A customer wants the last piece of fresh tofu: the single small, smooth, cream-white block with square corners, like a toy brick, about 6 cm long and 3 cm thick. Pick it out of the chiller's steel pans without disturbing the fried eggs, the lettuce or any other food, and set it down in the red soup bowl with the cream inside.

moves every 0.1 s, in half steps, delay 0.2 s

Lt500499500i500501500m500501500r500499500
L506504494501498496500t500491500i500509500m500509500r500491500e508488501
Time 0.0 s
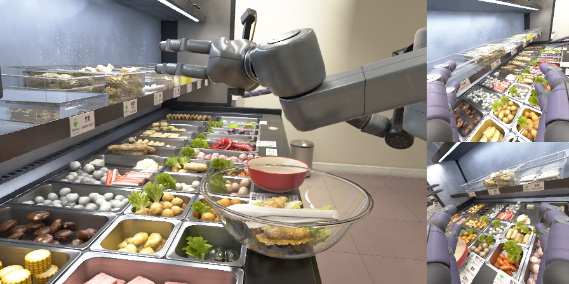C513 R543523580411511455459527587151t522413676i522587676m478587676r478413676e693568598 L496506434451507587586521547151t522588676i522412676m478412676r478588676e631482350

L514510484501494492500t500488500i500512500m500512500r500488500e523468502
L526516469503490486500t500489500i500511500m500511500r500489500e533444507
L535526453505484480500t500492500i500511500m500511500r500489500e546422514
L544534441507480475500t500495500i500511500m500511500r500489500
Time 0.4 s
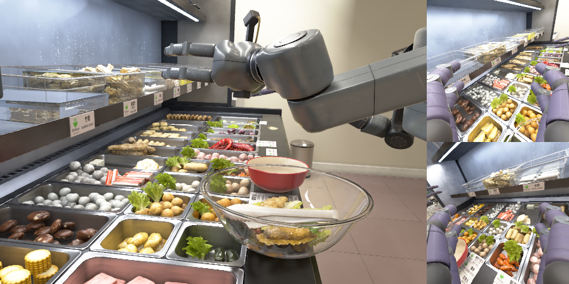C513 R543523580411511455459527587151t522413676i522587676m478587676r478413676e693568598 L498507432449508585585517549136t522578676i522422676m478422676r478578676e633479350

L548536436507480473500t500495500i500511500m500511500r500489500
L547538434508480471500t500494500i500511500m500511500r500489500
L546540436510480472500t500493500i500511500m500511500r500489500
L548540436510482472500t500492500i500511500m500511500r500489500
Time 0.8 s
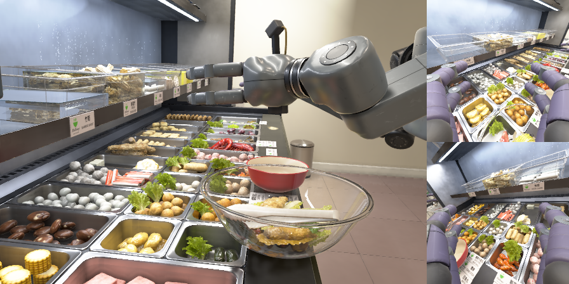C513 R543523581411511455459527587151t522413676i522587676m478587676r478413676e693568598 L507515418439514578579498562116t522570676i522435676m478435676r478565676e645464353

L550540437512482472500t500492500i500512500m500512500r500488500
L548540436514482473500t500491500i500512500m500512500r500488500
L548544436516482474500t500491500i500512500m500512500r500488500
L548544434516484474500t500491500i500512500m500512500r500488500
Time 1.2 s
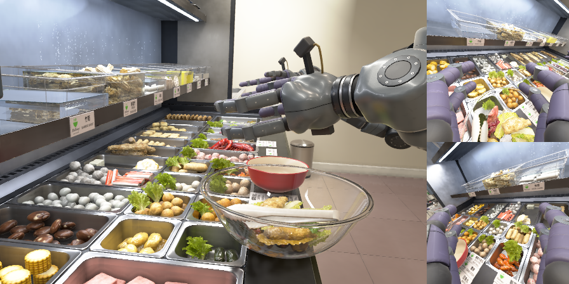C513 R543523580411511455459527587151t522413676i522587676m478587676r478413676e693568598 L518524404432521570566477572093t522560676i522448676m478448676r478552676e654453358

L550544435517484476500t500491500i500512500m500512500r500488500
L550546435519484477500t500489500i500512500m500512500r500488500
L550546435519484477500t500488500i500512500m500512500r500488500
L550546435521484478500t500488500i500513500m500513500r500487500
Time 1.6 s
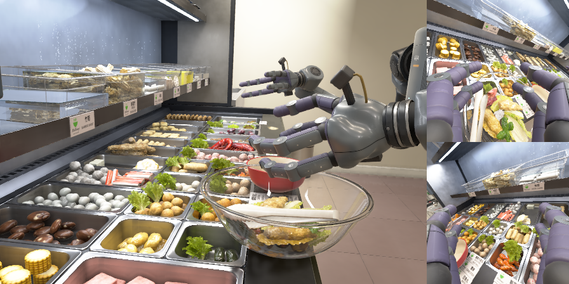C513 R543523580411511455459527587151t522413676i522587676m478587676r478413676e693568598 L529534389427526564550456575067t522549676i522462676m478462676r478538676e658447363

L552548438522484478500t500488500i500506500m500506500r500494500
L547544444519486481500t500487500i500506500m500506500r500494500
L539536454517490487500t500487500
L532528464514492490500t500493498i500514496m500514496r500486496
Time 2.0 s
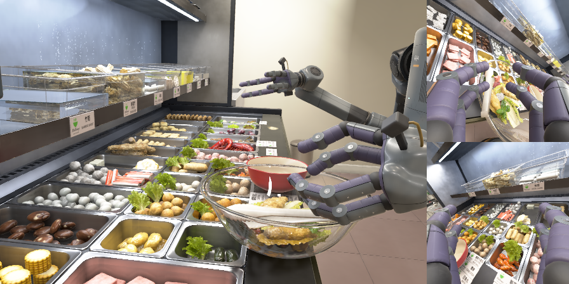C513 R543523580411511455459527587151t522413676i522587676m478587676r478413676e693568598 L540544375424528559532437571040t522534676i522474676m478474676r478526676e657445364

L522522474512494491500t500497500i500501500m500501500r500499500
L514514484506496494500t500499500
hold
Lt500499500
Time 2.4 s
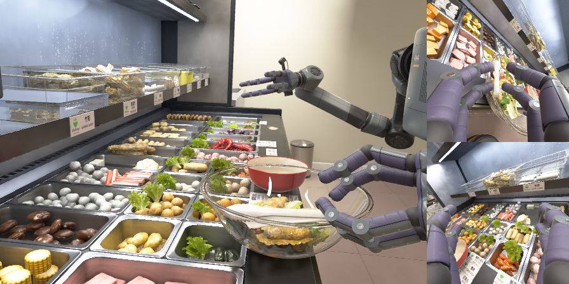C513 R543523580411511455459527587151t522413676i522587676m478587676r478413676e693568598 L546550367423528557523428566024t522524676i522481675m478481675r478519675e656446363

Li500499500m500499500r500501500
L500500500
L501506504
L501516515
L500522523
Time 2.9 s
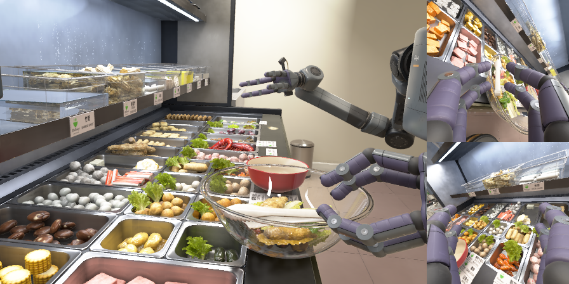C513 R543523580411511455459527587151t522413676i522587676m478587676r478413676e693568598 L546550367423528557522428566027t522524676i522477676m478477676r478523676e655446363

L500522523
L499518521
L498514518
L496508511
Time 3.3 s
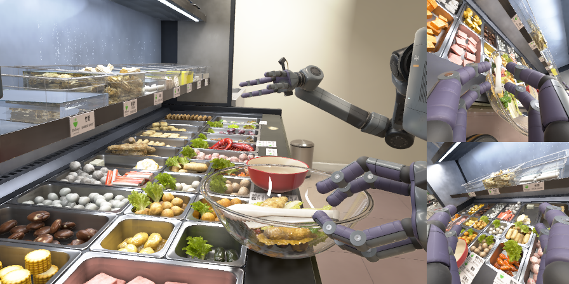C513 R543523580411511455459527587151t522413676i522587676m478587676r478413676e693568598 L546555372423528557522428566027t522524676i522477676m478477676r478523676e655448362

hold
L500500500
Lt500496500i500504500m500504500r500496500
Lt500495500i500505500m500505500r500495500
Lt500495500i500505500m500505500r500495500
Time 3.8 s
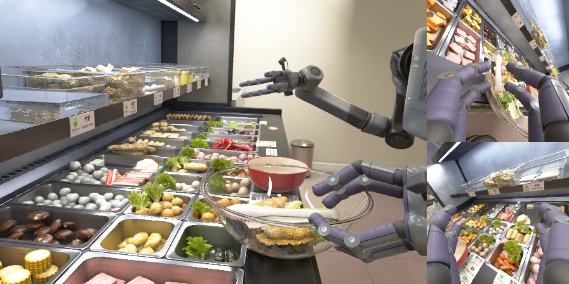C513 R543523580411511455459527587151t522413676i522587676m478587676r478413676e693568598 L546556374423528557522428566026t522523676i522478676m478478676r478522676e655449361

Lt500495500i500505500m500505500r500495500
Lt500495500i500505500m500505500r500495500
Lt500495500i500505500m500505500r500495500
Lt500495500i500505500m500505500r500495500
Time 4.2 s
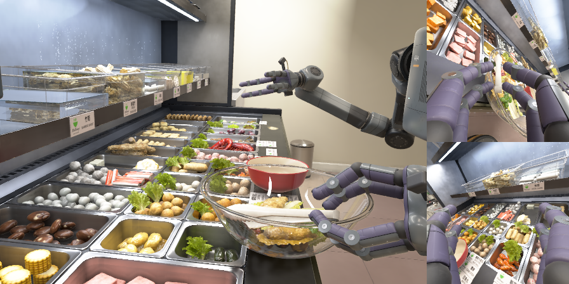C513 R543523580411511455459527587151t522413676i522587676m478587676r478413676e693568598 L546556374423528557522428566015t522517676i522483676m478483676r478517676e655449361

Lt500495500i500505500m500505500r500499500
Lt500495500i500505500m500501500
Lt500495500i500506500m500500499
Lt500499499i500502499m500504498r500495498
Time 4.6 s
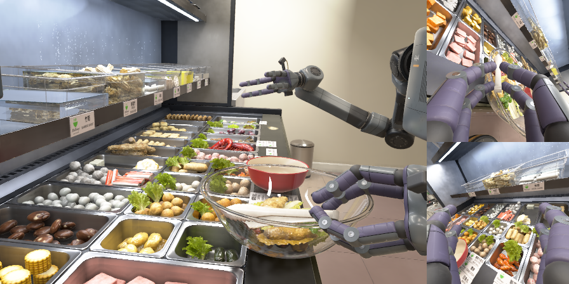C513 R543523580411511455459527587151t522413676i522587676m478587676r478413676e693568598 L546556374423528557522428566003t522511676i522489676m478487677r478515677e655449361

Lt500497498i500507497m500510496r500489496
Lt500492495i500512493m500517493r500483493
Lt500489494i500516491m500521491r500479491
L500500500t500495498i500507497m500512496r500488496
Lt500501500i500501499m500506498r500494498
Li500500499
Lm500506498
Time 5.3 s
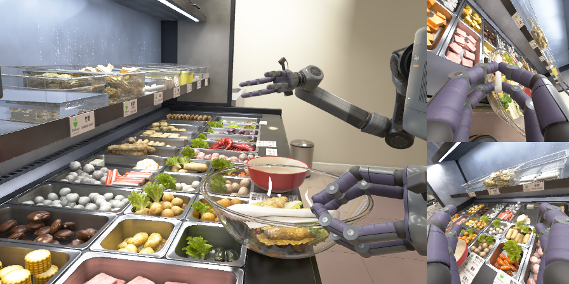C513 R543523580411511455459527587151t522413676i522587676m478587676r478413676e693568598 L546556374423528557522428566000t522508675i522493675m478488676r478514676e655449361

L500496500i500501500
L500494500t500497499i500504499m500509497r500491497
L500490500t500492497i500511495m500516493r500484493
L500490500t500489496i500516493m500520491r500480491
L499494502t500496498i500507497m500512495r500488495
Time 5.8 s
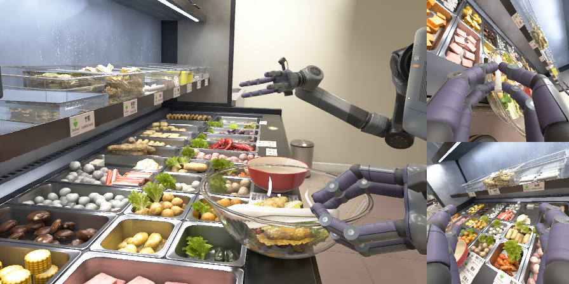C513 R543523580411511455459527587151t522413676i522587676m478587676r478413676e693568598 L546555373423528557522428566000t522508675i522492675m478488676r478514676e655448361

L499498502t500501500i500501500m500505498r500494498
Li500500499
Li500500499
Li500501500
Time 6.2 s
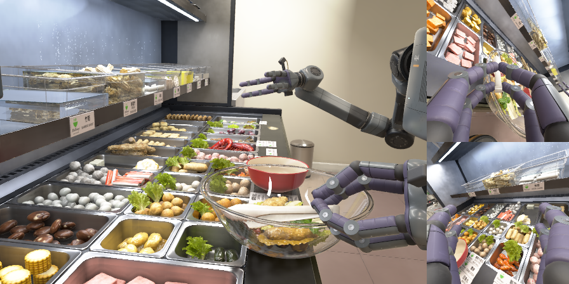C513 R543523580411511455459527587151t522413676i522587676m478587676r478413676e693568598 L546554374423528557522428566000t522508675i522493674m478488676r478514676e655448362

Lt500494497i500509496m500514494r500486494
Lt500484492i500523488m500528486r500471486
Lt500476486i500534478m500540476r500460476
L502500501501500503500t500483491i500525486m500531483r500468483
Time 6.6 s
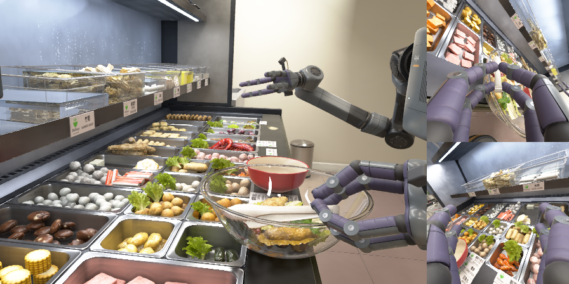C513 R543523580411511455459527587151t522413676i522587676m478587676r478413676e693568598 L546554374423528557522428566000t522509675i522492674m478488676r478514676e655448362

L503500499504500506500t500490495i500516492m500522489r500477489
L503500499507500509500t500497498i500507497m500513495r500486494
L501502496509500512500t500503501i500497501m500504499r500495498
L501502496510500514500t500503500
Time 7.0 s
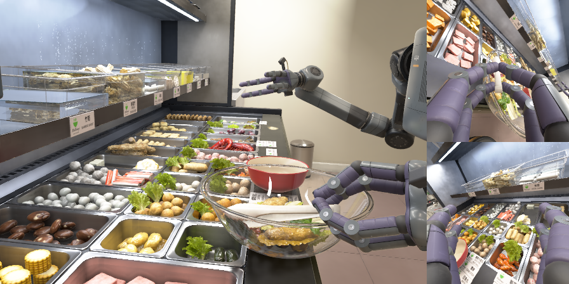C513 R543523581411511455459527587151t522413676i522587676m478587676r478413676e693568598 L546554374422526557524428565000t522507674i522494674m478489675r478513676e656449361

L503500499512500515500m500505498
L502500501510500514500t500494496i500509495m500516493r500483493
L502500501507500511500t500482490i500526485m500532482r500467482
L502500501504500506500t500473484i500537474m500543471r500455471
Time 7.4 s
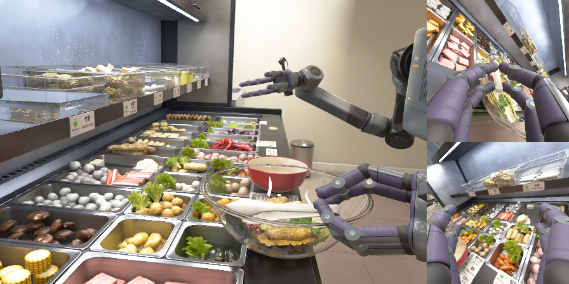C513 R543523580411511455459527587151t522413676i522587676m478587676r478413676e693568598 L546554373420514559531426560000t522510674i522491674m478488676r478515676e655455357

Lt500478488i500530480m500538476r500460476
Lt500485492i500522487m500530483r500468483
Lt500492496i500513493m500522490r500476489
Lt500499499i500504498m500513495r500485494
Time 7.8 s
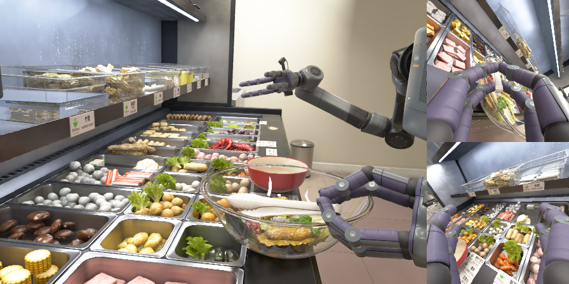C513 R543523580411511455459526587151t522413676i522587676m478587676r478413676e693568598 L547554373420508559535426557000t522507672i522494672m478490675r478513676e655458356

Lt500505501i500495502m500504499r500494498
Lt500505501i500495502r500494498
Lt500504501i500495502
Lt500495498i500507497m500514494r500485494
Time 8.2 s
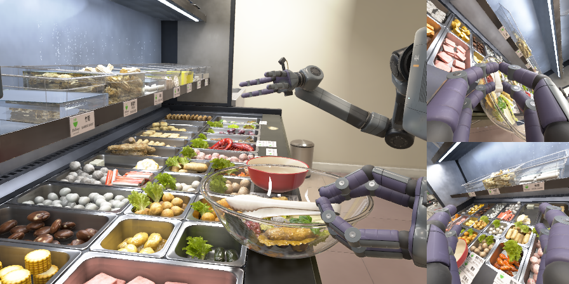C513 R543523580411511455459526587151t522413676i522587676m478587676r478413676e693568598 L547554373420508559535425557000t522510673i522492673m478489676r478514676e655458356

Lt500482491i500525486m500530484r500469483
Lt500472484i500539474m500543472r500455471
Lt500477486i500533478m500541473r500457472
Lt500484491i500524485m500533481r500465480
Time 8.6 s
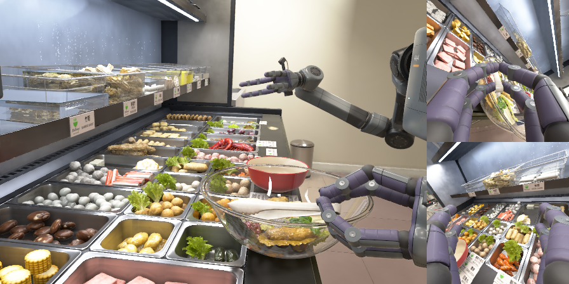C513 R543523580411511455459527587151t522413676i522587676m478587676r478413676e693568598 L547554373420508559535426557000t522508672i522494672m478490675r478514676e655458356

Lt500490495i500516491m500525487r500473486
Lt500497499i500507497m500517493r500481492
Lt500503501i500498501m500508497r500490496
Lt500506502i500494503m500504499r500494498
hold
Lt500501501i500499501m500506498r500492497
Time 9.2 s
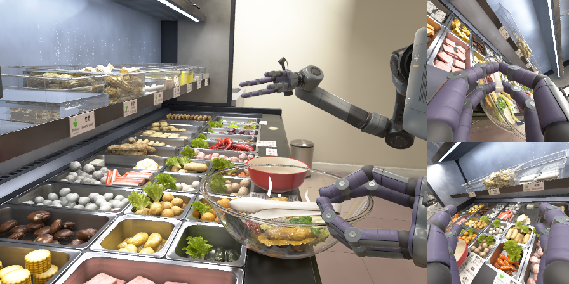C513 R543523580411511455459527587151t522413676i522587676m478587676r478413676e693568598 L547554373420508559535426557000t522509672i522493672m478490676r478514676e655458356

Lt500486494i500518491m500524488r500475488
Lt500474487i500534479m500538477r500460477
Lt500474485i500535476m500542472r500456472
Lt500482490i500526484m500534480r500464479
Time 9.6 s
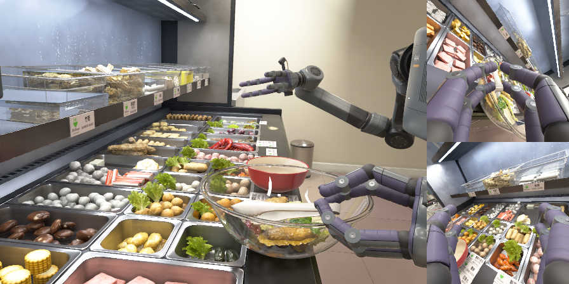C513 R543523580411511455459527587151t522413676i522587676m478587676r478413676e693568598 L547554373420508559535426557000t522510673i522493673m478489676r478514676e655458356

Lt500489494i500518490m500526486r500472485
Lt500496498i500509496m500518492r500480491
Lt500502501i500499501m500509497r500489496
Lt500506502i500494503m500504499r500495498
Li500494502
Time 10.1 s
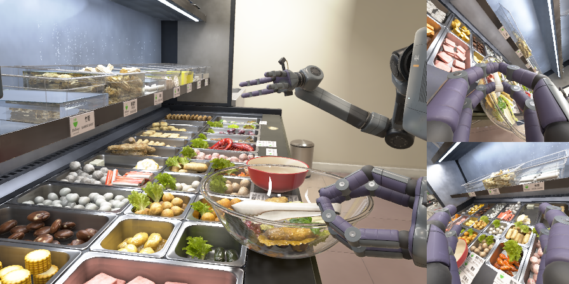C513 R543523580411511455459527587151t522413676i522587676m478587676r478413676e693568598 L547554373420508559535426557000t522508672i522494672m478490675r478513676e655458356

Lt500502500i500498500m500507497r500492497
Lt500487494i500518491m500524488r500475488
Lt500475487i500534479m500538477r500460476
Lt500474485i500535476m500543472r500455471
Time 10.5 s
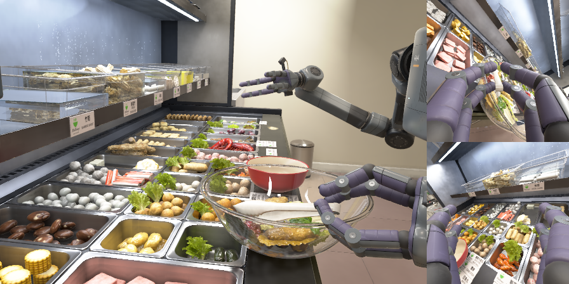C513 R543523580411511455459527587151t522413676i522587676m478587676r478413676e693568598 L547554373420508559535426557005t522513674i522489675m478489676r478515677e655458356

Lt500480488i500528481m500538476r500460475
Lt500487492i500520488m500530483r500468482
Lt500493496i500512494m500522489r500476489
Lt500500499i500503499m500513494r500485494
Lt500506502i500493503m500504499r500494498
Lt500506502i500493503m500504499r500494498
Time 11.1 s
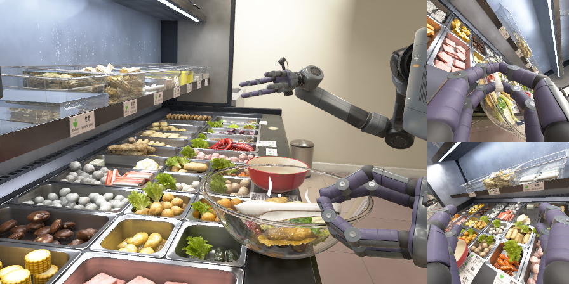C513 R543523580411511455459527587151t522413676i522587676m478587676r478413676e693568598 L547554373420508559535426557000t522508672i522494672m478490675r478513676e655458356

Lr500494498
Lt500491496i500512494m500519491r500480491
Lt500478489i500530483m500534480r500465480
Lt500471485i500538475m500543471r500455471
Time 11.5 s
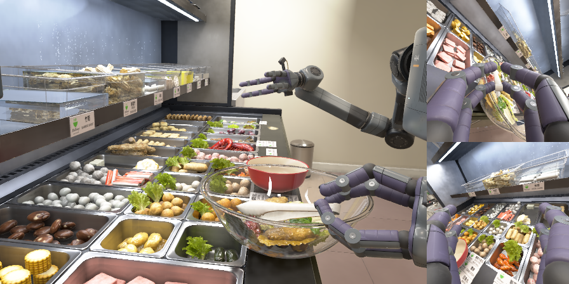C513 R543523580411511455459527587151t522413676i522587676m478587676r478413676e693568598 L547554373420508559535426557006t522514674i522488674m478488676r478514677e655458356

Lt500478488i500531480m500541474r500458474
Lt500485492i500523487m500533482r500466481
Lt500492495i500514492m500525487r500474487
Lt500498499i500506498m500516493r500483493
Lt500504501i500496502m500508497r500492497
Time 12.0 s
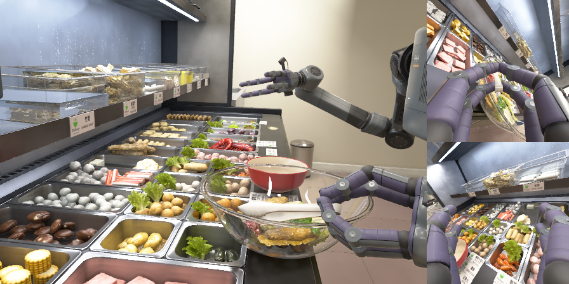C513 R543523580411511455459527587151t522413676i522587676m478587676r478413676e693568598 L547554373420508559535426557000t522507672i522494672m478490675r478512676e655458356

Lt500506502i500493503m500504499r500495498
hold
Lt500497499i500504498m500512495r500487494
Lt500483493i500523488m500529485r500471485
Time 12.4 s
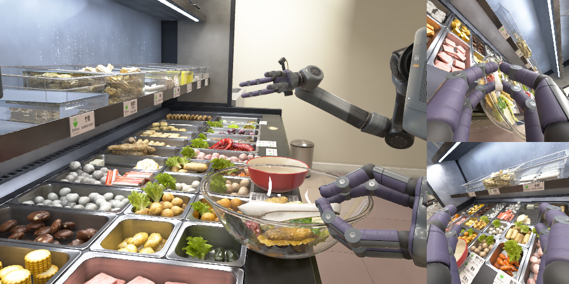C513 R543523580411511455459527587151t522413676i522587676m478587676r478413676e693568598 L547554373420508559535425557003t522512673i522490674m478488676r478514676e655458356

Lt500472485i500538476m500542473r500457473
Li500532479
Lt500484491i500524486m500534481r500465481
Lt500491495i500515492m500526487r500473487
Lt500497498i500507497m500517492r500482492
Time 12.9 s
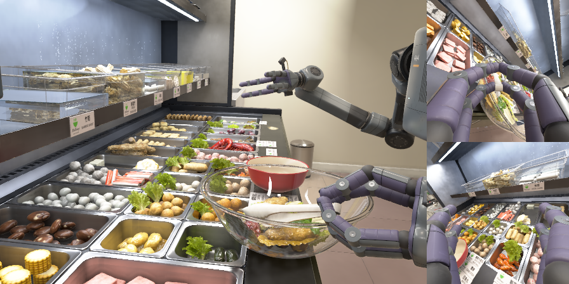C513 R543523580411511455459527587151t522413676i522587676m478587676r478413676e693568598 L547554373420508559535426557000t522507672i522494672m478490675r478512675e655458356

Lt500503501i500497502m500508497r500491497
Lt500506502i500493503m500504499r500495498
hold
Lt500499500i500500499m500509496r500491496
Lt500485494i500520490m500526487r500474487
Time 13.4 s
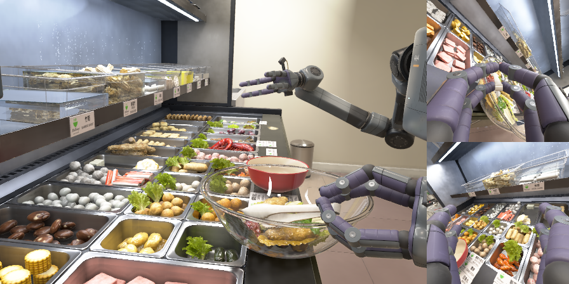C513 R543523580411511455459527587151t522413676i522587676m478587676r478413676e693568598 L547554373420508559535426557000t522511673i522492673m478489676r478514676e655458356

Lt500473486i500536478m500540475r500460475
Lt500476486i500533478m500542473r500457473
Lt500483491i500524486m500534481r500465481
Lt500490495i500516492m500525487r500473487
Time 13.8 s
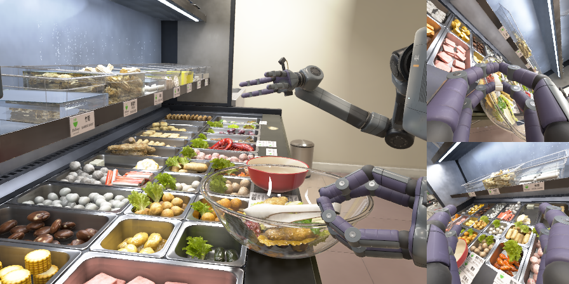C513 R543523580411511455459527587151t522413676i522587676m478587676r478413676e693568598 L547554373420508559535426557000t522508672i522494672m478490675r478513676e655458356

Lt500497498i500507497m500517492r500482492
Lt500503501i500498502m500508497r500491497
Lt500506502i500493503m500504499r500495499
Lr500495498
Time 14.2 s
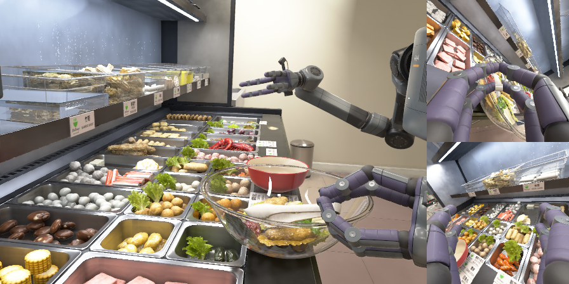C513 R543523580411511455459527587151t522413676i522587676m478587676r478413676e693568598 L547554373420508559535426557000t522508672i522494672m478490675r478513676e655458356

Lt500499500i500499500m500509497r500491497
Lt500485493i500520490m500526487r500474487
Lt500473486i500536478m500540475r500459475
Lt500474485i500535476m500543471r500456471
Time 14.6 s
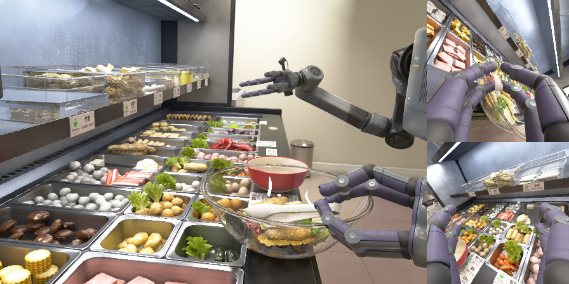C513 R543523580411511455459527587151t522413676i522587676m478587676r478413676e693568598 L547554373420508559535425557005t522513674i522489674m478488676r478514676e655458356

Lt500480489i500528482m500537477r500461477
Lt500487493i500520489m500530484r500469484
Lt500494496i500512494m500521490r500478490
Lt500500499i500503499m500513495r500486495
Lt500506502i500493503m500504499r500495499
Lm500504498r500495498
hold
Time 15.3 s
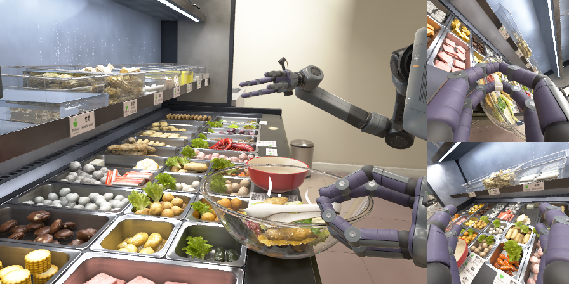C513 R543523580411511455459527587151t522413676i522587676m478587676r478413676e693568598 L547554373420508559535425557000t522509672i522494672m478490676r478513676e655458356

Lt500491496i500512494m500519491r500480491
Lt500478489i500530482m500535480r500465480
Lt500472484i500539474m500544471r500456471
Lt500478488i500531480m500541474r500459474
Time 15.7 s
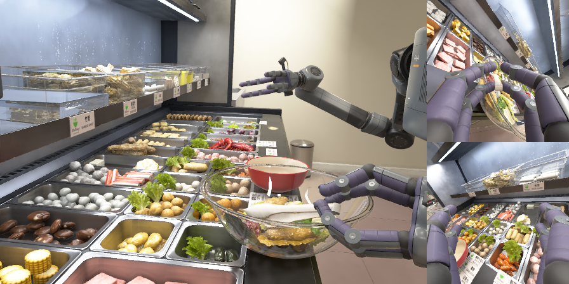C513 R543523580411511455459527587151t522413676i522587676m478587676r478413676e693568598 L547554373420508559535425557002t522512673i522490674m478489676r478513676e655458356

Lt500485491i500523486m500533481r500466481
Lt500491495i500515492m500525487r500474487
Lt500498498i500506497m500516492r500483492
Lt500504501i500497502m500507497r500492497
Lt500506502i500493503m500504498r500495498
hold
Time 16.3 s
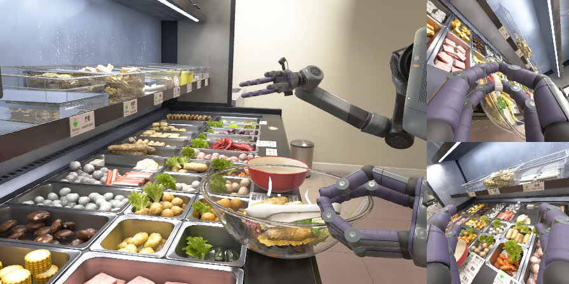C513 R543523580411511455459527587151t522413676i522587676m478587676r478413676e693568598 L547554373420508559535425557000t522509672i522494672m478489675r478513676e655458356

Lt500498500i500502499m500511496r500489496
Lt500484493i500522489m500527487r500473487
Lt500473486i500537477m500541475r500459475
Lt500475485i500534477m500543472r500456472
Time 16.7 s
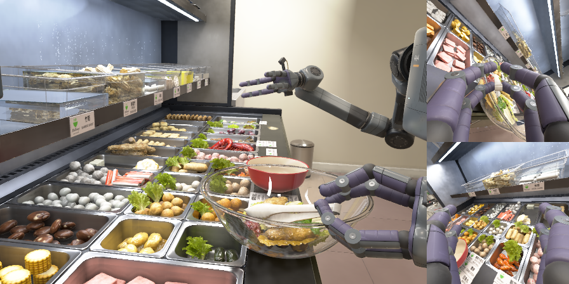C513 R543523580411511455459527587151t522413676i522587676m478587676r478413676e693568598 L547554373420508559535425557002t522511673i522490673m478489676r478513676e655458356

Lt500481489i500527483m500537478r500463478
Lt500488493i500519489m500529484r500470484
Lt500494497i500510495m500521490r500479490
L501498498t500501500i500501500m500512495r500488495
L502488494t500506502i500493503m500504499r500496499
L505476491i500493503
L505462493504500499500
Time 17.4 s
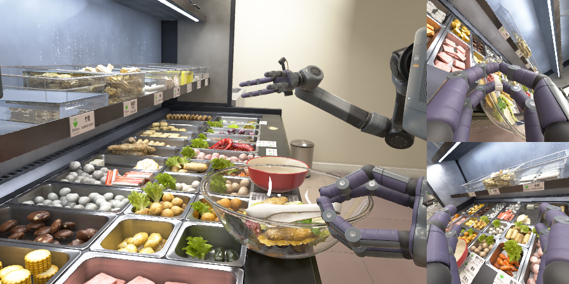C513 R543523580411511455459527587151t522413676i522587676m478587676r478413676e693568598 L547553373420508559535425557000t522509673i522494672m478489675r478513676e655458356

L499452502506498500500t500491496i500512494m500519491r500480491
L479450522513498500500t500478489i500530483m500534481r500464480
L460452547519496500500t500472484i500539474m500543471r500455470
L449466567522496499500t500478487i500531479m500540474r500458473
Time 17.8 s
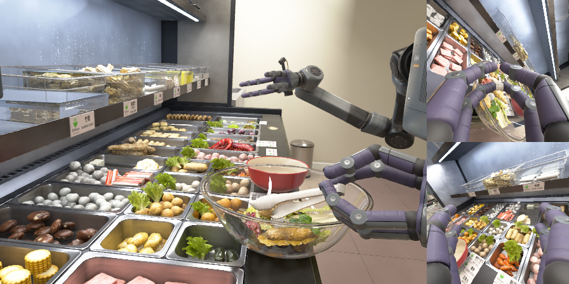C513 R543523580411511455459526587151t522413676i522587676m478587676r478413676e693568598 L547545372419506559534423555000t522509672i522493672m478490675r478514676e657453359

L444478576522498497500t500485492i500523487m500532482r500466481
L443488579522500497500t500491495i500515492m500524487r500474487
L444492580522500497500t500498498i500506497m500516493r500483492
L444492582523500495500t500504502i500496502m500507498r500492497
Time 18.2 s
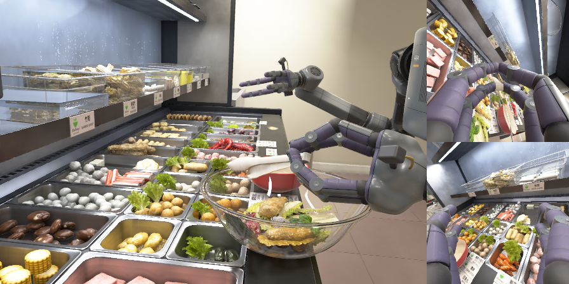C513 R543523581411511455459527587151t522413676i522587676m478587676r478413676e693568598 L535537387419498558532415542000t522507672i522494672m478490675r478513676e658455358

L446492583523500493500t500506502i500493503m500504499r500495498
L448492583522500493500
L449492586522502493500t500498499i500502499m500510496r500488495
L451490587522504491500t500484493i500522489m500526486r500472486
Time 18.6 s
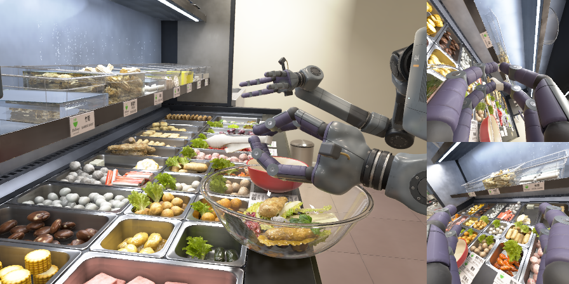C513 R543523580411511455459527587151t522413676i522587676m478587676r478413676e693568598 L523535405419491557529408526003t522512673i522490674m478489676r478514676e654465352

L451488585523506489500t500473486i500537477m500540475r500458474
L453488585524506487500t500475486i500534477m500542472r500455471
L454486588522506486500t500481489i500527483m500536478r500462477
L458488589522508486500t500488493i500519489m500528485r500470484
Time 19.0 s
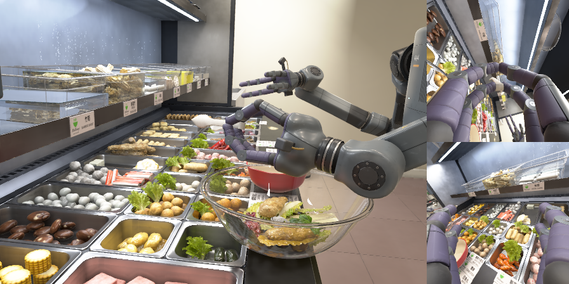C513 R543523580411511455459526587151t522413676i522587676m478587676r478413676e693568598 L512533424420486559523403509000t522507672i522495672m478491675r478513676e647479348

L458486589524510487500t500495497i500510495m500520491r500478490
L458488589524510487500t500501500i500501500m500511496r500487495
L460488590522512486500t500506502i500493503m500503499r500495498
L462490591522512486500t500506502i500493503
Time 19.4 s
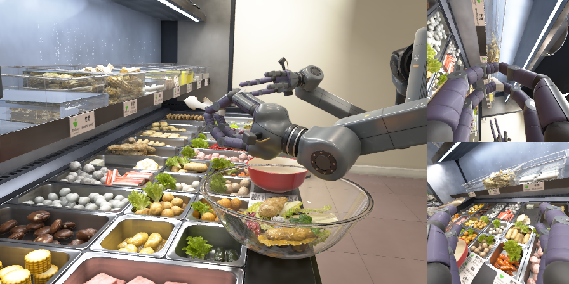C513 R543523580411511455459527587151t522413676i522587676m478587676r478413676e693568598 L503530444423483561513401490000t522508672i522494672m478490675r478513676e637495347

L466490592522512486500
L466490592522514486500t500491496i500512494m500518492r500480491
L466492592522514486500t500478489i500530482m500534481r500464480
L466494592522512486500t500471484i500539474m500543472r500455471
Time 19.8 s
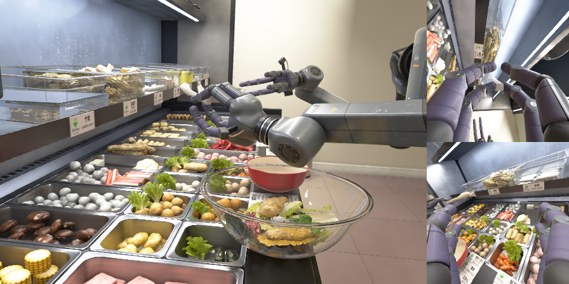C513 R543523580411511455459527587151t522413676i522587676m478587676r478413676e693568598 L495527464427480565502404473007t522514674i522488675m478489676r478514676e625513351

L467492594520512486500t500478488i500531480m500540475r500458474e435556552
L470492593520512486500t500485492i500523487m500532482r500466481e434544555
L470494591517510487500t500492496i500515493m500524488r500474487
L475496576513508488500t500498499i500506498m500516493r500482492
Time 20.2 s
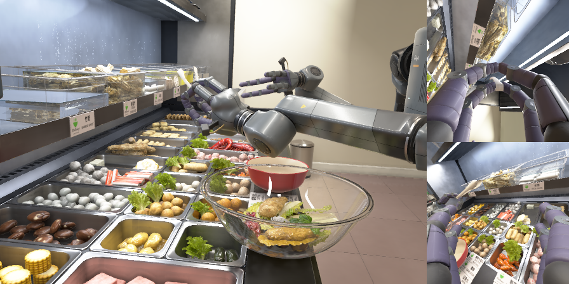C513 R543523580411511455459527587151t522413676i522587676m478587676r478413676e693568598 L488524485432476569489410458000t522507671i522494671m478491675r478513676e611529361

L483496555508504490500t500504502i500497502m500507498r500492497
L492498529504502495500t500506502i500493503m500504499r500495498
hold
Lt500498499i500502499m500509496r500488495
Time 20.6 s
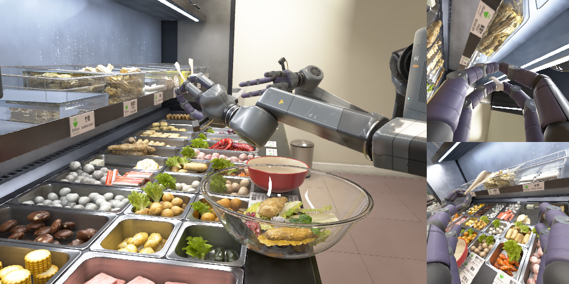C513 R543524581411511455459527587151t522413676i522587676m478587676r478413676e693568598 L483523499433475570480415451000t522510673i522493673m478490676r478514676e600534372

Lt500484493i500522489m500526487r500471486
Lt500473485i500537476m500540474r500457473
Lt500475486i500534477m500542472r500455471
Lt500483490i500526484m500534479r500463478
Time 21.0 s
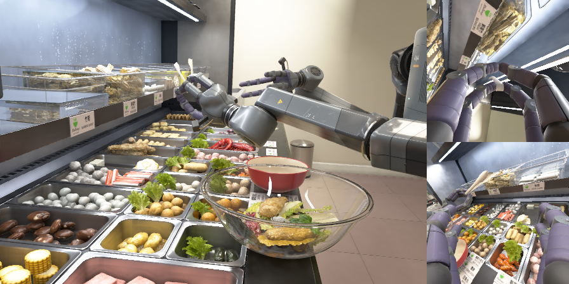C513 R543523580411511455459527587151t522413676i522587676m478587676r478413676e693568598 L483523500433475570480415451000t522508672i522494672m478490675r478513676e599534372

Lt500489494i500517491m500527486r500472485
Lt500496497i500509496m500518491r500480491
L500500500t500502500i500499500m500510496r500489495
Lt500506502i500493503m500503499r500495498
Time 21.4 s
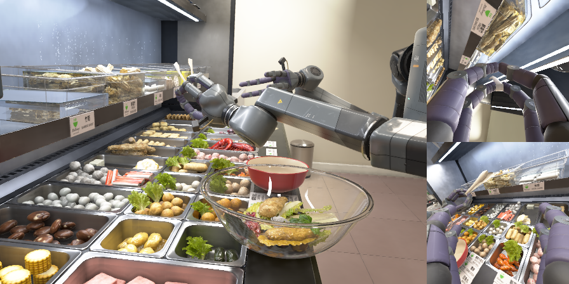C513 R543523580411511455459527587151t522413676i522587676m478587676r478413676e693568598 L483523500433475570480415451000t522508672i522494672m478491675r478513676e599534372

hold
R500498500e498504506 L500498500t500501500i500498501m500508497r500490496e498500499
Re495508509 Lt500486494i500519490m500525488r500473487e495500496
Re493512513 Lt500474486i500535478m500539476r500459475e495502496
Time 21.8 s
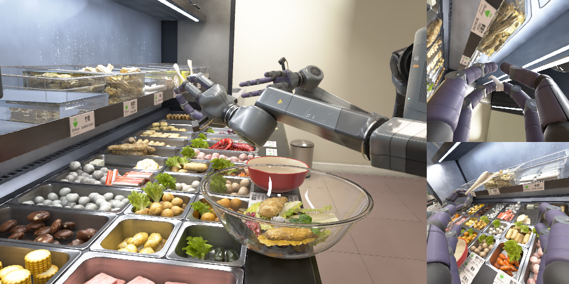C513 R543523580411511455459527587151t522413676i522587676m478587676r478413676e693568598 L483523500433475570480415451005t522513674i522489674m478489676r478514676e599534372

Re493516514 Lt500475486i500535476m500542472r500456471e493504495
Re490518516 Lt500482489i500527482m500537477r500461476e493504495
Re489520519 Lt500488493i500519489m500529484r500469483e491504495
Re486522521 Lt500495497i500511495m500521490r500478490e492506493
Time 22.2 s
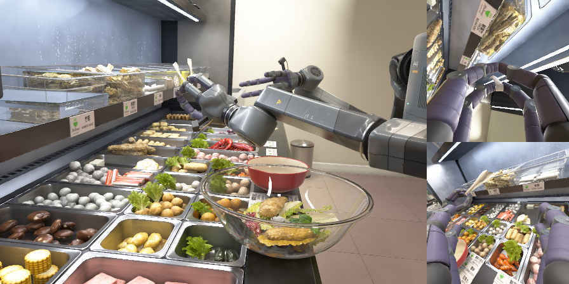C513 R543524581411511455459527587151t522413676i522587676m478587676r478413676e692570601 L483523500433475570480415451000t522507671i522494671m478491675r478513676e598535371

Re485524524 Lt500501500i500502500m500512495r500486495e492506493
Re484524526 Lt500507503i500493504m500503499r500495499e492506493
Re483526526 Lt500506502i500493503r500495498e491508495
Re483524526 Lt500502501i500497501m500508497r500491496e493508495
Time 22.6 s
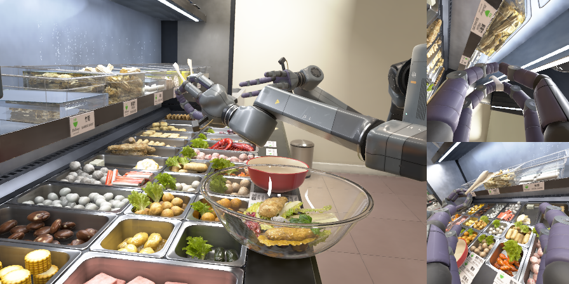C513 R543523581411511455459527587151t522413676i522587676m478587676r478413676e689575605 L483523500433475570480415451000t522509672i522494672m478490675r478514676e596536370

R500498500e483522526 Lt500486494i500518490m500525488r500474487e493508495
Re483522524 Lt500474486i500535478m500539476r500459475e495508496
Re484522522 Lt500474485i500536476m500542472r500456471e495508496
Re484520522 Lt500481489i500528483m500537477r500461476e494508498
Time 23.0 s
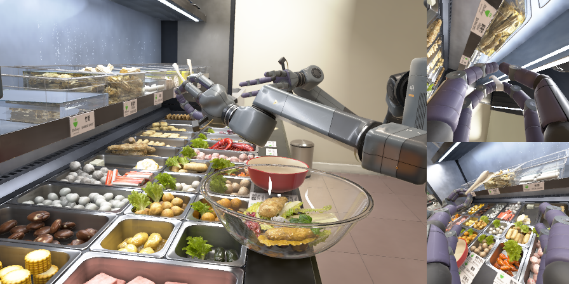C513 R543523581411511455459527587151t522413676i522587676m478587676r478413676e686580611 L483523500433475570480415451000t522508672i522494672m478490675r478513676e595538369

Re484518522 Lt500487494i500519490m500529484r500469484e496510499
Re486516521 Lt500494497i500511495m500521490r500478489e496508499
Re487514519 Lt500501500i500502500m500512495r500486495e496506499
Re490512516 Lt500506502i500493503m500503499r500495498e498506499
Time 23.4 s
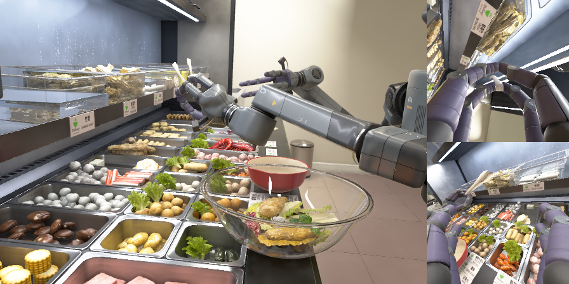C513 R543523581411511455459527587151t522413676i522587676m478587676r478413676e682584616 L483523500433475570480415451000t522508672i522494672m478491675r478513676e594540368

R500502500e492510512 L500500500t500506502i500493503e498506499
Re495508509
Lt500492497i500510495m500517493r500482492
L501500498t500479490i500529484m500532482r500466481
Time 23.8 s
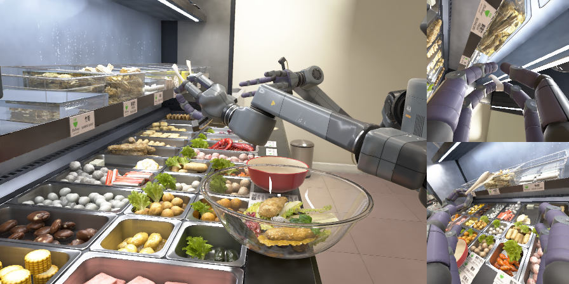C513 R543523580411511455459527587151t522413676i522587676m478587676r478413676e679587620 L483523500433475570480415451005t522514674i522489674m478489676r478514677e593541368

Lt500471484i500539474m500543472r500455471
Lt500478487i500531479m500540474r500458473
Lt500484492i500523487m500532482r500466481
Lt500491495i500514492m500524487r500474487
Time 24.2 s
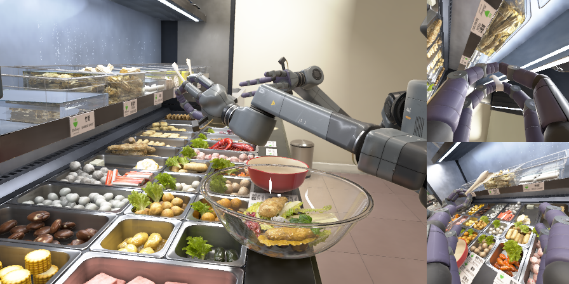C513 R543523581411511455459527587151t522413676i522587676m478587676r478413676e679587620 L483523500433475570480415451000t522507672i522495671m478491675r478513676e593541368

Lt500497499i500505498m500516493r500483493
Lt500504501i500496502m500507497r500492497
Lt500506502i500493503m500504499r500495498
hold
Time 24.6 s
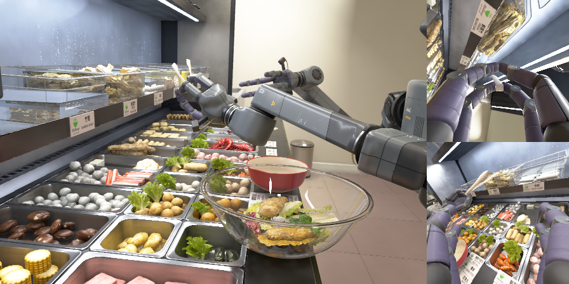C513 R543523581411511455459527587151t522413676i522587676m478587676r478413676e679587620 L483523500433475570480415451000t522508672i522494672m478490675r478513676e593541368

Lt500497499i500504498m500511495r500487494
Lt500483493i500523488m500528486r500470485
Lt500472485i500538476m500541473r500457473
Li500534477m500542472r500456471
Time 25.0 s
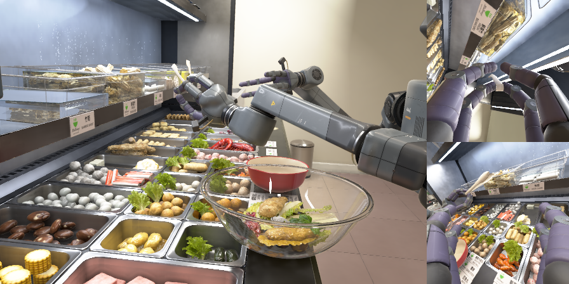C513 R543523581411511455459527587151t522413676i522587676m478587676r478413676e679587620 L483523500433475570480415451001t522511673i522491673m478490675r478514676e593541368

Lt500482490i500526484m500535479r500463478
Lt500489493i500518490m500528485r500471485
Lt500495497i500509496m500519491r500480491
Lt500502500i500500501m500511496r500488495
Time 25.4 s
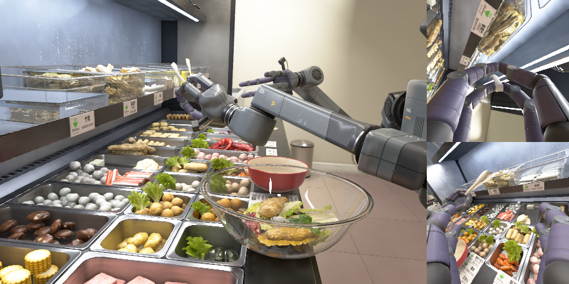C513 R543523581411511455459527587151t522413676i522587676m478587676r478413676e679587620 L483523500433475570480415451000t522507672i522494672m478490675r478512676e593541368

Lt500506502i500493503m500504499r500495498
Li500493503m500504499r500495498
hold
Lt500490495i500514493m500520490r500478490
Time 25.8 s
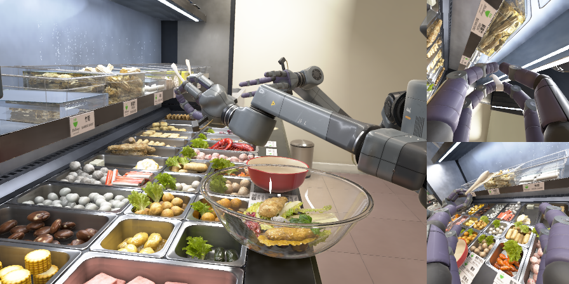C513 R543523581411511455459527587151t522413676i522587676m478587676r478413676e679587620 L483523500433475570480415451001t522512673i522491673m478490676r478514676e593541368

Lt500477488i500531481m500535479r500463479
Lt500472485i500538475m500542472r500455471
Lt500478489i500530481m500539476r500459475
Lt500485492i500522487m500531482r500467481
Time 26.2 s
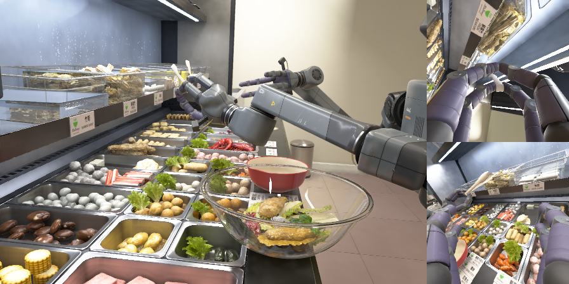C513 R543523581411511455459527587151t522413676i522587676m478587676r478413676e679587620 L483523500433475570480415451000t522508671i522495671m478491675r478513676e593541368

Lt500492496i500514493m500524488r500475488
Lt500499499i500505498m500515494r500484493
Lt500505501i500496502m500506498r500493497
Lt500506502i500493503m500504499r500495498
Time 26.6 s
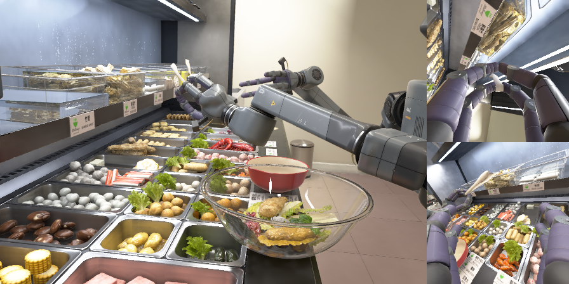C513 R543523581411511455459527587151t522413676i522587676m478587676r478413676e679587620 L483523500433475570480415451000t522508672i522494672m478490675r478513676e593541368

Lt500505502
Lt500500501i500499501m500506498r500492497
Lt500486494i500519491m500523489r500475488
Lt500474487i500535479m500537477r500460477
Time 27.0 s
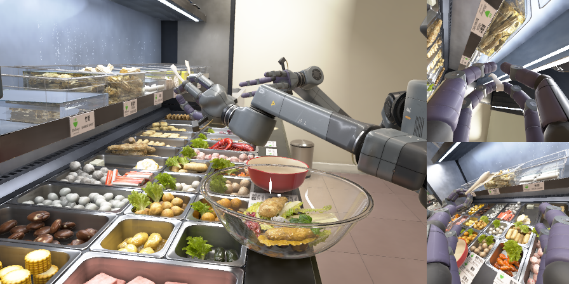C513 R543523581411511455459527587151t522413676i522587676m478587676r478413676e679587620 L483523500433475570480415451006t522514674i522488674m478489676r478514676e593541368

L499506510497500501500t500474485i500536475m500542472r500455471
L493516525492500504500t500482490i500526483m500534479r500463478e481490517
L485530543485502507500t500489494i500518490m500527486r500472485e472488524
L478542556477502511500t500496498i500509496m500519492r500480491e464486536
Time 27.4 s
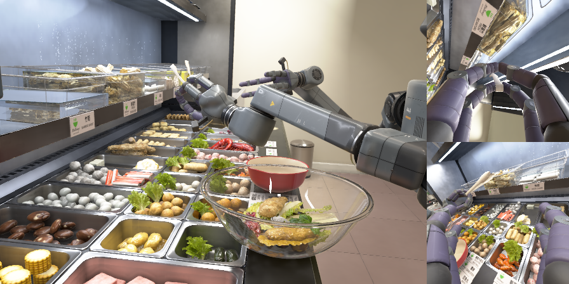C513 R543523580411511455459526587151t522413676i522587676m478587676r478413676e679587620 L483524501434476571480414452000t522507672i522494672m478491675r478512676e593541368

Re501500498 L474552561472502514500t500502500i500500501m500510496r500489495e459470545
L473564560470500513500t500506502i500494503m500504499r500495498e459462549
L464562553470498513500r500495498
L456560548470496513500
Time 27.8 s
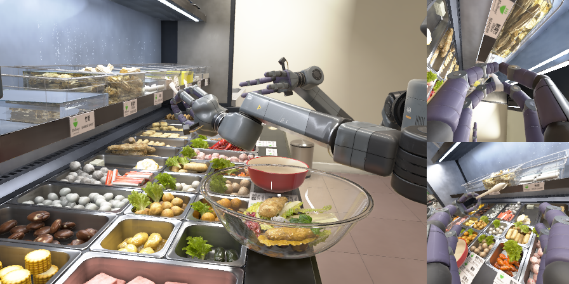C513 R543524580411511455459527587151t522413676i522587676m478587676r478413676e679587620 L478535513437483576488406469000t522509672i522493673m478490676r478514676e585538376

L448560539472494514500t500489495i500516492m500521490r500477489
L439556534474490514500t500476488i500532480m500536478r500462478
L431552529478488515500t500472485i500537475m500542472r500455471
L426548525480486516500t500479488i500529481m500538476r500459475
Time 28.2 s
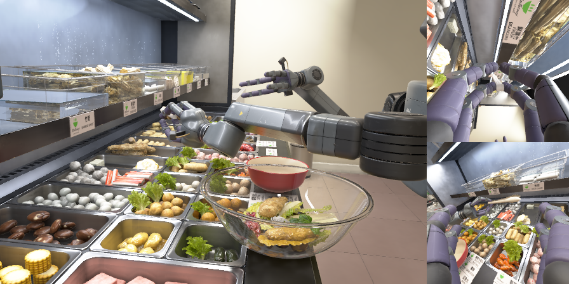C513 R543523580411511455459526587151t522413676i522587676m478587676r478413676e679587621 L467548523436493576499401490000t522509672i522494672m478490675r478514676e576533388

L421546519481484517500t500486492i500522487m500530482r500468482
L420538517483484519500t500492496i500513493m500523489r500476488e471514577
L419536514483482519500t500499499i500504498m500514494r500485493e475508582
L419532514481480519500t500505501i500495502m500505498r500494497e477506589
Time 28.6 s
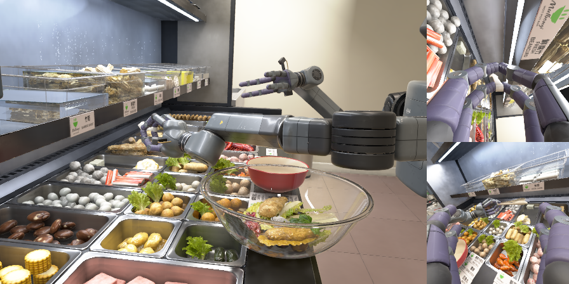C513 R543523581411511455459527587151t522413676i522587676m478587676r478413676e679587621 L450559529429496570512401506000t522507672i522494672m478491675r478513676e569534403

L421528513479478518500t500506502i500494503m500503499r500495498e481512591
L426528512480476516500
L430526512478476514500t500495498i500506497m500513494r500485494
L436524514477478511500t500482491i500525486m500529484r500469484
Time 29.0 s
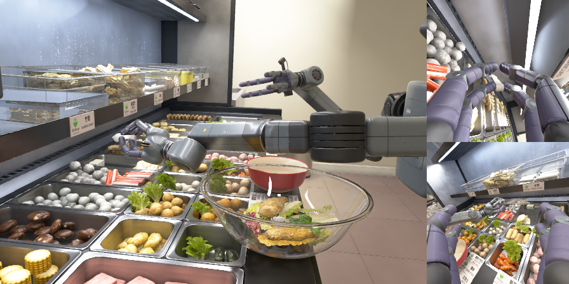C513 R543524581411511455459527587151t522413676i522587676m478587676r478413676e679588621 L433566532421495561524406523003t522512673i522490674m478490676r478514676e564537422

L447518511478480507500t500471484i500539474m500542472r500456472
L458516511482482504500t500478488i500530480m500538476r500459475
L468510506486486504500t500486493i500522488m500531483r500468482
L479510505489490502500t500493496i500513493m500523489r500476488
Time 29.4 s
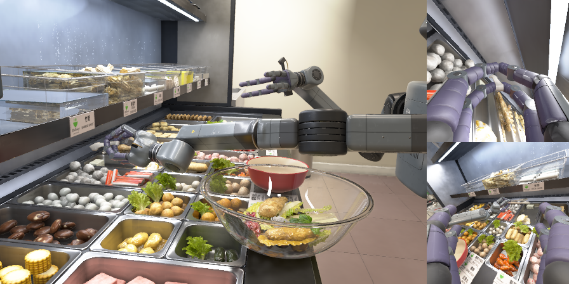C513 R542523581411511455459527587151t522413676i522587676m478587676r478413676e679588621 L419570534413497549527413542000t522507671i522494672m478490675r478512675e564540444

L487506502493492502500t500499499i500504498m500514494r500485493
L495502502498496499500t500505502i500495503m500505499r500494498
Lt500506502i500494503m500504499r500495498
hold
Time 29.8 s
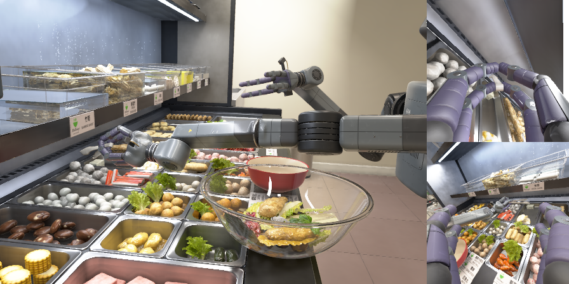C513 R543523581411511455459527587151t522413676i522587676m478587676r478413676e679588621 L415572535410499544526417550000t522509672i522493672m478490675r478513676e567543459

Lt500495498i500507497m500513494r500485494
Lt500481491i500525486m500529484r500469484
Lt500471484i500539474m500542472r500456471
Lt500477487i500532478m500540474r500457473
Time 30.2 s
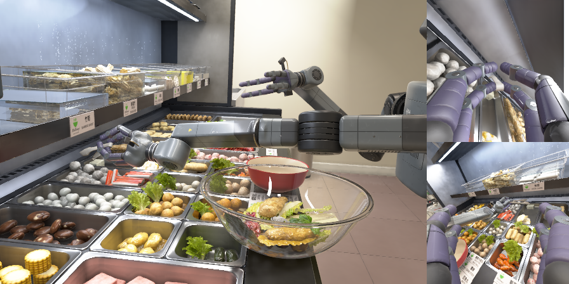C513 R543523581411511455459527587151t522413676i522587676m478587676r478413676e679588621 L415572535410499544525417550000t522510672i522492673m478490675r478514676e568543460

L501500498t500484491i500524485m500533481r500465480
Lt500491495i500516491m500525487r500474487
Lt500497498i500507496m500517492r500482492
Lt500504501i500498501m500508497r500491497
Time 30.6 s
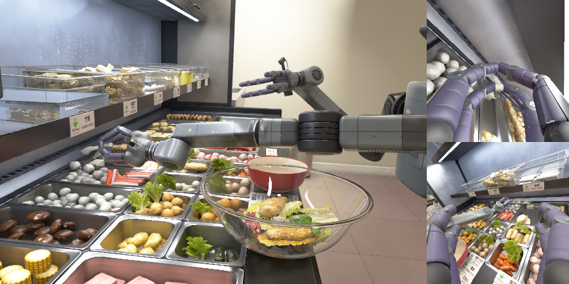C513 R543523581411511455459527587151t522413676i522587676m478587676r478413676e679588621 L415572535410500544525417550000t522507672i522494672m478490675r478512675e568543460

Lt500506502i500493503m500504499r500495498
Lm500504499r500495498
Lt500496499i500505498m500513495r500486494
Lt500482492i500525487m500529485r500469484
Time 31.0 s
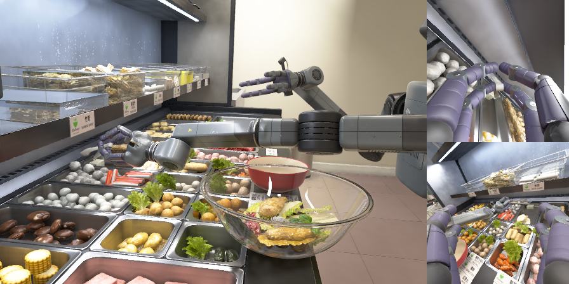C513 R543523581411511455459527587151t522413676i522587676m478587676r478413676e679588621 L415572535410500544525417550002t522512673i522490674m478489676r478514676e568543460

Lt500471484i500539474m500542472r500456471
Lt500476486i500534477r500456471
Lt500483490i500525484m500534479r500464479
Lt500490494i500517490m500527486r500472486
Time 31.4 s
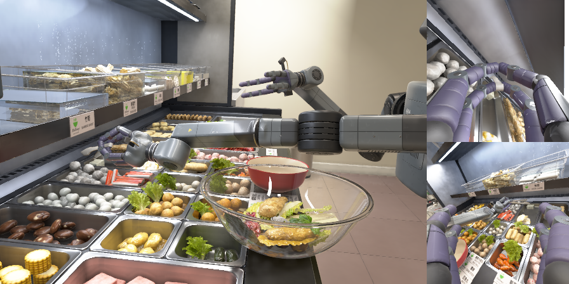C513 R543523581411511455459527587151t522413676i522587676m478587676r478413676e679588621 L415572535410500544525417550000t522507672i522494672m478491675r478512676e568543460

Lt500496497i500509495m500518491r500480491
Lt500502500i500499500m500509496r500489496
Lt500506502i500493503m500503499r500495498
Lm500504499
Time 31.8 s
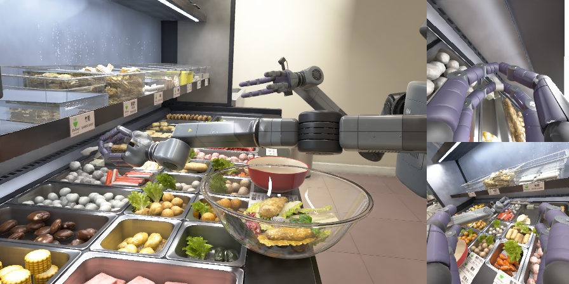C513 R543523581411511455459527587151t522413676i522587676m478587676r478413676e679588621 L415572535410500544525417550000t522508672i522494672m478490675r478513676e568543460

hold
Lt500489495i500516492m500522490r500477489
Lt500476488i500533480m500536478r500462478
Lt500472485i500538475m500542472r500456471
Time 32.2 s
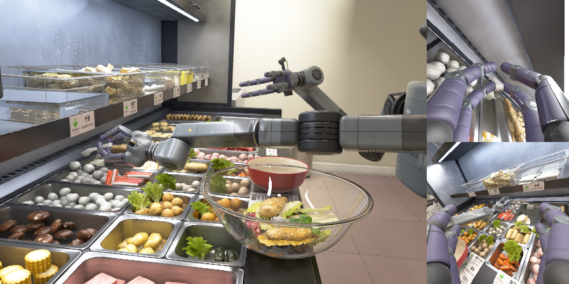C513 R543523581411511455459527587151t522413676i522587676m478587676r478413676e679588621 L415572535410500544525417550006t522513673i522488675m478489676r478514676e568543460

Lt500479489i500529482m500538476r500460476
Lt500486493i500521488m500531483r500468483
Lt500493496i500513494m500523489r500476489
L502496501497502501500t500499499i500504499m500514494r500485494
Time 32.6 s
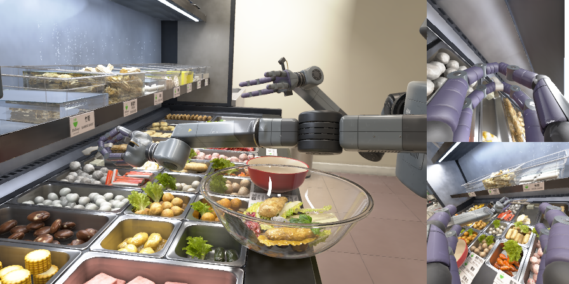C513 R543523581411511455459527587151t522413676i522587676m478587676r478413676e679588621 L415572535410500544525417550000t522507672i522494672m478491675r478512675e568543460

L507488505492506504500t500506502i500495503m500505499r500494498
L511482506487510506500t500506502i500493503m500504499r500495498
L516478510482516510500e490476469
L518478515478518515500t500494498i500508496m500515493r500484493e491482465
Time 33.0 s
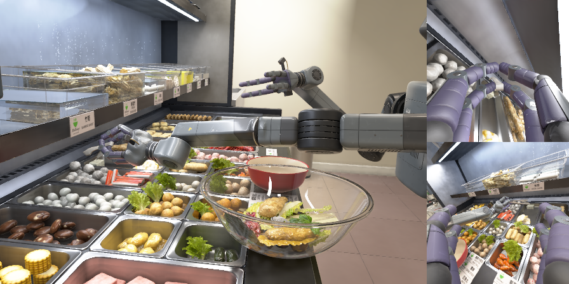C513 R543523581411511455459527587151t522413676i522587676m478587676r478413676e679588621 L416570536411500546528420553000t522511673i522492673m478490676r478514676e567542458

L519480519477516517500t500480491i500527485m500530483r500467483e495494471
L517484519478514520500t500471484i500539474m500542471r500455471e497500480
L519490519479514522500t500476486i500532478m500541473r500457472
L516492520479510524500t500483490i500524485m500534480r500465479
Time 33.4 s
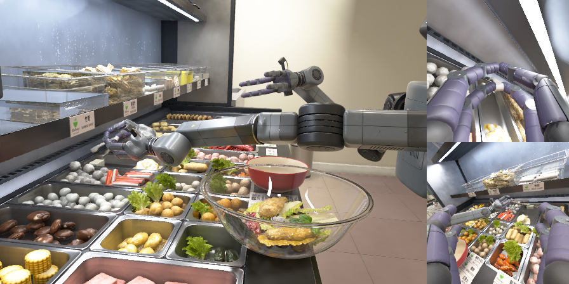C513 R543523581411511455459527587151t522413676i522587676m478587676r478413676e679588621 L420566540418499557543433561000t522508672i522494672m478490675r478513676e565538451

L518494521479508524500t500490494i500516491m500526486r500473486
L519496524478506526500t500497498i500508497m500518492r500482492
L520498522480502527500t500503501i500498501m500509497r500491496
L521502524481500525500t500506502i500493503m500504499r500496498
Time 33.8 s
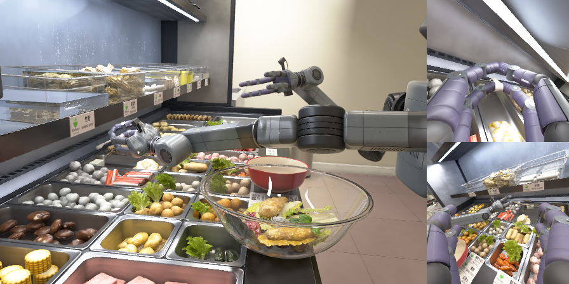C513 R543523581411511455459527587151t522413676i522587676m478587676r478413676e679588621 L424565545423495563558453567000t522508672i522494672m478490675r478512676e565539450

L521500524479498524500i500493503r500495498
L523500525477494524500t500501500i500498501m500506497r500492497e501478515
L524498523477492524500t500486494i500518491m500523488r500475488e502476513
L526498524478492520500t500474487i500535479m500537477r500461477e499484504
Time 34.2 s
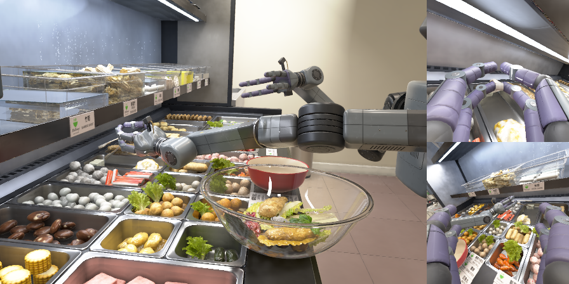C513 R543523581411511455459527587151t522413676i522587676m478587676r478413676e679588621 L428565550424491564564477573006t522513674i522488675m478490676r478514676e565539451

L523500519480492514500t500474485i500536475m500542472r500456471e499484497
L518502510484494509500t500480489i500529481m500537477r500461476e498488493
L515506499487500500500t500487493i500521488m500530484r500469484e495486477
L513514486489504490500t500494496i500513493m500522489r500477489e494478464
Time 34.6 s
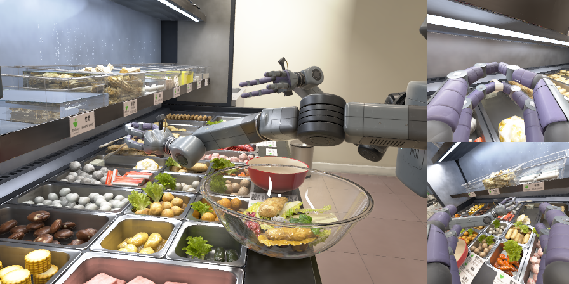C513 R543523581411511455459527587151t522413676i522587676m478587676r478413676e679588621 L433565554421490561561498579000t522507671i522494672m478491675r478512675e565534452

L512518477488506485500t500500499i500504498m500513494r500486494
L514524477487506483500t500506502i500494503m500504499r500495498
L512524479487508483500t500506502i500493503m500504499
L509526480486508485500m500504499
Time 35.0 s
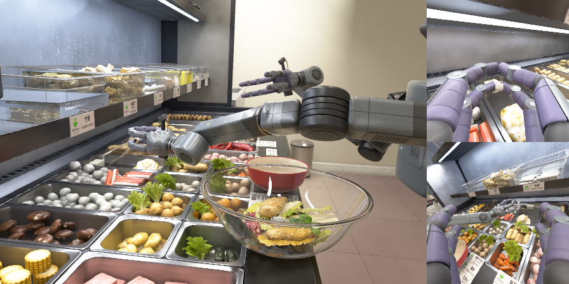C513 R543523580411511455459526587151t522413676i522587676m478587676r478413676e679588621 L436569551422501563563500578000t522509672i522494672m478490675r478513676e565530446

L508526482488506485500t500494497i500508496m500515493r500484493
L505522485489504488500t500480491i500527485m500531483r500468483
L501512492t500471484i500539474m500543471r500456472
L501504498t500476487i500532478m500542473r500458473
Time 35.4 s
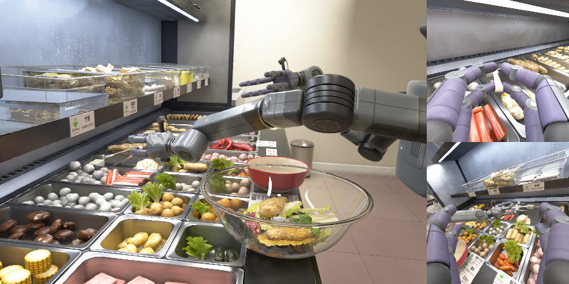C513 R543523580411511455459527587151t522413676i522587676m478587676r478413676e679588621 L439574547426515566567500575000t522510672i522492673m478489675r478513676e565524441

Lt500484491i500525485m500534480r500465480
Lt500490495i500517492m500526487r500473487
Lt500497498i500508496m500518492r500482492
Lt500503501i500499501m500509497r500491497
Lt500507502i500493503m500504499r500496499
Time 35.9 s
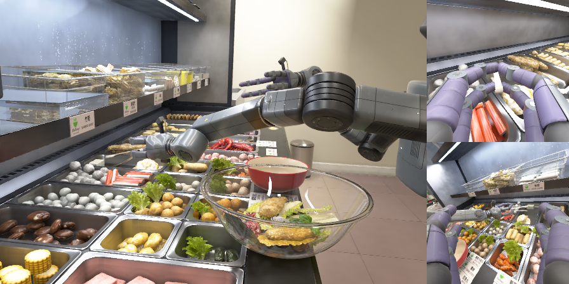C513 R543523581411511455459527587151t522413676i522587676m478587676r478413676e679587621 L439576547427517566567500574000t522507672i522494672m478490675r478512675e565522441

hold
Lt500501501i500498501m500506497r500493497
Lt500486494i500519490m500523488r500476488
Lt500474487i500535479m500538477r500461477
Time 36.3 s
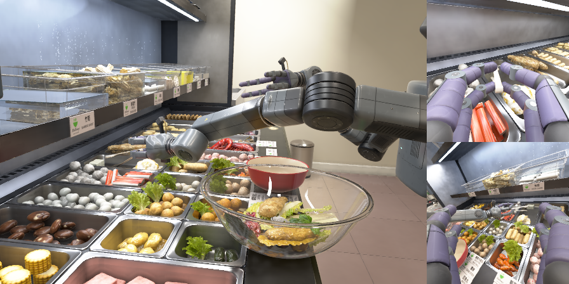C513 R543523581411511455459527587151t522413676i522587676m478587676r478413676e679587621 L439576547427517566567500574006t522514673i522488675m478489676r478514676e565522441

Lt500474485i500536476m500543472r500456472
Lt500480489i500529482m500538477r500461477
Lt500487492i500521488m500530483r500469483
Lt500493496i500512494m500522489r500478489
Lt500500499i500503498m500513494r500486494
Lt500506502i500494503m500504499r500495499
Lt500506502i500493503r500496499
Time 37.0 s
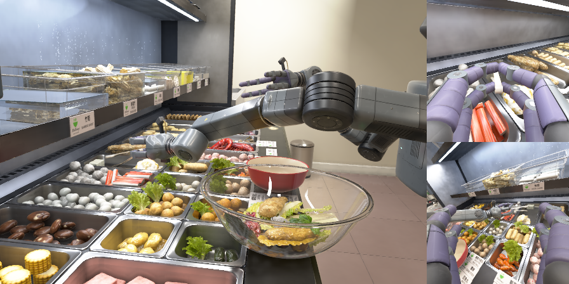C513 R543523581411511455459527587151t522413676i522587676m478587676r478413676e679587621 L439576547427517566567500574000t522508672i522494672m478490675r478512675e565522442

hold
Lt500493497i500508496m500515493r500484493
Lt500480491i500527485m500531483r500469483
Lt500471484i500539474m500543471r500456471
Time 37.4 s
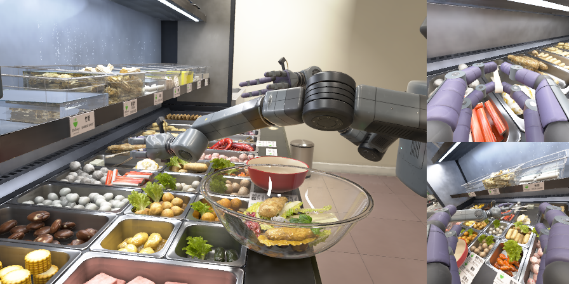C513 R543523581411511455459527587151t522413676i522587676m478587676r478413676e679587621 L439576547427517566567500574006t522514674i522488674m478489676r478513676e565522442

Lt500477487i500533479m500542473r500458473
Lt500484491i500525485m500534480r500465480
Lt500490494i500517491m500526486r500474486
Lt500497498i500508497m500518492r500482492
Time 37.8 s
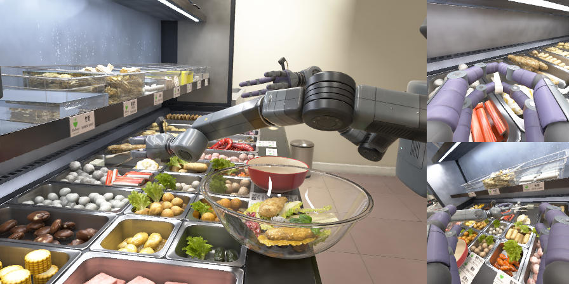C513 R543523581411511455459527587151t522413676i522587676m478587676r478413676e679587621 L439576547427517566567500574000t522507671i522494672m478490675r478512675e565522442

Lt500503501i500499501m500509497r500491497
Lt500506502i500493503m500504499r500496499
hold
Lt500501501i500498501m500506497r500493497
Lt500486494i500518491m500523488r500476488
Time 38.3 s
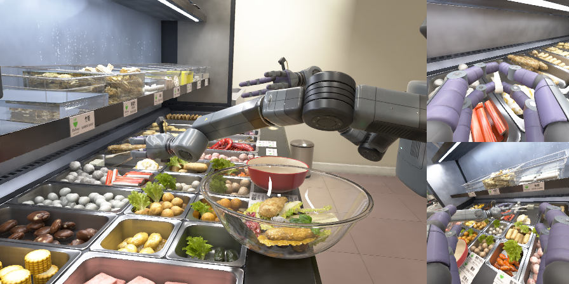C513 R543523581411511455459527587151t522413676i522587676m478587676r478413676e679587621 L439576547427517566567500574000t522511673i522492673m478489676r478513676e565522442

Lt500474487i500535479m500538477r500461477
Lt500474485i500536476m500543472r500457472
Lt500482490i500526484m500535479r500464479
Lt500489494i500518490m500527486r500473486
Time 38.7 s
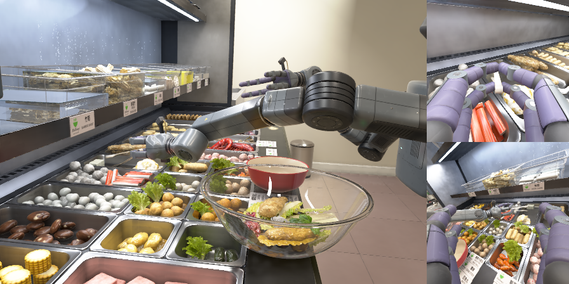C513 R543523581411511455459527587151t522413676i522587676m478587676r478413676e679587621 L439576547427517566567500574000t522508672i522494672m478490675r478512675e565522442

Lt500496497i500509495m500518491r500481491
Lt500502500i500500501m500510496r500490496
Lt500506502i500494503m500504499r500496499
Li500494503m500504499
hold
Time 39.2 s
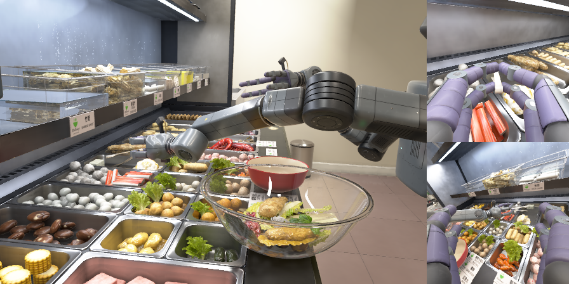C513 R543523581411511455459527587151t522413676i522587676m478587676r478413676e679587621 L439576547427517566567500574000t522510672i522493673m478490675r478513676e565522442

Lt500491496i500512493m500518491r500481491
Lt500478489i500530482m500534480r500466480
Lt500472484i500538474m500543471r500456471
Lt500478487i500531480m500540474r500459474
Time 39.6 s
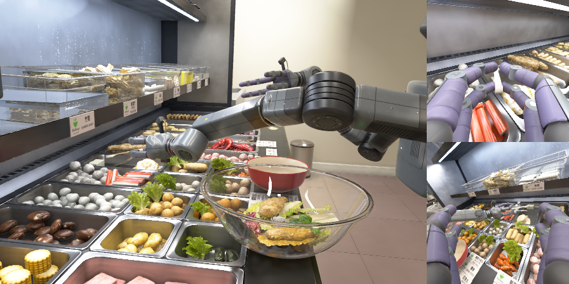C513 R543523581411511455459527587151t522413676i522587676m478587676r478413676e679587621 L439576547427517566567500574000t522509672i522494672m478490675r478513676e565522442

Lt500485492i500523487m500532482r500467482
Lt500491496i500515493m500524488r500475488
Lt500498499i500506498m500516493r500484493
Lt500504502i500497502m500507498r500493498
Lt500506502i500493503m500504499r500496499
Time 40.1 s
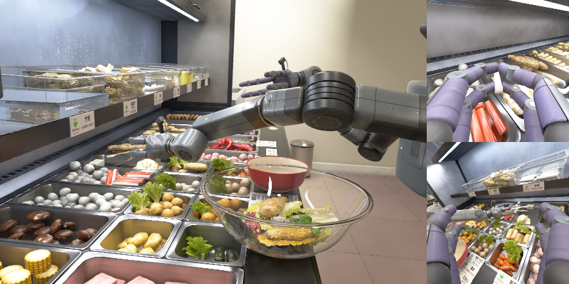C513 R543523581411511455459527587151t522413676i522587676m478587676r478413676e679587621 L439576547427517566567500574000t522508672i522494672m478490675r478512675e565522442

hold
Lt500496498i500505497m500513494r500486494
Lt500482491i500525486m500529484r500470484
Lt500471484i500539474m500542471r500457472
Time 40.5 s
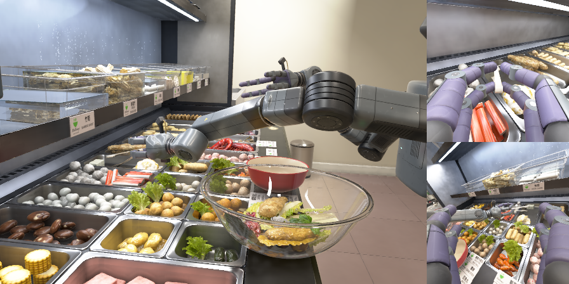C513 R543523581411511455459527587151t522413676i522587676m478587676r478413676e679587621 L439576547427517566567500574006t522513674i522488675m478489676r478513676e565522442

Lt500476486i500533478m500542472r500457472
Lt500483491i500525485m500535480r500465480
Lt500489494i500517491m500527486r500473486
Lt500496497i500508496m500518491r500481491
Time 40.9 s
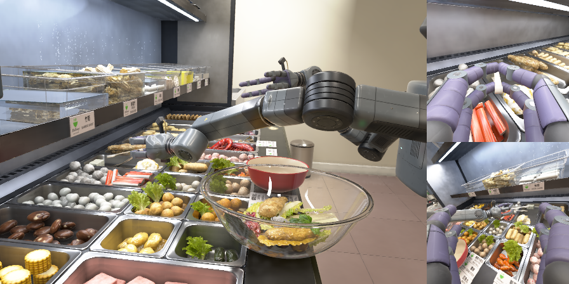C513 R543523581411511455459527587151t522413676i522587676m478587676r478413676e679587621 L439576547427517566567500574000t522507672i522494671m478491675r478512675e565522442

Lt500502500i500499501m500510496r500490496
Lt500506502i500493503m500504499r500496499
Li500493503m500504499
hold
Lt500489495i500516492m500522489r500478489
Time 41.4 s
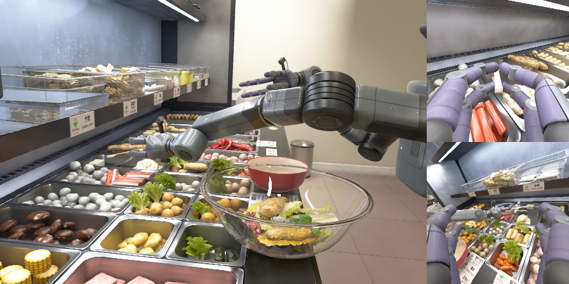C513 R543523581411511455459527587151t522413676i522587676m478587676r478413676e679587621 L439576547427517566567500574001t522512673i522491673m478489676r478513676e565522442

Lt500476487i500533480m500536478r500463478
Lt500472485i500538475m500543472r500457472
Lt500479489i500529482m500538476r500461476
Lt500486493i500521488m500531483r500469483
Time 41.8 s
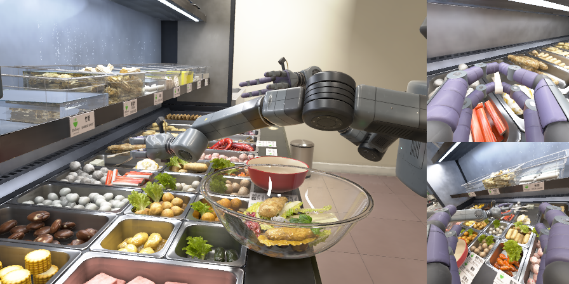C513 R543523581411511455459527587151t522413676i522587676m478587676r478413676e679587621 L439576547427517566567500574000t522507671i522495671m478491675r478512675e565522442

Lt500493496i500513494m500522489r500477489
Lt500499499i500504499m500514494r500485494
Lt500505502i500495503m500505499r500495499
Lt500506502i500493503m500504499r500496499
hold
L496492505500504506500t500495498i500506497m500513494r500486494
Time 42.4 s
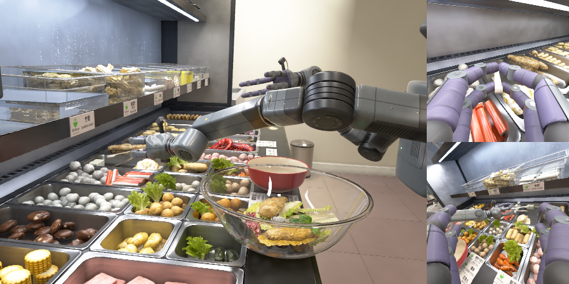C513 R543523581411511455459527587151t522413676i522587676m478587676r478413676e679587621 L439576547427517566567500574000t522510672i522493672m478490676r478512676e565522442

L490478511499508515500t500481491i500525486m500529484r500470484e494532492
L480470516498508525500t500471484i500539474m500542471r500457471e496546501
L474464527497504533500t500476486i500534477r500457472e497556522
L470476536494498536500t500483491i500525485m500535480r500465480e503558552
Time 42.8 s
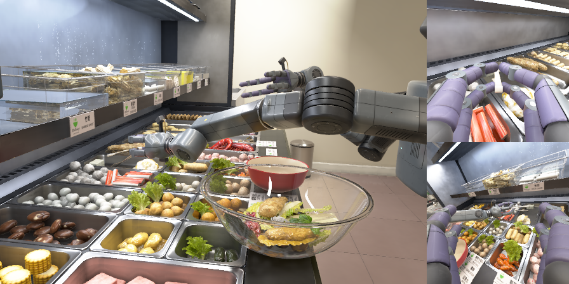C513 R543523581411511455459527587151t522413676i522587676m478587676r478413676e679588621 L438574548428514568569504572000t522508672i522494672m478490676r478512676e565525441

L468490544490492535500t500490494i500517491m500527486r500473486e511556582
L473504541488490528500t500496498i500509496m500518492r500482492
L479510535489490519500t500503501i500500501m500510497r500490497
L484512528491490514500t500506502i500493503m500504499r500496499
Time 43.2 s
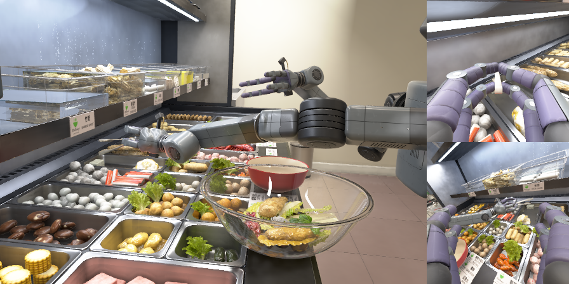C513 R543523580411511455459526587151t522413676i522587676m478587676r478413676e679588621 L431568555426500567565525571000t522507672i522494672m478490675r478511675e565537451

L492514518493490508500t500506502i500493503
L497510508t500499499i500501499m500512495r500489495
Lt500484492i500522488m500528485r500472485
Lt500472485i500537476m500542473r500458474
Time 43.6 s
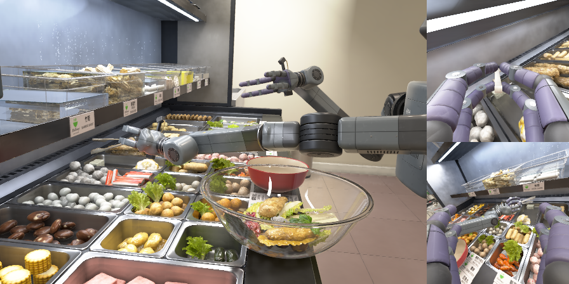C513 R543523581411511455459527587151t522413676i522587676m478587676r478413676e679588621 L427571561422498563558537573004t522513673i522490674m478489676r478513676e572547469

L500500500t500476486i500533477m500543471r500458472
Lt500483490i500525484m500536478r500464479
Lt500490494i500517491m500528485r500472486
Lt500496498i500508496m500519491r500481491
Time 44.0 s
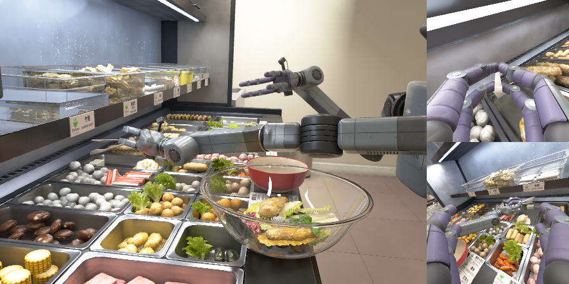C513 R543523580411511455459527587151t522413676i522587676m478587676r478413676e679588621 L427571561421497562557537574000t522507671i522494671m478491675r478511675e572548471

Lt500502501i500499501m500511496r500489496
Lt500507503i500492504m500504499r500496499
Lm500504498
Lt500502501i500498501m500506497r500494497
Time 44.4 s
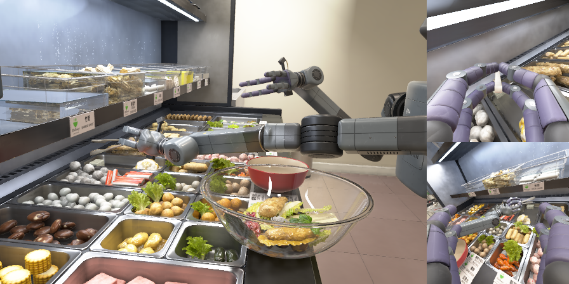C513 R543523581411511455459527587151t522413676i522587676m478587676r478413676e679588621 L427571561421497562557537574000t522509672i522493672m478490676r478512676e573548471

Lt500486494i500519491m500523488r500477489
Lt500474486i500535478m500538476r500462477
Lt500473484i500537475m500543471r500457472
Lt500481490i500527483m500536478r500465479
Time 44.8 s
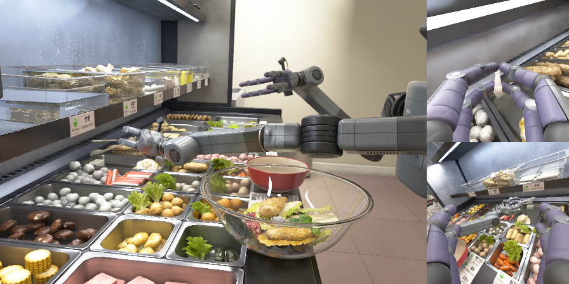C513 R543523581411511455459527587151t522413676i522587676m478587676r478413676e679588621 L427571561421497562557537574000t522508672i522495672m478490675r478511675e573548471

Lt500488494i500518490m500528485r500473486
Lt500494498i500510496m500520491r500481492
Lt500501500i500501500m500511496r500490496
Lt500506502i500493503m500504499r500497499
hold
Li500495502
Lt500489496i500514493m500520490r500480491
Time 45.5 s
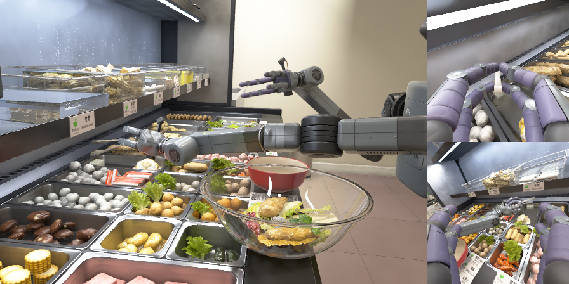C513 R543523581411511455459527587151t522413676i522587676m478587676r478413676e679588621 L427571561421497562557537574000t522510673i522493673m478489676r478512676e573548471

Lt500477488i500532481m500535479r500465480
Lt500472484i500538475m500543471r500457472
Lt500478487i500530480m500539474r500461475
Lt500485492i500522487m500532482r500469483
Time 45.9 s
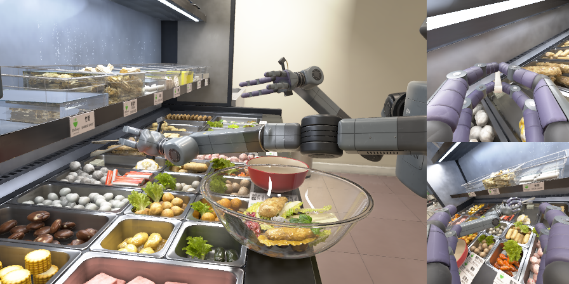C513 R543523581411511455459527587151t522413676i522587676m478587676r478413676e679588621 L427571561421497562557537574000t522508672i522494672m478490676r478512675e573548471

Lt500491496i500514493m500523488r500477489
Lt500498499i500505498m500515493r500485494
Lt500504501i500496502m500506498r500494498
Lt500506502i500493503m500504499r500497499
hold
Lt500497499i500504498m500512495r500489495
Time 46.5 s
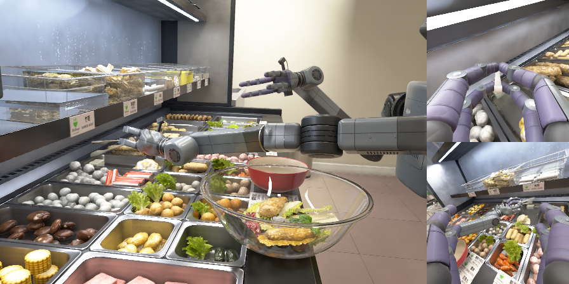C513 R543523581411511455459527587151t522413676i522587676m478587676r478413676e679588621 L427571561421497562557537574000t522509673i522493672m478489676r478512676e573548471

Lt500482492i500524488m500528485r500472486
Lt500472485i500538476m500542473r500459474
Lt500477487i500531480m500540474r500460475
Lt500485491i500522486m500532481r500469482
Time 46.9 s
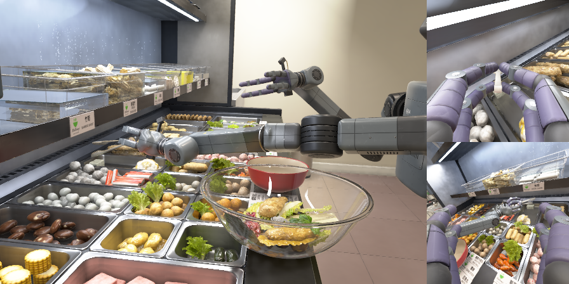C513 R543523581411511455459527587151t522413676i522587676m478587676r478413676e679588621 L427571561421497562557537574000t522509672i522494672m478490676r478512675e573548471

Lt500491495i500514493m500524488r500477489
Lt500498498i500505498m500515493r500485494
Lt500504501i500496502m500506497r500494498
Lt500506502i500493503m500504499r500496499
hold
Lt500497499i500504498m500512495r500489495
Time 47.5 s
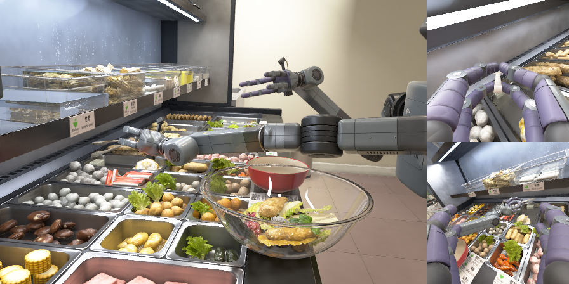C513 R543523581411511455459527587151t522413676i522587676m478587676r478413676e679588621 L427571561421497562557537574000t522510673i522493673m478489676r478512676e573548471

Lt500482492i500524487m500528484r500473485
Lt500471484i500538475m500542472r500459473
Lt500477487i500531480m500540474r500461475
Lt500485492i500522487m500532482r500469483
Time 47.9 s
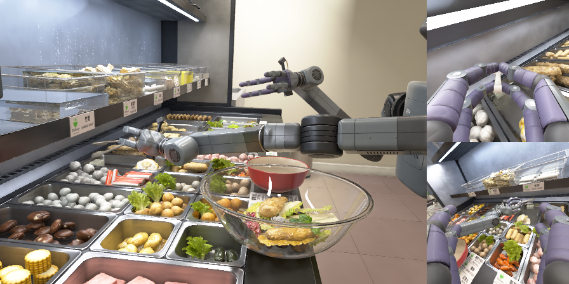C513 R543523581411511455459527587151t522413676i522587676m478587676r478413676e679588621 L427571561421497562557537574000t522508672i522494672m478490675r478511675e573548471

Lt500492495i500514493m500524488r500477489
Lt500498498i500505498m500515493r500486494
Lt500504501i500496502m500506498r500495498
Lt500505502i500493503m500504499r500497499
hold
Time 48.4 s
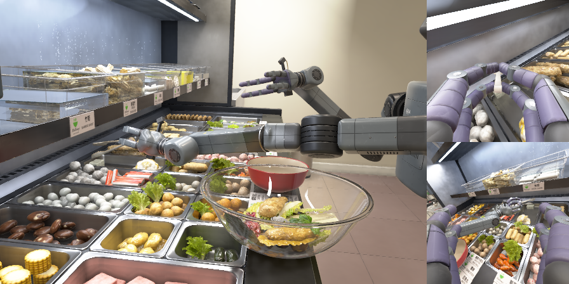C513 R543523581411511455459527587151t522413676i522587676m478587676r478413676e679588621 L427571561421497562557537574000t522509672i522494672m478490675r478512675e573548471

Lt500497499i500504498m500512495r500489496
Lt500483492i500523488m500528485r500473486
Lt500472485i500538476m500541473r500459474
Lt500477488i500531480m500540475r500460476
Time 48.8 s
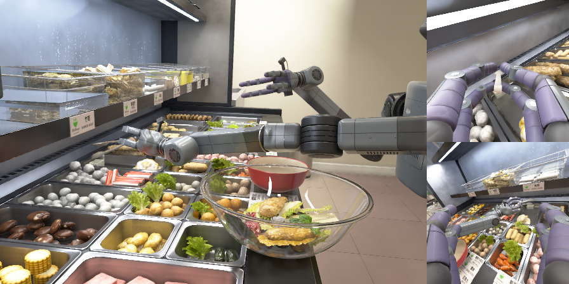C513 R543523581411511455459527587151t522413676i522587676m478587676r478413676e679588621 L427571561421497562557537574000t522511673i522491673m478489676r478512675e573548471

Lt500485492i500523487m500532482r500469483
L499502496t500492495i500514493m500524488r500477489
L499504491501502496500t500498498i500505498m500515493r500486494
L501506485503502492500t500504501i500496502m500506498r500494498
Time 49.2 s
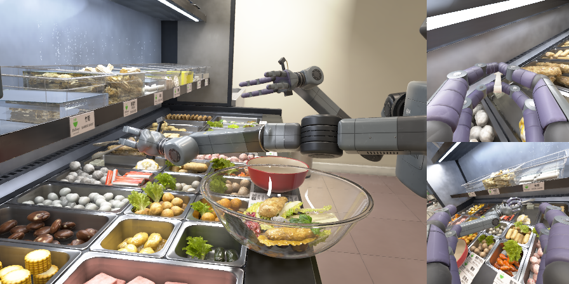C513 R543523581411511455459527587151t522413676i522587676m478587676r478413676e679588621 L427571561421497562557537574000t522507672i522494672m478490675r478511675e573548471

L503504480504504489500t500505502i500493503m500504499r500497499
L509500480504506489500
L517496483502508488500t500497499i500504498m500512495r500489496
L524494487502508488500t500483492i500524487m500528485r500472486
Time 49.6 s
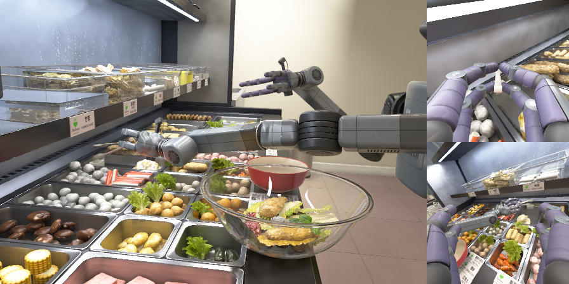C513 R543523581411511455459527587151t522413676i522587676m478587676r478413676e679588621 L427572558423501563560532573003t522512673i522490674m478489676r478512676e569545464

L525494490501508490500t500472485i500538476m500541473r500458474
L522498493499506491500t500477487i500531480m500539474r500460475
Lt500485492i500523487m500532482r500468482
Lt500492495i500514492m500523488r500477488
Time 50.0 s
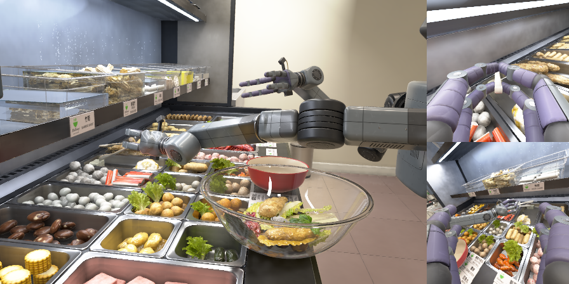C513 R543523581411511455459527587151t522413676i522587676m478587676r478413676e679588621 L432572555426505567566526571000t522507672i522494672m478491675r478511675e565537452

Lt500498499i500505498m500515494r500485494
L500500500500500500500t500504501i500496502m500506498r500494498
Lt500506502i500493503m500504499r500496499
hold
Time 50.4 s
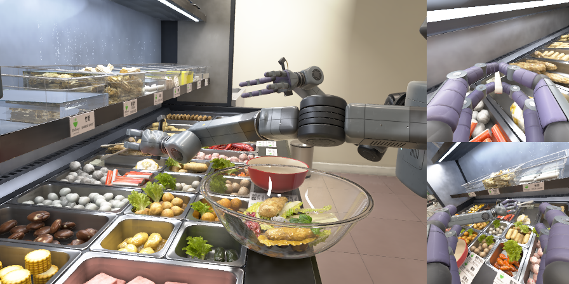C513 R543523581411511455459527587151t522413676i522587676m478587676r478413676e679588621 L433572555427507568567526570000t522509672i522494672m478490676r478512676e565534450

Lt500496498i500506497m500513494r500487494
Lt500481491i500525486m500529484r500471484
Lt500471484i500539474m500542471r500457472
Lt500477487i500532479m500541473r500459474
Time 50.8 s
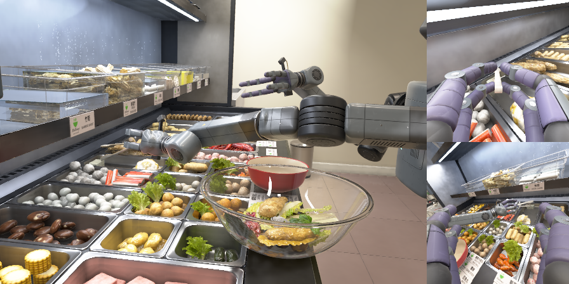C513 R543523581411511455459527587151t522413676i522587676m478587676r478413676e679588621 L433572555427506568567526570000t522511673i522492673m478490676r478512676e565534450

Lt500484491i500524486m500533481r500467481
Lt500491495i500516492m500525487r500475487
Lt500497498i500507497m500517493r500484493
Lt500503501i500498501m500508497r500493497
Lt500506502i500493503m500504499r500497499
hold
Lt500499500i500502500m500509496r500490496
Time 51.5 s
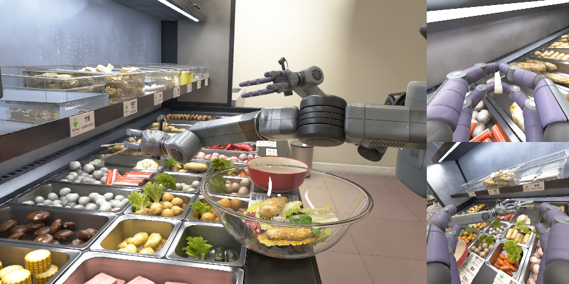C513 R543523581411511455459527587151t522413676i522587676m478587676r478413676e679588621 L433572555427506568567526570000t522509672i522494672m478490676r478512675e565534450

Lt500484493i500522489m500526487r500473487
Lt500473486i500537477m500540475r500459475
Lt500475485i500534476m500542471r500457472
Lt500481489i500527483m500536478r500464478
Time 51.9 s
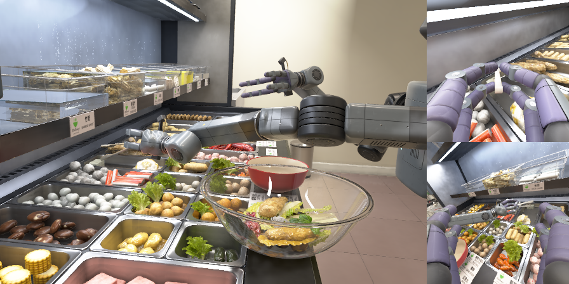C513 R543523581411511455459527587151t522413676i522587676m478587676r478413676e679588621 L433572555427507568567526570000t522509672i522494672m478490675r478512675e565534450

Lt500488493i500519489m500528484r500472485
Lt500494497i500510495m500520491r500480491
Lt500501499i500501499m500511495r500489495
Lt500506502i500493503m500503499r500497499
Li500493503
hold
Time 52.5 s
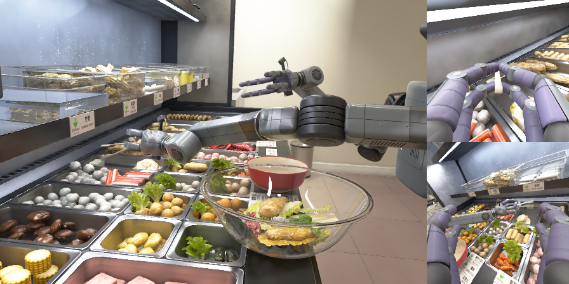C513 R543523581411511455459527587151t522413676i522587676m478587676r478413676e679588621 L433572555427507568567526570000t522509672i522494672m478490676r478512676e565534450

Lt500491496i500512494m500518491r500482491
Lt500478489i500530482m500533480r500466481
Lt500472484i500539474m500542471r500457472
Lt500478488i500531480m500539475r500460475
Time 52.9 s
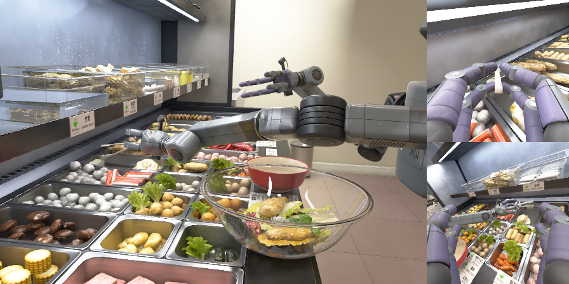C513 R543523581411511455459527587151t522413676i522587676m478587676r478413676e679588621 L433572555427507568567526570000t522509672i522493672m478490675r478512675e565534450

Lt500485492i500523487m500532482r500468482
Lt500491496i500515493m500524488r500476489
Lt500498499i500506498m500516494r500485494
Lt500504502i500497502m500507498r500494498
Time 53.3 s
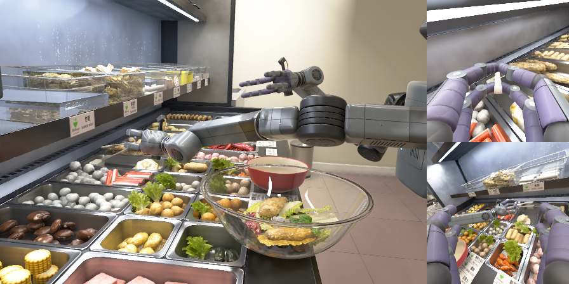C513 R543523581411511455459527587151t522413676i522587676m478587676r478413676e679588621 L433572555427507568567526570000t522507672i522494672m478491675r478511675e565534450

Lt500507502i500493503m500504499r500497499
hold
Lt500498499i500502499m500510496r500491496
Lt500483492i500522488m500526486r500474486
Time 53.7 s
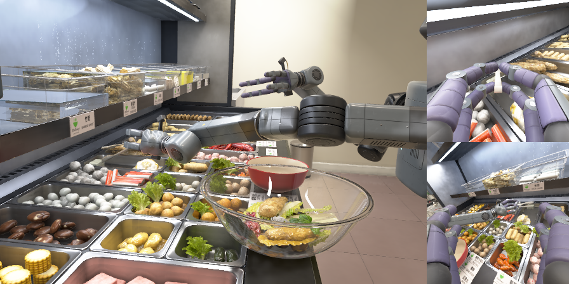C513 R543523581411511455459527587151t522413676i522587676m478587676r478413676e679588621 L433572555427507568567526570003t522512674i522490674m478489676r478512676e565534450

Lt500472485i500537476m500540474r500460475
Lt500475486i500534477m500542472r500458473
Lt500482490i500527483m500536478r500464479
Lt500489494i500519490m500528485r500472486
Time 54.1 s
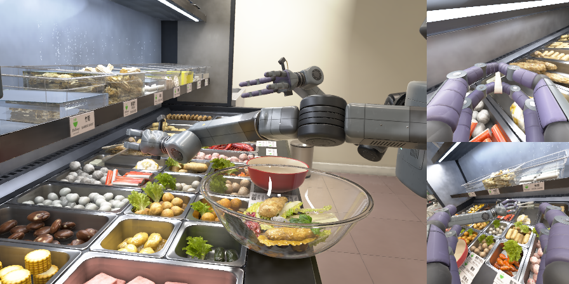C513 R543523581411511455459527587151t522413676i522587676m478587676r478413676e679588621 L433572555427507568567526570000t522507671i522494671m478491675r478511675e565534450

Lt500495497i500511495m500520491r500480491
Lt500501500i500501500m500511496r500489496
Lt500507502i500493503m500503499r500497499
hold
hold
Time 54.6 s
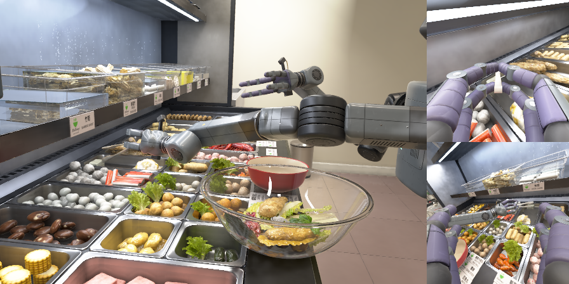C513 R543523581411511455459527587151t522413676i522587676m478587676r478413676e679588621 L433572555427507568567526570000t522508672i522494672m478490676r478512675e565534450

Lt500491496i500512494m500518491r500482492
Lt500477489i500530482m500533480r500467481
Lt500471484i500539474m500542471r500457472
Lt500478488i500531480m500540474r500460475
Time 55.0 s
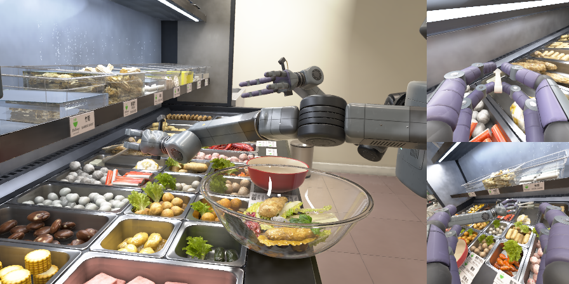C513 R543523581411511455459527587151t522413676i522587676m478587676r478413676e679588621 L433572555427507568567526570004t522513673i522490674m478490676r478512676e565534450

Lt500485492i500523487m500532482r500468482
Lt500492496i500515493m500524488r500476489
Lt500498499i500506498m500516493r500485494
Lt500504501i500497502m500507498r500494498
Lt500506502i500493503m500504499r500497499
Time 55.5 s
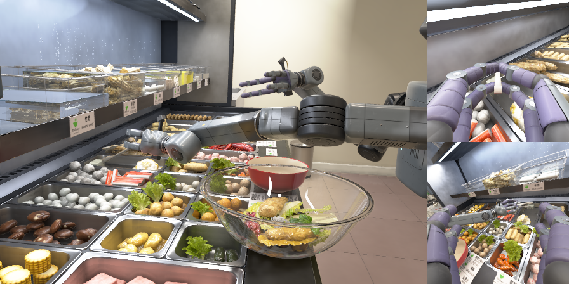C513 R543523581411511455459527587151t522413676i522587676m478587676r478413676e679588621 L433572555427507568567526570000t522507672i522494671m478490675r478511675e565534450

hold
Lt500494497i500509496m500516492r500484493
Lt500480490i500528484m500532481r500468482
Lt500472484i500539474m500542471r500457472
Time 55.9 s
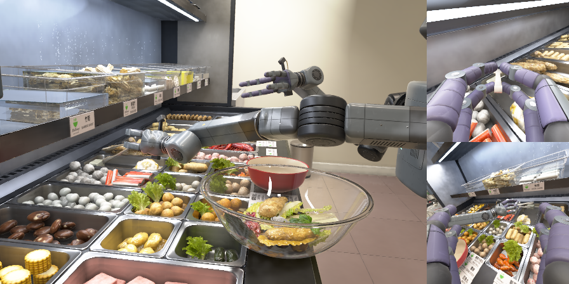C513 R543523581411511455459527587151t522413676i522587676m478587676r478413676e679588621 L433572555427507568567526570005t522513674i522489674m478490676r478512676e565534450

Lt500477487i500532479m500540474r500459474
Lt500484492i500524486m500533481r500467482
Lt500491495i500515492m500525487r500476488
Lt500497498i500507497m500517493r500484493
Lt500504501i500497501m500508497r500493497
Lt500506502i500493503m500504499r500497499
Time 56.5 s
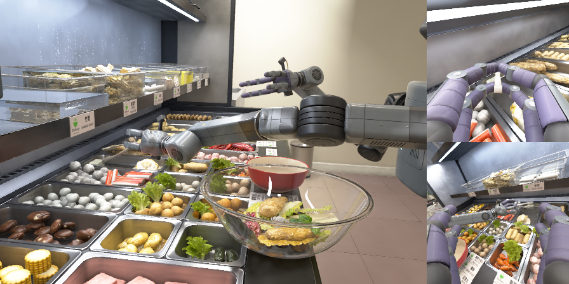C513 R543523581411511455459527587151t522413676i522587676m478587676r478413676e679588621 L433572555427507568567526570000t522507672i522494672m478491675r478511675e565534450

hold
Lt500500501i500500501m500507497r500492497
Lt500485494i500520490m500524487r500475488
Lt500474487i500536478m500538476r500461477
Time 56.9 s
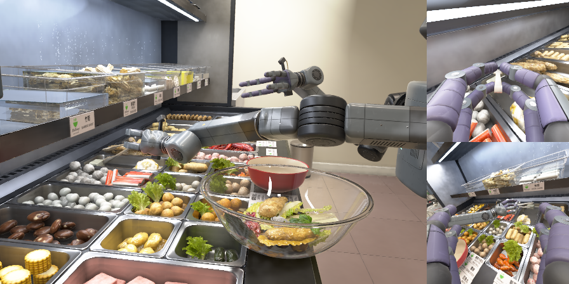C513 R543523581411511455459527587151t522413676i522587676m478587676r478413676e679588621 L433572555427507568567526570005t522513673i522489674m478490676r478512676e565534450

Lt500474485i500535476m500542472r500458473
Lt500481489i500528482m500537477r500464478
Lt500487493i500520489m500529484r500472485
Lt500494496i500511494m500521490r500480490
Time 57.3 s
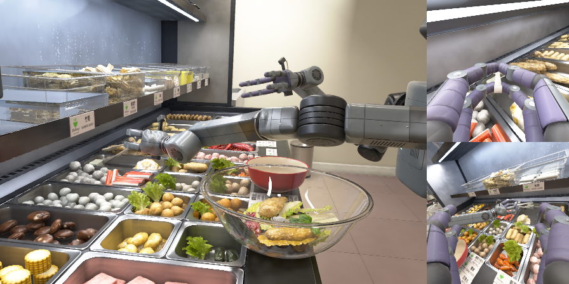C513 R543523581411511455459527587151t522413676i522587676m478587676r478413676e679588621 L433572555427507568567526570000t522507672i522494672m478491675r478511675e565534450

Lt500500499i500502499m500512495r500488495
Lt500506502i500493503m500503499r500497499
Lt500506502
hold
Lt500492497i500511495m500517493r500484493
Lt500479490i500529484m500532482r500469483
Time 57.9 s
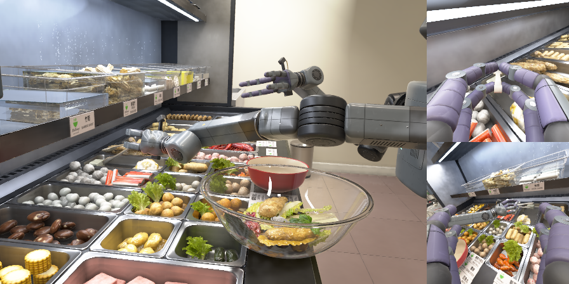C513 R543523581411511455459527587151t522413676i522587676m478587676r478413676e679588621 L433572555427507568567526570003t522512673i522490674m478489676r478512675e565534450

Lt500471484i500539474m500543471r500458472
Lt500479488i500529481m500537476r500462477
Lt500486492i500521488m500529483r500470484
Lt500493496i500512494m500521489r500478490
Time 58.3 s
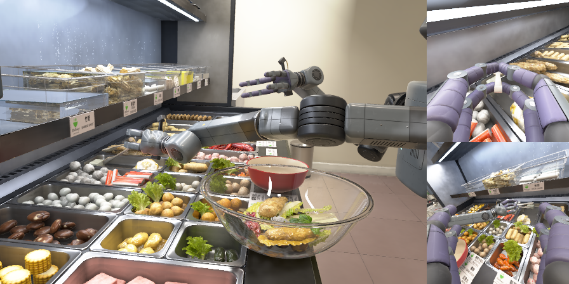C513 R543523581411511455459527587151t522413676i522587676m478587676r478413676e679588621 L433572555427507568567526570000t522507672i522495672m478491675r478511675e565534450

L505504493503500492500t500499500i500503499m500513495r500487495
L509510486508502484500t500506502i500494503m500504499r500496499
L511512481509502480500i500493503m500503499r500497499
L510514478507502479500
L507508487505502487500t500492497i500510495m500516492r500484493
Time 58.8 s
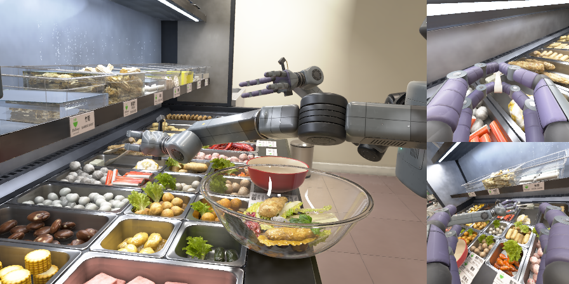C513 R543523581411511455459527587151t522413676i522587676m478587676r478413676e679588621 L434573554427509568568520570000t522510673i522493673m478490676r478512676e565533447

L504504495t500479490i500529484m500532482r500468482
Lt500472484i500539474m500542472r500457472
Lt500480489i500529482m500537477r500463477
L500500500t500487493i500520488m500529484r500471484
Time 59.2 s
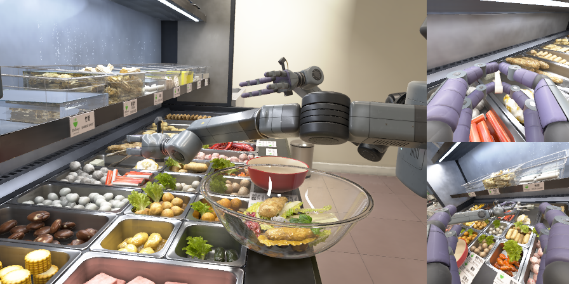C513 R543523581411511455459527587151t522413676i522587676m478587676r478413676e679588621 L436575551429514569571510570000t522508672i522494672m478491675r478512675e564532443

Lt500493496i500511494m500520490r500479490
R500498500 L500498500t500500499i500502499m500512495r500488495
Re496502505 Lt500506502i500494503m500503499r500497499e501502498
Re492506512 Li500494503e501506498
Re490508518 Le503506499
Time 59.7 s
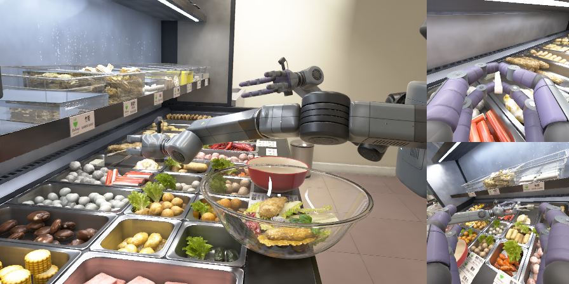C513 R543523581411511455459527587151t522413676i522587676m478587676r478413676e679588621 L436575551429514569571510570000t522508672i522494672m478490675r478511675e564532443

Re487508519 Lt500490496i500514493m500519491r500480491e502506501
Re487510519 Lt500477488i500531481m500534480r500465480e504506501
Re487510519 Lt500472484i500538474m500542471r500457472e504508501
Re490508518 Lt500478488i500530480m500539475r500461476e504508501
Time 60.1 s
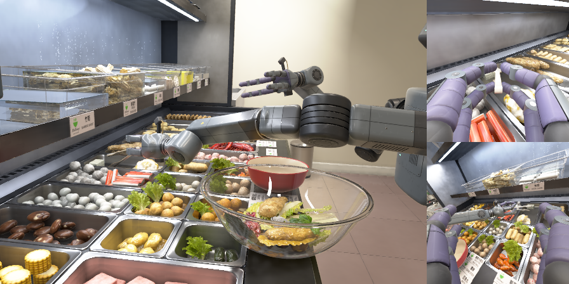C513 R543523581411511455459527587151t522413676i522587676m478587676r478413676e677589624 L436575551429514569570510570001t522512673i522491674m478490675r478512676e565533443

Re491506514 L500498500t500485492i500522487m500531482r500469482e503506503
R503500499e494506511 L500500500t500492496i500514493m500523489r500477489e503506503
Re495506507 L500500500t500498499i500505498m500515494r500486494e504506501
Lt500505501i500496502m500506498r500495498
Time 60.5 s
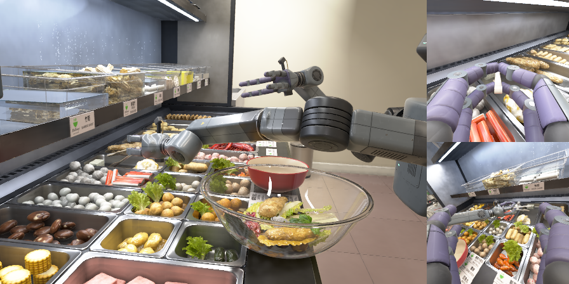C513 R543523581411511455459527587151t522413676i522587676m478587676r478413676e674591628 L436575551429514569571510570000t522507672i522494672m478491675r478511675e565535443

Lt500506502i500493503m500503499r500497499
hold
Lt500494498i500507497m500514494r500485494
Lt500480490i500527485m500530483r500469483
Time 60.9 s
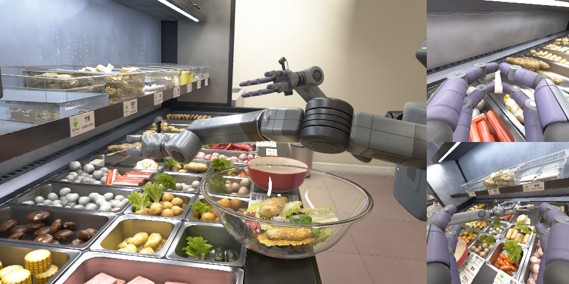C513 R543523581411511455459527587151t522413676i522587676m478587676r478413676e673591629 L436575551429514569571510570001t522512673i522491673m478490676r478512676e566536444

Lt500471484i500539474m500542472r500457472
Lt500477487i500532479m500540474r500459474
Lt500484491i500524485m500533480r500467481
Lt500491495i500516492m500525487r500476488
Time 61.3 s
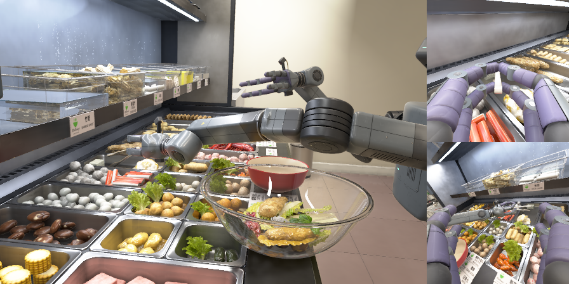C513 R543523581411511455459527587151t522413676i522587676m478587676r478413676e674591629 L436575551429514569571510570000t522507672i522494672m478491675r478511675e566536444

Lt500497498i500507497m500516493r500484493
Lt500504501i500498501m500508497r500493497
Lt500506502i500493503m500503499r500497499
hold
Lt500499500i500500501m500507497r500492497
Lt500485494i500520490m500524488r500476488
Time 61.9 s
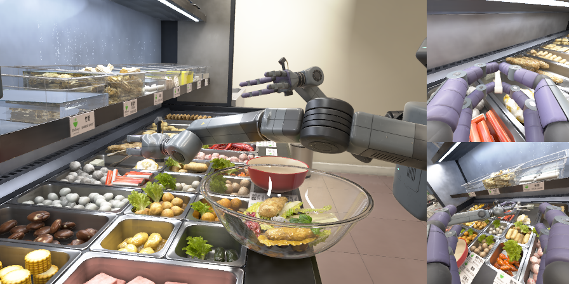C513 R543523581411511455459527587151t522413676i522587676m478587676r478413676e674591629 L436575551429514569571510570000t522511673i522492673m478490676r478512676e566536444

Lt500474486i500536477m500538476r500461476
Lt500475485i500535475m500542471r500458472
Lt500481489i500528482m500536477r500463478
Lt500488493i500520488m500529484r500471484
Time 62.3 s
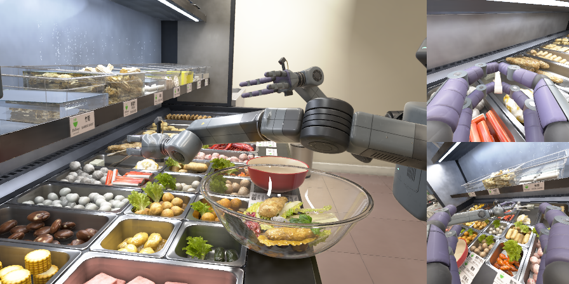C513 R543523581411511455459527587151t522413676i522587676m478587676r478413676e674592629 L436575551429514569571510570000t522507672i522494672m478491675r478511675e566536444

Lt500494497i500511494m500521490r500480490
Lt500500499i500502499m500512495r500488495
Lt500506502i500493503m500503499r500497499
Lt500506502
hold
Lt500492497i500511495m500516493r500484493
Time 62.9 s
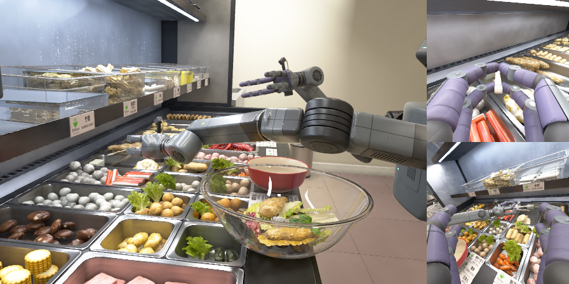C513 R543523581411511455459527587151t522413676i522587676m478587676r478413676e674592629 L436575551429514569571510570000t522510672i522493673m478490675r478512675e566536444

Lt500479490i500529484m500532482r500468483
Lt500471484i500539474m500542472r500458472
Lt500477487i500532479m500540474r500460474
Lt500484491i500524485m500532480r500467481
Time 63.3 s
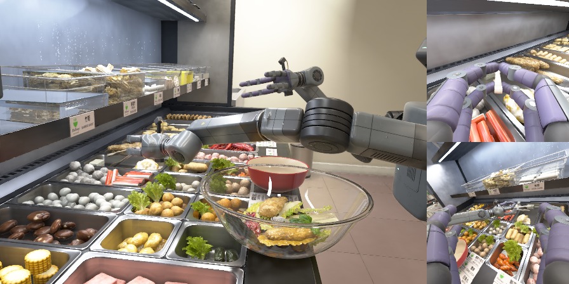C513 R543523581411511455459527587151t522413676i522587676m478587676r478413676e674592629 L436575551429514569571510570000t522508672i522494672m478491675r478511675e566536444

Lt500491495i500516492m500525487r500475488
Lt500497498i500507497m500516493r500484493
Lt500504501i500498501m500507497r500493497
Lt500506502i500493503m500503499r500497499
hold
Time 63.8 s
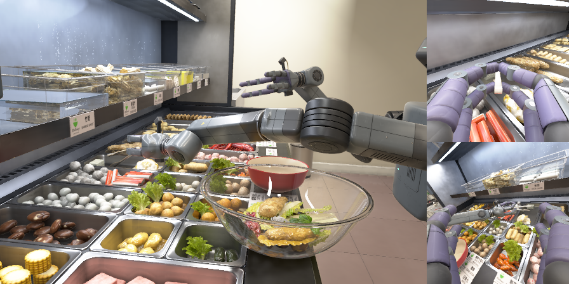C513 R543523581411511455459527587151t522413676i522587676m478587676r478413676e674592629 L436575551429514569571510570000t522508672i522494672m478491675r478511675e566536444

Lt500499500i500500501m500507497r500492497
Lt500485494i500520490m500524488r500476488
Lt500474486i500536477m500538476r500461476
Lt500475485i500535475m500542472r500458472
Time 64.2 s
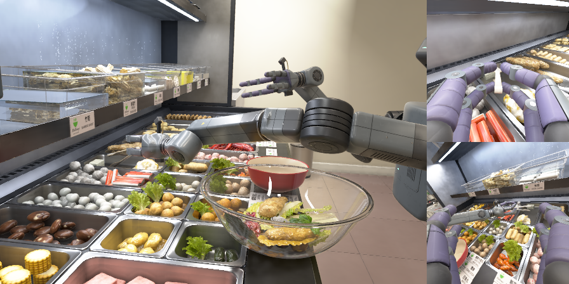C513 R543523581411511455459527587151t522413676i522587676m478587676r478413676e674592629 L436575551429514569571510570003t522512673i522490675m478490676r478512676e566536444

Lt500481489i500528481m500536477r500463478
Lt500488493i500520488m500529484r500471484
L502488505500498506500t500494497i500511494m500520490r500480490
L503476510499494515500t500501500i500502499m500512495r500488495
L498468518497490520500t500507502i500493503m500503499r500497499
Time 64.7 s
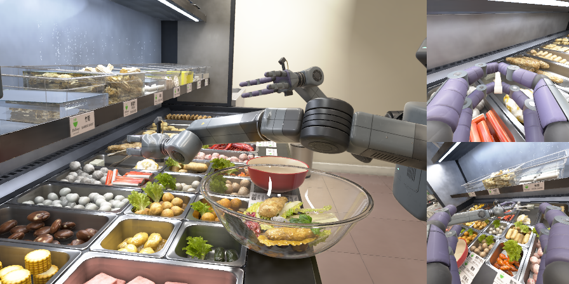C513 R543523581411511455459527587151t522413676i522587676m478587676r478413676e674592629 L436575551429514569571510570000t522507671i522494672m478491675r478511675e566536444

L490468524495488526500
L478478533493490527500t500502501i500498501m500507497r500493497
L465494539489490526500t500486494i500519490m500524488r500476488
L465510534489492519500t500474487i500535478m500538476r500462477e510576575
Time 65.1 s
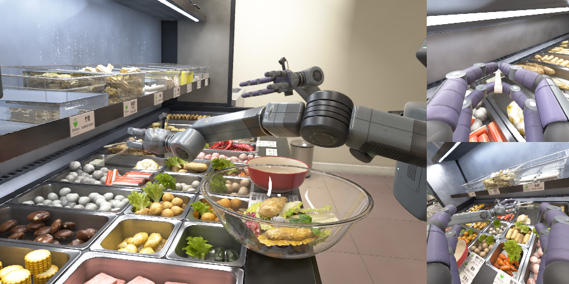C513 R543523581411511455459527587151t522413676i522587676m478587676r478413676e674592629 L435569554424504565564522574004t522513673i522490674m478490676r478512676e567533450

L472518531491496514500t500474485i500535476m500542472r500458473e514588569
L476522513493496508500t500482490i500526483m500535478r500464479e519578560
L489518502t500489494i500518490m500528485r500472486
Lt500495497i500510495m500519490r500480491
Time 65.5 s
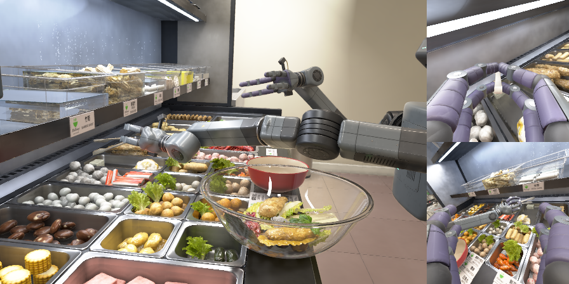C513 R543523581411511455459527587151t522413676i522587676m478587676r478413676e674592629 L427569562421498561556537574000t522507671i522494672m478491675r478511675e570548466

Lt500501500i500501500m500511496r500489496
L500500500500500500500t500507502i500493503m500503499r500497499
Li500493503
hold
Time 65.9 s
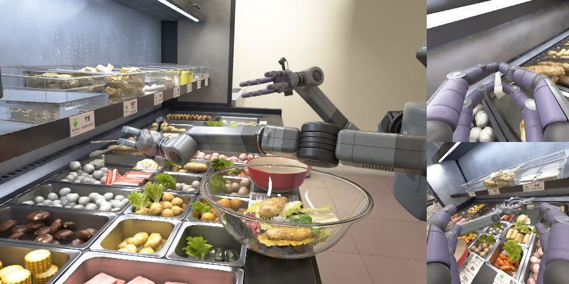C513 R543523580411511455459527587151t522413676i522587676m478587676r478413676e674592629 L426571562420498560555538574000t522509672i522494672m478491675r478511675e571553470

Lt500490496i500514494m500519491r500481491
Lt500476488i500531481m500534479r500466480
Lt500471484i500538474m500542471r500458472
Lt500479489i500529481m500538476r500462477
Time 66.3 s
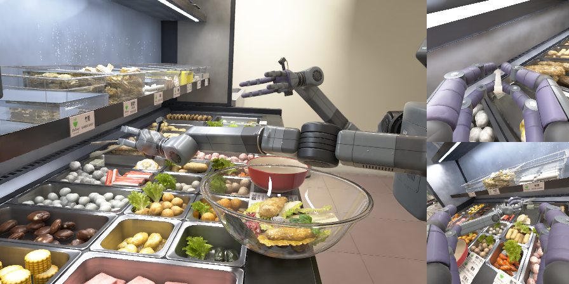C513 R543523581411511455459527587151t522413676i522587676m478587676r478413676e674592629 L426571562420498560555538574000t522510672i522494672m478490675r478512675e572553471

Lt500486493i500521488m500530483r500470484
Lt500493496i500512494m500522489r500478489
Lt500499499i500504498m500513494r500486494
Lt500506502i500495503m500504499r500495499
Lt500506502i500493503m500503499r500497499
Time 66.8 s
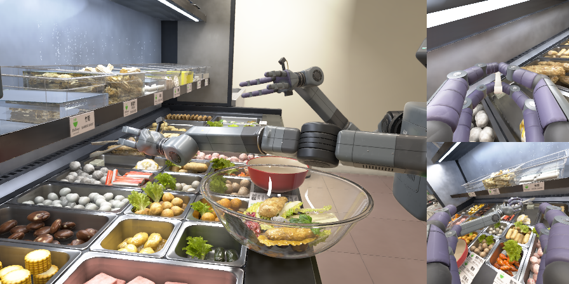C513 R543523581411511455459527587151t522413676i522587676m478587676r478413676e674592629 L426571562420498560555538574000t522508671i522494672m478491675r478511675e572553471

hold
Lt500492496i500511494m500518491r500483492
Lt500478490i500529483m500533481r500467482
Lt500471485i500538475m500542472r500458473
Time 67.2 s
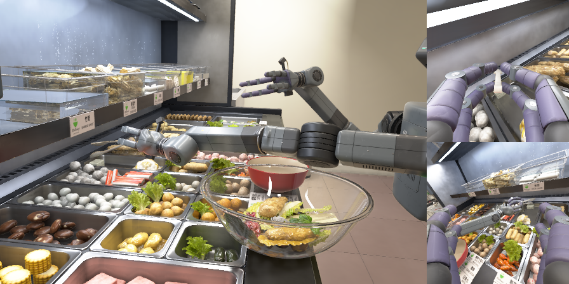C513 R543523581411511455459527587151t522413676i522587676m478587676r478413676e674592629 L426571562420498560555538574006t522514673i522489674m478490676r478512675e572553471

Lt500478488i500531480m500539474r500461475
Lt500485492i500523487m500532482r500468482
Lt500492496i500515493m500524488r500476489
Lt500498498i500506497m500515493r500485493
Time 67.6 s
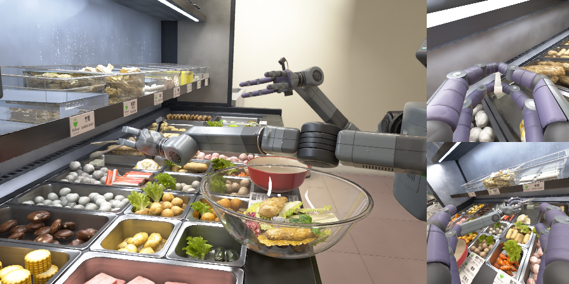C513 R543523581411511455459527587151t522413676i522587676m478587676r478413676e674592629 L426571562420498560555538574000t522507671i522494672m478491675r478511675e572553471

Lt500505502i500497502m500506498r500494498
Lt500507502i500493503m500503499r500497499
hold
Lt500498499i500502499m500509496r500491496
Lt500483493i500522489m500526487r500475487
Lt500472486i500537477m500540475r500461476
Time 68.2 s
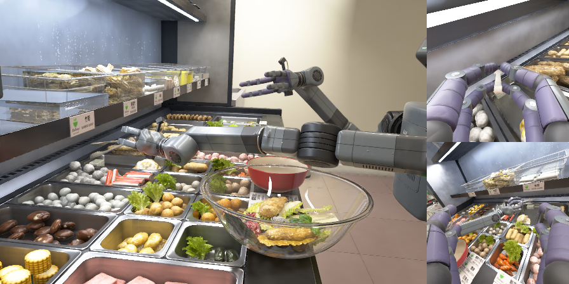C513 R543523581411511455459527587151t522413676i522587676m478587676r478413676e674592629 L426571562420498560555538574006t522514673i522489674m478490676r478512675e572553471

Lt500475486i500534477m500542472r500458473
Lt500482490i500527483m500535478r500464479
Lt500489493i500519489m500527484r500472485
Lt500495497i500511495m500519491r500480491
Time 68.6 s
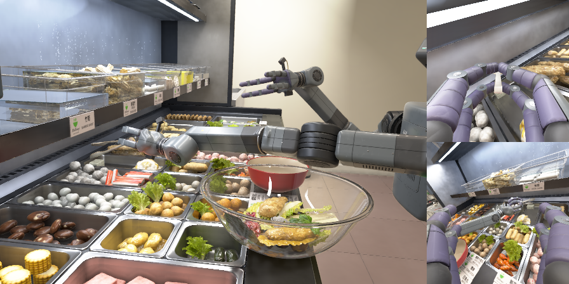C513 R543523581411511455459527587151t522413676i522587676m478587676r478413676e674592629 L426571562420498560555538574000t522507672i522494672m478491675r478511675e572553471

Lt500501500i500502500m500511496r500489496
L502500501497500501500t500506502i500493503m500503499r500497499
L506504508487500508500t500506502
L509508516474502514500
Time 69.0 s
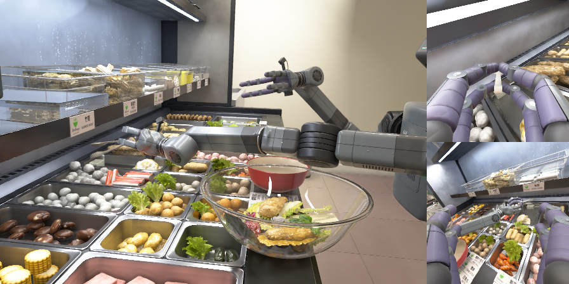C513 R543523581411511455459527587151t522413676i522587676m478587676r478413676e674592629 L426571562420498560555539574000t522509672i522494673m478490676r478512675e572553471

R500500500 L509512516472504514500t500490496i500514493m500519491r500481491
L506512506477504511500t500477488i500531481m500534479r500466480
L505514504482504509500t500471484i500538474m500542471r500458472
L502512501485502505500t500478488i500530481m500538475r500461476
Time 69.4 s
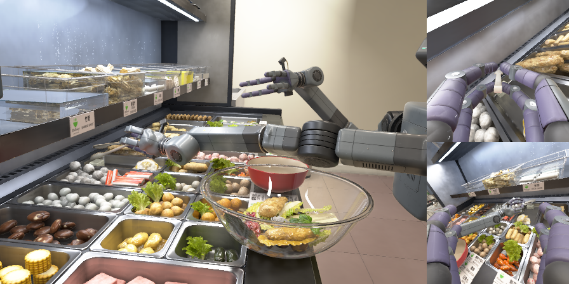C513 R543523581411511455459527587151t522413676i522587676m478587676r478413676e674592629 L428574565421502562552555565000t522509672i522494672m478490675r478512675e573553473

Lt500485492i500522487m500531482r500469483
Lt500492496i500514494m500523489r500477489
L500500500t500498499i500505498m500514494r500485494
Lt500505501i500496502m500505498r500494498
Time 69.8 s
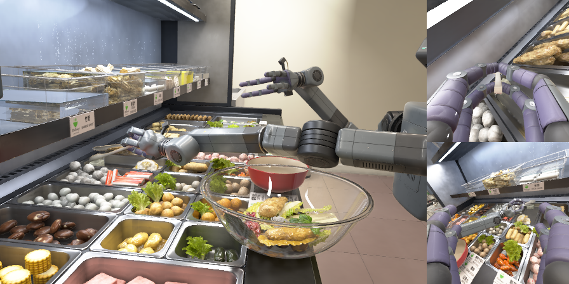C513 R543523581411511455459527587151t522413676i522587676m478587676r478413676e674592629 L428576566422504562551563559000t522507672i522494671m478491675r478511675e573553473

Lt500506502i500493503m500503499r500497499
hold
Lt500499500i500501500m500507497r500493497
Lt500485494i500521490m500524488r500476489
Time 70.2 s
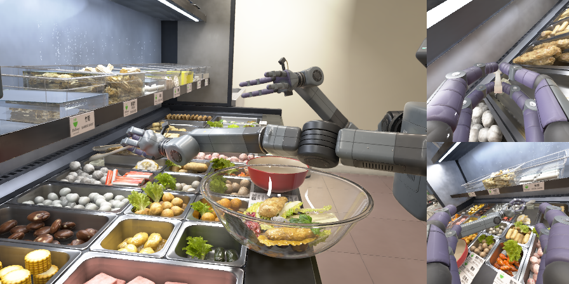C513 R543523581411511455459527587151t522413676i522587676m478587676r478413676e674592629 L428576566422504562551562559003t522513673i522490674m478490676r478512675e573553473

Lt500473486i500536478m500538476r500462477
Lt500474485i500535476m500542472r500458473
Lt500482490i500527483m500535479r500465480
Lt500489494i500518490m500527486r500473486
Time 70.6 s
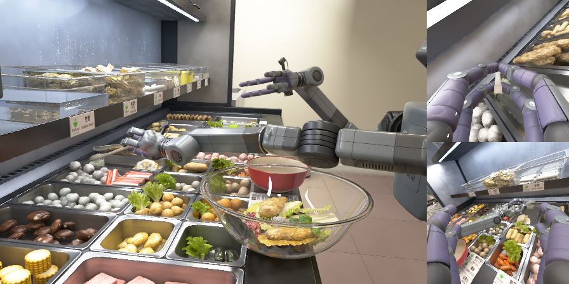C513 R543523581411511455459527587151t522413676i522587676m478587676r478413676e674592629 L428576566422504562551562559000t522507672i522494672m478491675r478511675e573553473

L503498497503500497500t500495497i500510495m500519491r500481491
L505496493507500492500t500501500i500501500m500510496r500490496
L505492491510500491500t500506502i500493503m500503499r500497499
L506494489510500491500
L508494490509500493500
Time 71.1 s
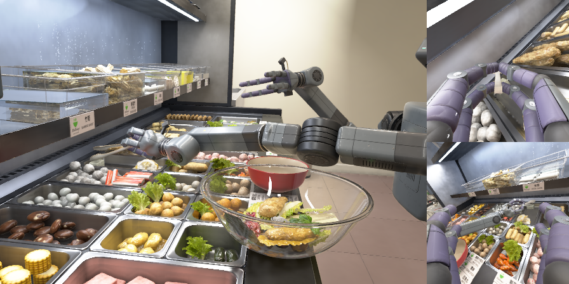C513 R543523581411511455459527587151t522413676i522587676m478587676r478413676e674592629 L429576565422504562552559561000t522509672i522494672m478491675r478511675e572551471

L508496490507500492500t500491496i500513494m500517492r500482492
L508496490507502492500t500478489i500530482m500533481r500467481
L508494490507504492500t500472484i500539474m500542472r500458472
L510494491505504491500t500478487i500531479m500539474r500460475
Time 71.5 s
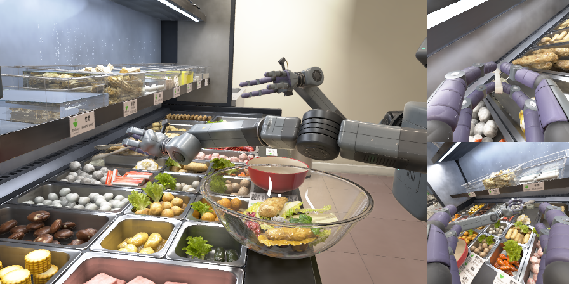C513 R543523581411511455459527587151t522413676i522587676m478587676r478413676e674592629 L430575563422505562555552565003t522512673i522490674m478490675r478512676e570545466

L510496489505504491500t500485491i500523486m500531481r500468482
L512496491505504493500t500491495i500515492m500524487r500476488
L510496491505504493500t500498498i500506497m500515493r500485493
L512498491505502493500t500504502i500497502m500506498r500494498
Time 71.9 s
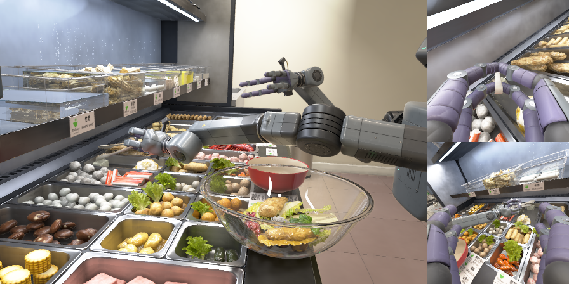C513 R543523581411511455459527587151t522413676i522587676m478587676r478413676e673592629 L432574561424506564560545566000t522507671i522494672m478491675r478511675e568541459

L512498491504502495500t500506502i500493503m500503499r500497499
L508496494501502496500
Lt500498499i500502499m500509496r500490496
Lt500484493i500522489m500525487r500474487
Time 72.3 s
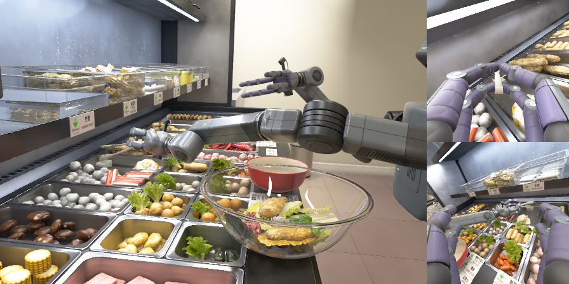C513 R543523581411511455459527587151t522413676i522587676m478587676r478413676e674592629 L434573559425507566563540567000t522511673i522492673m478490675r478512676e567538454

Lt500473486i500537477m500539475r500460475
Lt500475486i500534476m500541472r500458472
Lt500482490i500526483m500535479r500465479
Lt500489494i500518490m500527486r500473486
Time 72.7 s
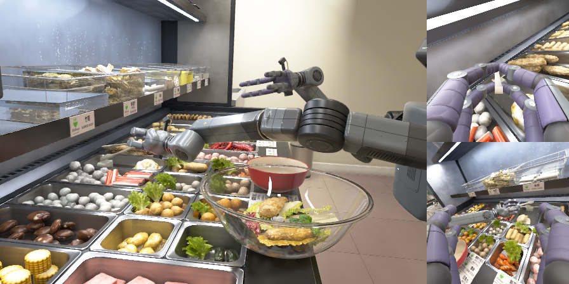C513 R543523581411511455459527587151t522413676i522587676m478587676r478413676e674592629 L435573559426508566563540566000t522508672i522495672m478491675r478511675e567538453

Lt500495497i500509495m500519491r500481491
Lt500502500i500501500m500510496r500490496
Lt500506502i500493503m500503499r500497499
Lt500506502
L501500496503502499500
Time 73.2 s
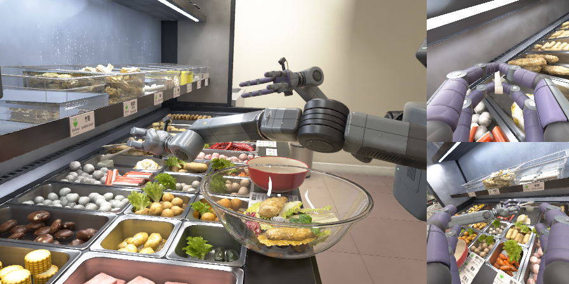C513 R543523581411511455459527587151t522413676i522587676m478587676r478413676e674592629 L435573559426508566563540566000t522509672i522493673m478491675r478512675e567538453

L505502491506502496500t500489495i500516492m500521490r500479490
L507502487508502494500t500476488i500533480m500535479r500464479
L510496489508502494500t500472484i500538474m500542472r500458472
L510498489507502492500t500479489i500529481m500537476r500462476
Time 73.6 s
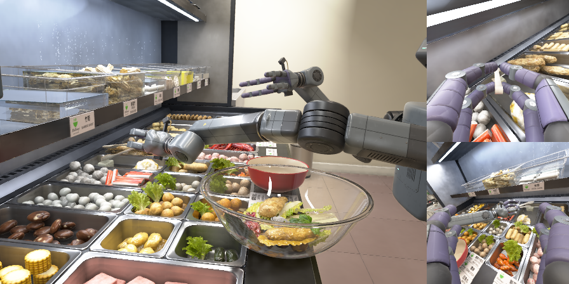C513 R543523581411511455459527587151t522413676i522587676m478587676r478413676e674592629 L436573558426507567565537567000t522509672i522494672m478491675r478512675e566538451

L512498489505502491500t500486493i500521488m500530483r500470483
L514498490505502493500t500492496i500513493m500522489r500478489
L514500490506504494500t500499499i500504498m500513494r500486494
L515500488506504494500t500505502i500495503m500504499r500496499
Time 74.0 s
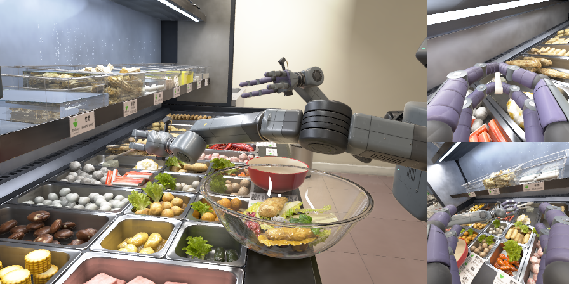C513 R543523581411511455459527587151t522413676i522587676m478587676r478413676e674592629 L438573556428508568567530568000t522507672i522494672m478491675r478511675e566537445

L515502488505504493500t500506502i500493503m500503499r500497499
L513498492
Lt500495498i500506497m500512494r500487494
Lt500482491i500526486m500528484r500471484
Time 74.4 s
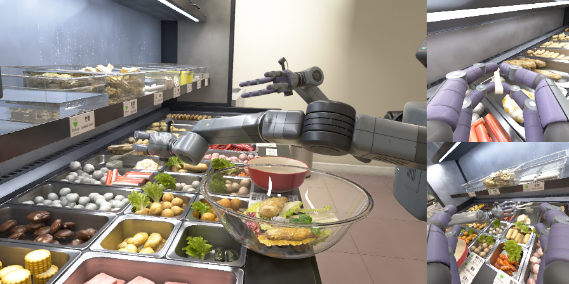C513 R543523581411511455459527587151t522413676i522587676m478587676r478413676e673592629 L441573553430508571570524567004t522513673i522489674m478490676r478512676e565536439

Lt500471484i500539474m500541472r500458472
Lt500477487i500533478m500540474r500459474
Lt500483491i500524485m500533480r500466480
Lt500490495i500516491m500525487r500475487
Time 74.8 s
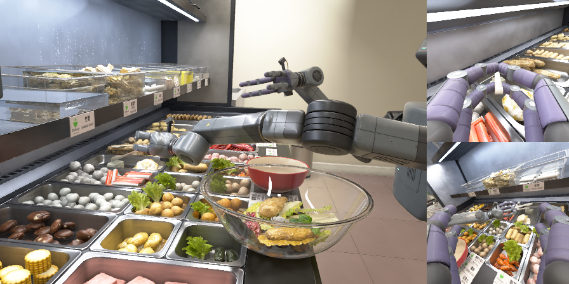C513 R543523581411511455459527587151t522413676i522587676m478587676r478413676e674592629 L442573553430508571570524567000t522507671i522494672m478491675r478511675e565536438

Lt500497498i500508496m500517492r500483492
Lt500503501i500499501m500508497r500492497
Lt500507502i500493503m500503499r500497499
hold
L499498497t500499500i500501500m500509497r500491497
L498494495502498501500t500484493i500522489m500525487r500474487
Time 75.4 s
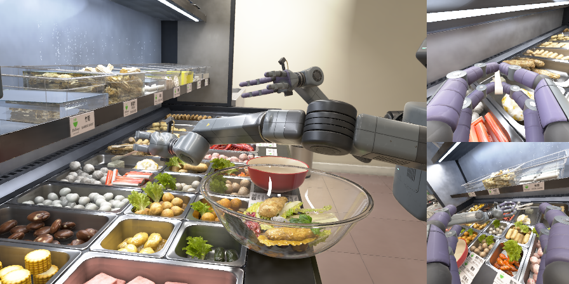C513 R543523581411511455459527587151t522413676i522587676m478587676r478413676e674592629 L442573553430508571570524567000t522511673i522492673m478490675r478512675e565536438

L494490492501498503500t500472485i500537476m500539475r500460475
L493492491501498503500t500475485i500534476m500541472r500458472
L493494491t500481490i500527483m500535478r500464479
L492500493500498500500t500488493i500519489m500528484r500472485
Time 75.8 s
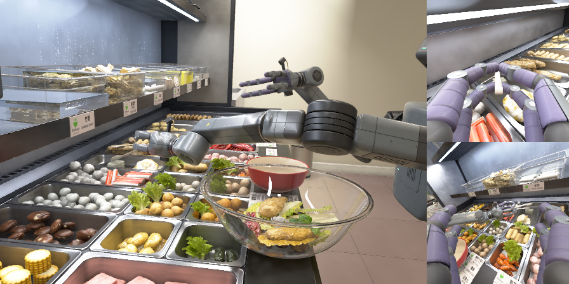C513 R543523581411511455459527587151t522413676i522587676m478587676r478413676e674592629 L441572552429507570569524568000t522508672i522495672m478491675r478511675e565536437

L491502495t500494497i500510495m500520491r500481491
L492506497t500501500i500501500m500511496r500489496
L494508498t500506502i500493503m500503499r500497499
L496504499t500506502
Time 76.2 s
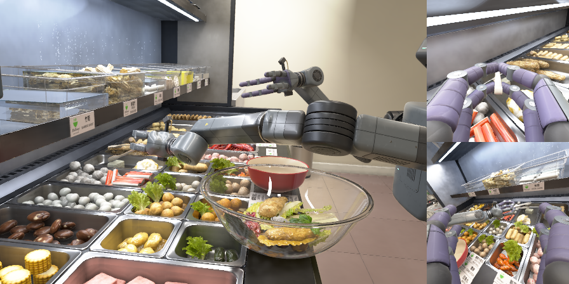C513 R543523581411511455459527587151t522413676i522587676m478587676r478413676e674592629 L439572551428507569568525569000t522508672i522494672m478491675r478511675e565537438

L500498500500500500500
Lt500491496i500512494m500518491r500482491
Lt500478489i500530483m500533481r500467481
L500500500t500471484i500539474m500542472r500458472
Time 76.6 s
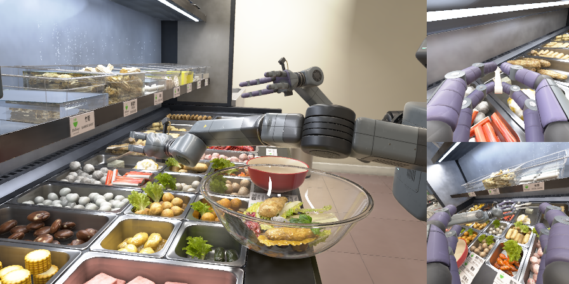C513 R543523581411511455459527587151t522413676i522587676m478587676r478413676e674592629 L438573550428507569569525569006t522514674i522488675m478490676r478512676e565538438

Lt500478488i500530480m500538475r500461476
Lt500485492i500522487m500531482r500469482
Lt500492496i500514493m500523489r500477489
Lt500498499i500505498m500514494r500486494
Lt500505501i500496502m500505498r500495498
Lt500506502i500493503m500503499r500497499
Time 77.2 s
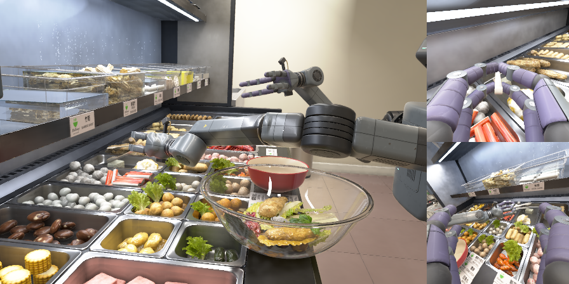C513 R543523581411511455459527587151t522413676i522587676m478587676r478413676e674592629 L438573550428507569568525569000t522508672i522494672m478491675r478511675e565538438

hold
L502500501498500499500t500495498i500507497m500514494r500486494
L508500503t500481491i500527485m500530483r500470484
L513500505498500499500t500471484i500539474m500542472r500458472
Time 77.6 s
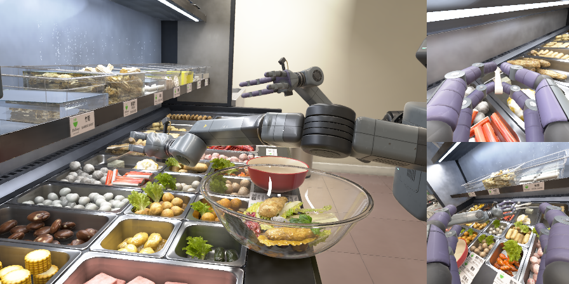C513 R543523581411511455459527587151t522413676i522587676m478587676r478413676e674592629 L438573550428507569569525569006t522513674i522488675m478490675r478512676e565538438

L514502503499502497500t500477487i500533478m500540473r500459473
L515500501t500484491i500524485m500533480r500466481
L516502497499504497500t500490495i500516491m500525487r500474487
L518502496499504497500t500497498i500508496m500517492r500483492
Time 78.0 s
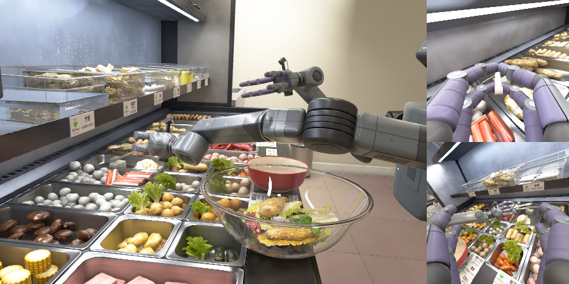C513 R543523581411511455459527587151t522413676i522587676m478587676r478413676e674592629 L441573551429508570569525568000t522507671i522494672m478491675r478511675e565535438

L520500497499504497500t500503501i500499501m500508497r500492497
L521500495501504496500t500507502i500493503m500503499r500497499e504484482
L522500493501504496500e503486480
L515500495501504498500t500501501i500498501m500505498r500494498e502490488
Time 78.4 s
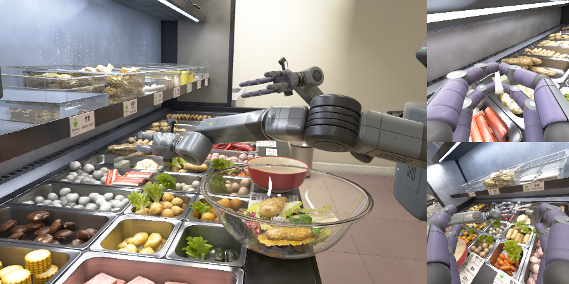C513 R543523581411511455459527587151t522413676i522587676m478587676r478413676e674592629 L445573551431510571571524566000t522510672i522493673m478491675r478512676e566533434

Lt500486494i500519491m500522489r500477489e502498494
Lt500474487i500535479m500536478r500462478
Lt500473485i500537475m500541472r500457472
Lt500479489i500529481m500537477r500462477
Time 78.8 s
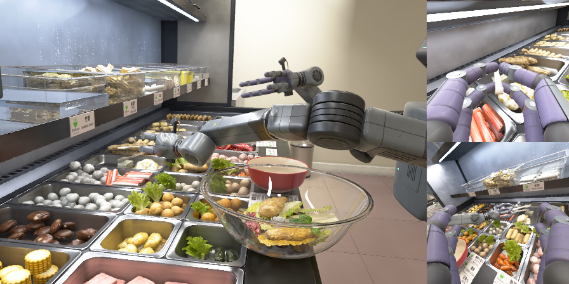C513 R543523581411511455459527587151t522413676i522587676m478587676r478413676e674592629 L448573550432510573573523565000t522508672i522494672m478491675r478512676e566531432

Lt500486493i500521488m500529484r500471484
Lt500493496i500513493m500521489r500479489
Lt500499499i500504498m500513494r500488494
Lt500506502i500495503m500503499r500497499
Lt500506502i500494503
hold
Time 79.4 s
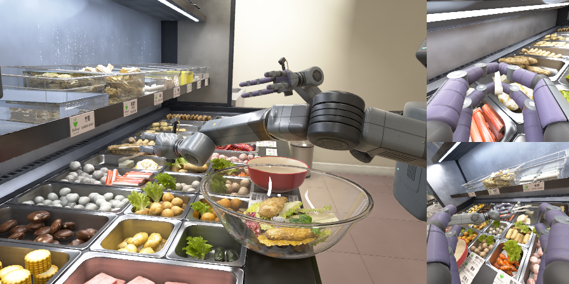C513 R543523581411511455459527587151t522413676i522587676m478587676r478413676e674592629 L448573550432510573573523565000t522508672i522494672m478491675r478511675e566531432

Lt500495498i500507497m500512495r500487495
Lt500481491i500525486m500528485r500471485
Lt500471483i500539473m500541472r500458472
Lt500478488i500530480m500538476r500462476
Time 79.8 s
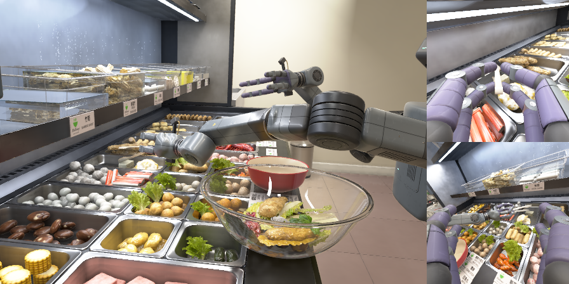C513 R543523581411511455459527587151t522413676i522587676m478587676r478413676e674592629 L448573550432510573573523565000t522510673i522492674m478490675r478512676e566531431

Lt500485492i500522487m500530483r500470483
L502500501t500492496i500513493m500522489r500478489
Lt500498499i500504498m500513494r500487494
Lt500505501i500495502m500504498r500496498
Lt500506502i500494503m500503499r500497499
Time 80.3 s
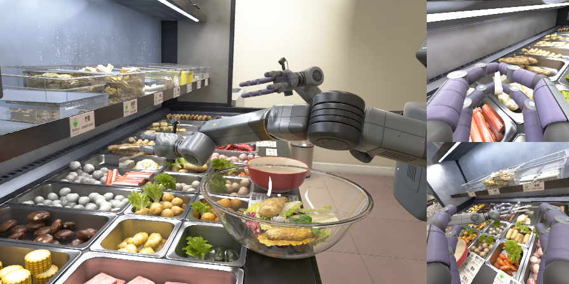C513 R543523581411511455459527587151t522413676i522587676m478587676r478413676e674592629 L448573550432510573573523565000t522508672i522494672m478491675r478511675e566531431

hold
Lt500495499i500506498m500512495r500487495
Lt500481492i500525486m500528485r500471485
Lt500471484i500539473m500541472r500458472
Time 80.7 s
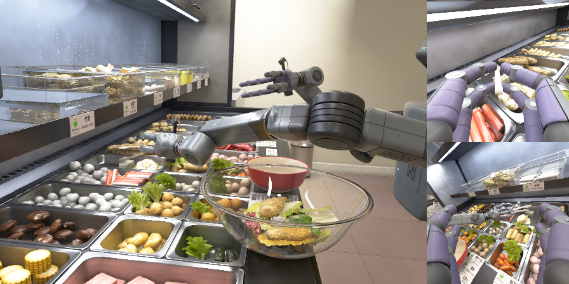C513 R543523581411511455459527587151t522413676i522587676m478587676r478413676e674592629 L448573550432510573573523565004t522512673i522490675m478490675r478512676e566531432

Lt500478488i500531480m500538476r500462476
Lt500486492i500522487m500530483r500470483
Lt500492496i500514493m500522489r500478489
Lt500499499i500505498m500514494r500487494
Lt500505501i500495502m500504498r500496498
L501496498501500498500t500506502i500494503m500503499r500497499
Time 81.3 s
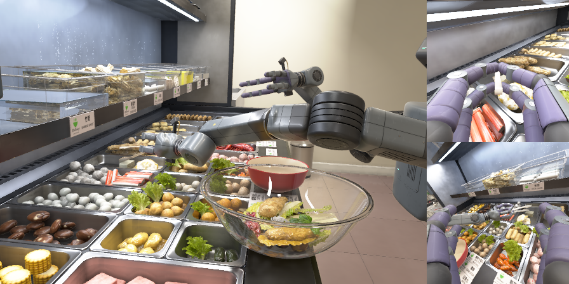C513 R543523581411511455459527587151t522413676i522587676m478587676r478413676e674592629 L448573550432510573573523565000t522507672i522494672m478491675r478511675e566531432

L502482494503500499500i500494502
L508468488507500498500t500495498i500506497m500512495r500487495
L519454475511502498500t500481491i500525486m500528485r500471485e508480458
L532446464514504496500t500471484i500539475m500541473r500458473e512476441
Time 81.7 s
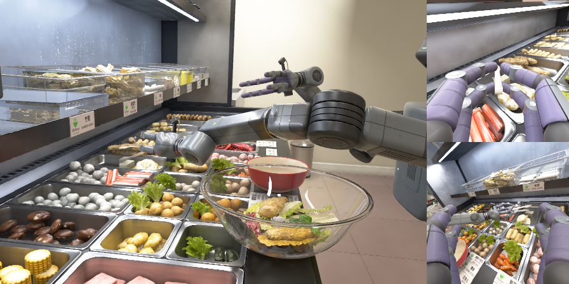C513 R543524581411511455459527587151t522413676i522587676m478587676r478413676e674592629 L448572550432510573573522565005t522513674i522489675m478490675r478512676e567530431

L546442454517504493500t500478488i500530481m500538476r500462476e518480419
L555438447520504492500t500485492i500522488m500530483r500470483e523490404
L559436440522506493500t500492496i500513493m500522489r500478489e527500397
L560440436524508491500t500499499i500504498m500514494r500487494e534498402
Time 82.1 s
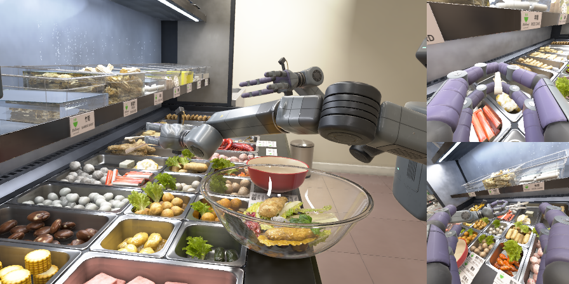C513 R543523581411511455459527587151t522413676i522587676m478587676r478413676e673592628 L455561542434505575575512565000t522507672i522494672m478491675r478510675e569525418

L561444434525508490500t500505501i500495502m500504498r500496498e538506403
L561446434526506486500t500506502i500494503m500503499r500497499
L558448431529506485500
L554452430531506483500t500495499i500506498m500512495r500487495
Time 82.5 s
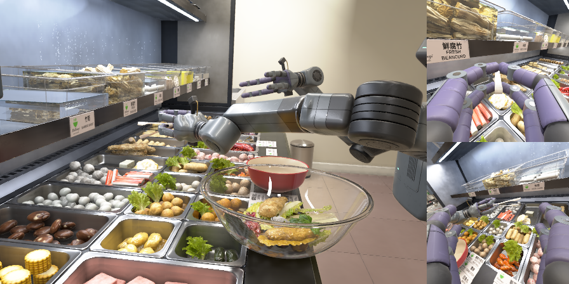C513 R543523581411511455459527587151t522413676i522587676m478587676r478413676e674592628 L468548529437496577578496563000t522509672i522493672m478491675r478512675e577524397

L545458433531506483500t500481491i500525486m500528485r500471485
L539462437529506483500t500471484i500539474m500541472r500458473
L533468442530504481500t500478487i500531480m500538476r500462476
L528472444530504481500t500486492i500522487m500530483r500470483
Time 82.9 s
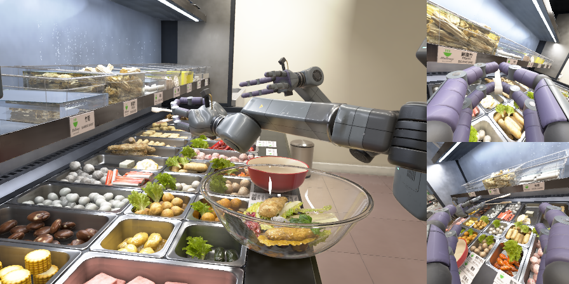C513 R543523580411511455459527587151t522413676i522587676m478587676r478413676e674592628 L480537514438487578578473557000t522508673i522494672m478491675r478511675e586531379

L523476447530504481500t500492496i500514493m500522489r500478489
L520478448530504481500t500499499i500505498m500514494r500487494
L519480452528506480500t500505501i500495502m500505498r500496498
L518484453528506480500t500506502i500493503m500503499r500497499
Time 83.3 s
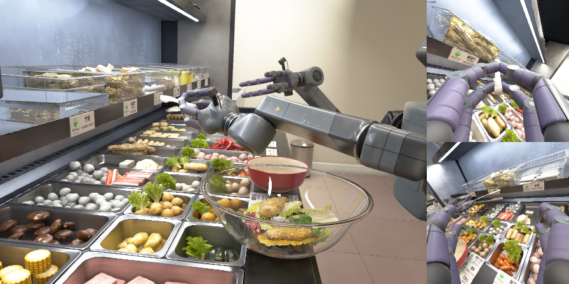C513 R543523581411511455459527587151t522413676i522587676m478587676r478413676e674592628 L486531501438479575573450546000t522507672i522494672m478491675r478510675e595539368

L518486453529504478500
L516488455529504478500t500495499i500506498m500512495r500487495
L515488457528506480500t500481491i500526486m500528485r500471485
L515492458526506480500t500471484i500539474m500541473r500458473
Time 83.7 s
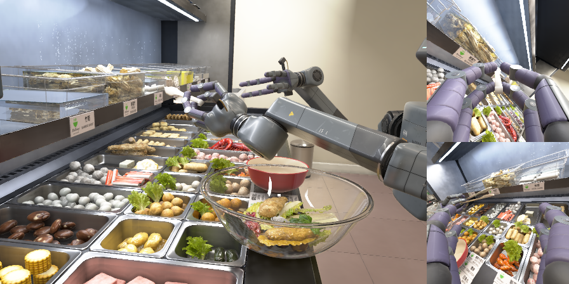C513 R543523581411511455459527587151t522413676i522587676m478587676r478413676e674592628 L490527491436473572564430531005t522513674i522489674m478490675r478512676e602546361

L515494458527506478500t500478487i500530480m500538476r500462476
L515492458527506478500t500485492i500522487m500530483r500470483
L516496461527506478500t500492496i500513493m500522489r500478489
L514498460525506477500t500499499i500504498m500514494r500487494
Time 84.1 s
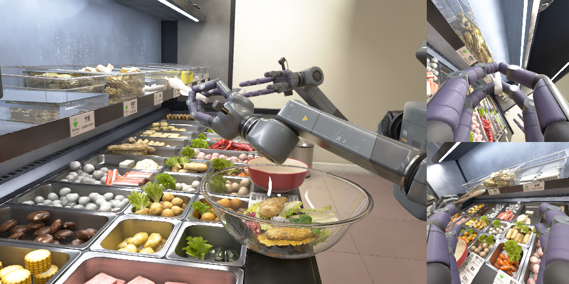C513 R543523581411511455459527587151t522413676i522587676m478587676r478413676e674592628 L493525481434469569552416512000t522507672i522494672m478491675r478510675e610551356

L516498461523506476500t500505501i500495502m500505498r500496498
L515498463522506478500t500506502i500494503m500503499r500497499
L514500473519504483500
L508500482513502488500t500495499i500506498m500512495r500487495
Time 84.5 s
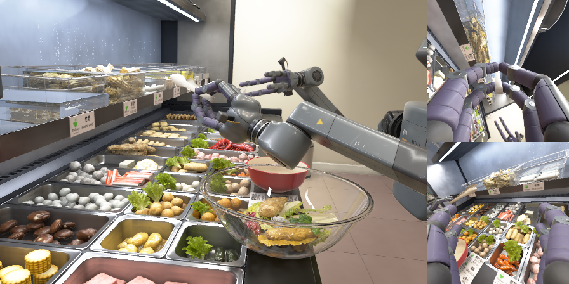C513 R543523581411511455459527587151t522413676i522587676m478587676r478413676e674592628 L497524471432469566534406491000t522510673i522492673m478491675r478512676e620553351

Lt500481491i500525486m500528485r500471485
L501498498t500471484i500539474m500541473r500458473
Lt500478488i500531480m500538476r500462476
Lt500486492i500522487m500530483r500470483
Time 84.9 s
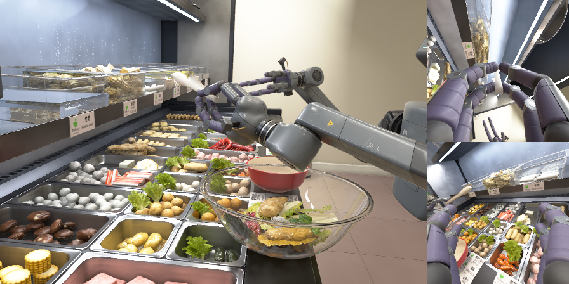C513 R543523581411511455459527587151t522413676i522587676m478587676r478413676e674592628 L499524468430469564527405483000t522508672i522494673m478491675r478511676e622552350

Lt500492496i500514493m500522489r500478489
L500500500t500499499i500505498m500514494r500487494
Lt500505501i500495502m500504498r500496498
Re503500497 Lt500506502i500493503m500503499r500497499e500490500
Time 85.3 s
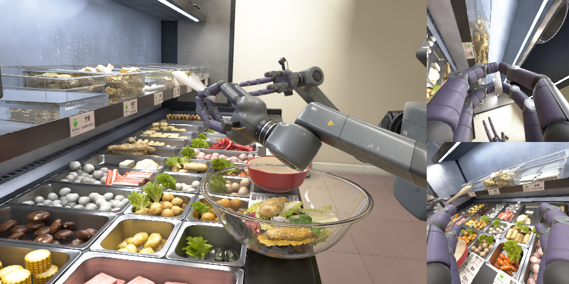C513 R543523581411511455459527587151t522413676i522587676m478587676r478413676e674592629 L498524467430469565527405483000t522508672i522494672m478491675r478511675e622552350

Re505498493 L500500500e502486501
R500502500e505498491 Lt500493497i500510496m500515493r500484493e503484499
Re508498490 L500504500t500479489i500529483m500531482r500468482e503484499
Re508496488 Lt500471484i500539474m500542472r500458472e503482499
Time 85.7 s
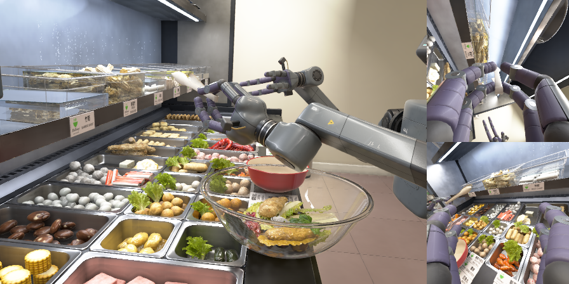C513 R543523581411511455459526587151t522413676i522587676m478587676r478413676e674591627 L498524467430469565527405483003t522512674i522490674m478490675r478512676e623550350

Re509494486 Lt500477487i500532478m500540474r500460474e502478501
Re510494482 L502502501t500484491i500524485m500532481r500468481e500474500
Re513492481 Lt500491495i500516491m500525487r500476487e500472500
Re515490480 Lt500497498i500507497m500516493r500484493e500470500
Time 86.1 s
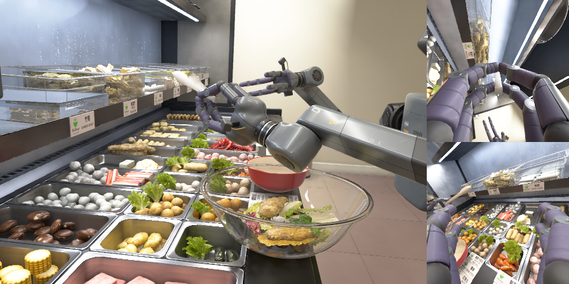C513 R543524580411511455459526587151t522413676i522587676m478587676r478413676e676590625 L498524467430469565527405483000t522507672i522494672m478491675r478510675e623547350

Re515488480 Lt500503501i500498501m500507497r500493497e500468500
Re516486478 Lt500506502i500493503m500503499r500497499e497468501
Re517486476 Le497466501
Re517484476 Lt500500501i500500501m500507497r500493497e497466501
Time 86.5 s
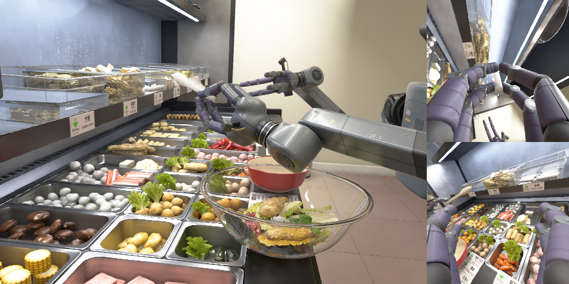C513 R543524580411511455459526587151t522413676i522587676m478587676r478413676e679588621 L498525467430469565527405483000t522510672i522493673m478491675r478511675e623540350

Re517482476 Lt500485494i500520490m500523488r500476488e497468501
Re517482476 Lt500474486i500536477m500538476r500462476e495466502
Re517480476 Lt500474485i500535476m500541473r500458473e495466502
Re517480476 Lt500481489i500528482m500536478r500464478e495468502
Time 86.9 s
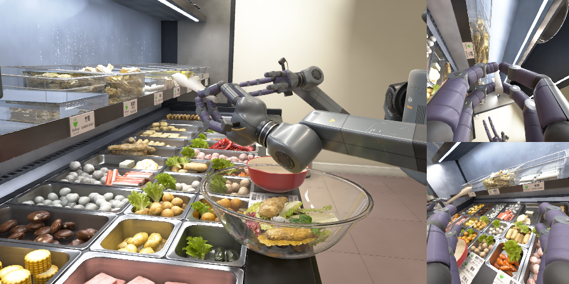C513 R543524581411511455459526587151t522413676i522587676m478587676r478413676e682585616 L499525467430469565527405483000t522508672i522494673m478491675r478511675e623533350

Re517478476 Lt500487493i500520489m500529485r500472485e495470502
Re517478476 Lt500494496i500511494m500520490r500480490e495470502
Re517476476 Lt500500499i500502499m500512495r500488495e495468502
Re517476476 L500498500t500506502i500493503m500503499r500497499e494470504
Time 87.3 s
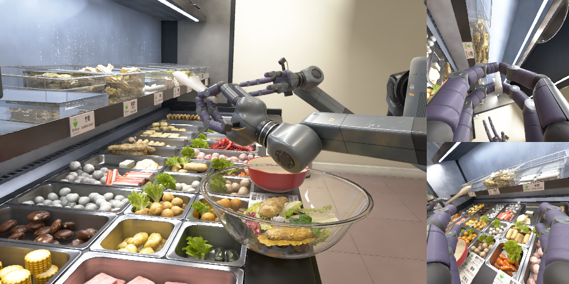C513 R543524580411511455459526587151t522413676i522587676m478587676r478413676e686580610 L499525468430469565527405483000t522507672i522494672m478491675r478511675e622525351

Re514478479 Lt500506502r500497499e495474502
Re510482484 Le495478502
R500498500e508484488 Lt500492497i500511495m500515493r500484493e495482502
Re506486489 Lt500479490i500529484m500531483r500468483e497486501
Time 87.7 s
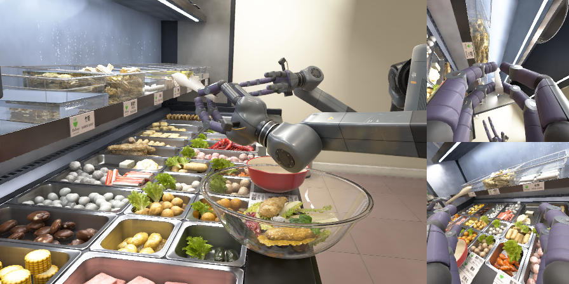C513 R543524580411511455459526587151t522413676i522587676m478587676r478413676e689575605 L499524468430469565527405483005t522513674i522489674m478490675r478512676e620519352

Lt500471484i500539474m500541472r500458472
Re504492495 Lt500477487i500532479m500540474r500460474e497492501
R500498500 Lt500484491i500523486m500532481r500468481
Lt500490494i500515491m500525487r500476487
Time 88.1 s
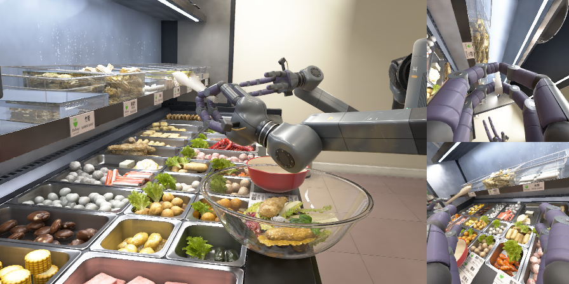C513 R543524580411511455459526587151t522413676i522587676m478587676r478413676e691573603 L499525467430469565527405483000t522507672i522495672m478491675r478510675e620516352

Lt500497498i500507497m500516493r500484493
Lt500503501i500497501m500507497r500493497
Lt500506502i500493503m500503499r500497499
hold
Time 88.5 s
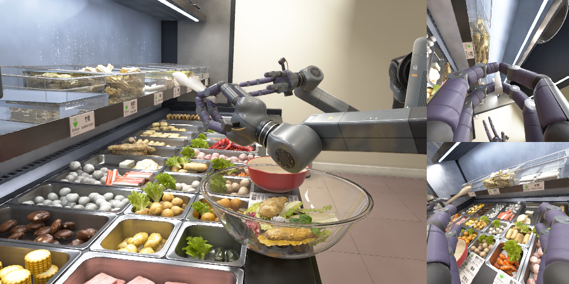C513 R543524581411511455459527587151t522413676i522587676m478587676r478413676e691572602 L498525467430469565527405483000t522509672i522494672m478491675r478511675e620515352

Lt500499500i500500501m500507497r500493497
Lt500485494i500520490m500523488r500476488
Lt500474486i500536477m500538476r500462476
Lt500475486i500535476m500541473r500458473
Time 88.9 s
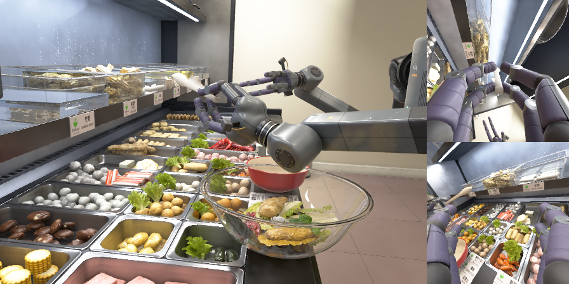C513 R543524581411511455459527587151t522413676i522587676m478587676r478413676e691572602 L498524467430469565527405483003t522512673i522490674m478490675r478512676e620515352

Lt500482489i500527483m500535479r500465479
Lt500489494i500518490m500527486r500473486
Lt500495497i500510495m500519491r500481491
Lt500502500i500501500m500510496r500490496
Lt500506502i500493503m500503499r500497499
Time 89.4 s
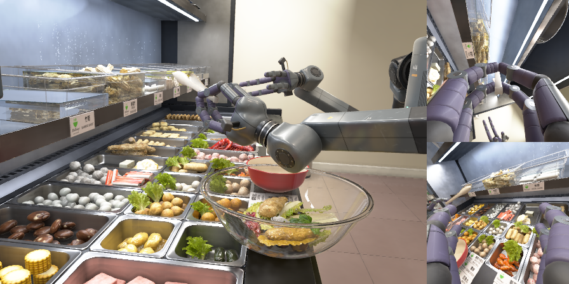C513 R543523581411511455459527587151t522413676i522587676m478587676r478413676e691572602 L498524467430469565527405483000t522507672i522494672m478491675r478511675e620515352

Lt500506502r500497499
hold
Lt500490496i500514493m500519492r500481491
Lt500476488i500532481m500533480r500466480
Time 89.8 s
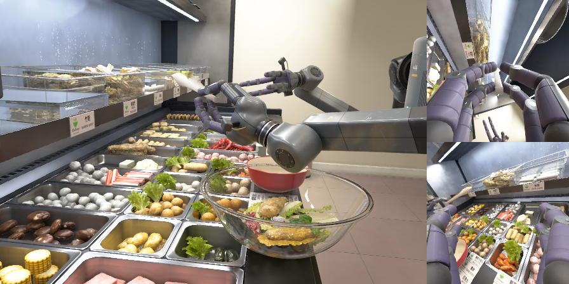C513 R543523581411511455459527587151t522413676i522587676m478587676r478413676e691572602 L498524467430469565527405483005t522513674i522489674m478490675r478512676e620515352

Lt500471484i500538474m500541472r500458472
L504502489498500499500t500479488i500529481m500537476r500462476
L510506472495498502500t500486492i500521488m500530483r500470483
L520510448490496505500t500493496i500513494m500522489r500478489
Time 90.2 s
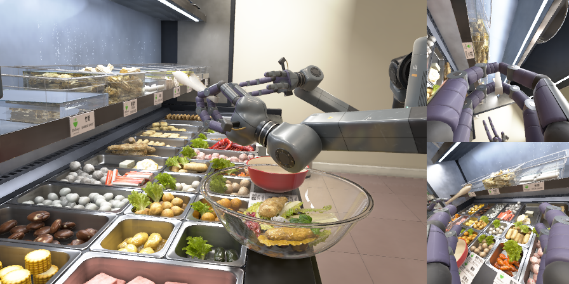C513 R543524581411511455459527587151t522413676i522587676m478587676r478413676e691572602 L499524467430469565527405484000t522507672i522494671m478491675r478511675e620515352

L528516425487494508500t500499499i500504498m500513494r500486494
L534518410484492509500t500505502i500495503m500504499r500496499
L535520406482492509500t500506502i500493503m500503499r500497499
L535520406482492509500m500503499
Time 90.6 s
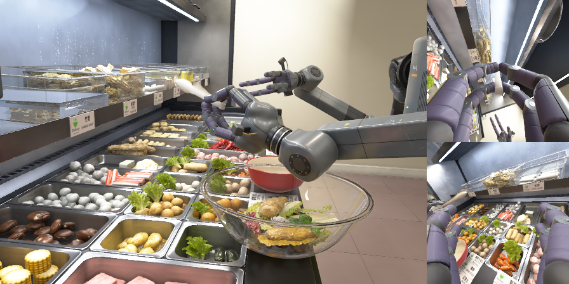C513 R543523580411511455459527587151t522413676i522587676m478587676r478413676e691572602 L503528454429472564531405493000t522509672i522494672m478491675r478511675e629511349

L537520407480492508500t500495498i500506497m500512495r500487494
L537520407480492508500t500481491i500525486m500528484r500471484
L539518408480492510500t500471484i500539474m500541472r500458472
L543518407478490507500t500476486i500533478e561458507
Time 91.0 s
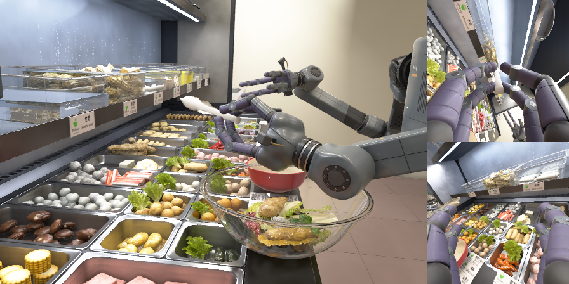C513 R543523581411511455459527587151t522413676i522587676m478587676r478413676e691572602 L511532433426477563536407509000t522510673i522492673m478491675r478512675e645502346

L545518408478488507500t500483491i500525485m500533480r500466480e562458509
L548516411479490505500t500490494i500517491m500526486r500474486e564456512
L548518411478490503500t500496498i500509496m500518492r500482492
L548514411476490502500t500502501i500499501m500509497r500491497
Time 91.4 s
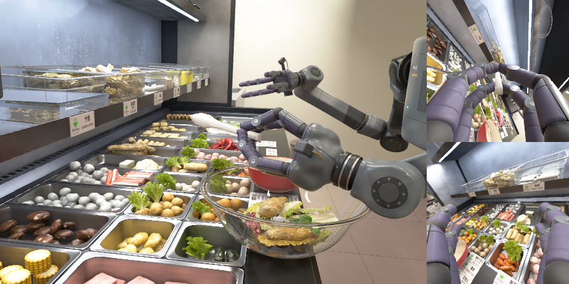C513 R543523580411511455459527587151t522413676i522587676m478587676r478413676e691572602 L521536413422484561540413528000t522507672i522494671m478491675r478511675e659492347

L549516413477490500500t500506502i500493503m500503499r500497499
L551516414477492498500i500493503m500503499
L551520414478492497500i500495502
L547526421480492495500t500489495i500516492m500520490r500479490
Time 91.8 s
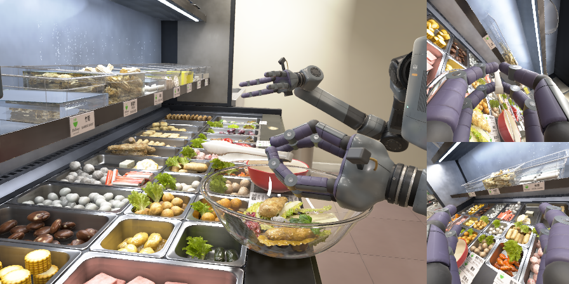C513 R543524580411511455459527587151t522413676i522587676m478587676r478413676e691572602 L532540393418494556537419546001t522511673i522491673m478491675r478512676e672481351

L541534432484492497500t500476488i500533480m500535479r500464479
L530536449489492496500t500472485i500538475m500541473r500458473
L520538467491494497500t500479488i500529481m500537476r500462476e506500502
L512534485494494498500t500486493i500521488m500530483r500470483e505510498
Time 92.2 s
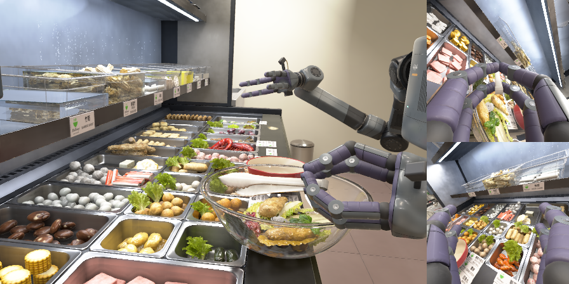C513 R543523581411511455459527587151t522413676i522587676m478587676r478413676e691572602 L542547377414504551531425559000t522507671i522494671m478491675r478511675e677472356

L506528494498494499500t500493496i500513494m500522489r500478489
L503522499t500499499i500504498m500513494r500486494
L500518500500498500500t500506502i500495503m500504499r500496499
L500512500t500506502i500493503m500503499r500497499
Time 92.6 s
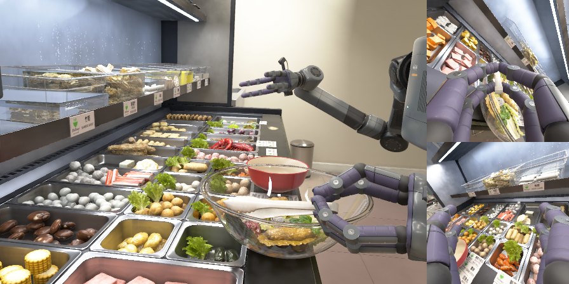C513 R543523580411511455459526587151t522413676i522587676m478587676r478413676e691572602 L544554373412507547528427563000t522508672i522494672m478491675r478511675e678473356

L500504500500498500500m500503499
Lt500495498i500506497m500512494r500487494
Lt500481491i500525486m500528484r500471484
Lt500471484i500539474m500541472r500458472
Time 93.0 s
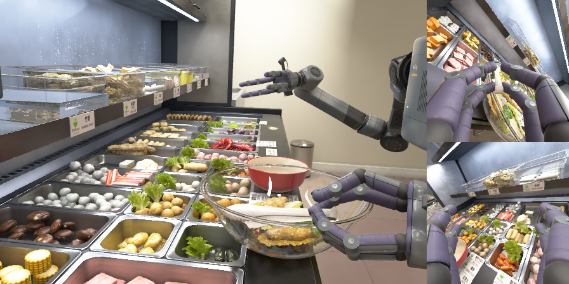C513 R543523580411511455459526587151t522413676i522587676m478587676r478413676e691572602 L544556373412507546527427563006t522514674i522488675m478490675r478512676e677474355

L500500500t500476486i500533478
Lt500482489i500528483m500536478r500464478
Lt500488493i500520489m500528484r500471484
Lt500495497i500511495m500520490r500480490
Lt500501500i500502499m500511495r500488495
Lt500507502i500493503m500503499r500497499
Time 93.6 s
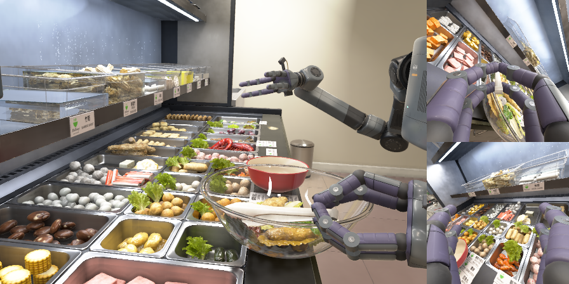C513 R543523581411511455459527587151t522413676i522587676m478587676r478413676e691572602 L544556373412507546527427563000t522507671i522494671m478491675r478511675e678474355

Lt500508502i500491503m500501499r500498499
Lt500512502i500486504m500495500r500504500
Lt500515502i500483503m500488501r500510500
Lt500513502i500485502m500486501r500513501
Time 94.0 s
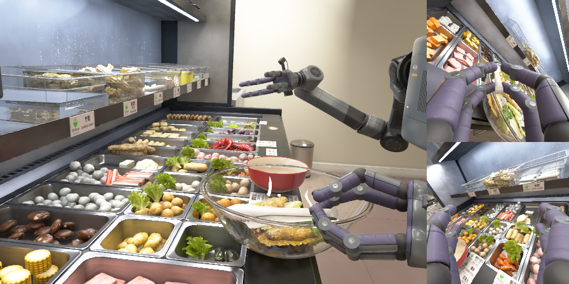C513 R543523580411511455459527587151t522413676i522587676m478587676r478413676e691572602 L544556373412507546527427563008t522515673i522488674m478490675r478512675e678474355

Lt500507501i500491501m500484502r500514501
Lt500501501i500497500m500493501r500510501
L499494497r500507500
L499484491t500498501i500501500r500505501
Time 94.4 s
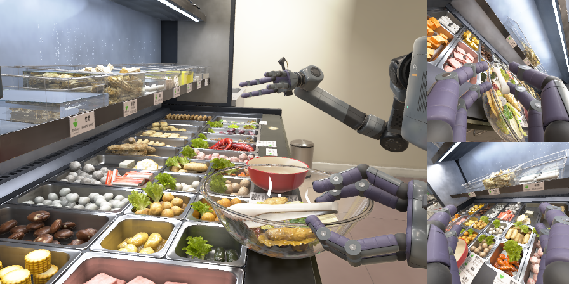C513 R543523580411511455459527587151t522413676i522587676m478587676r478413676e691572602 L544556373412507546527427563037t522529675i522472677m478476676r478524676e678474355

L497470484499500502500t500498500i500501500
L493456483501500504500i500502500r500501501
L490440486499500508500
L487422489500498511500t500499500r500499500
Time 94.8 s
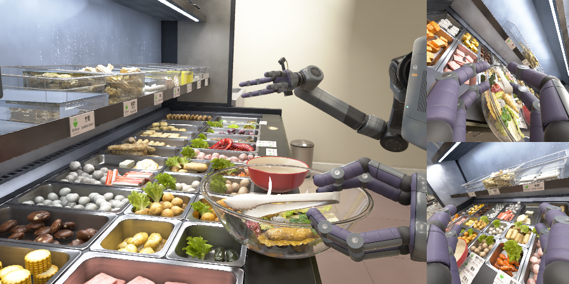C513 R543523580411511455459526587151t522413676i522587676m478587676r478413676e691572602 L543551371412506546528428563034t522526676i522473676m478475676r478528676e678473356

L483406494502498513500r500498500e533494516
R502500501 L482398498500498517500t500499500i500501500r500498500
L483396500500496519500r500498500
L482396502500496517500
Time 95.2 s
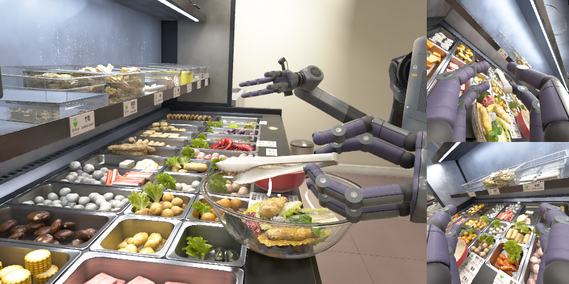C513 R543524581411511455459527587151t522413676i522587676m478587676r478413676e691572602 L540533369411499545533430563032t522525676i522474676m478475676r478527676e683470359

L485410501501498515500r500499500
L487432500502498511500
L492460499502498507500
L496484501
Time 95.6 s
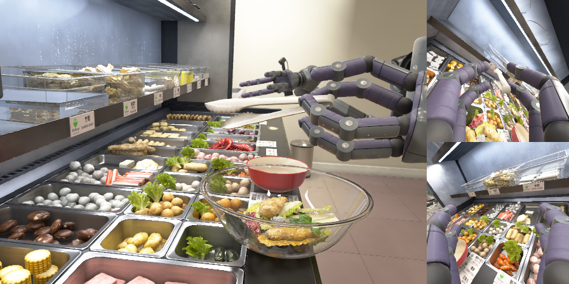C513 R543523581411511455459527587151t522413676i522587676m478587676r478413676e691572602 L536512369411489544540434564030t522525676i522475676m478475676r478525676e689470362

L500496500
L500500500499500502500
hold
Lr500501500
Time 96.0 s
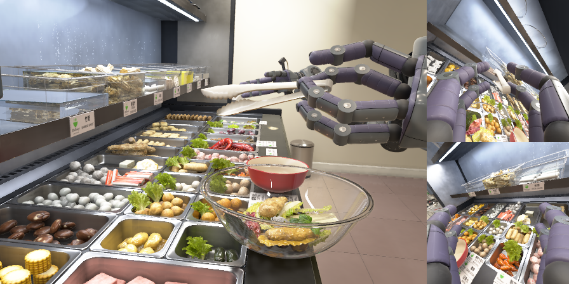C513 R543523580411511455459527587151t522413676i522587676m478587676r478413676e691572602 L536509369411487543540435564030t522525676i522475676m478475676r478524676e690470362

hold
hold
hold
L504516501503504499500
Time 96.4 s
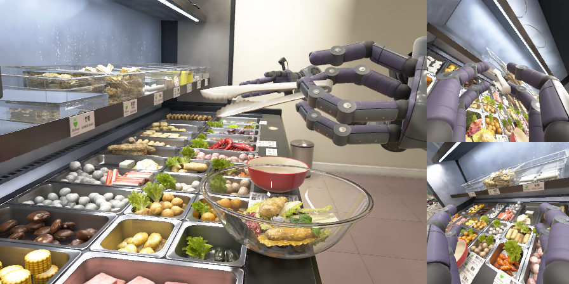C513 R543523580411511455459527587151t522413676i522587676m478587676r478413676e691572602 L535509369411486543541435564030t522525676i522475676m478475676r478524676e690470362

L506536502503506497500
L508556501505510493500
L510570501505512491500e472510482
L513576500507512492500r500502501e465512479
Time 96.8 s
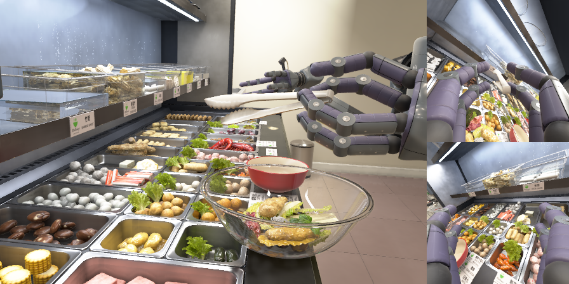C513 R543523581411511455459527587151t522413676i522587676m478587676r478413676e691572602 L536514370412487546542433562030t522525676i522475676m478475676r478524676e688470361

L513578500507512492500e463514479
L512578502505512491500
L511576504505510491500
L512576502503508491500
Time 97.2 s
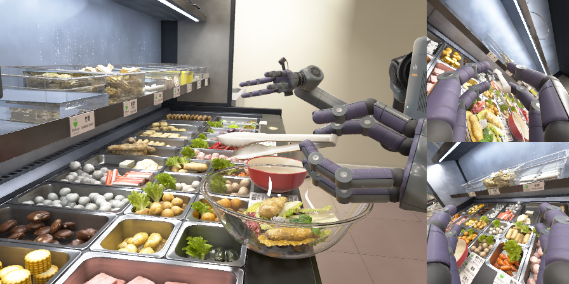C513 R543523580411511455459527587151t522413676i522587676m478587676r478413676e691572602 L539531370416490553543428555030t522525676i522475676m478475676r478525676e681473357

L512574502503506491500
L509566503505504493500
L505554504
L503542503501500496500r500501500
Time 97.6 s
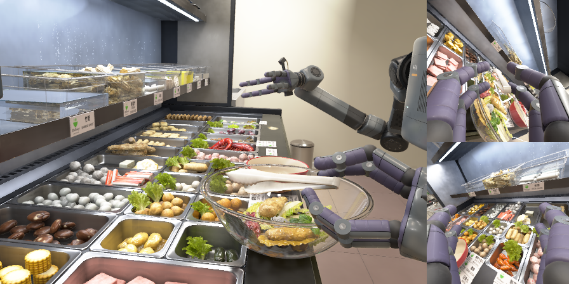C513 R543523580411511455459527587151t522413676i522587676m478587676r478413676e691572602 L542547371418494557541423550030t522525676i522475676m478475676r478525676e673476353

L504534501501498498500r500501500
L504526501r500500499
L501518503500498500500
L500508500
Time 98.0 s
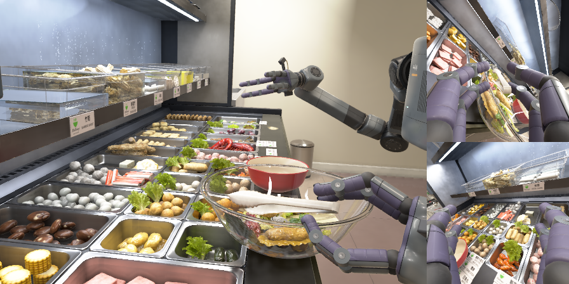C513 R543523580411511455459527587151t522413676i522587676m478587676r478413676e691572602 L543557371418494557539422549030t522525676i522475676m478475676r478525676e668480351

Lr500501501
hold
hold
hold
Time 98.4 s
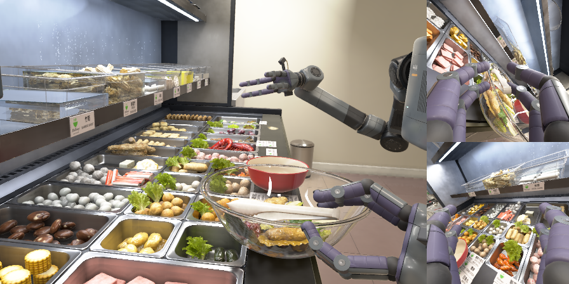C513 R543523580411511455459526587151t522413676i522587676m478587676r478413676e691572602 L543558371418494556539422549030t522525676i522475676m478475676r478524675e667481350

hold
hold
R498502480506496500500t500506500i500494500m500494500r500506500
R496504456513492500500t500512500i500488500m500488500r500512500
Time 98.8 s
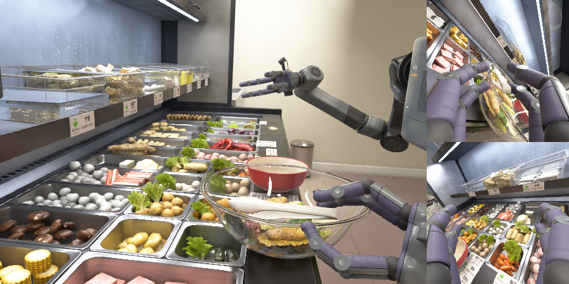C513 R543523580411511455459527587151t522413676i522587676m478587676r478413676e691572602 L543558371418494556539422549030t522525676i522475676m478475676r478524676e667481350

R493508430519488500500t500511500r500511500
R491512410523486500500t500509500i500489500m500489500r500511500
R493514400527482503500t500506500i500489500m500489500r500511500 Lr500501501
R492514396527480503500t500505500i500489500m500489500r500511500
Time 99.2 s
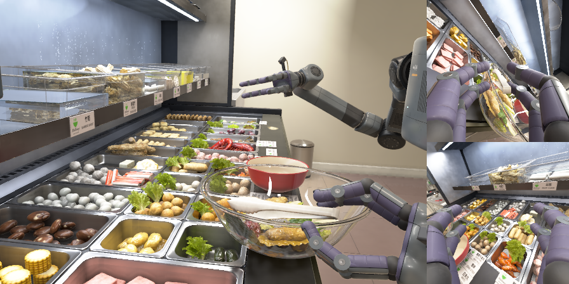C513 R542525569415516451453517587132t522424676i522576676m478576676r478424676e689570605 L543558371418495556539422549030t522525676i522475676m478475676r478524676e667481350

R493514394527480503500t500505500i500489500m500489500r500511500
R494514396527482503500t500507500i500489500m500489500r500511500
R493514398527482503500t500508500i500489500m500489500r500511500 Lr500501500
R495514399526480505500t500508500i500489500m500489500r500511500e422472528
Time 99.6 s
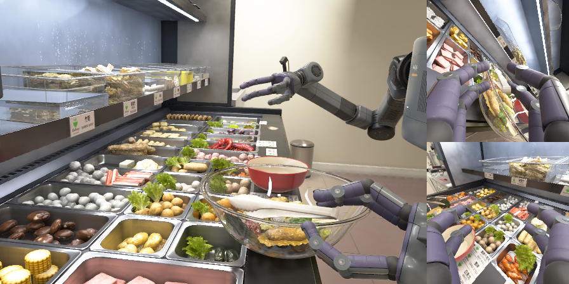C513 R540529546421525443441499581112t522431676i522563676m478563676r478437676e681563615 L543558371418495556539422549030t522525676i522475676m478475676r478525676e668481350

R496514401524480504500t500509500i500489500m500489500r500511500e413510493
R495514401524480504500t500509500i500488500m500488500r500511500e407526476 Lr500501500
R496512397523480506500t500509500i500488500m500488500r500512500e401516474
R497512393525480507500t500509500i500489500m500489500r500511500e400510471
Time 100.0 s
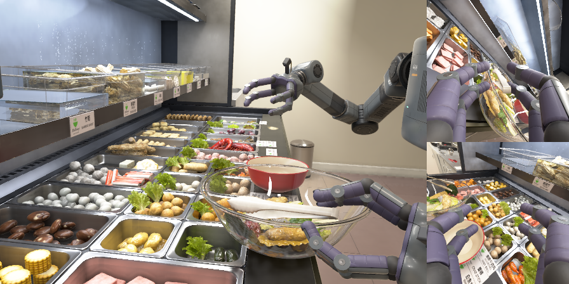C513 R539532523429534439431482570089t522442676i522550676m478550676r478450676e665559620 L543558371418495556539422549030t522525676i522475676m478475676r478525676e668481350

R497514393525478507500t500509500i500495500m500495500r500505500e397510462
R497512393525478507500t500511500i500496500m500496500r500505500e398508452
R497512393523478506500t500512500e401506444
R500512392523478508500t500506499i500488498m500488498r500512498e405502439
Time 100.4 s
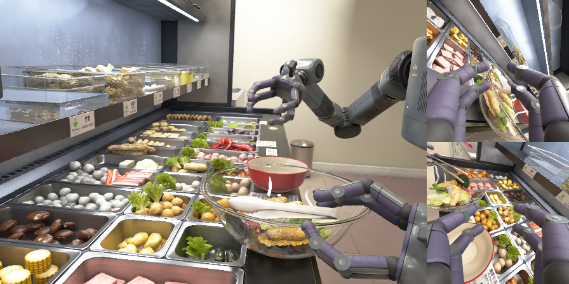C513 R538536500436542436423466554067t522453676i522539676m478539676r478461676e643562613 L543558371418495556539422549030t522525676i522475676m478475676r478524676e668481350

R500512392525478509500i500499500m500499500r500501500e408498436
R500510392525476509500t500502500r500499500e410490430
R500510392523476508500e418486427
R502512392523476508500i500502500m500502500
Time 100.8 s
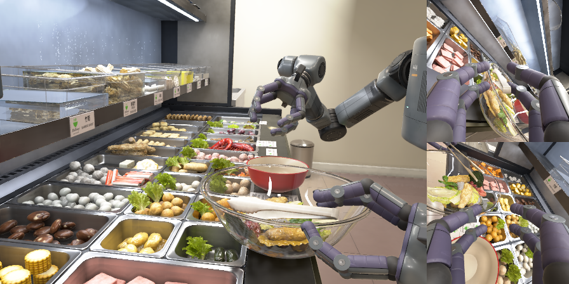C513 R538539477444550434418453534053t522461676i522533676m478533676r478467676e622562600 L543558371418495556539422549030t522525676i522475676m478475676r478524676e668481350

R502510391522476510500e422464432
R502510391520476509500 Lr500502500
R502512392520476509500
R502512392520476509500
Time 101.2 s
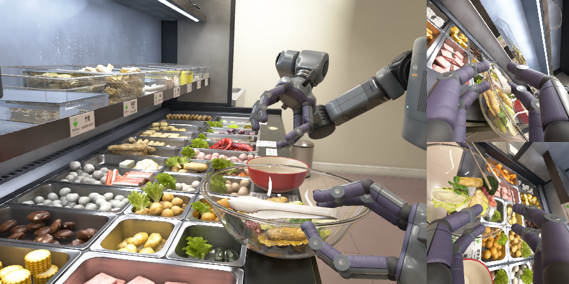C513 R538542453452558434418444510054t522464676i522536676m478536676r478464676e605557585 L543558371418495556539422549030t522525676i522475676m478475676r478524676e667481350

R499514394520476509500e453470409 Lr500501500
R499516394518476508500e463472406
R497520393516478508500e469470407
R497522393516478508500e475468407
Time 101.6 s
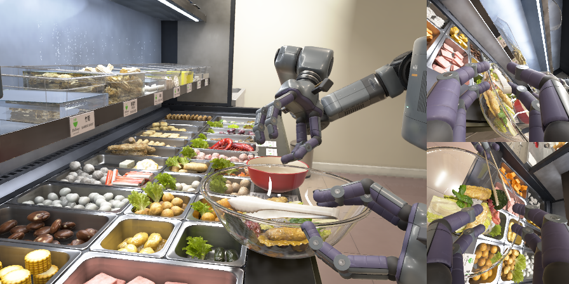C513 R539546430460566436422439486054t522464676i522536676m478536676r478464676e592549567 L543558371418495556539422549030t522525676i522475676m478475676r478525676e668481350

R494528396514478509500e484470407
R491532399512480508500e493474411
R490536414509486505500
R490534431505490504500
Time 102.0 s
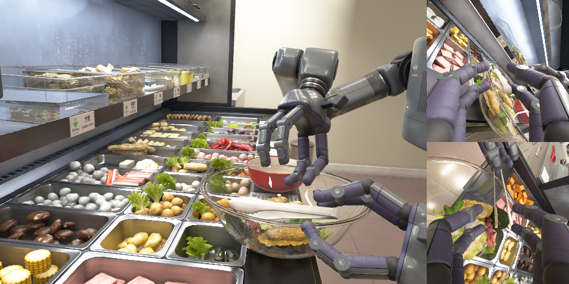C513 R538552407466571439430437466054t522464676i522536676m478536676r478464676e587542546 L543558371418495556539422549030t522525676i522475676m478475676r478525676e668481350

R490530450503494503500e499480460 Lr500500501
R489524464501496503500e496476475
R491518476e495480483
R493516485e497486490
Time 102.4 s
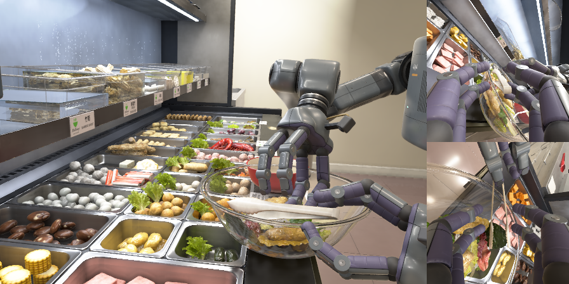C513 R535559393468573440434437458054t522464676i522536676m478536676r478464676e587538532 L543558371418495556539422549030t522525676i522475676m478475676r478525676e667481350

R497508490e498492493 Lr500501500
R499502497e498496499
hold
Lr500501500
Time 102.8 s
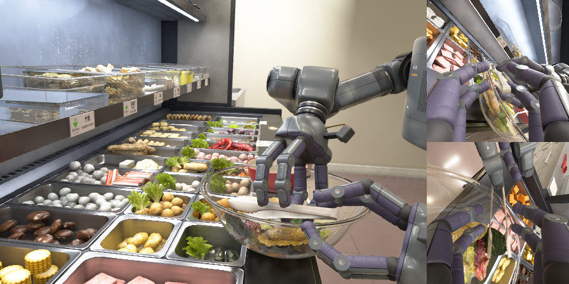C513 R534562390468573440434437458054t522464676i522536676m478536676r478464676e586534530 L543558371418494556539422549030t522525676i522475676m478475676r478524676e667481350

hold
hold
hold
hold
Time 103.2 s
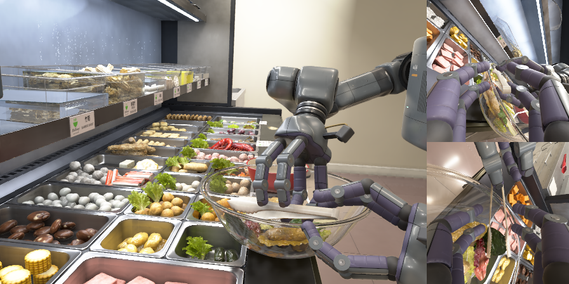C513 R534562390468573440434437458054t522464676i522536676m478536676r478464676e586534530 L543558371418494556539422549030t522525676i522475676m478475676r478524676e668481350

Rt500509500i500491500m500491500r500509500
Rt500513500i500488500m500488500r500512500
Rt500513500i500488500m500488500r500512500
Rt500503499i500497499m500497499r500504499 Lr500502500
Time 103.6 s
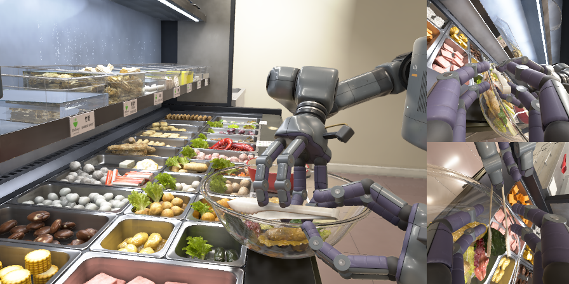C513 R534562390468573440434437458046t522468676i522533676m478533676r478467676e586534530 L543558371418494556539422549030t522525676i522475676m478475676r478524676e668481350

Rt500505497i500491496m500489496r500512496
Rt500512494i500481492m500478491r500522491
Rt500518493i500474489m500470488r500529488
Rt500513495i500479492m500476491
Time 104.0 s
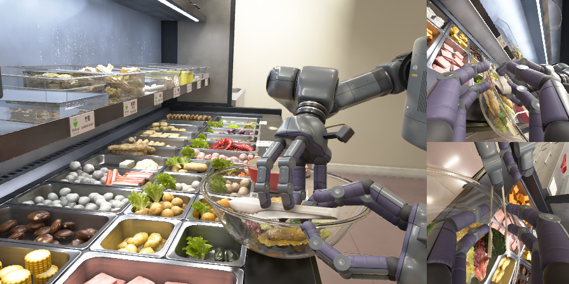C513 R534562390468573440434437458026t522478674i522523674m478526675r478475675e586534530 L543558371418494556539422549030t522525676i522475676m478475676r478525676e668481350

Rt500512496i500482493m500483494r500518493 Lr500499500
Rm500485495
Rr500518493 L499500502r500498500
Rt500509497i500486494m500487495r500516494
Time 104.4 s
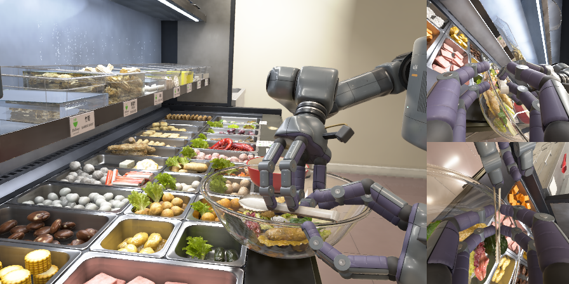C513 R534562390468573440434437458006t522487672i522512671m478511671r478487671e586534530 L543558371418494556539422549030t522525676i522475676m478475676r478526676e668481350

Rt500505498i500490496m500491496r500511496 Lr500498500
Rt500501500i500497499m500497499r500504499 L500494500t500508500i500491500m500492500r500508500
Rt500498501i500500501m500501501r500501500 L503488499t500515500i500485500m500486500r500517500
Rt500497501i500503501m500504502r500498501 L504480495500498500500
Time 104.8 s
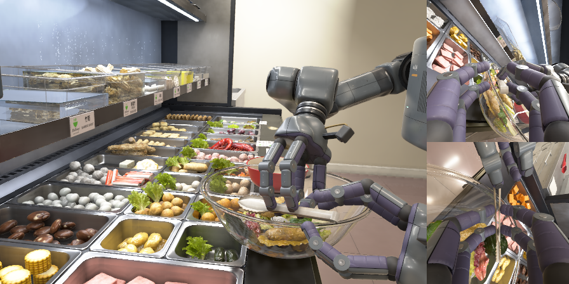C513 R534562390468573440434437458006t522487672i522512672m478512672r478488672e586534530 L543558371418494556539422549031t522525676i522475676m478475676r478525676e667481350

Rt500496502i500505502m500505502r500496502 L503472491499498502500r500509500
Rt500496502i500506502m500505502r500495502 L503462484498498506500t500502500r500502500e523490508
Rt500497501 L503454480497496508500r500499500
Rm500501500 L503438478495492513500
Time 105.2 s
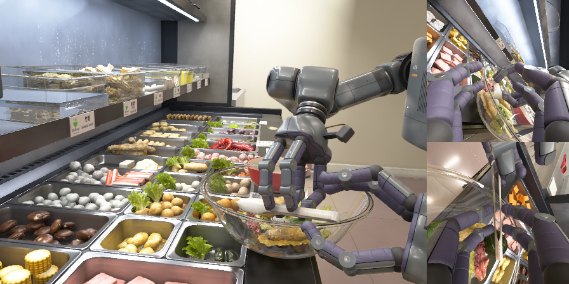C513 R534562390468573440434437458015t522483674i522517674m478517674r478483675e586534530 L543553370417494556539423550059t522540676i522461676m478461676r478541676e670479352

Rt500499500r500500499 L507420481493488519500
Rt500502499i500497499m500496498r500505498 L510408484495486521500
Rt500505498i500492497m500491497r500510496 L508402488494486523500e555490524
Rt500510496i500486494m500484494r500516494 L506402489494486523500
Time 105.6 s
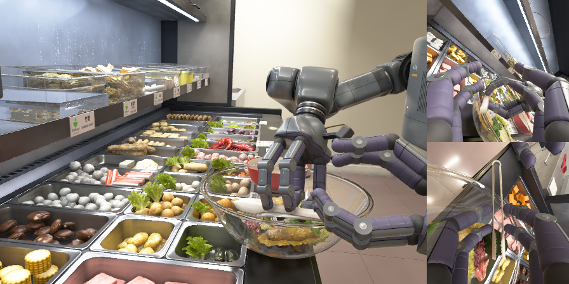C513 R534562390468573440434437458020t522481675i522519675m478521675r478479675e586534530 L544538365414487550544429556060t522540676i522460676m478461676r478540676e677475355

Rt500510496i500486494m500484494r500516494 L506408489495488521500
Rt500508498i500490497m500489497r500511497 L503420492497492516500
Rt500503500i500496500m500497500r500505500 L499438496499496510500
Rt500501501i500499501m500500501r500501501 L499462497500498506500
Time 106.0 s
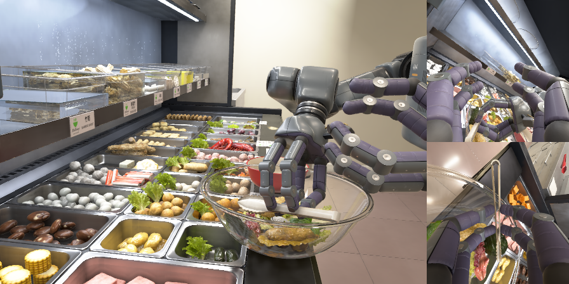C513 R534562390468573440434437458007t522486673i522512672m478512672r478487672e586534530 L546517362413475543548439563060t522540676i522460676m478461676r478540676e688473360

Rt500499501i500501501m500502501r500499501
Rt500498501i500503501m500503501r500497501 L500498500
Rt500498500i500504501m500504501r500496500 L500500500
Rt500498500i500503501m500503501r500497500
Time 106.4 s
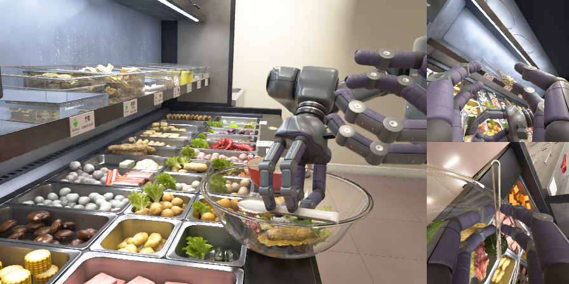C513 R534562390468573440434437458009t522485675i522514674m478514674r478486674e586534530 L545510361413472542550441564060t522540676i522460676m478461676r478540676e691472362

R497502501498496499500t500498500i500503501m500502500
R496506501496490499500m500501500
R493508502495484496500i500502500r500500501
R494506500493482495500
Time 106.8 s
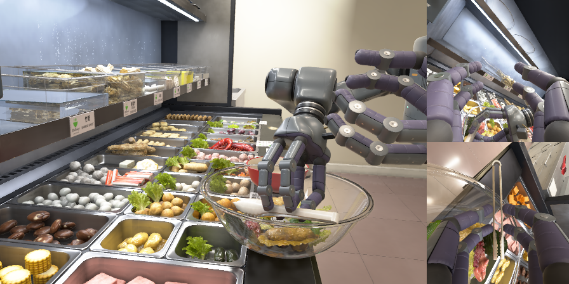C513 R534562390470573438435437457017t522482675i522518675m478520675r478481675e586534530 L545510361413472542550441564060t522540676i522460676m478461676r478540676e691472362

R494508500494486498500t500498500i500502500m500501500r500499500
R496504501496492499500t500492501i500507501m500506501r500494500
R497502501498496499500t500486501i500513501m500512501r500488500
R498502499498498499500t500486501i500514501m500513500r500487500
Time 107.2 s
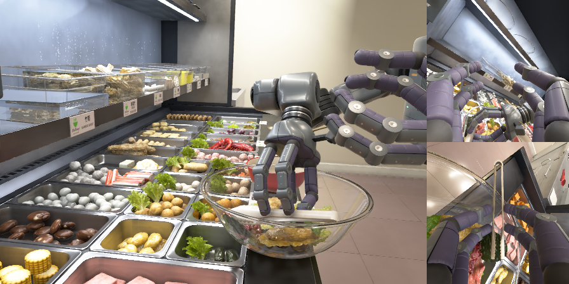C513 R533564390479571433439437453021t522481675i522520675m478521676r478479676e587537531 L545510361413472542550441564060t522540676i522460676m478461676r478540676e691472362

R500502500i500510500r500490499e496494505
Rt500496500e492484506
R500500500500498500500r500499500
hold
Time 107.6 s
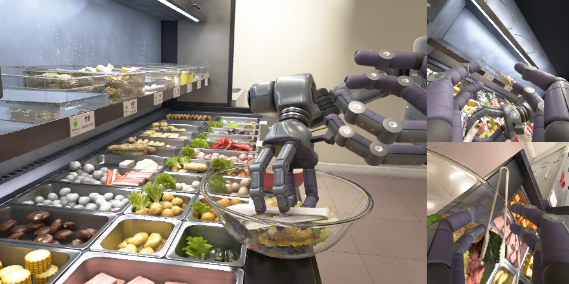C513 R532564390480570432439437453049t522466676i522534676m478534676r478465676e587537531 L545510361413472542550441564060t522540676i522460676m478461676r478540676e691472362

hold
R498500499498500499500
hold
R500502500
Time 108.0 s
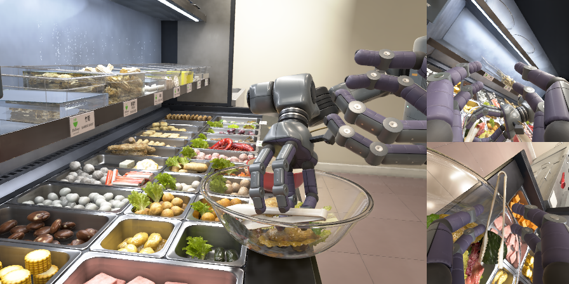C513 R532564390481570431439437452051t522465676i522535676m478535676r478464676e586536531 L545510361413472542550441564060t522540676i522460676m478461676r478540676e691472362

hold
R500500500501498498500
hold
hold
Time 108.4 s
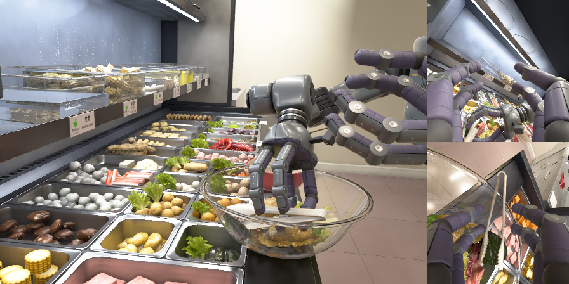C513 R532565390481570431439437452051t522465676i522535676m478535676r478465676e586537531 L545510361413472542550441564060t522540676i522460676m478461676r478540676e691472362

hold
hold
R503498503t500497500i500502500m500502500r500498500
R506496508
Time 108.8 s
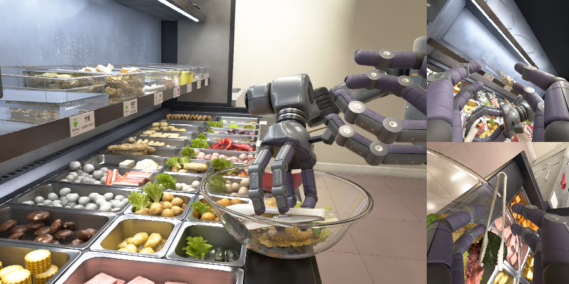C513 R532565390482570431439437452051t522465676i522535676m478535676r478465676e586536531 L545510361413472542550441564060t522540676i522460676m478461676r478540676e691472362

R507494511i500502500m500502500
R506492513498502499500
R510488514
R512484519499504497500
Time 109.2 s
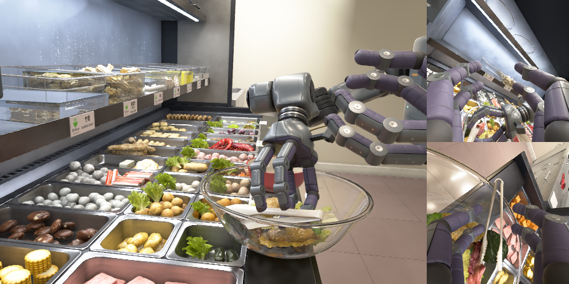C513 R533564391482570431439437452055t522462676i522537676m478537676r478463676e586537533 L545510361413472542550441564060t522540676i522460676m478461676r478540676e691472362

R512476525499506496500
R515468531498510495500
R515458535496514492500
R515454537496518488500
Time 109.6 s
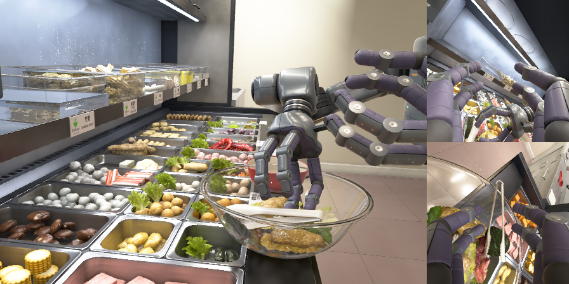C513 R536559396480569431436438456056t522462676i522537676m478537676r478463676e585537538 L545510361413472542550441564060t522540676i522460676m478461676r478540676e691472362

R511460529495516490500
R506470519496512492500
R501484509
hold
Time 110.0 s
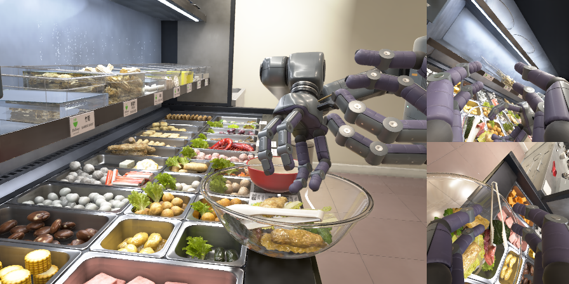C513 R539550403477568431427441466056t522462676i522537676m478537676r478463676e584535545 L545510361414472542550441564060t522540676i522460676m478461676r478540676e691472362

R500500500
R502500501500500500500
hold
R499500504t500496500i500504500m500504500r500496500
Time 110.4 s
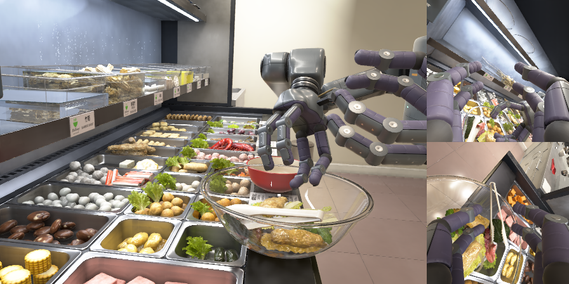C513 R539549403477569431426442467056t522462676i522537676m478537676r478463676e584534546 L545510361413472542550441564060t522540676i522460676m478461676r478540676e691472362

R488496517501504498500t500493500i500508500m500508500r500492500
R477492536499510496500i500507500m500507500r500493500
R462488559498516493500
R451488578496522492500
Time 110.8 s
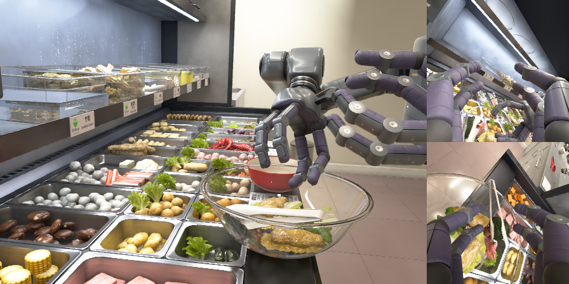C513 R537549406476569432424443469065t522458676i522542676m478542676r478458676e584534547 L545510361413472542550441564060t522540676i522460676m478461676r478540676e691472362

R446490587496524492500e505506557
R444494588497526490500e509508554
R444496588495528490500e509506552
R444498588494528492500e511506553
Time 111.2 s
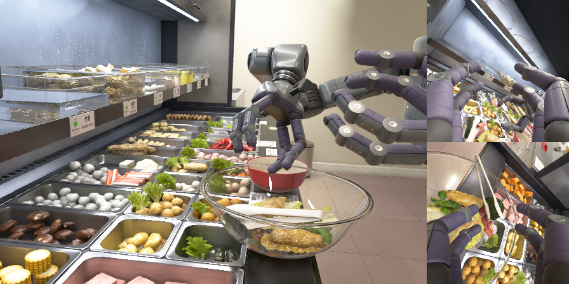C513 R526547423469569435417447484070t522456676i522544676m478544676r478456676e584535558 L545510361414472542550441564060t522540676i522460676m478461676r478540676e691472362

R444502588494528492500
R444506588493528491500
R444508588492530493500
R444512588492530493500
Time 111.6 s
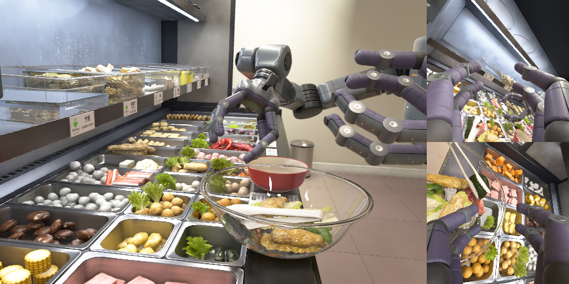C513 R513546442460568439412452505070t522456676i522544676m478544676r478456676e587536570 L545510361413472542550441564060t522540676i522460676m478461676r478540676e691472362

R444512586492530493500
R446516587489530494500
R446520587489532496500e525518538
R446522589489532496500e524518534
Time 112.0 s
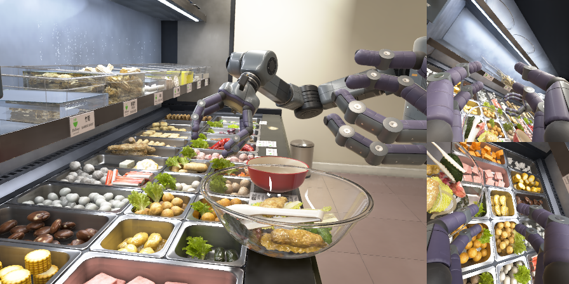C513 R501549462450567445413458528070t522456676i522544676m478544676r478456676e591538580 L545510361413472542550441564060t522540676i522460676m478461676r478540676e691472362

R448522588489530496500e523514531
R448524588488530498500e524514529
R448526588488530498500
R450528588488530498500
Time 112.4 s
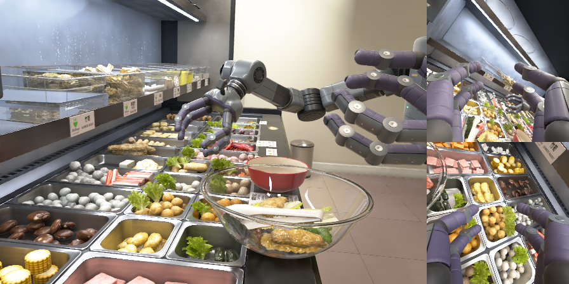C513 R488554481440564451421465551070t522456676i522544676m478544676r478456676e596541588 L545510361413472542550441564060t522540676i522460676m478461676r478540676e691472362

R451528587489530500500
R451528587489530502500
R453528587487530502500
R453528587487528502500
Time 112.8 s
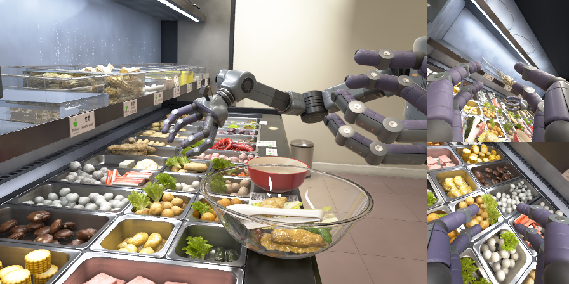C513 R477560501431560460435471570070t522456676i522544676m478544676r478456676e601544594 L545510361413472542550441564060t522540676i522460676m478461676r478540676e691472362

R452530589489528502500
R452532589489528502500
R451530587488530504500e511518500
R449530584488530504500
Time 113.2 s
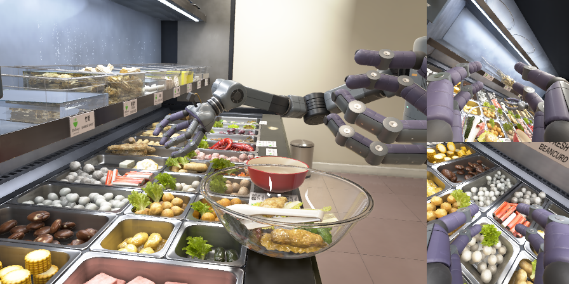C513 R466566521423556470452478585070t522456676i522544676m478544676r478456676e605546597 L545510361413472542550441564060t522540676i522460676m478461676r478540676e691472362

R449530584488530504500
R449528584488530504500
R449530584488530504500
R448532583489532507500
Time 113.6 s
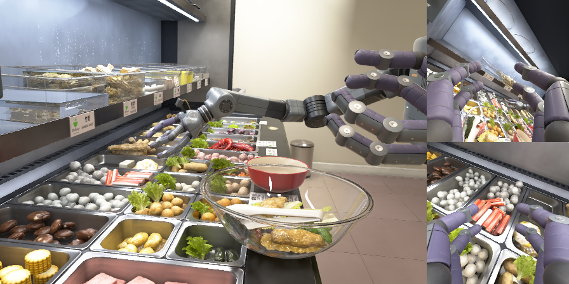C513 R454573540416552483472486595070t522456676i522544676m478544676r478456676e606549597 L545510361413472542550441564060t522540676i522460676m478461676r478540676e691472362

R444530580489532507500
R446528574490532505500
R453522562492528504500
R461518550492522504500
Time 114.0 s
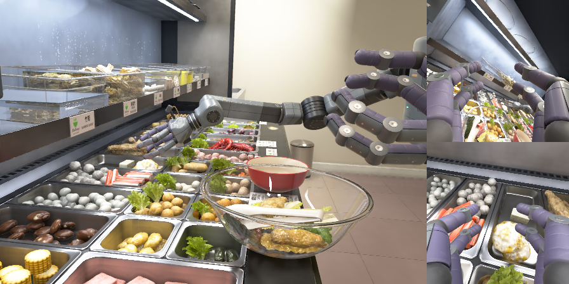C513 R443580559412548499495495600070t522456676i522544676m478544676r478456676e603549592 L545510361413472542550441564060t522540676i522460676m478461676r478540676e691472362

R472514537495518502500
R480506527497514503500
R488502511
hold
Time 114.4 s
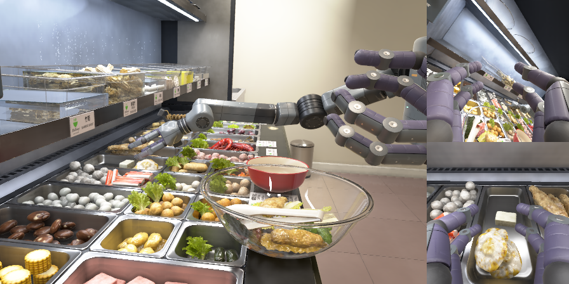C513 R435583570412547510511500599070t522456676i522544676m478544676r478456676e598547586 L545510361413472542550441564060t522540676i522460676m478461676r478540676e691472362

hold
R500498500
hold
R500498500 L500504500
Re501510498 L500508500e503512499
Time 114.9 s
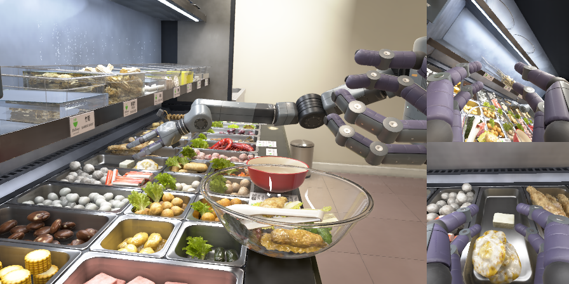C513 R434584571412546511513500599070t522456676i522544676m478544676r478456676e597547584 L545510361413472542550441564060t522540676i522460676m478461676r478540676e691472362

R500498500e500516500 L500514500e502518501
Re499520504 L500520500e502522501
Re498522506 L500526500e500526500
Re498524506 L500530500e500532500
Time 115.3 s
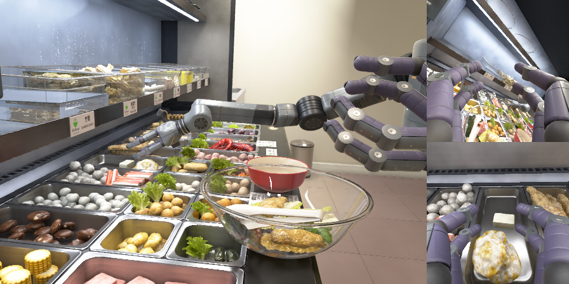C513 R434583571412546511513500599070t522456676i522544676m478544676r478456676e597548584 L545513361413472542550441564060t522540676i522460676m478461676r478540676e691474362

Re498526506 L500534500e502536501
Re497528508 L500538500e500538500
Re497530508 L502540501e500540500
Re496530505 L500540500e500540500
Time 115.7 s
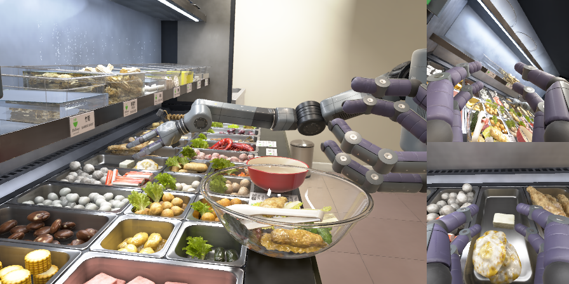C513 R434583571412546511513500599070t522456676i522544676m478544676r478456676e597554585 L545520361413472542550441564060t522540676i522460676m478461676r478540676e691481362

Re496528505 L500540500e500540500
Re496526505 L500540500e500540500
Re496526505 L500538500e500538500
Re495526502 L500534500e501538503
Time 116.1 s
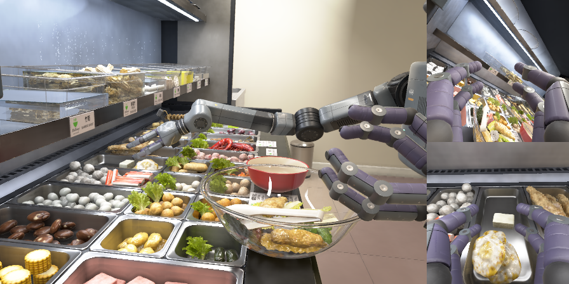C513 R434583571412546511513500599070t522456676i522544676m478544676r478456676e596560587 L545529361413472542550441564060t522540676i522460676m478461676r478540676e691490362

Re495526502 L502530501e501534503
Re495520502 L502526501e501528503
R500500500e497514501 L500522500e500522500
Re498510499 L500516500e500516500
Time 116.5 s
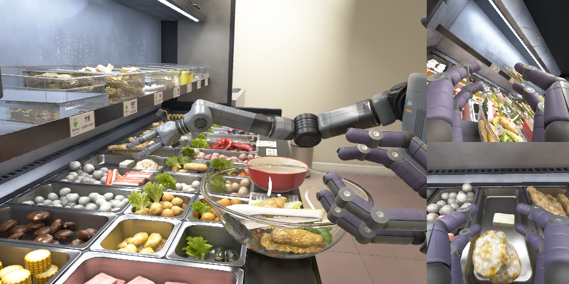C513 R434583571412546511513500599070t522456676i522544676m478544676r478456676e595566587 L545536361413472542550441564060t522540676i522460676m478461676r478540676e691498362

L500510500e500510500
hold
hold
hold
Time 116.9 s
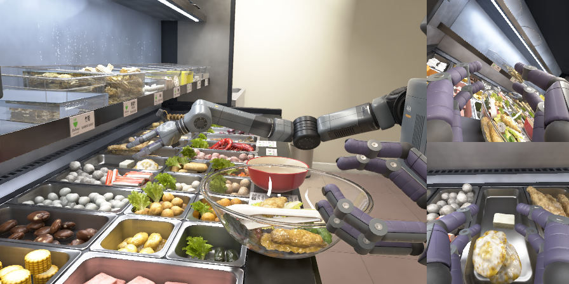C513 R434583571412546511513500599070t522456676i522544676m478544676r478456676e595569588 L545539361413472542550441564060t522540676i522460676m478461676r478540676e691502362

hold
R486512510501504496500t500501500i500499500m500499500r500501500e486480491
R469524517503508492500e472456477
R460530518503510491500e460440463
R458534517503510491500e458440445 L500502500
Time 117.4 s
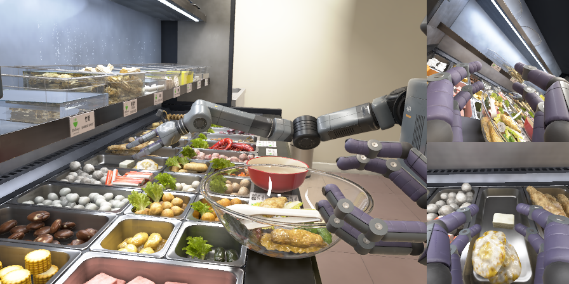C513 R433585572413547512514500599070t522456676i522544676m478544676r478456676e594567587 L546539361413472542550441564060t522540676i522460676m478461676r478540676e691502362

R465532515501508492500e460446437
R475532510501508492500e466446433
R482524509502506494500
R488518504501504496500
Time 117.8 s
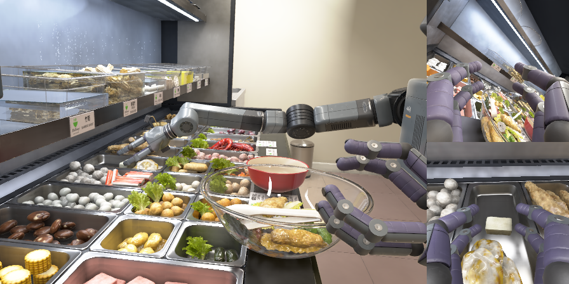C513 R424592575417552519520497598068t522456676i522544676m478544676r478456676e585555576 L545540361413472541550441564060t522540676i522460676m478461676r478540676e691502362

R496514501
Rm500501500
hold
Rt500503500i500497500m500498500r500503500
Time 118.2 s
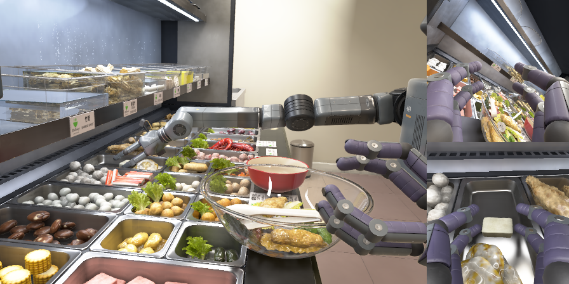C513 R422596576419555522523496597068t522456676i522544676m478543676r478456676e581546564 L545540361413472541550441564060t522540676i522460676m478461676r478540676e691502362

Rt500505500i500495500m500495500r500505500 L500500500
Rt500505500i500495500r500505500
Rt500504500i500495500m500495500r500505500
R500500500t500504499i500495499m500495499r500506499
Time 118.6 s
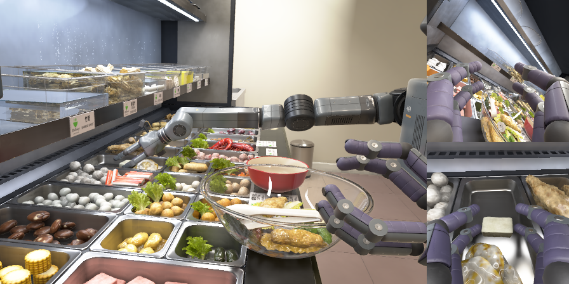C513 R422596577419555522524495597064t522459676i522542676m478542676r478458676e581546564 L545539361413472542550441564060t522540676i522460676m478461676r478540676e691502362

Rt500506498i500492498m500492498r500509498
Rt500501500i500499500m500498500r500502500
Rr500502500
Rm500498501
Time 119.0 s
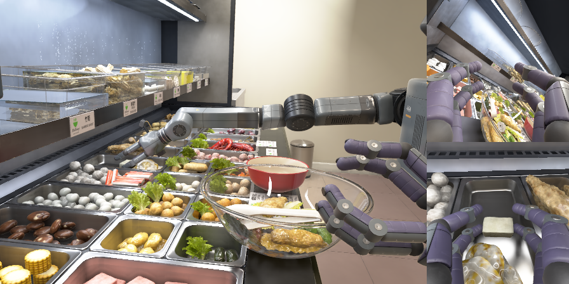C513 R421596577419555522524496597052t522464675i522535675m478538676r478462676e580546564 L545539361413472542550441564060t522540676i522460676m478461676r478540676e691502362

hold
Ri500501500r500503500
Rm500497500
Ri500499500r500502500
Rt500504499i500495499m500493498r500506498
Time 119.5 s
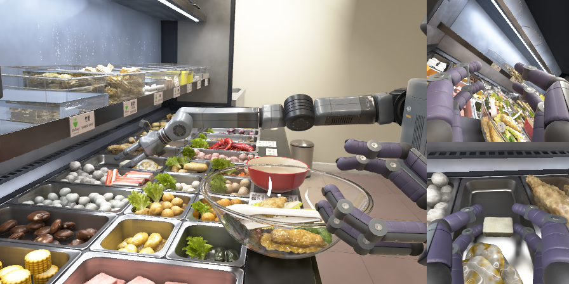C513 R422596577419555522524496597054t522463676i522536676m478538677r478462676e580546564 L545539361413472542550441564060t522540676i522460676m478461676r478540676e691502362

R500498500t500507499i500491499m500490498r500509498
R496486501501500503500r500509498e498490495
R496476499501500504500t500498501i500502501m500498500r500503500e496488505
R501482496t500496501e501494515
R508500501m500498500r500503500e502498524
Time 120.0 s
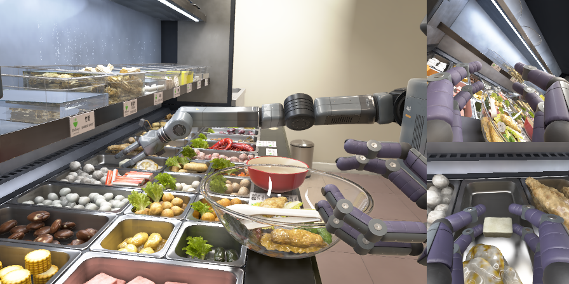C513 R421595577419554522524495597040t522470675i522529675m478536676r478463676e580545564 L545539361413472542550441564060t522540676i522460676m478461676r478540676e691502362

R509512503r500504500e503498522
R507508505500500500500
R504500499m500497499r500504500
R504494499499500502500m500496499r500504500
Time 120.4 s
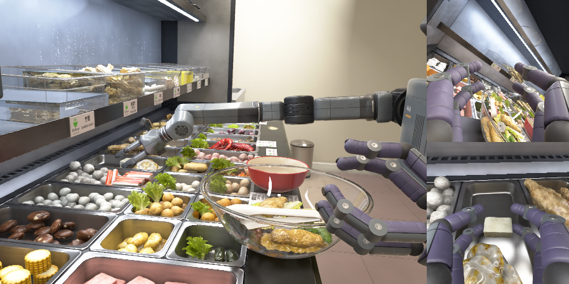C513 R422595577418553523524496597050t522465676i522534676m478537676r478463676e581544567 L545539361413472542550441564060t522540676i522460676m478461676r478540676e691502362

R507490498r500504499
R513478500500502506500m500496499r500505499
R522464499500502513500
R526462498502500513500m500495499
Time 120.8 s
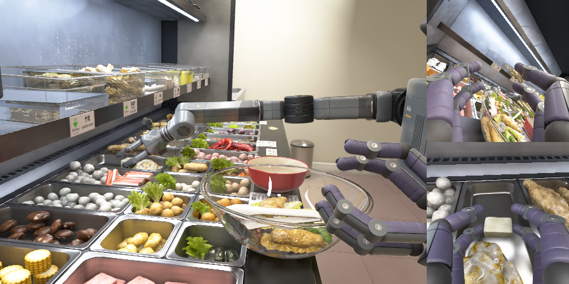C513 R423593576418552523524496597050t522465676i522534676m478536676r478464676e582543572 L545540361413472542550441564060t522540676i522460676m478461676r478540676e691502362

R526468498500498511500
R516478497500498506500r500505499
R504492499499500502500
Rm500495500
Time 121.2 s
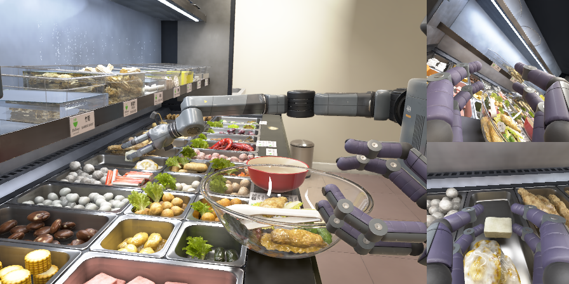C513 R428585576413544523525498597050t522465676i522534676m478536676r478464676e587540587 L545539361414472542550441564060t522540676i522460676m478461676r478540676e691502362

R500500500r500505499
hold
Rm500495499
hold
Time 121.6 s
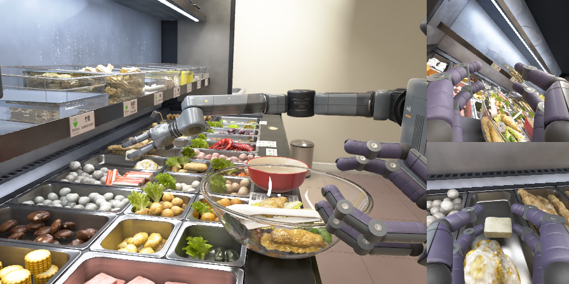C513 R428585576413544523525498597050t522465676i522534676m478535676r478465676e588539588 L545540361413472542550441564060t522540676i522460676m478461676r478540676e691502362

Rm500495499
R508494496m500495499
R519484488500498500500
R534474480499496497500
R549464470498494495500r500505499
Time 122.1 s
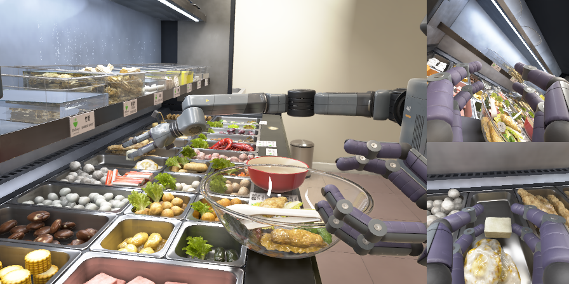C513 R430584575413544523525498597050t522465676i522534676m478535676r478465676e588539589 L545540361413472542550441564060t522540676i522460676m478461676r478540676e691502362

R562460462498494493500
R573458454497492490500
R581460450498492489500
R585464451498492489500
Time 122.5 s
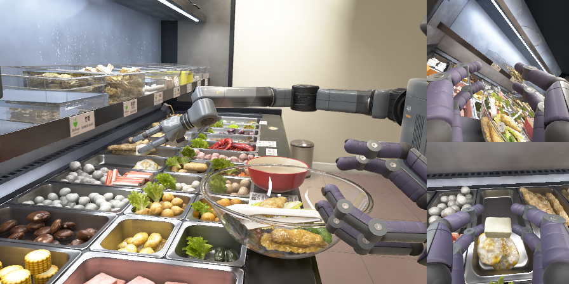C513 R441577568414547519520499598050t522465676i522534676m478535676r478465676e593535599 L545539361414472542550441564060t522540676i522460676m478461676r478540676e691502362

R586468449498492487500
R586472448499494485500
R587474446498494487500
R585474445498494487500
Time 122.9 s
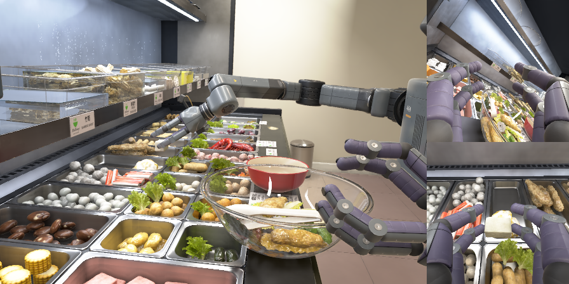C513 R460570557417554513514498599050t522465676i522534676m478535676r478465676e601531608 L545539361414472542550441564060t522540676i522460676m478461676r478540676e691502362

R586474443499494485500m500496499
R584474441499494485500m500496498
R582478440499496485500
R581478439501496485500
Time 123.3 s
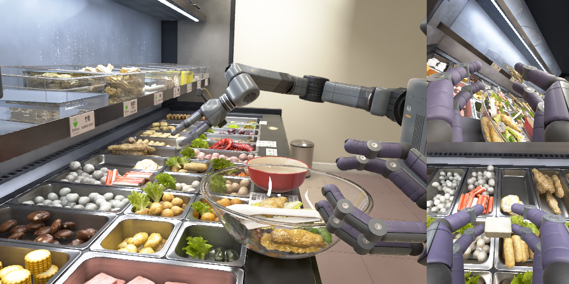C513 R479564545422562509510498600050t522465676i522534676m478534676r478465676e606527613 L545539361414472542550441564060t522540676i522460676m478461676r478540676e691502362

R581478437501496485500m500496499e496476492
R582482435499496485500e495472490
R582482435498496487500m500496500e489478483
R582482435500498487500
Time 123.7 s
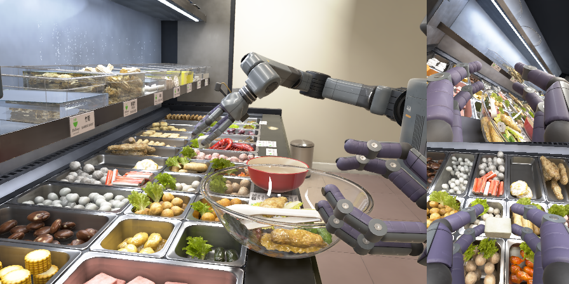C513 R497560532428569507507497600050t522465676i522534676m478534675r478465676e607524613 L545539361413472542550441564060t522540676i522460676m478461676r478540676e691502362

R581486433501498485500
R581490433501498485500m500496500
R581494433501496485500
R583502434499498485500r500504499
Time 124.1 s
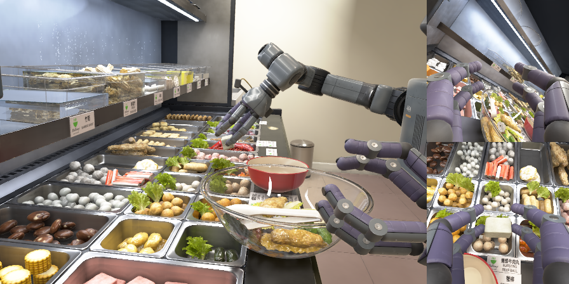C513 R515557517435576505504497600050t522465676i522534676m478534676r478466676e604519610 L545539361413472542550441564060t522540676i522460676m478461676r478540676e691502362

R579514437499498485500
R574524441500498487500m500497499
R562530450500498489500
R544530465500498489500
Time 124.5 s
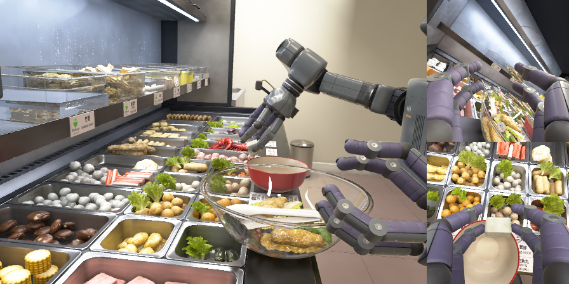C513 R533559504442582504502497600050t522465676i522534676m478535676r478466676e599517603 L545539361413472542550441564060t522540676i522460676m478461676r478540676e691502362

R526522481
R511510493r500503499
hold
R500498500
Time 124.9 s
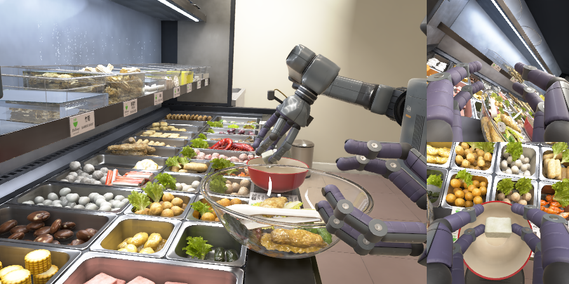C513 R541565497447585504501496600050t522465676i522534676m478535676r478466676e596518599 L545540361413472542550441564060t522540676i522460676m478461676r478540676e691502362

hold
hold
R502516501
R504536499498500499500r500503500e501506503
R506550500e501514504
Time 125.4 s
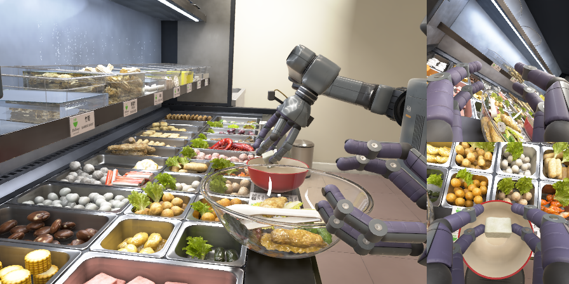C513 R541565497447585503501497600050t522465676i522534676m478535676r478466675e595518598 L545539361413472542550441564060t522540676i522460676m478461676r478540676e691502362

R506554500
R506550500
R506540500
R511528500
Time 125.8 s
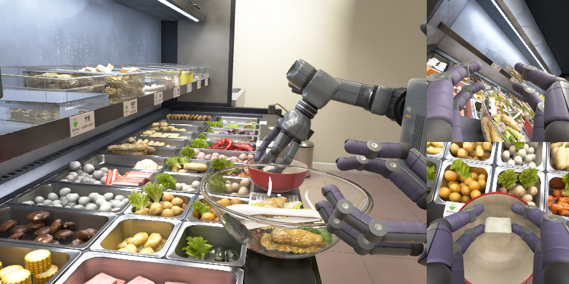C513 R542576497447585503501497600050t522465676i522534676m478535676r478465676e595521599 L545539361413472542550441564060t522540676i522460676m478461676r478540676e691502362

R517516500
R517510500m500497500
R513510500501498498500
hold
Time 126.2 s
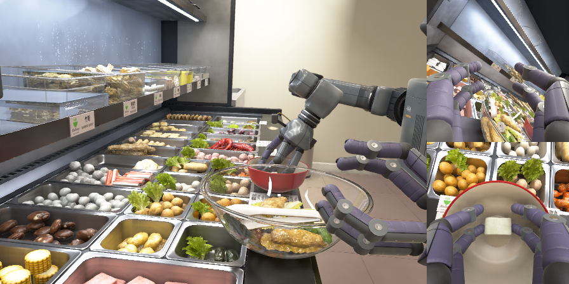C513 R546581496447585503501497600050t522465676i522534676m478535676r478465676e595524600 L545539361413472542550441564060t522540676i522460676m478461676r478540676e691502362

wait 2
Ri500501500r500503499
Rt500492500i500509500m500506500r500494500
Rm500508500r500492500
Ri500507500m500509500r500492500
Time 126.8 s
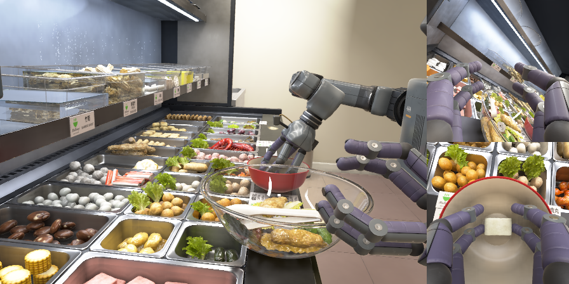C513 R546582496448585503500497600050t522465676i522535676m478535676r478465676e595524600 L545539361413472542550441564060t522540676i522460676m478461676r478540676e691502362

Rm500505500
Rr500498500
hold
R500490500
R502478501
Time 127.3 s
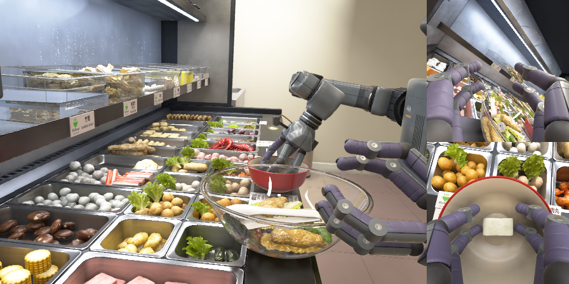C513 R546582496448585503500497600066t522458676i522542676m478543676r478457676e595524600 L545539361413472542550441564060t522540676i522460676m478461676r478540676e691502362

R504464501
R506450502t500499500i500501500
R508434501t500491500i500509500m500509500r500491500
R515422499t500485500i500515500m500515500r500485500
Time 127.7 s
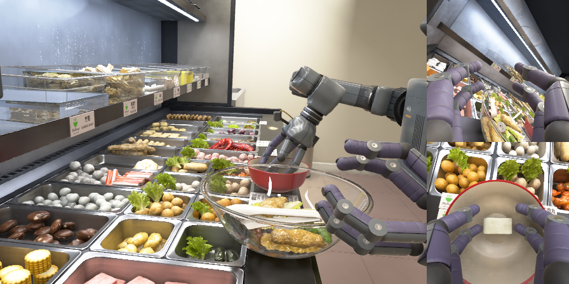C513 R547578497448585503500497600066t522458676i522542676m478543676r478457676e596522600 L545539361413472542550441564060t522540676i522460676m478461676r478540676e691502362

R522412499i500514500
R525412500
R523426500
R519444500t500499500
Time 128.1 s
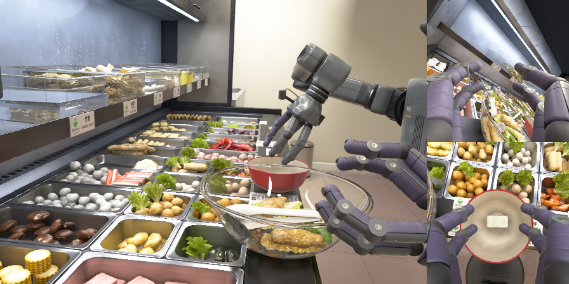C513 R550561497448585502500497600091t522445676i522554676m478555676r478445676e597516600 L545540361413472542550441564060t522540676i522460676m478461676r478540676e691502362

R511468500
hold
R500500500
hold
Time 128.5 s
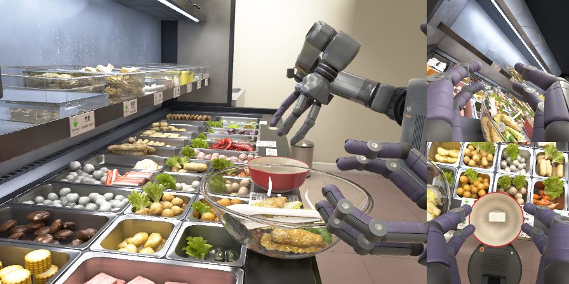C513 R554548497448585502500497600096t522442676i522558676m478557676r478442676e598511599 L545539361413472542550441564060t522540676i522460676m478461676r478540676e691502362

hold
hold
hold
hold
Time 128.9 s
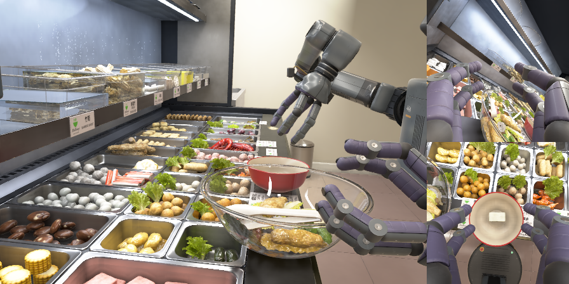C513 R554548496448585503500497600096t522442676i522558676m478557676r478442676e598511599 L545539361413472542550441564060t522540676i522460676m478461676r478540676e691502362

hold
hold
hold
hold
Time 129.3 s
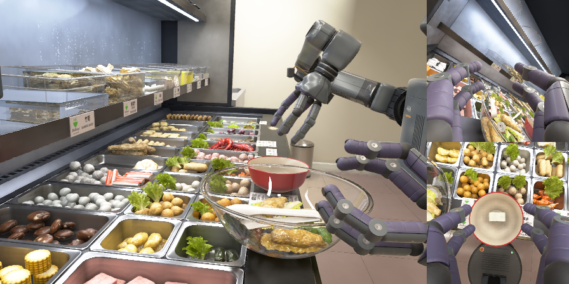C513 R554548496448585503500497600096t522442676i522558676m478557676r478442676e598511599 L545539361413472542550441564060t522540676i522460676m478461676r478540676e691502362

done
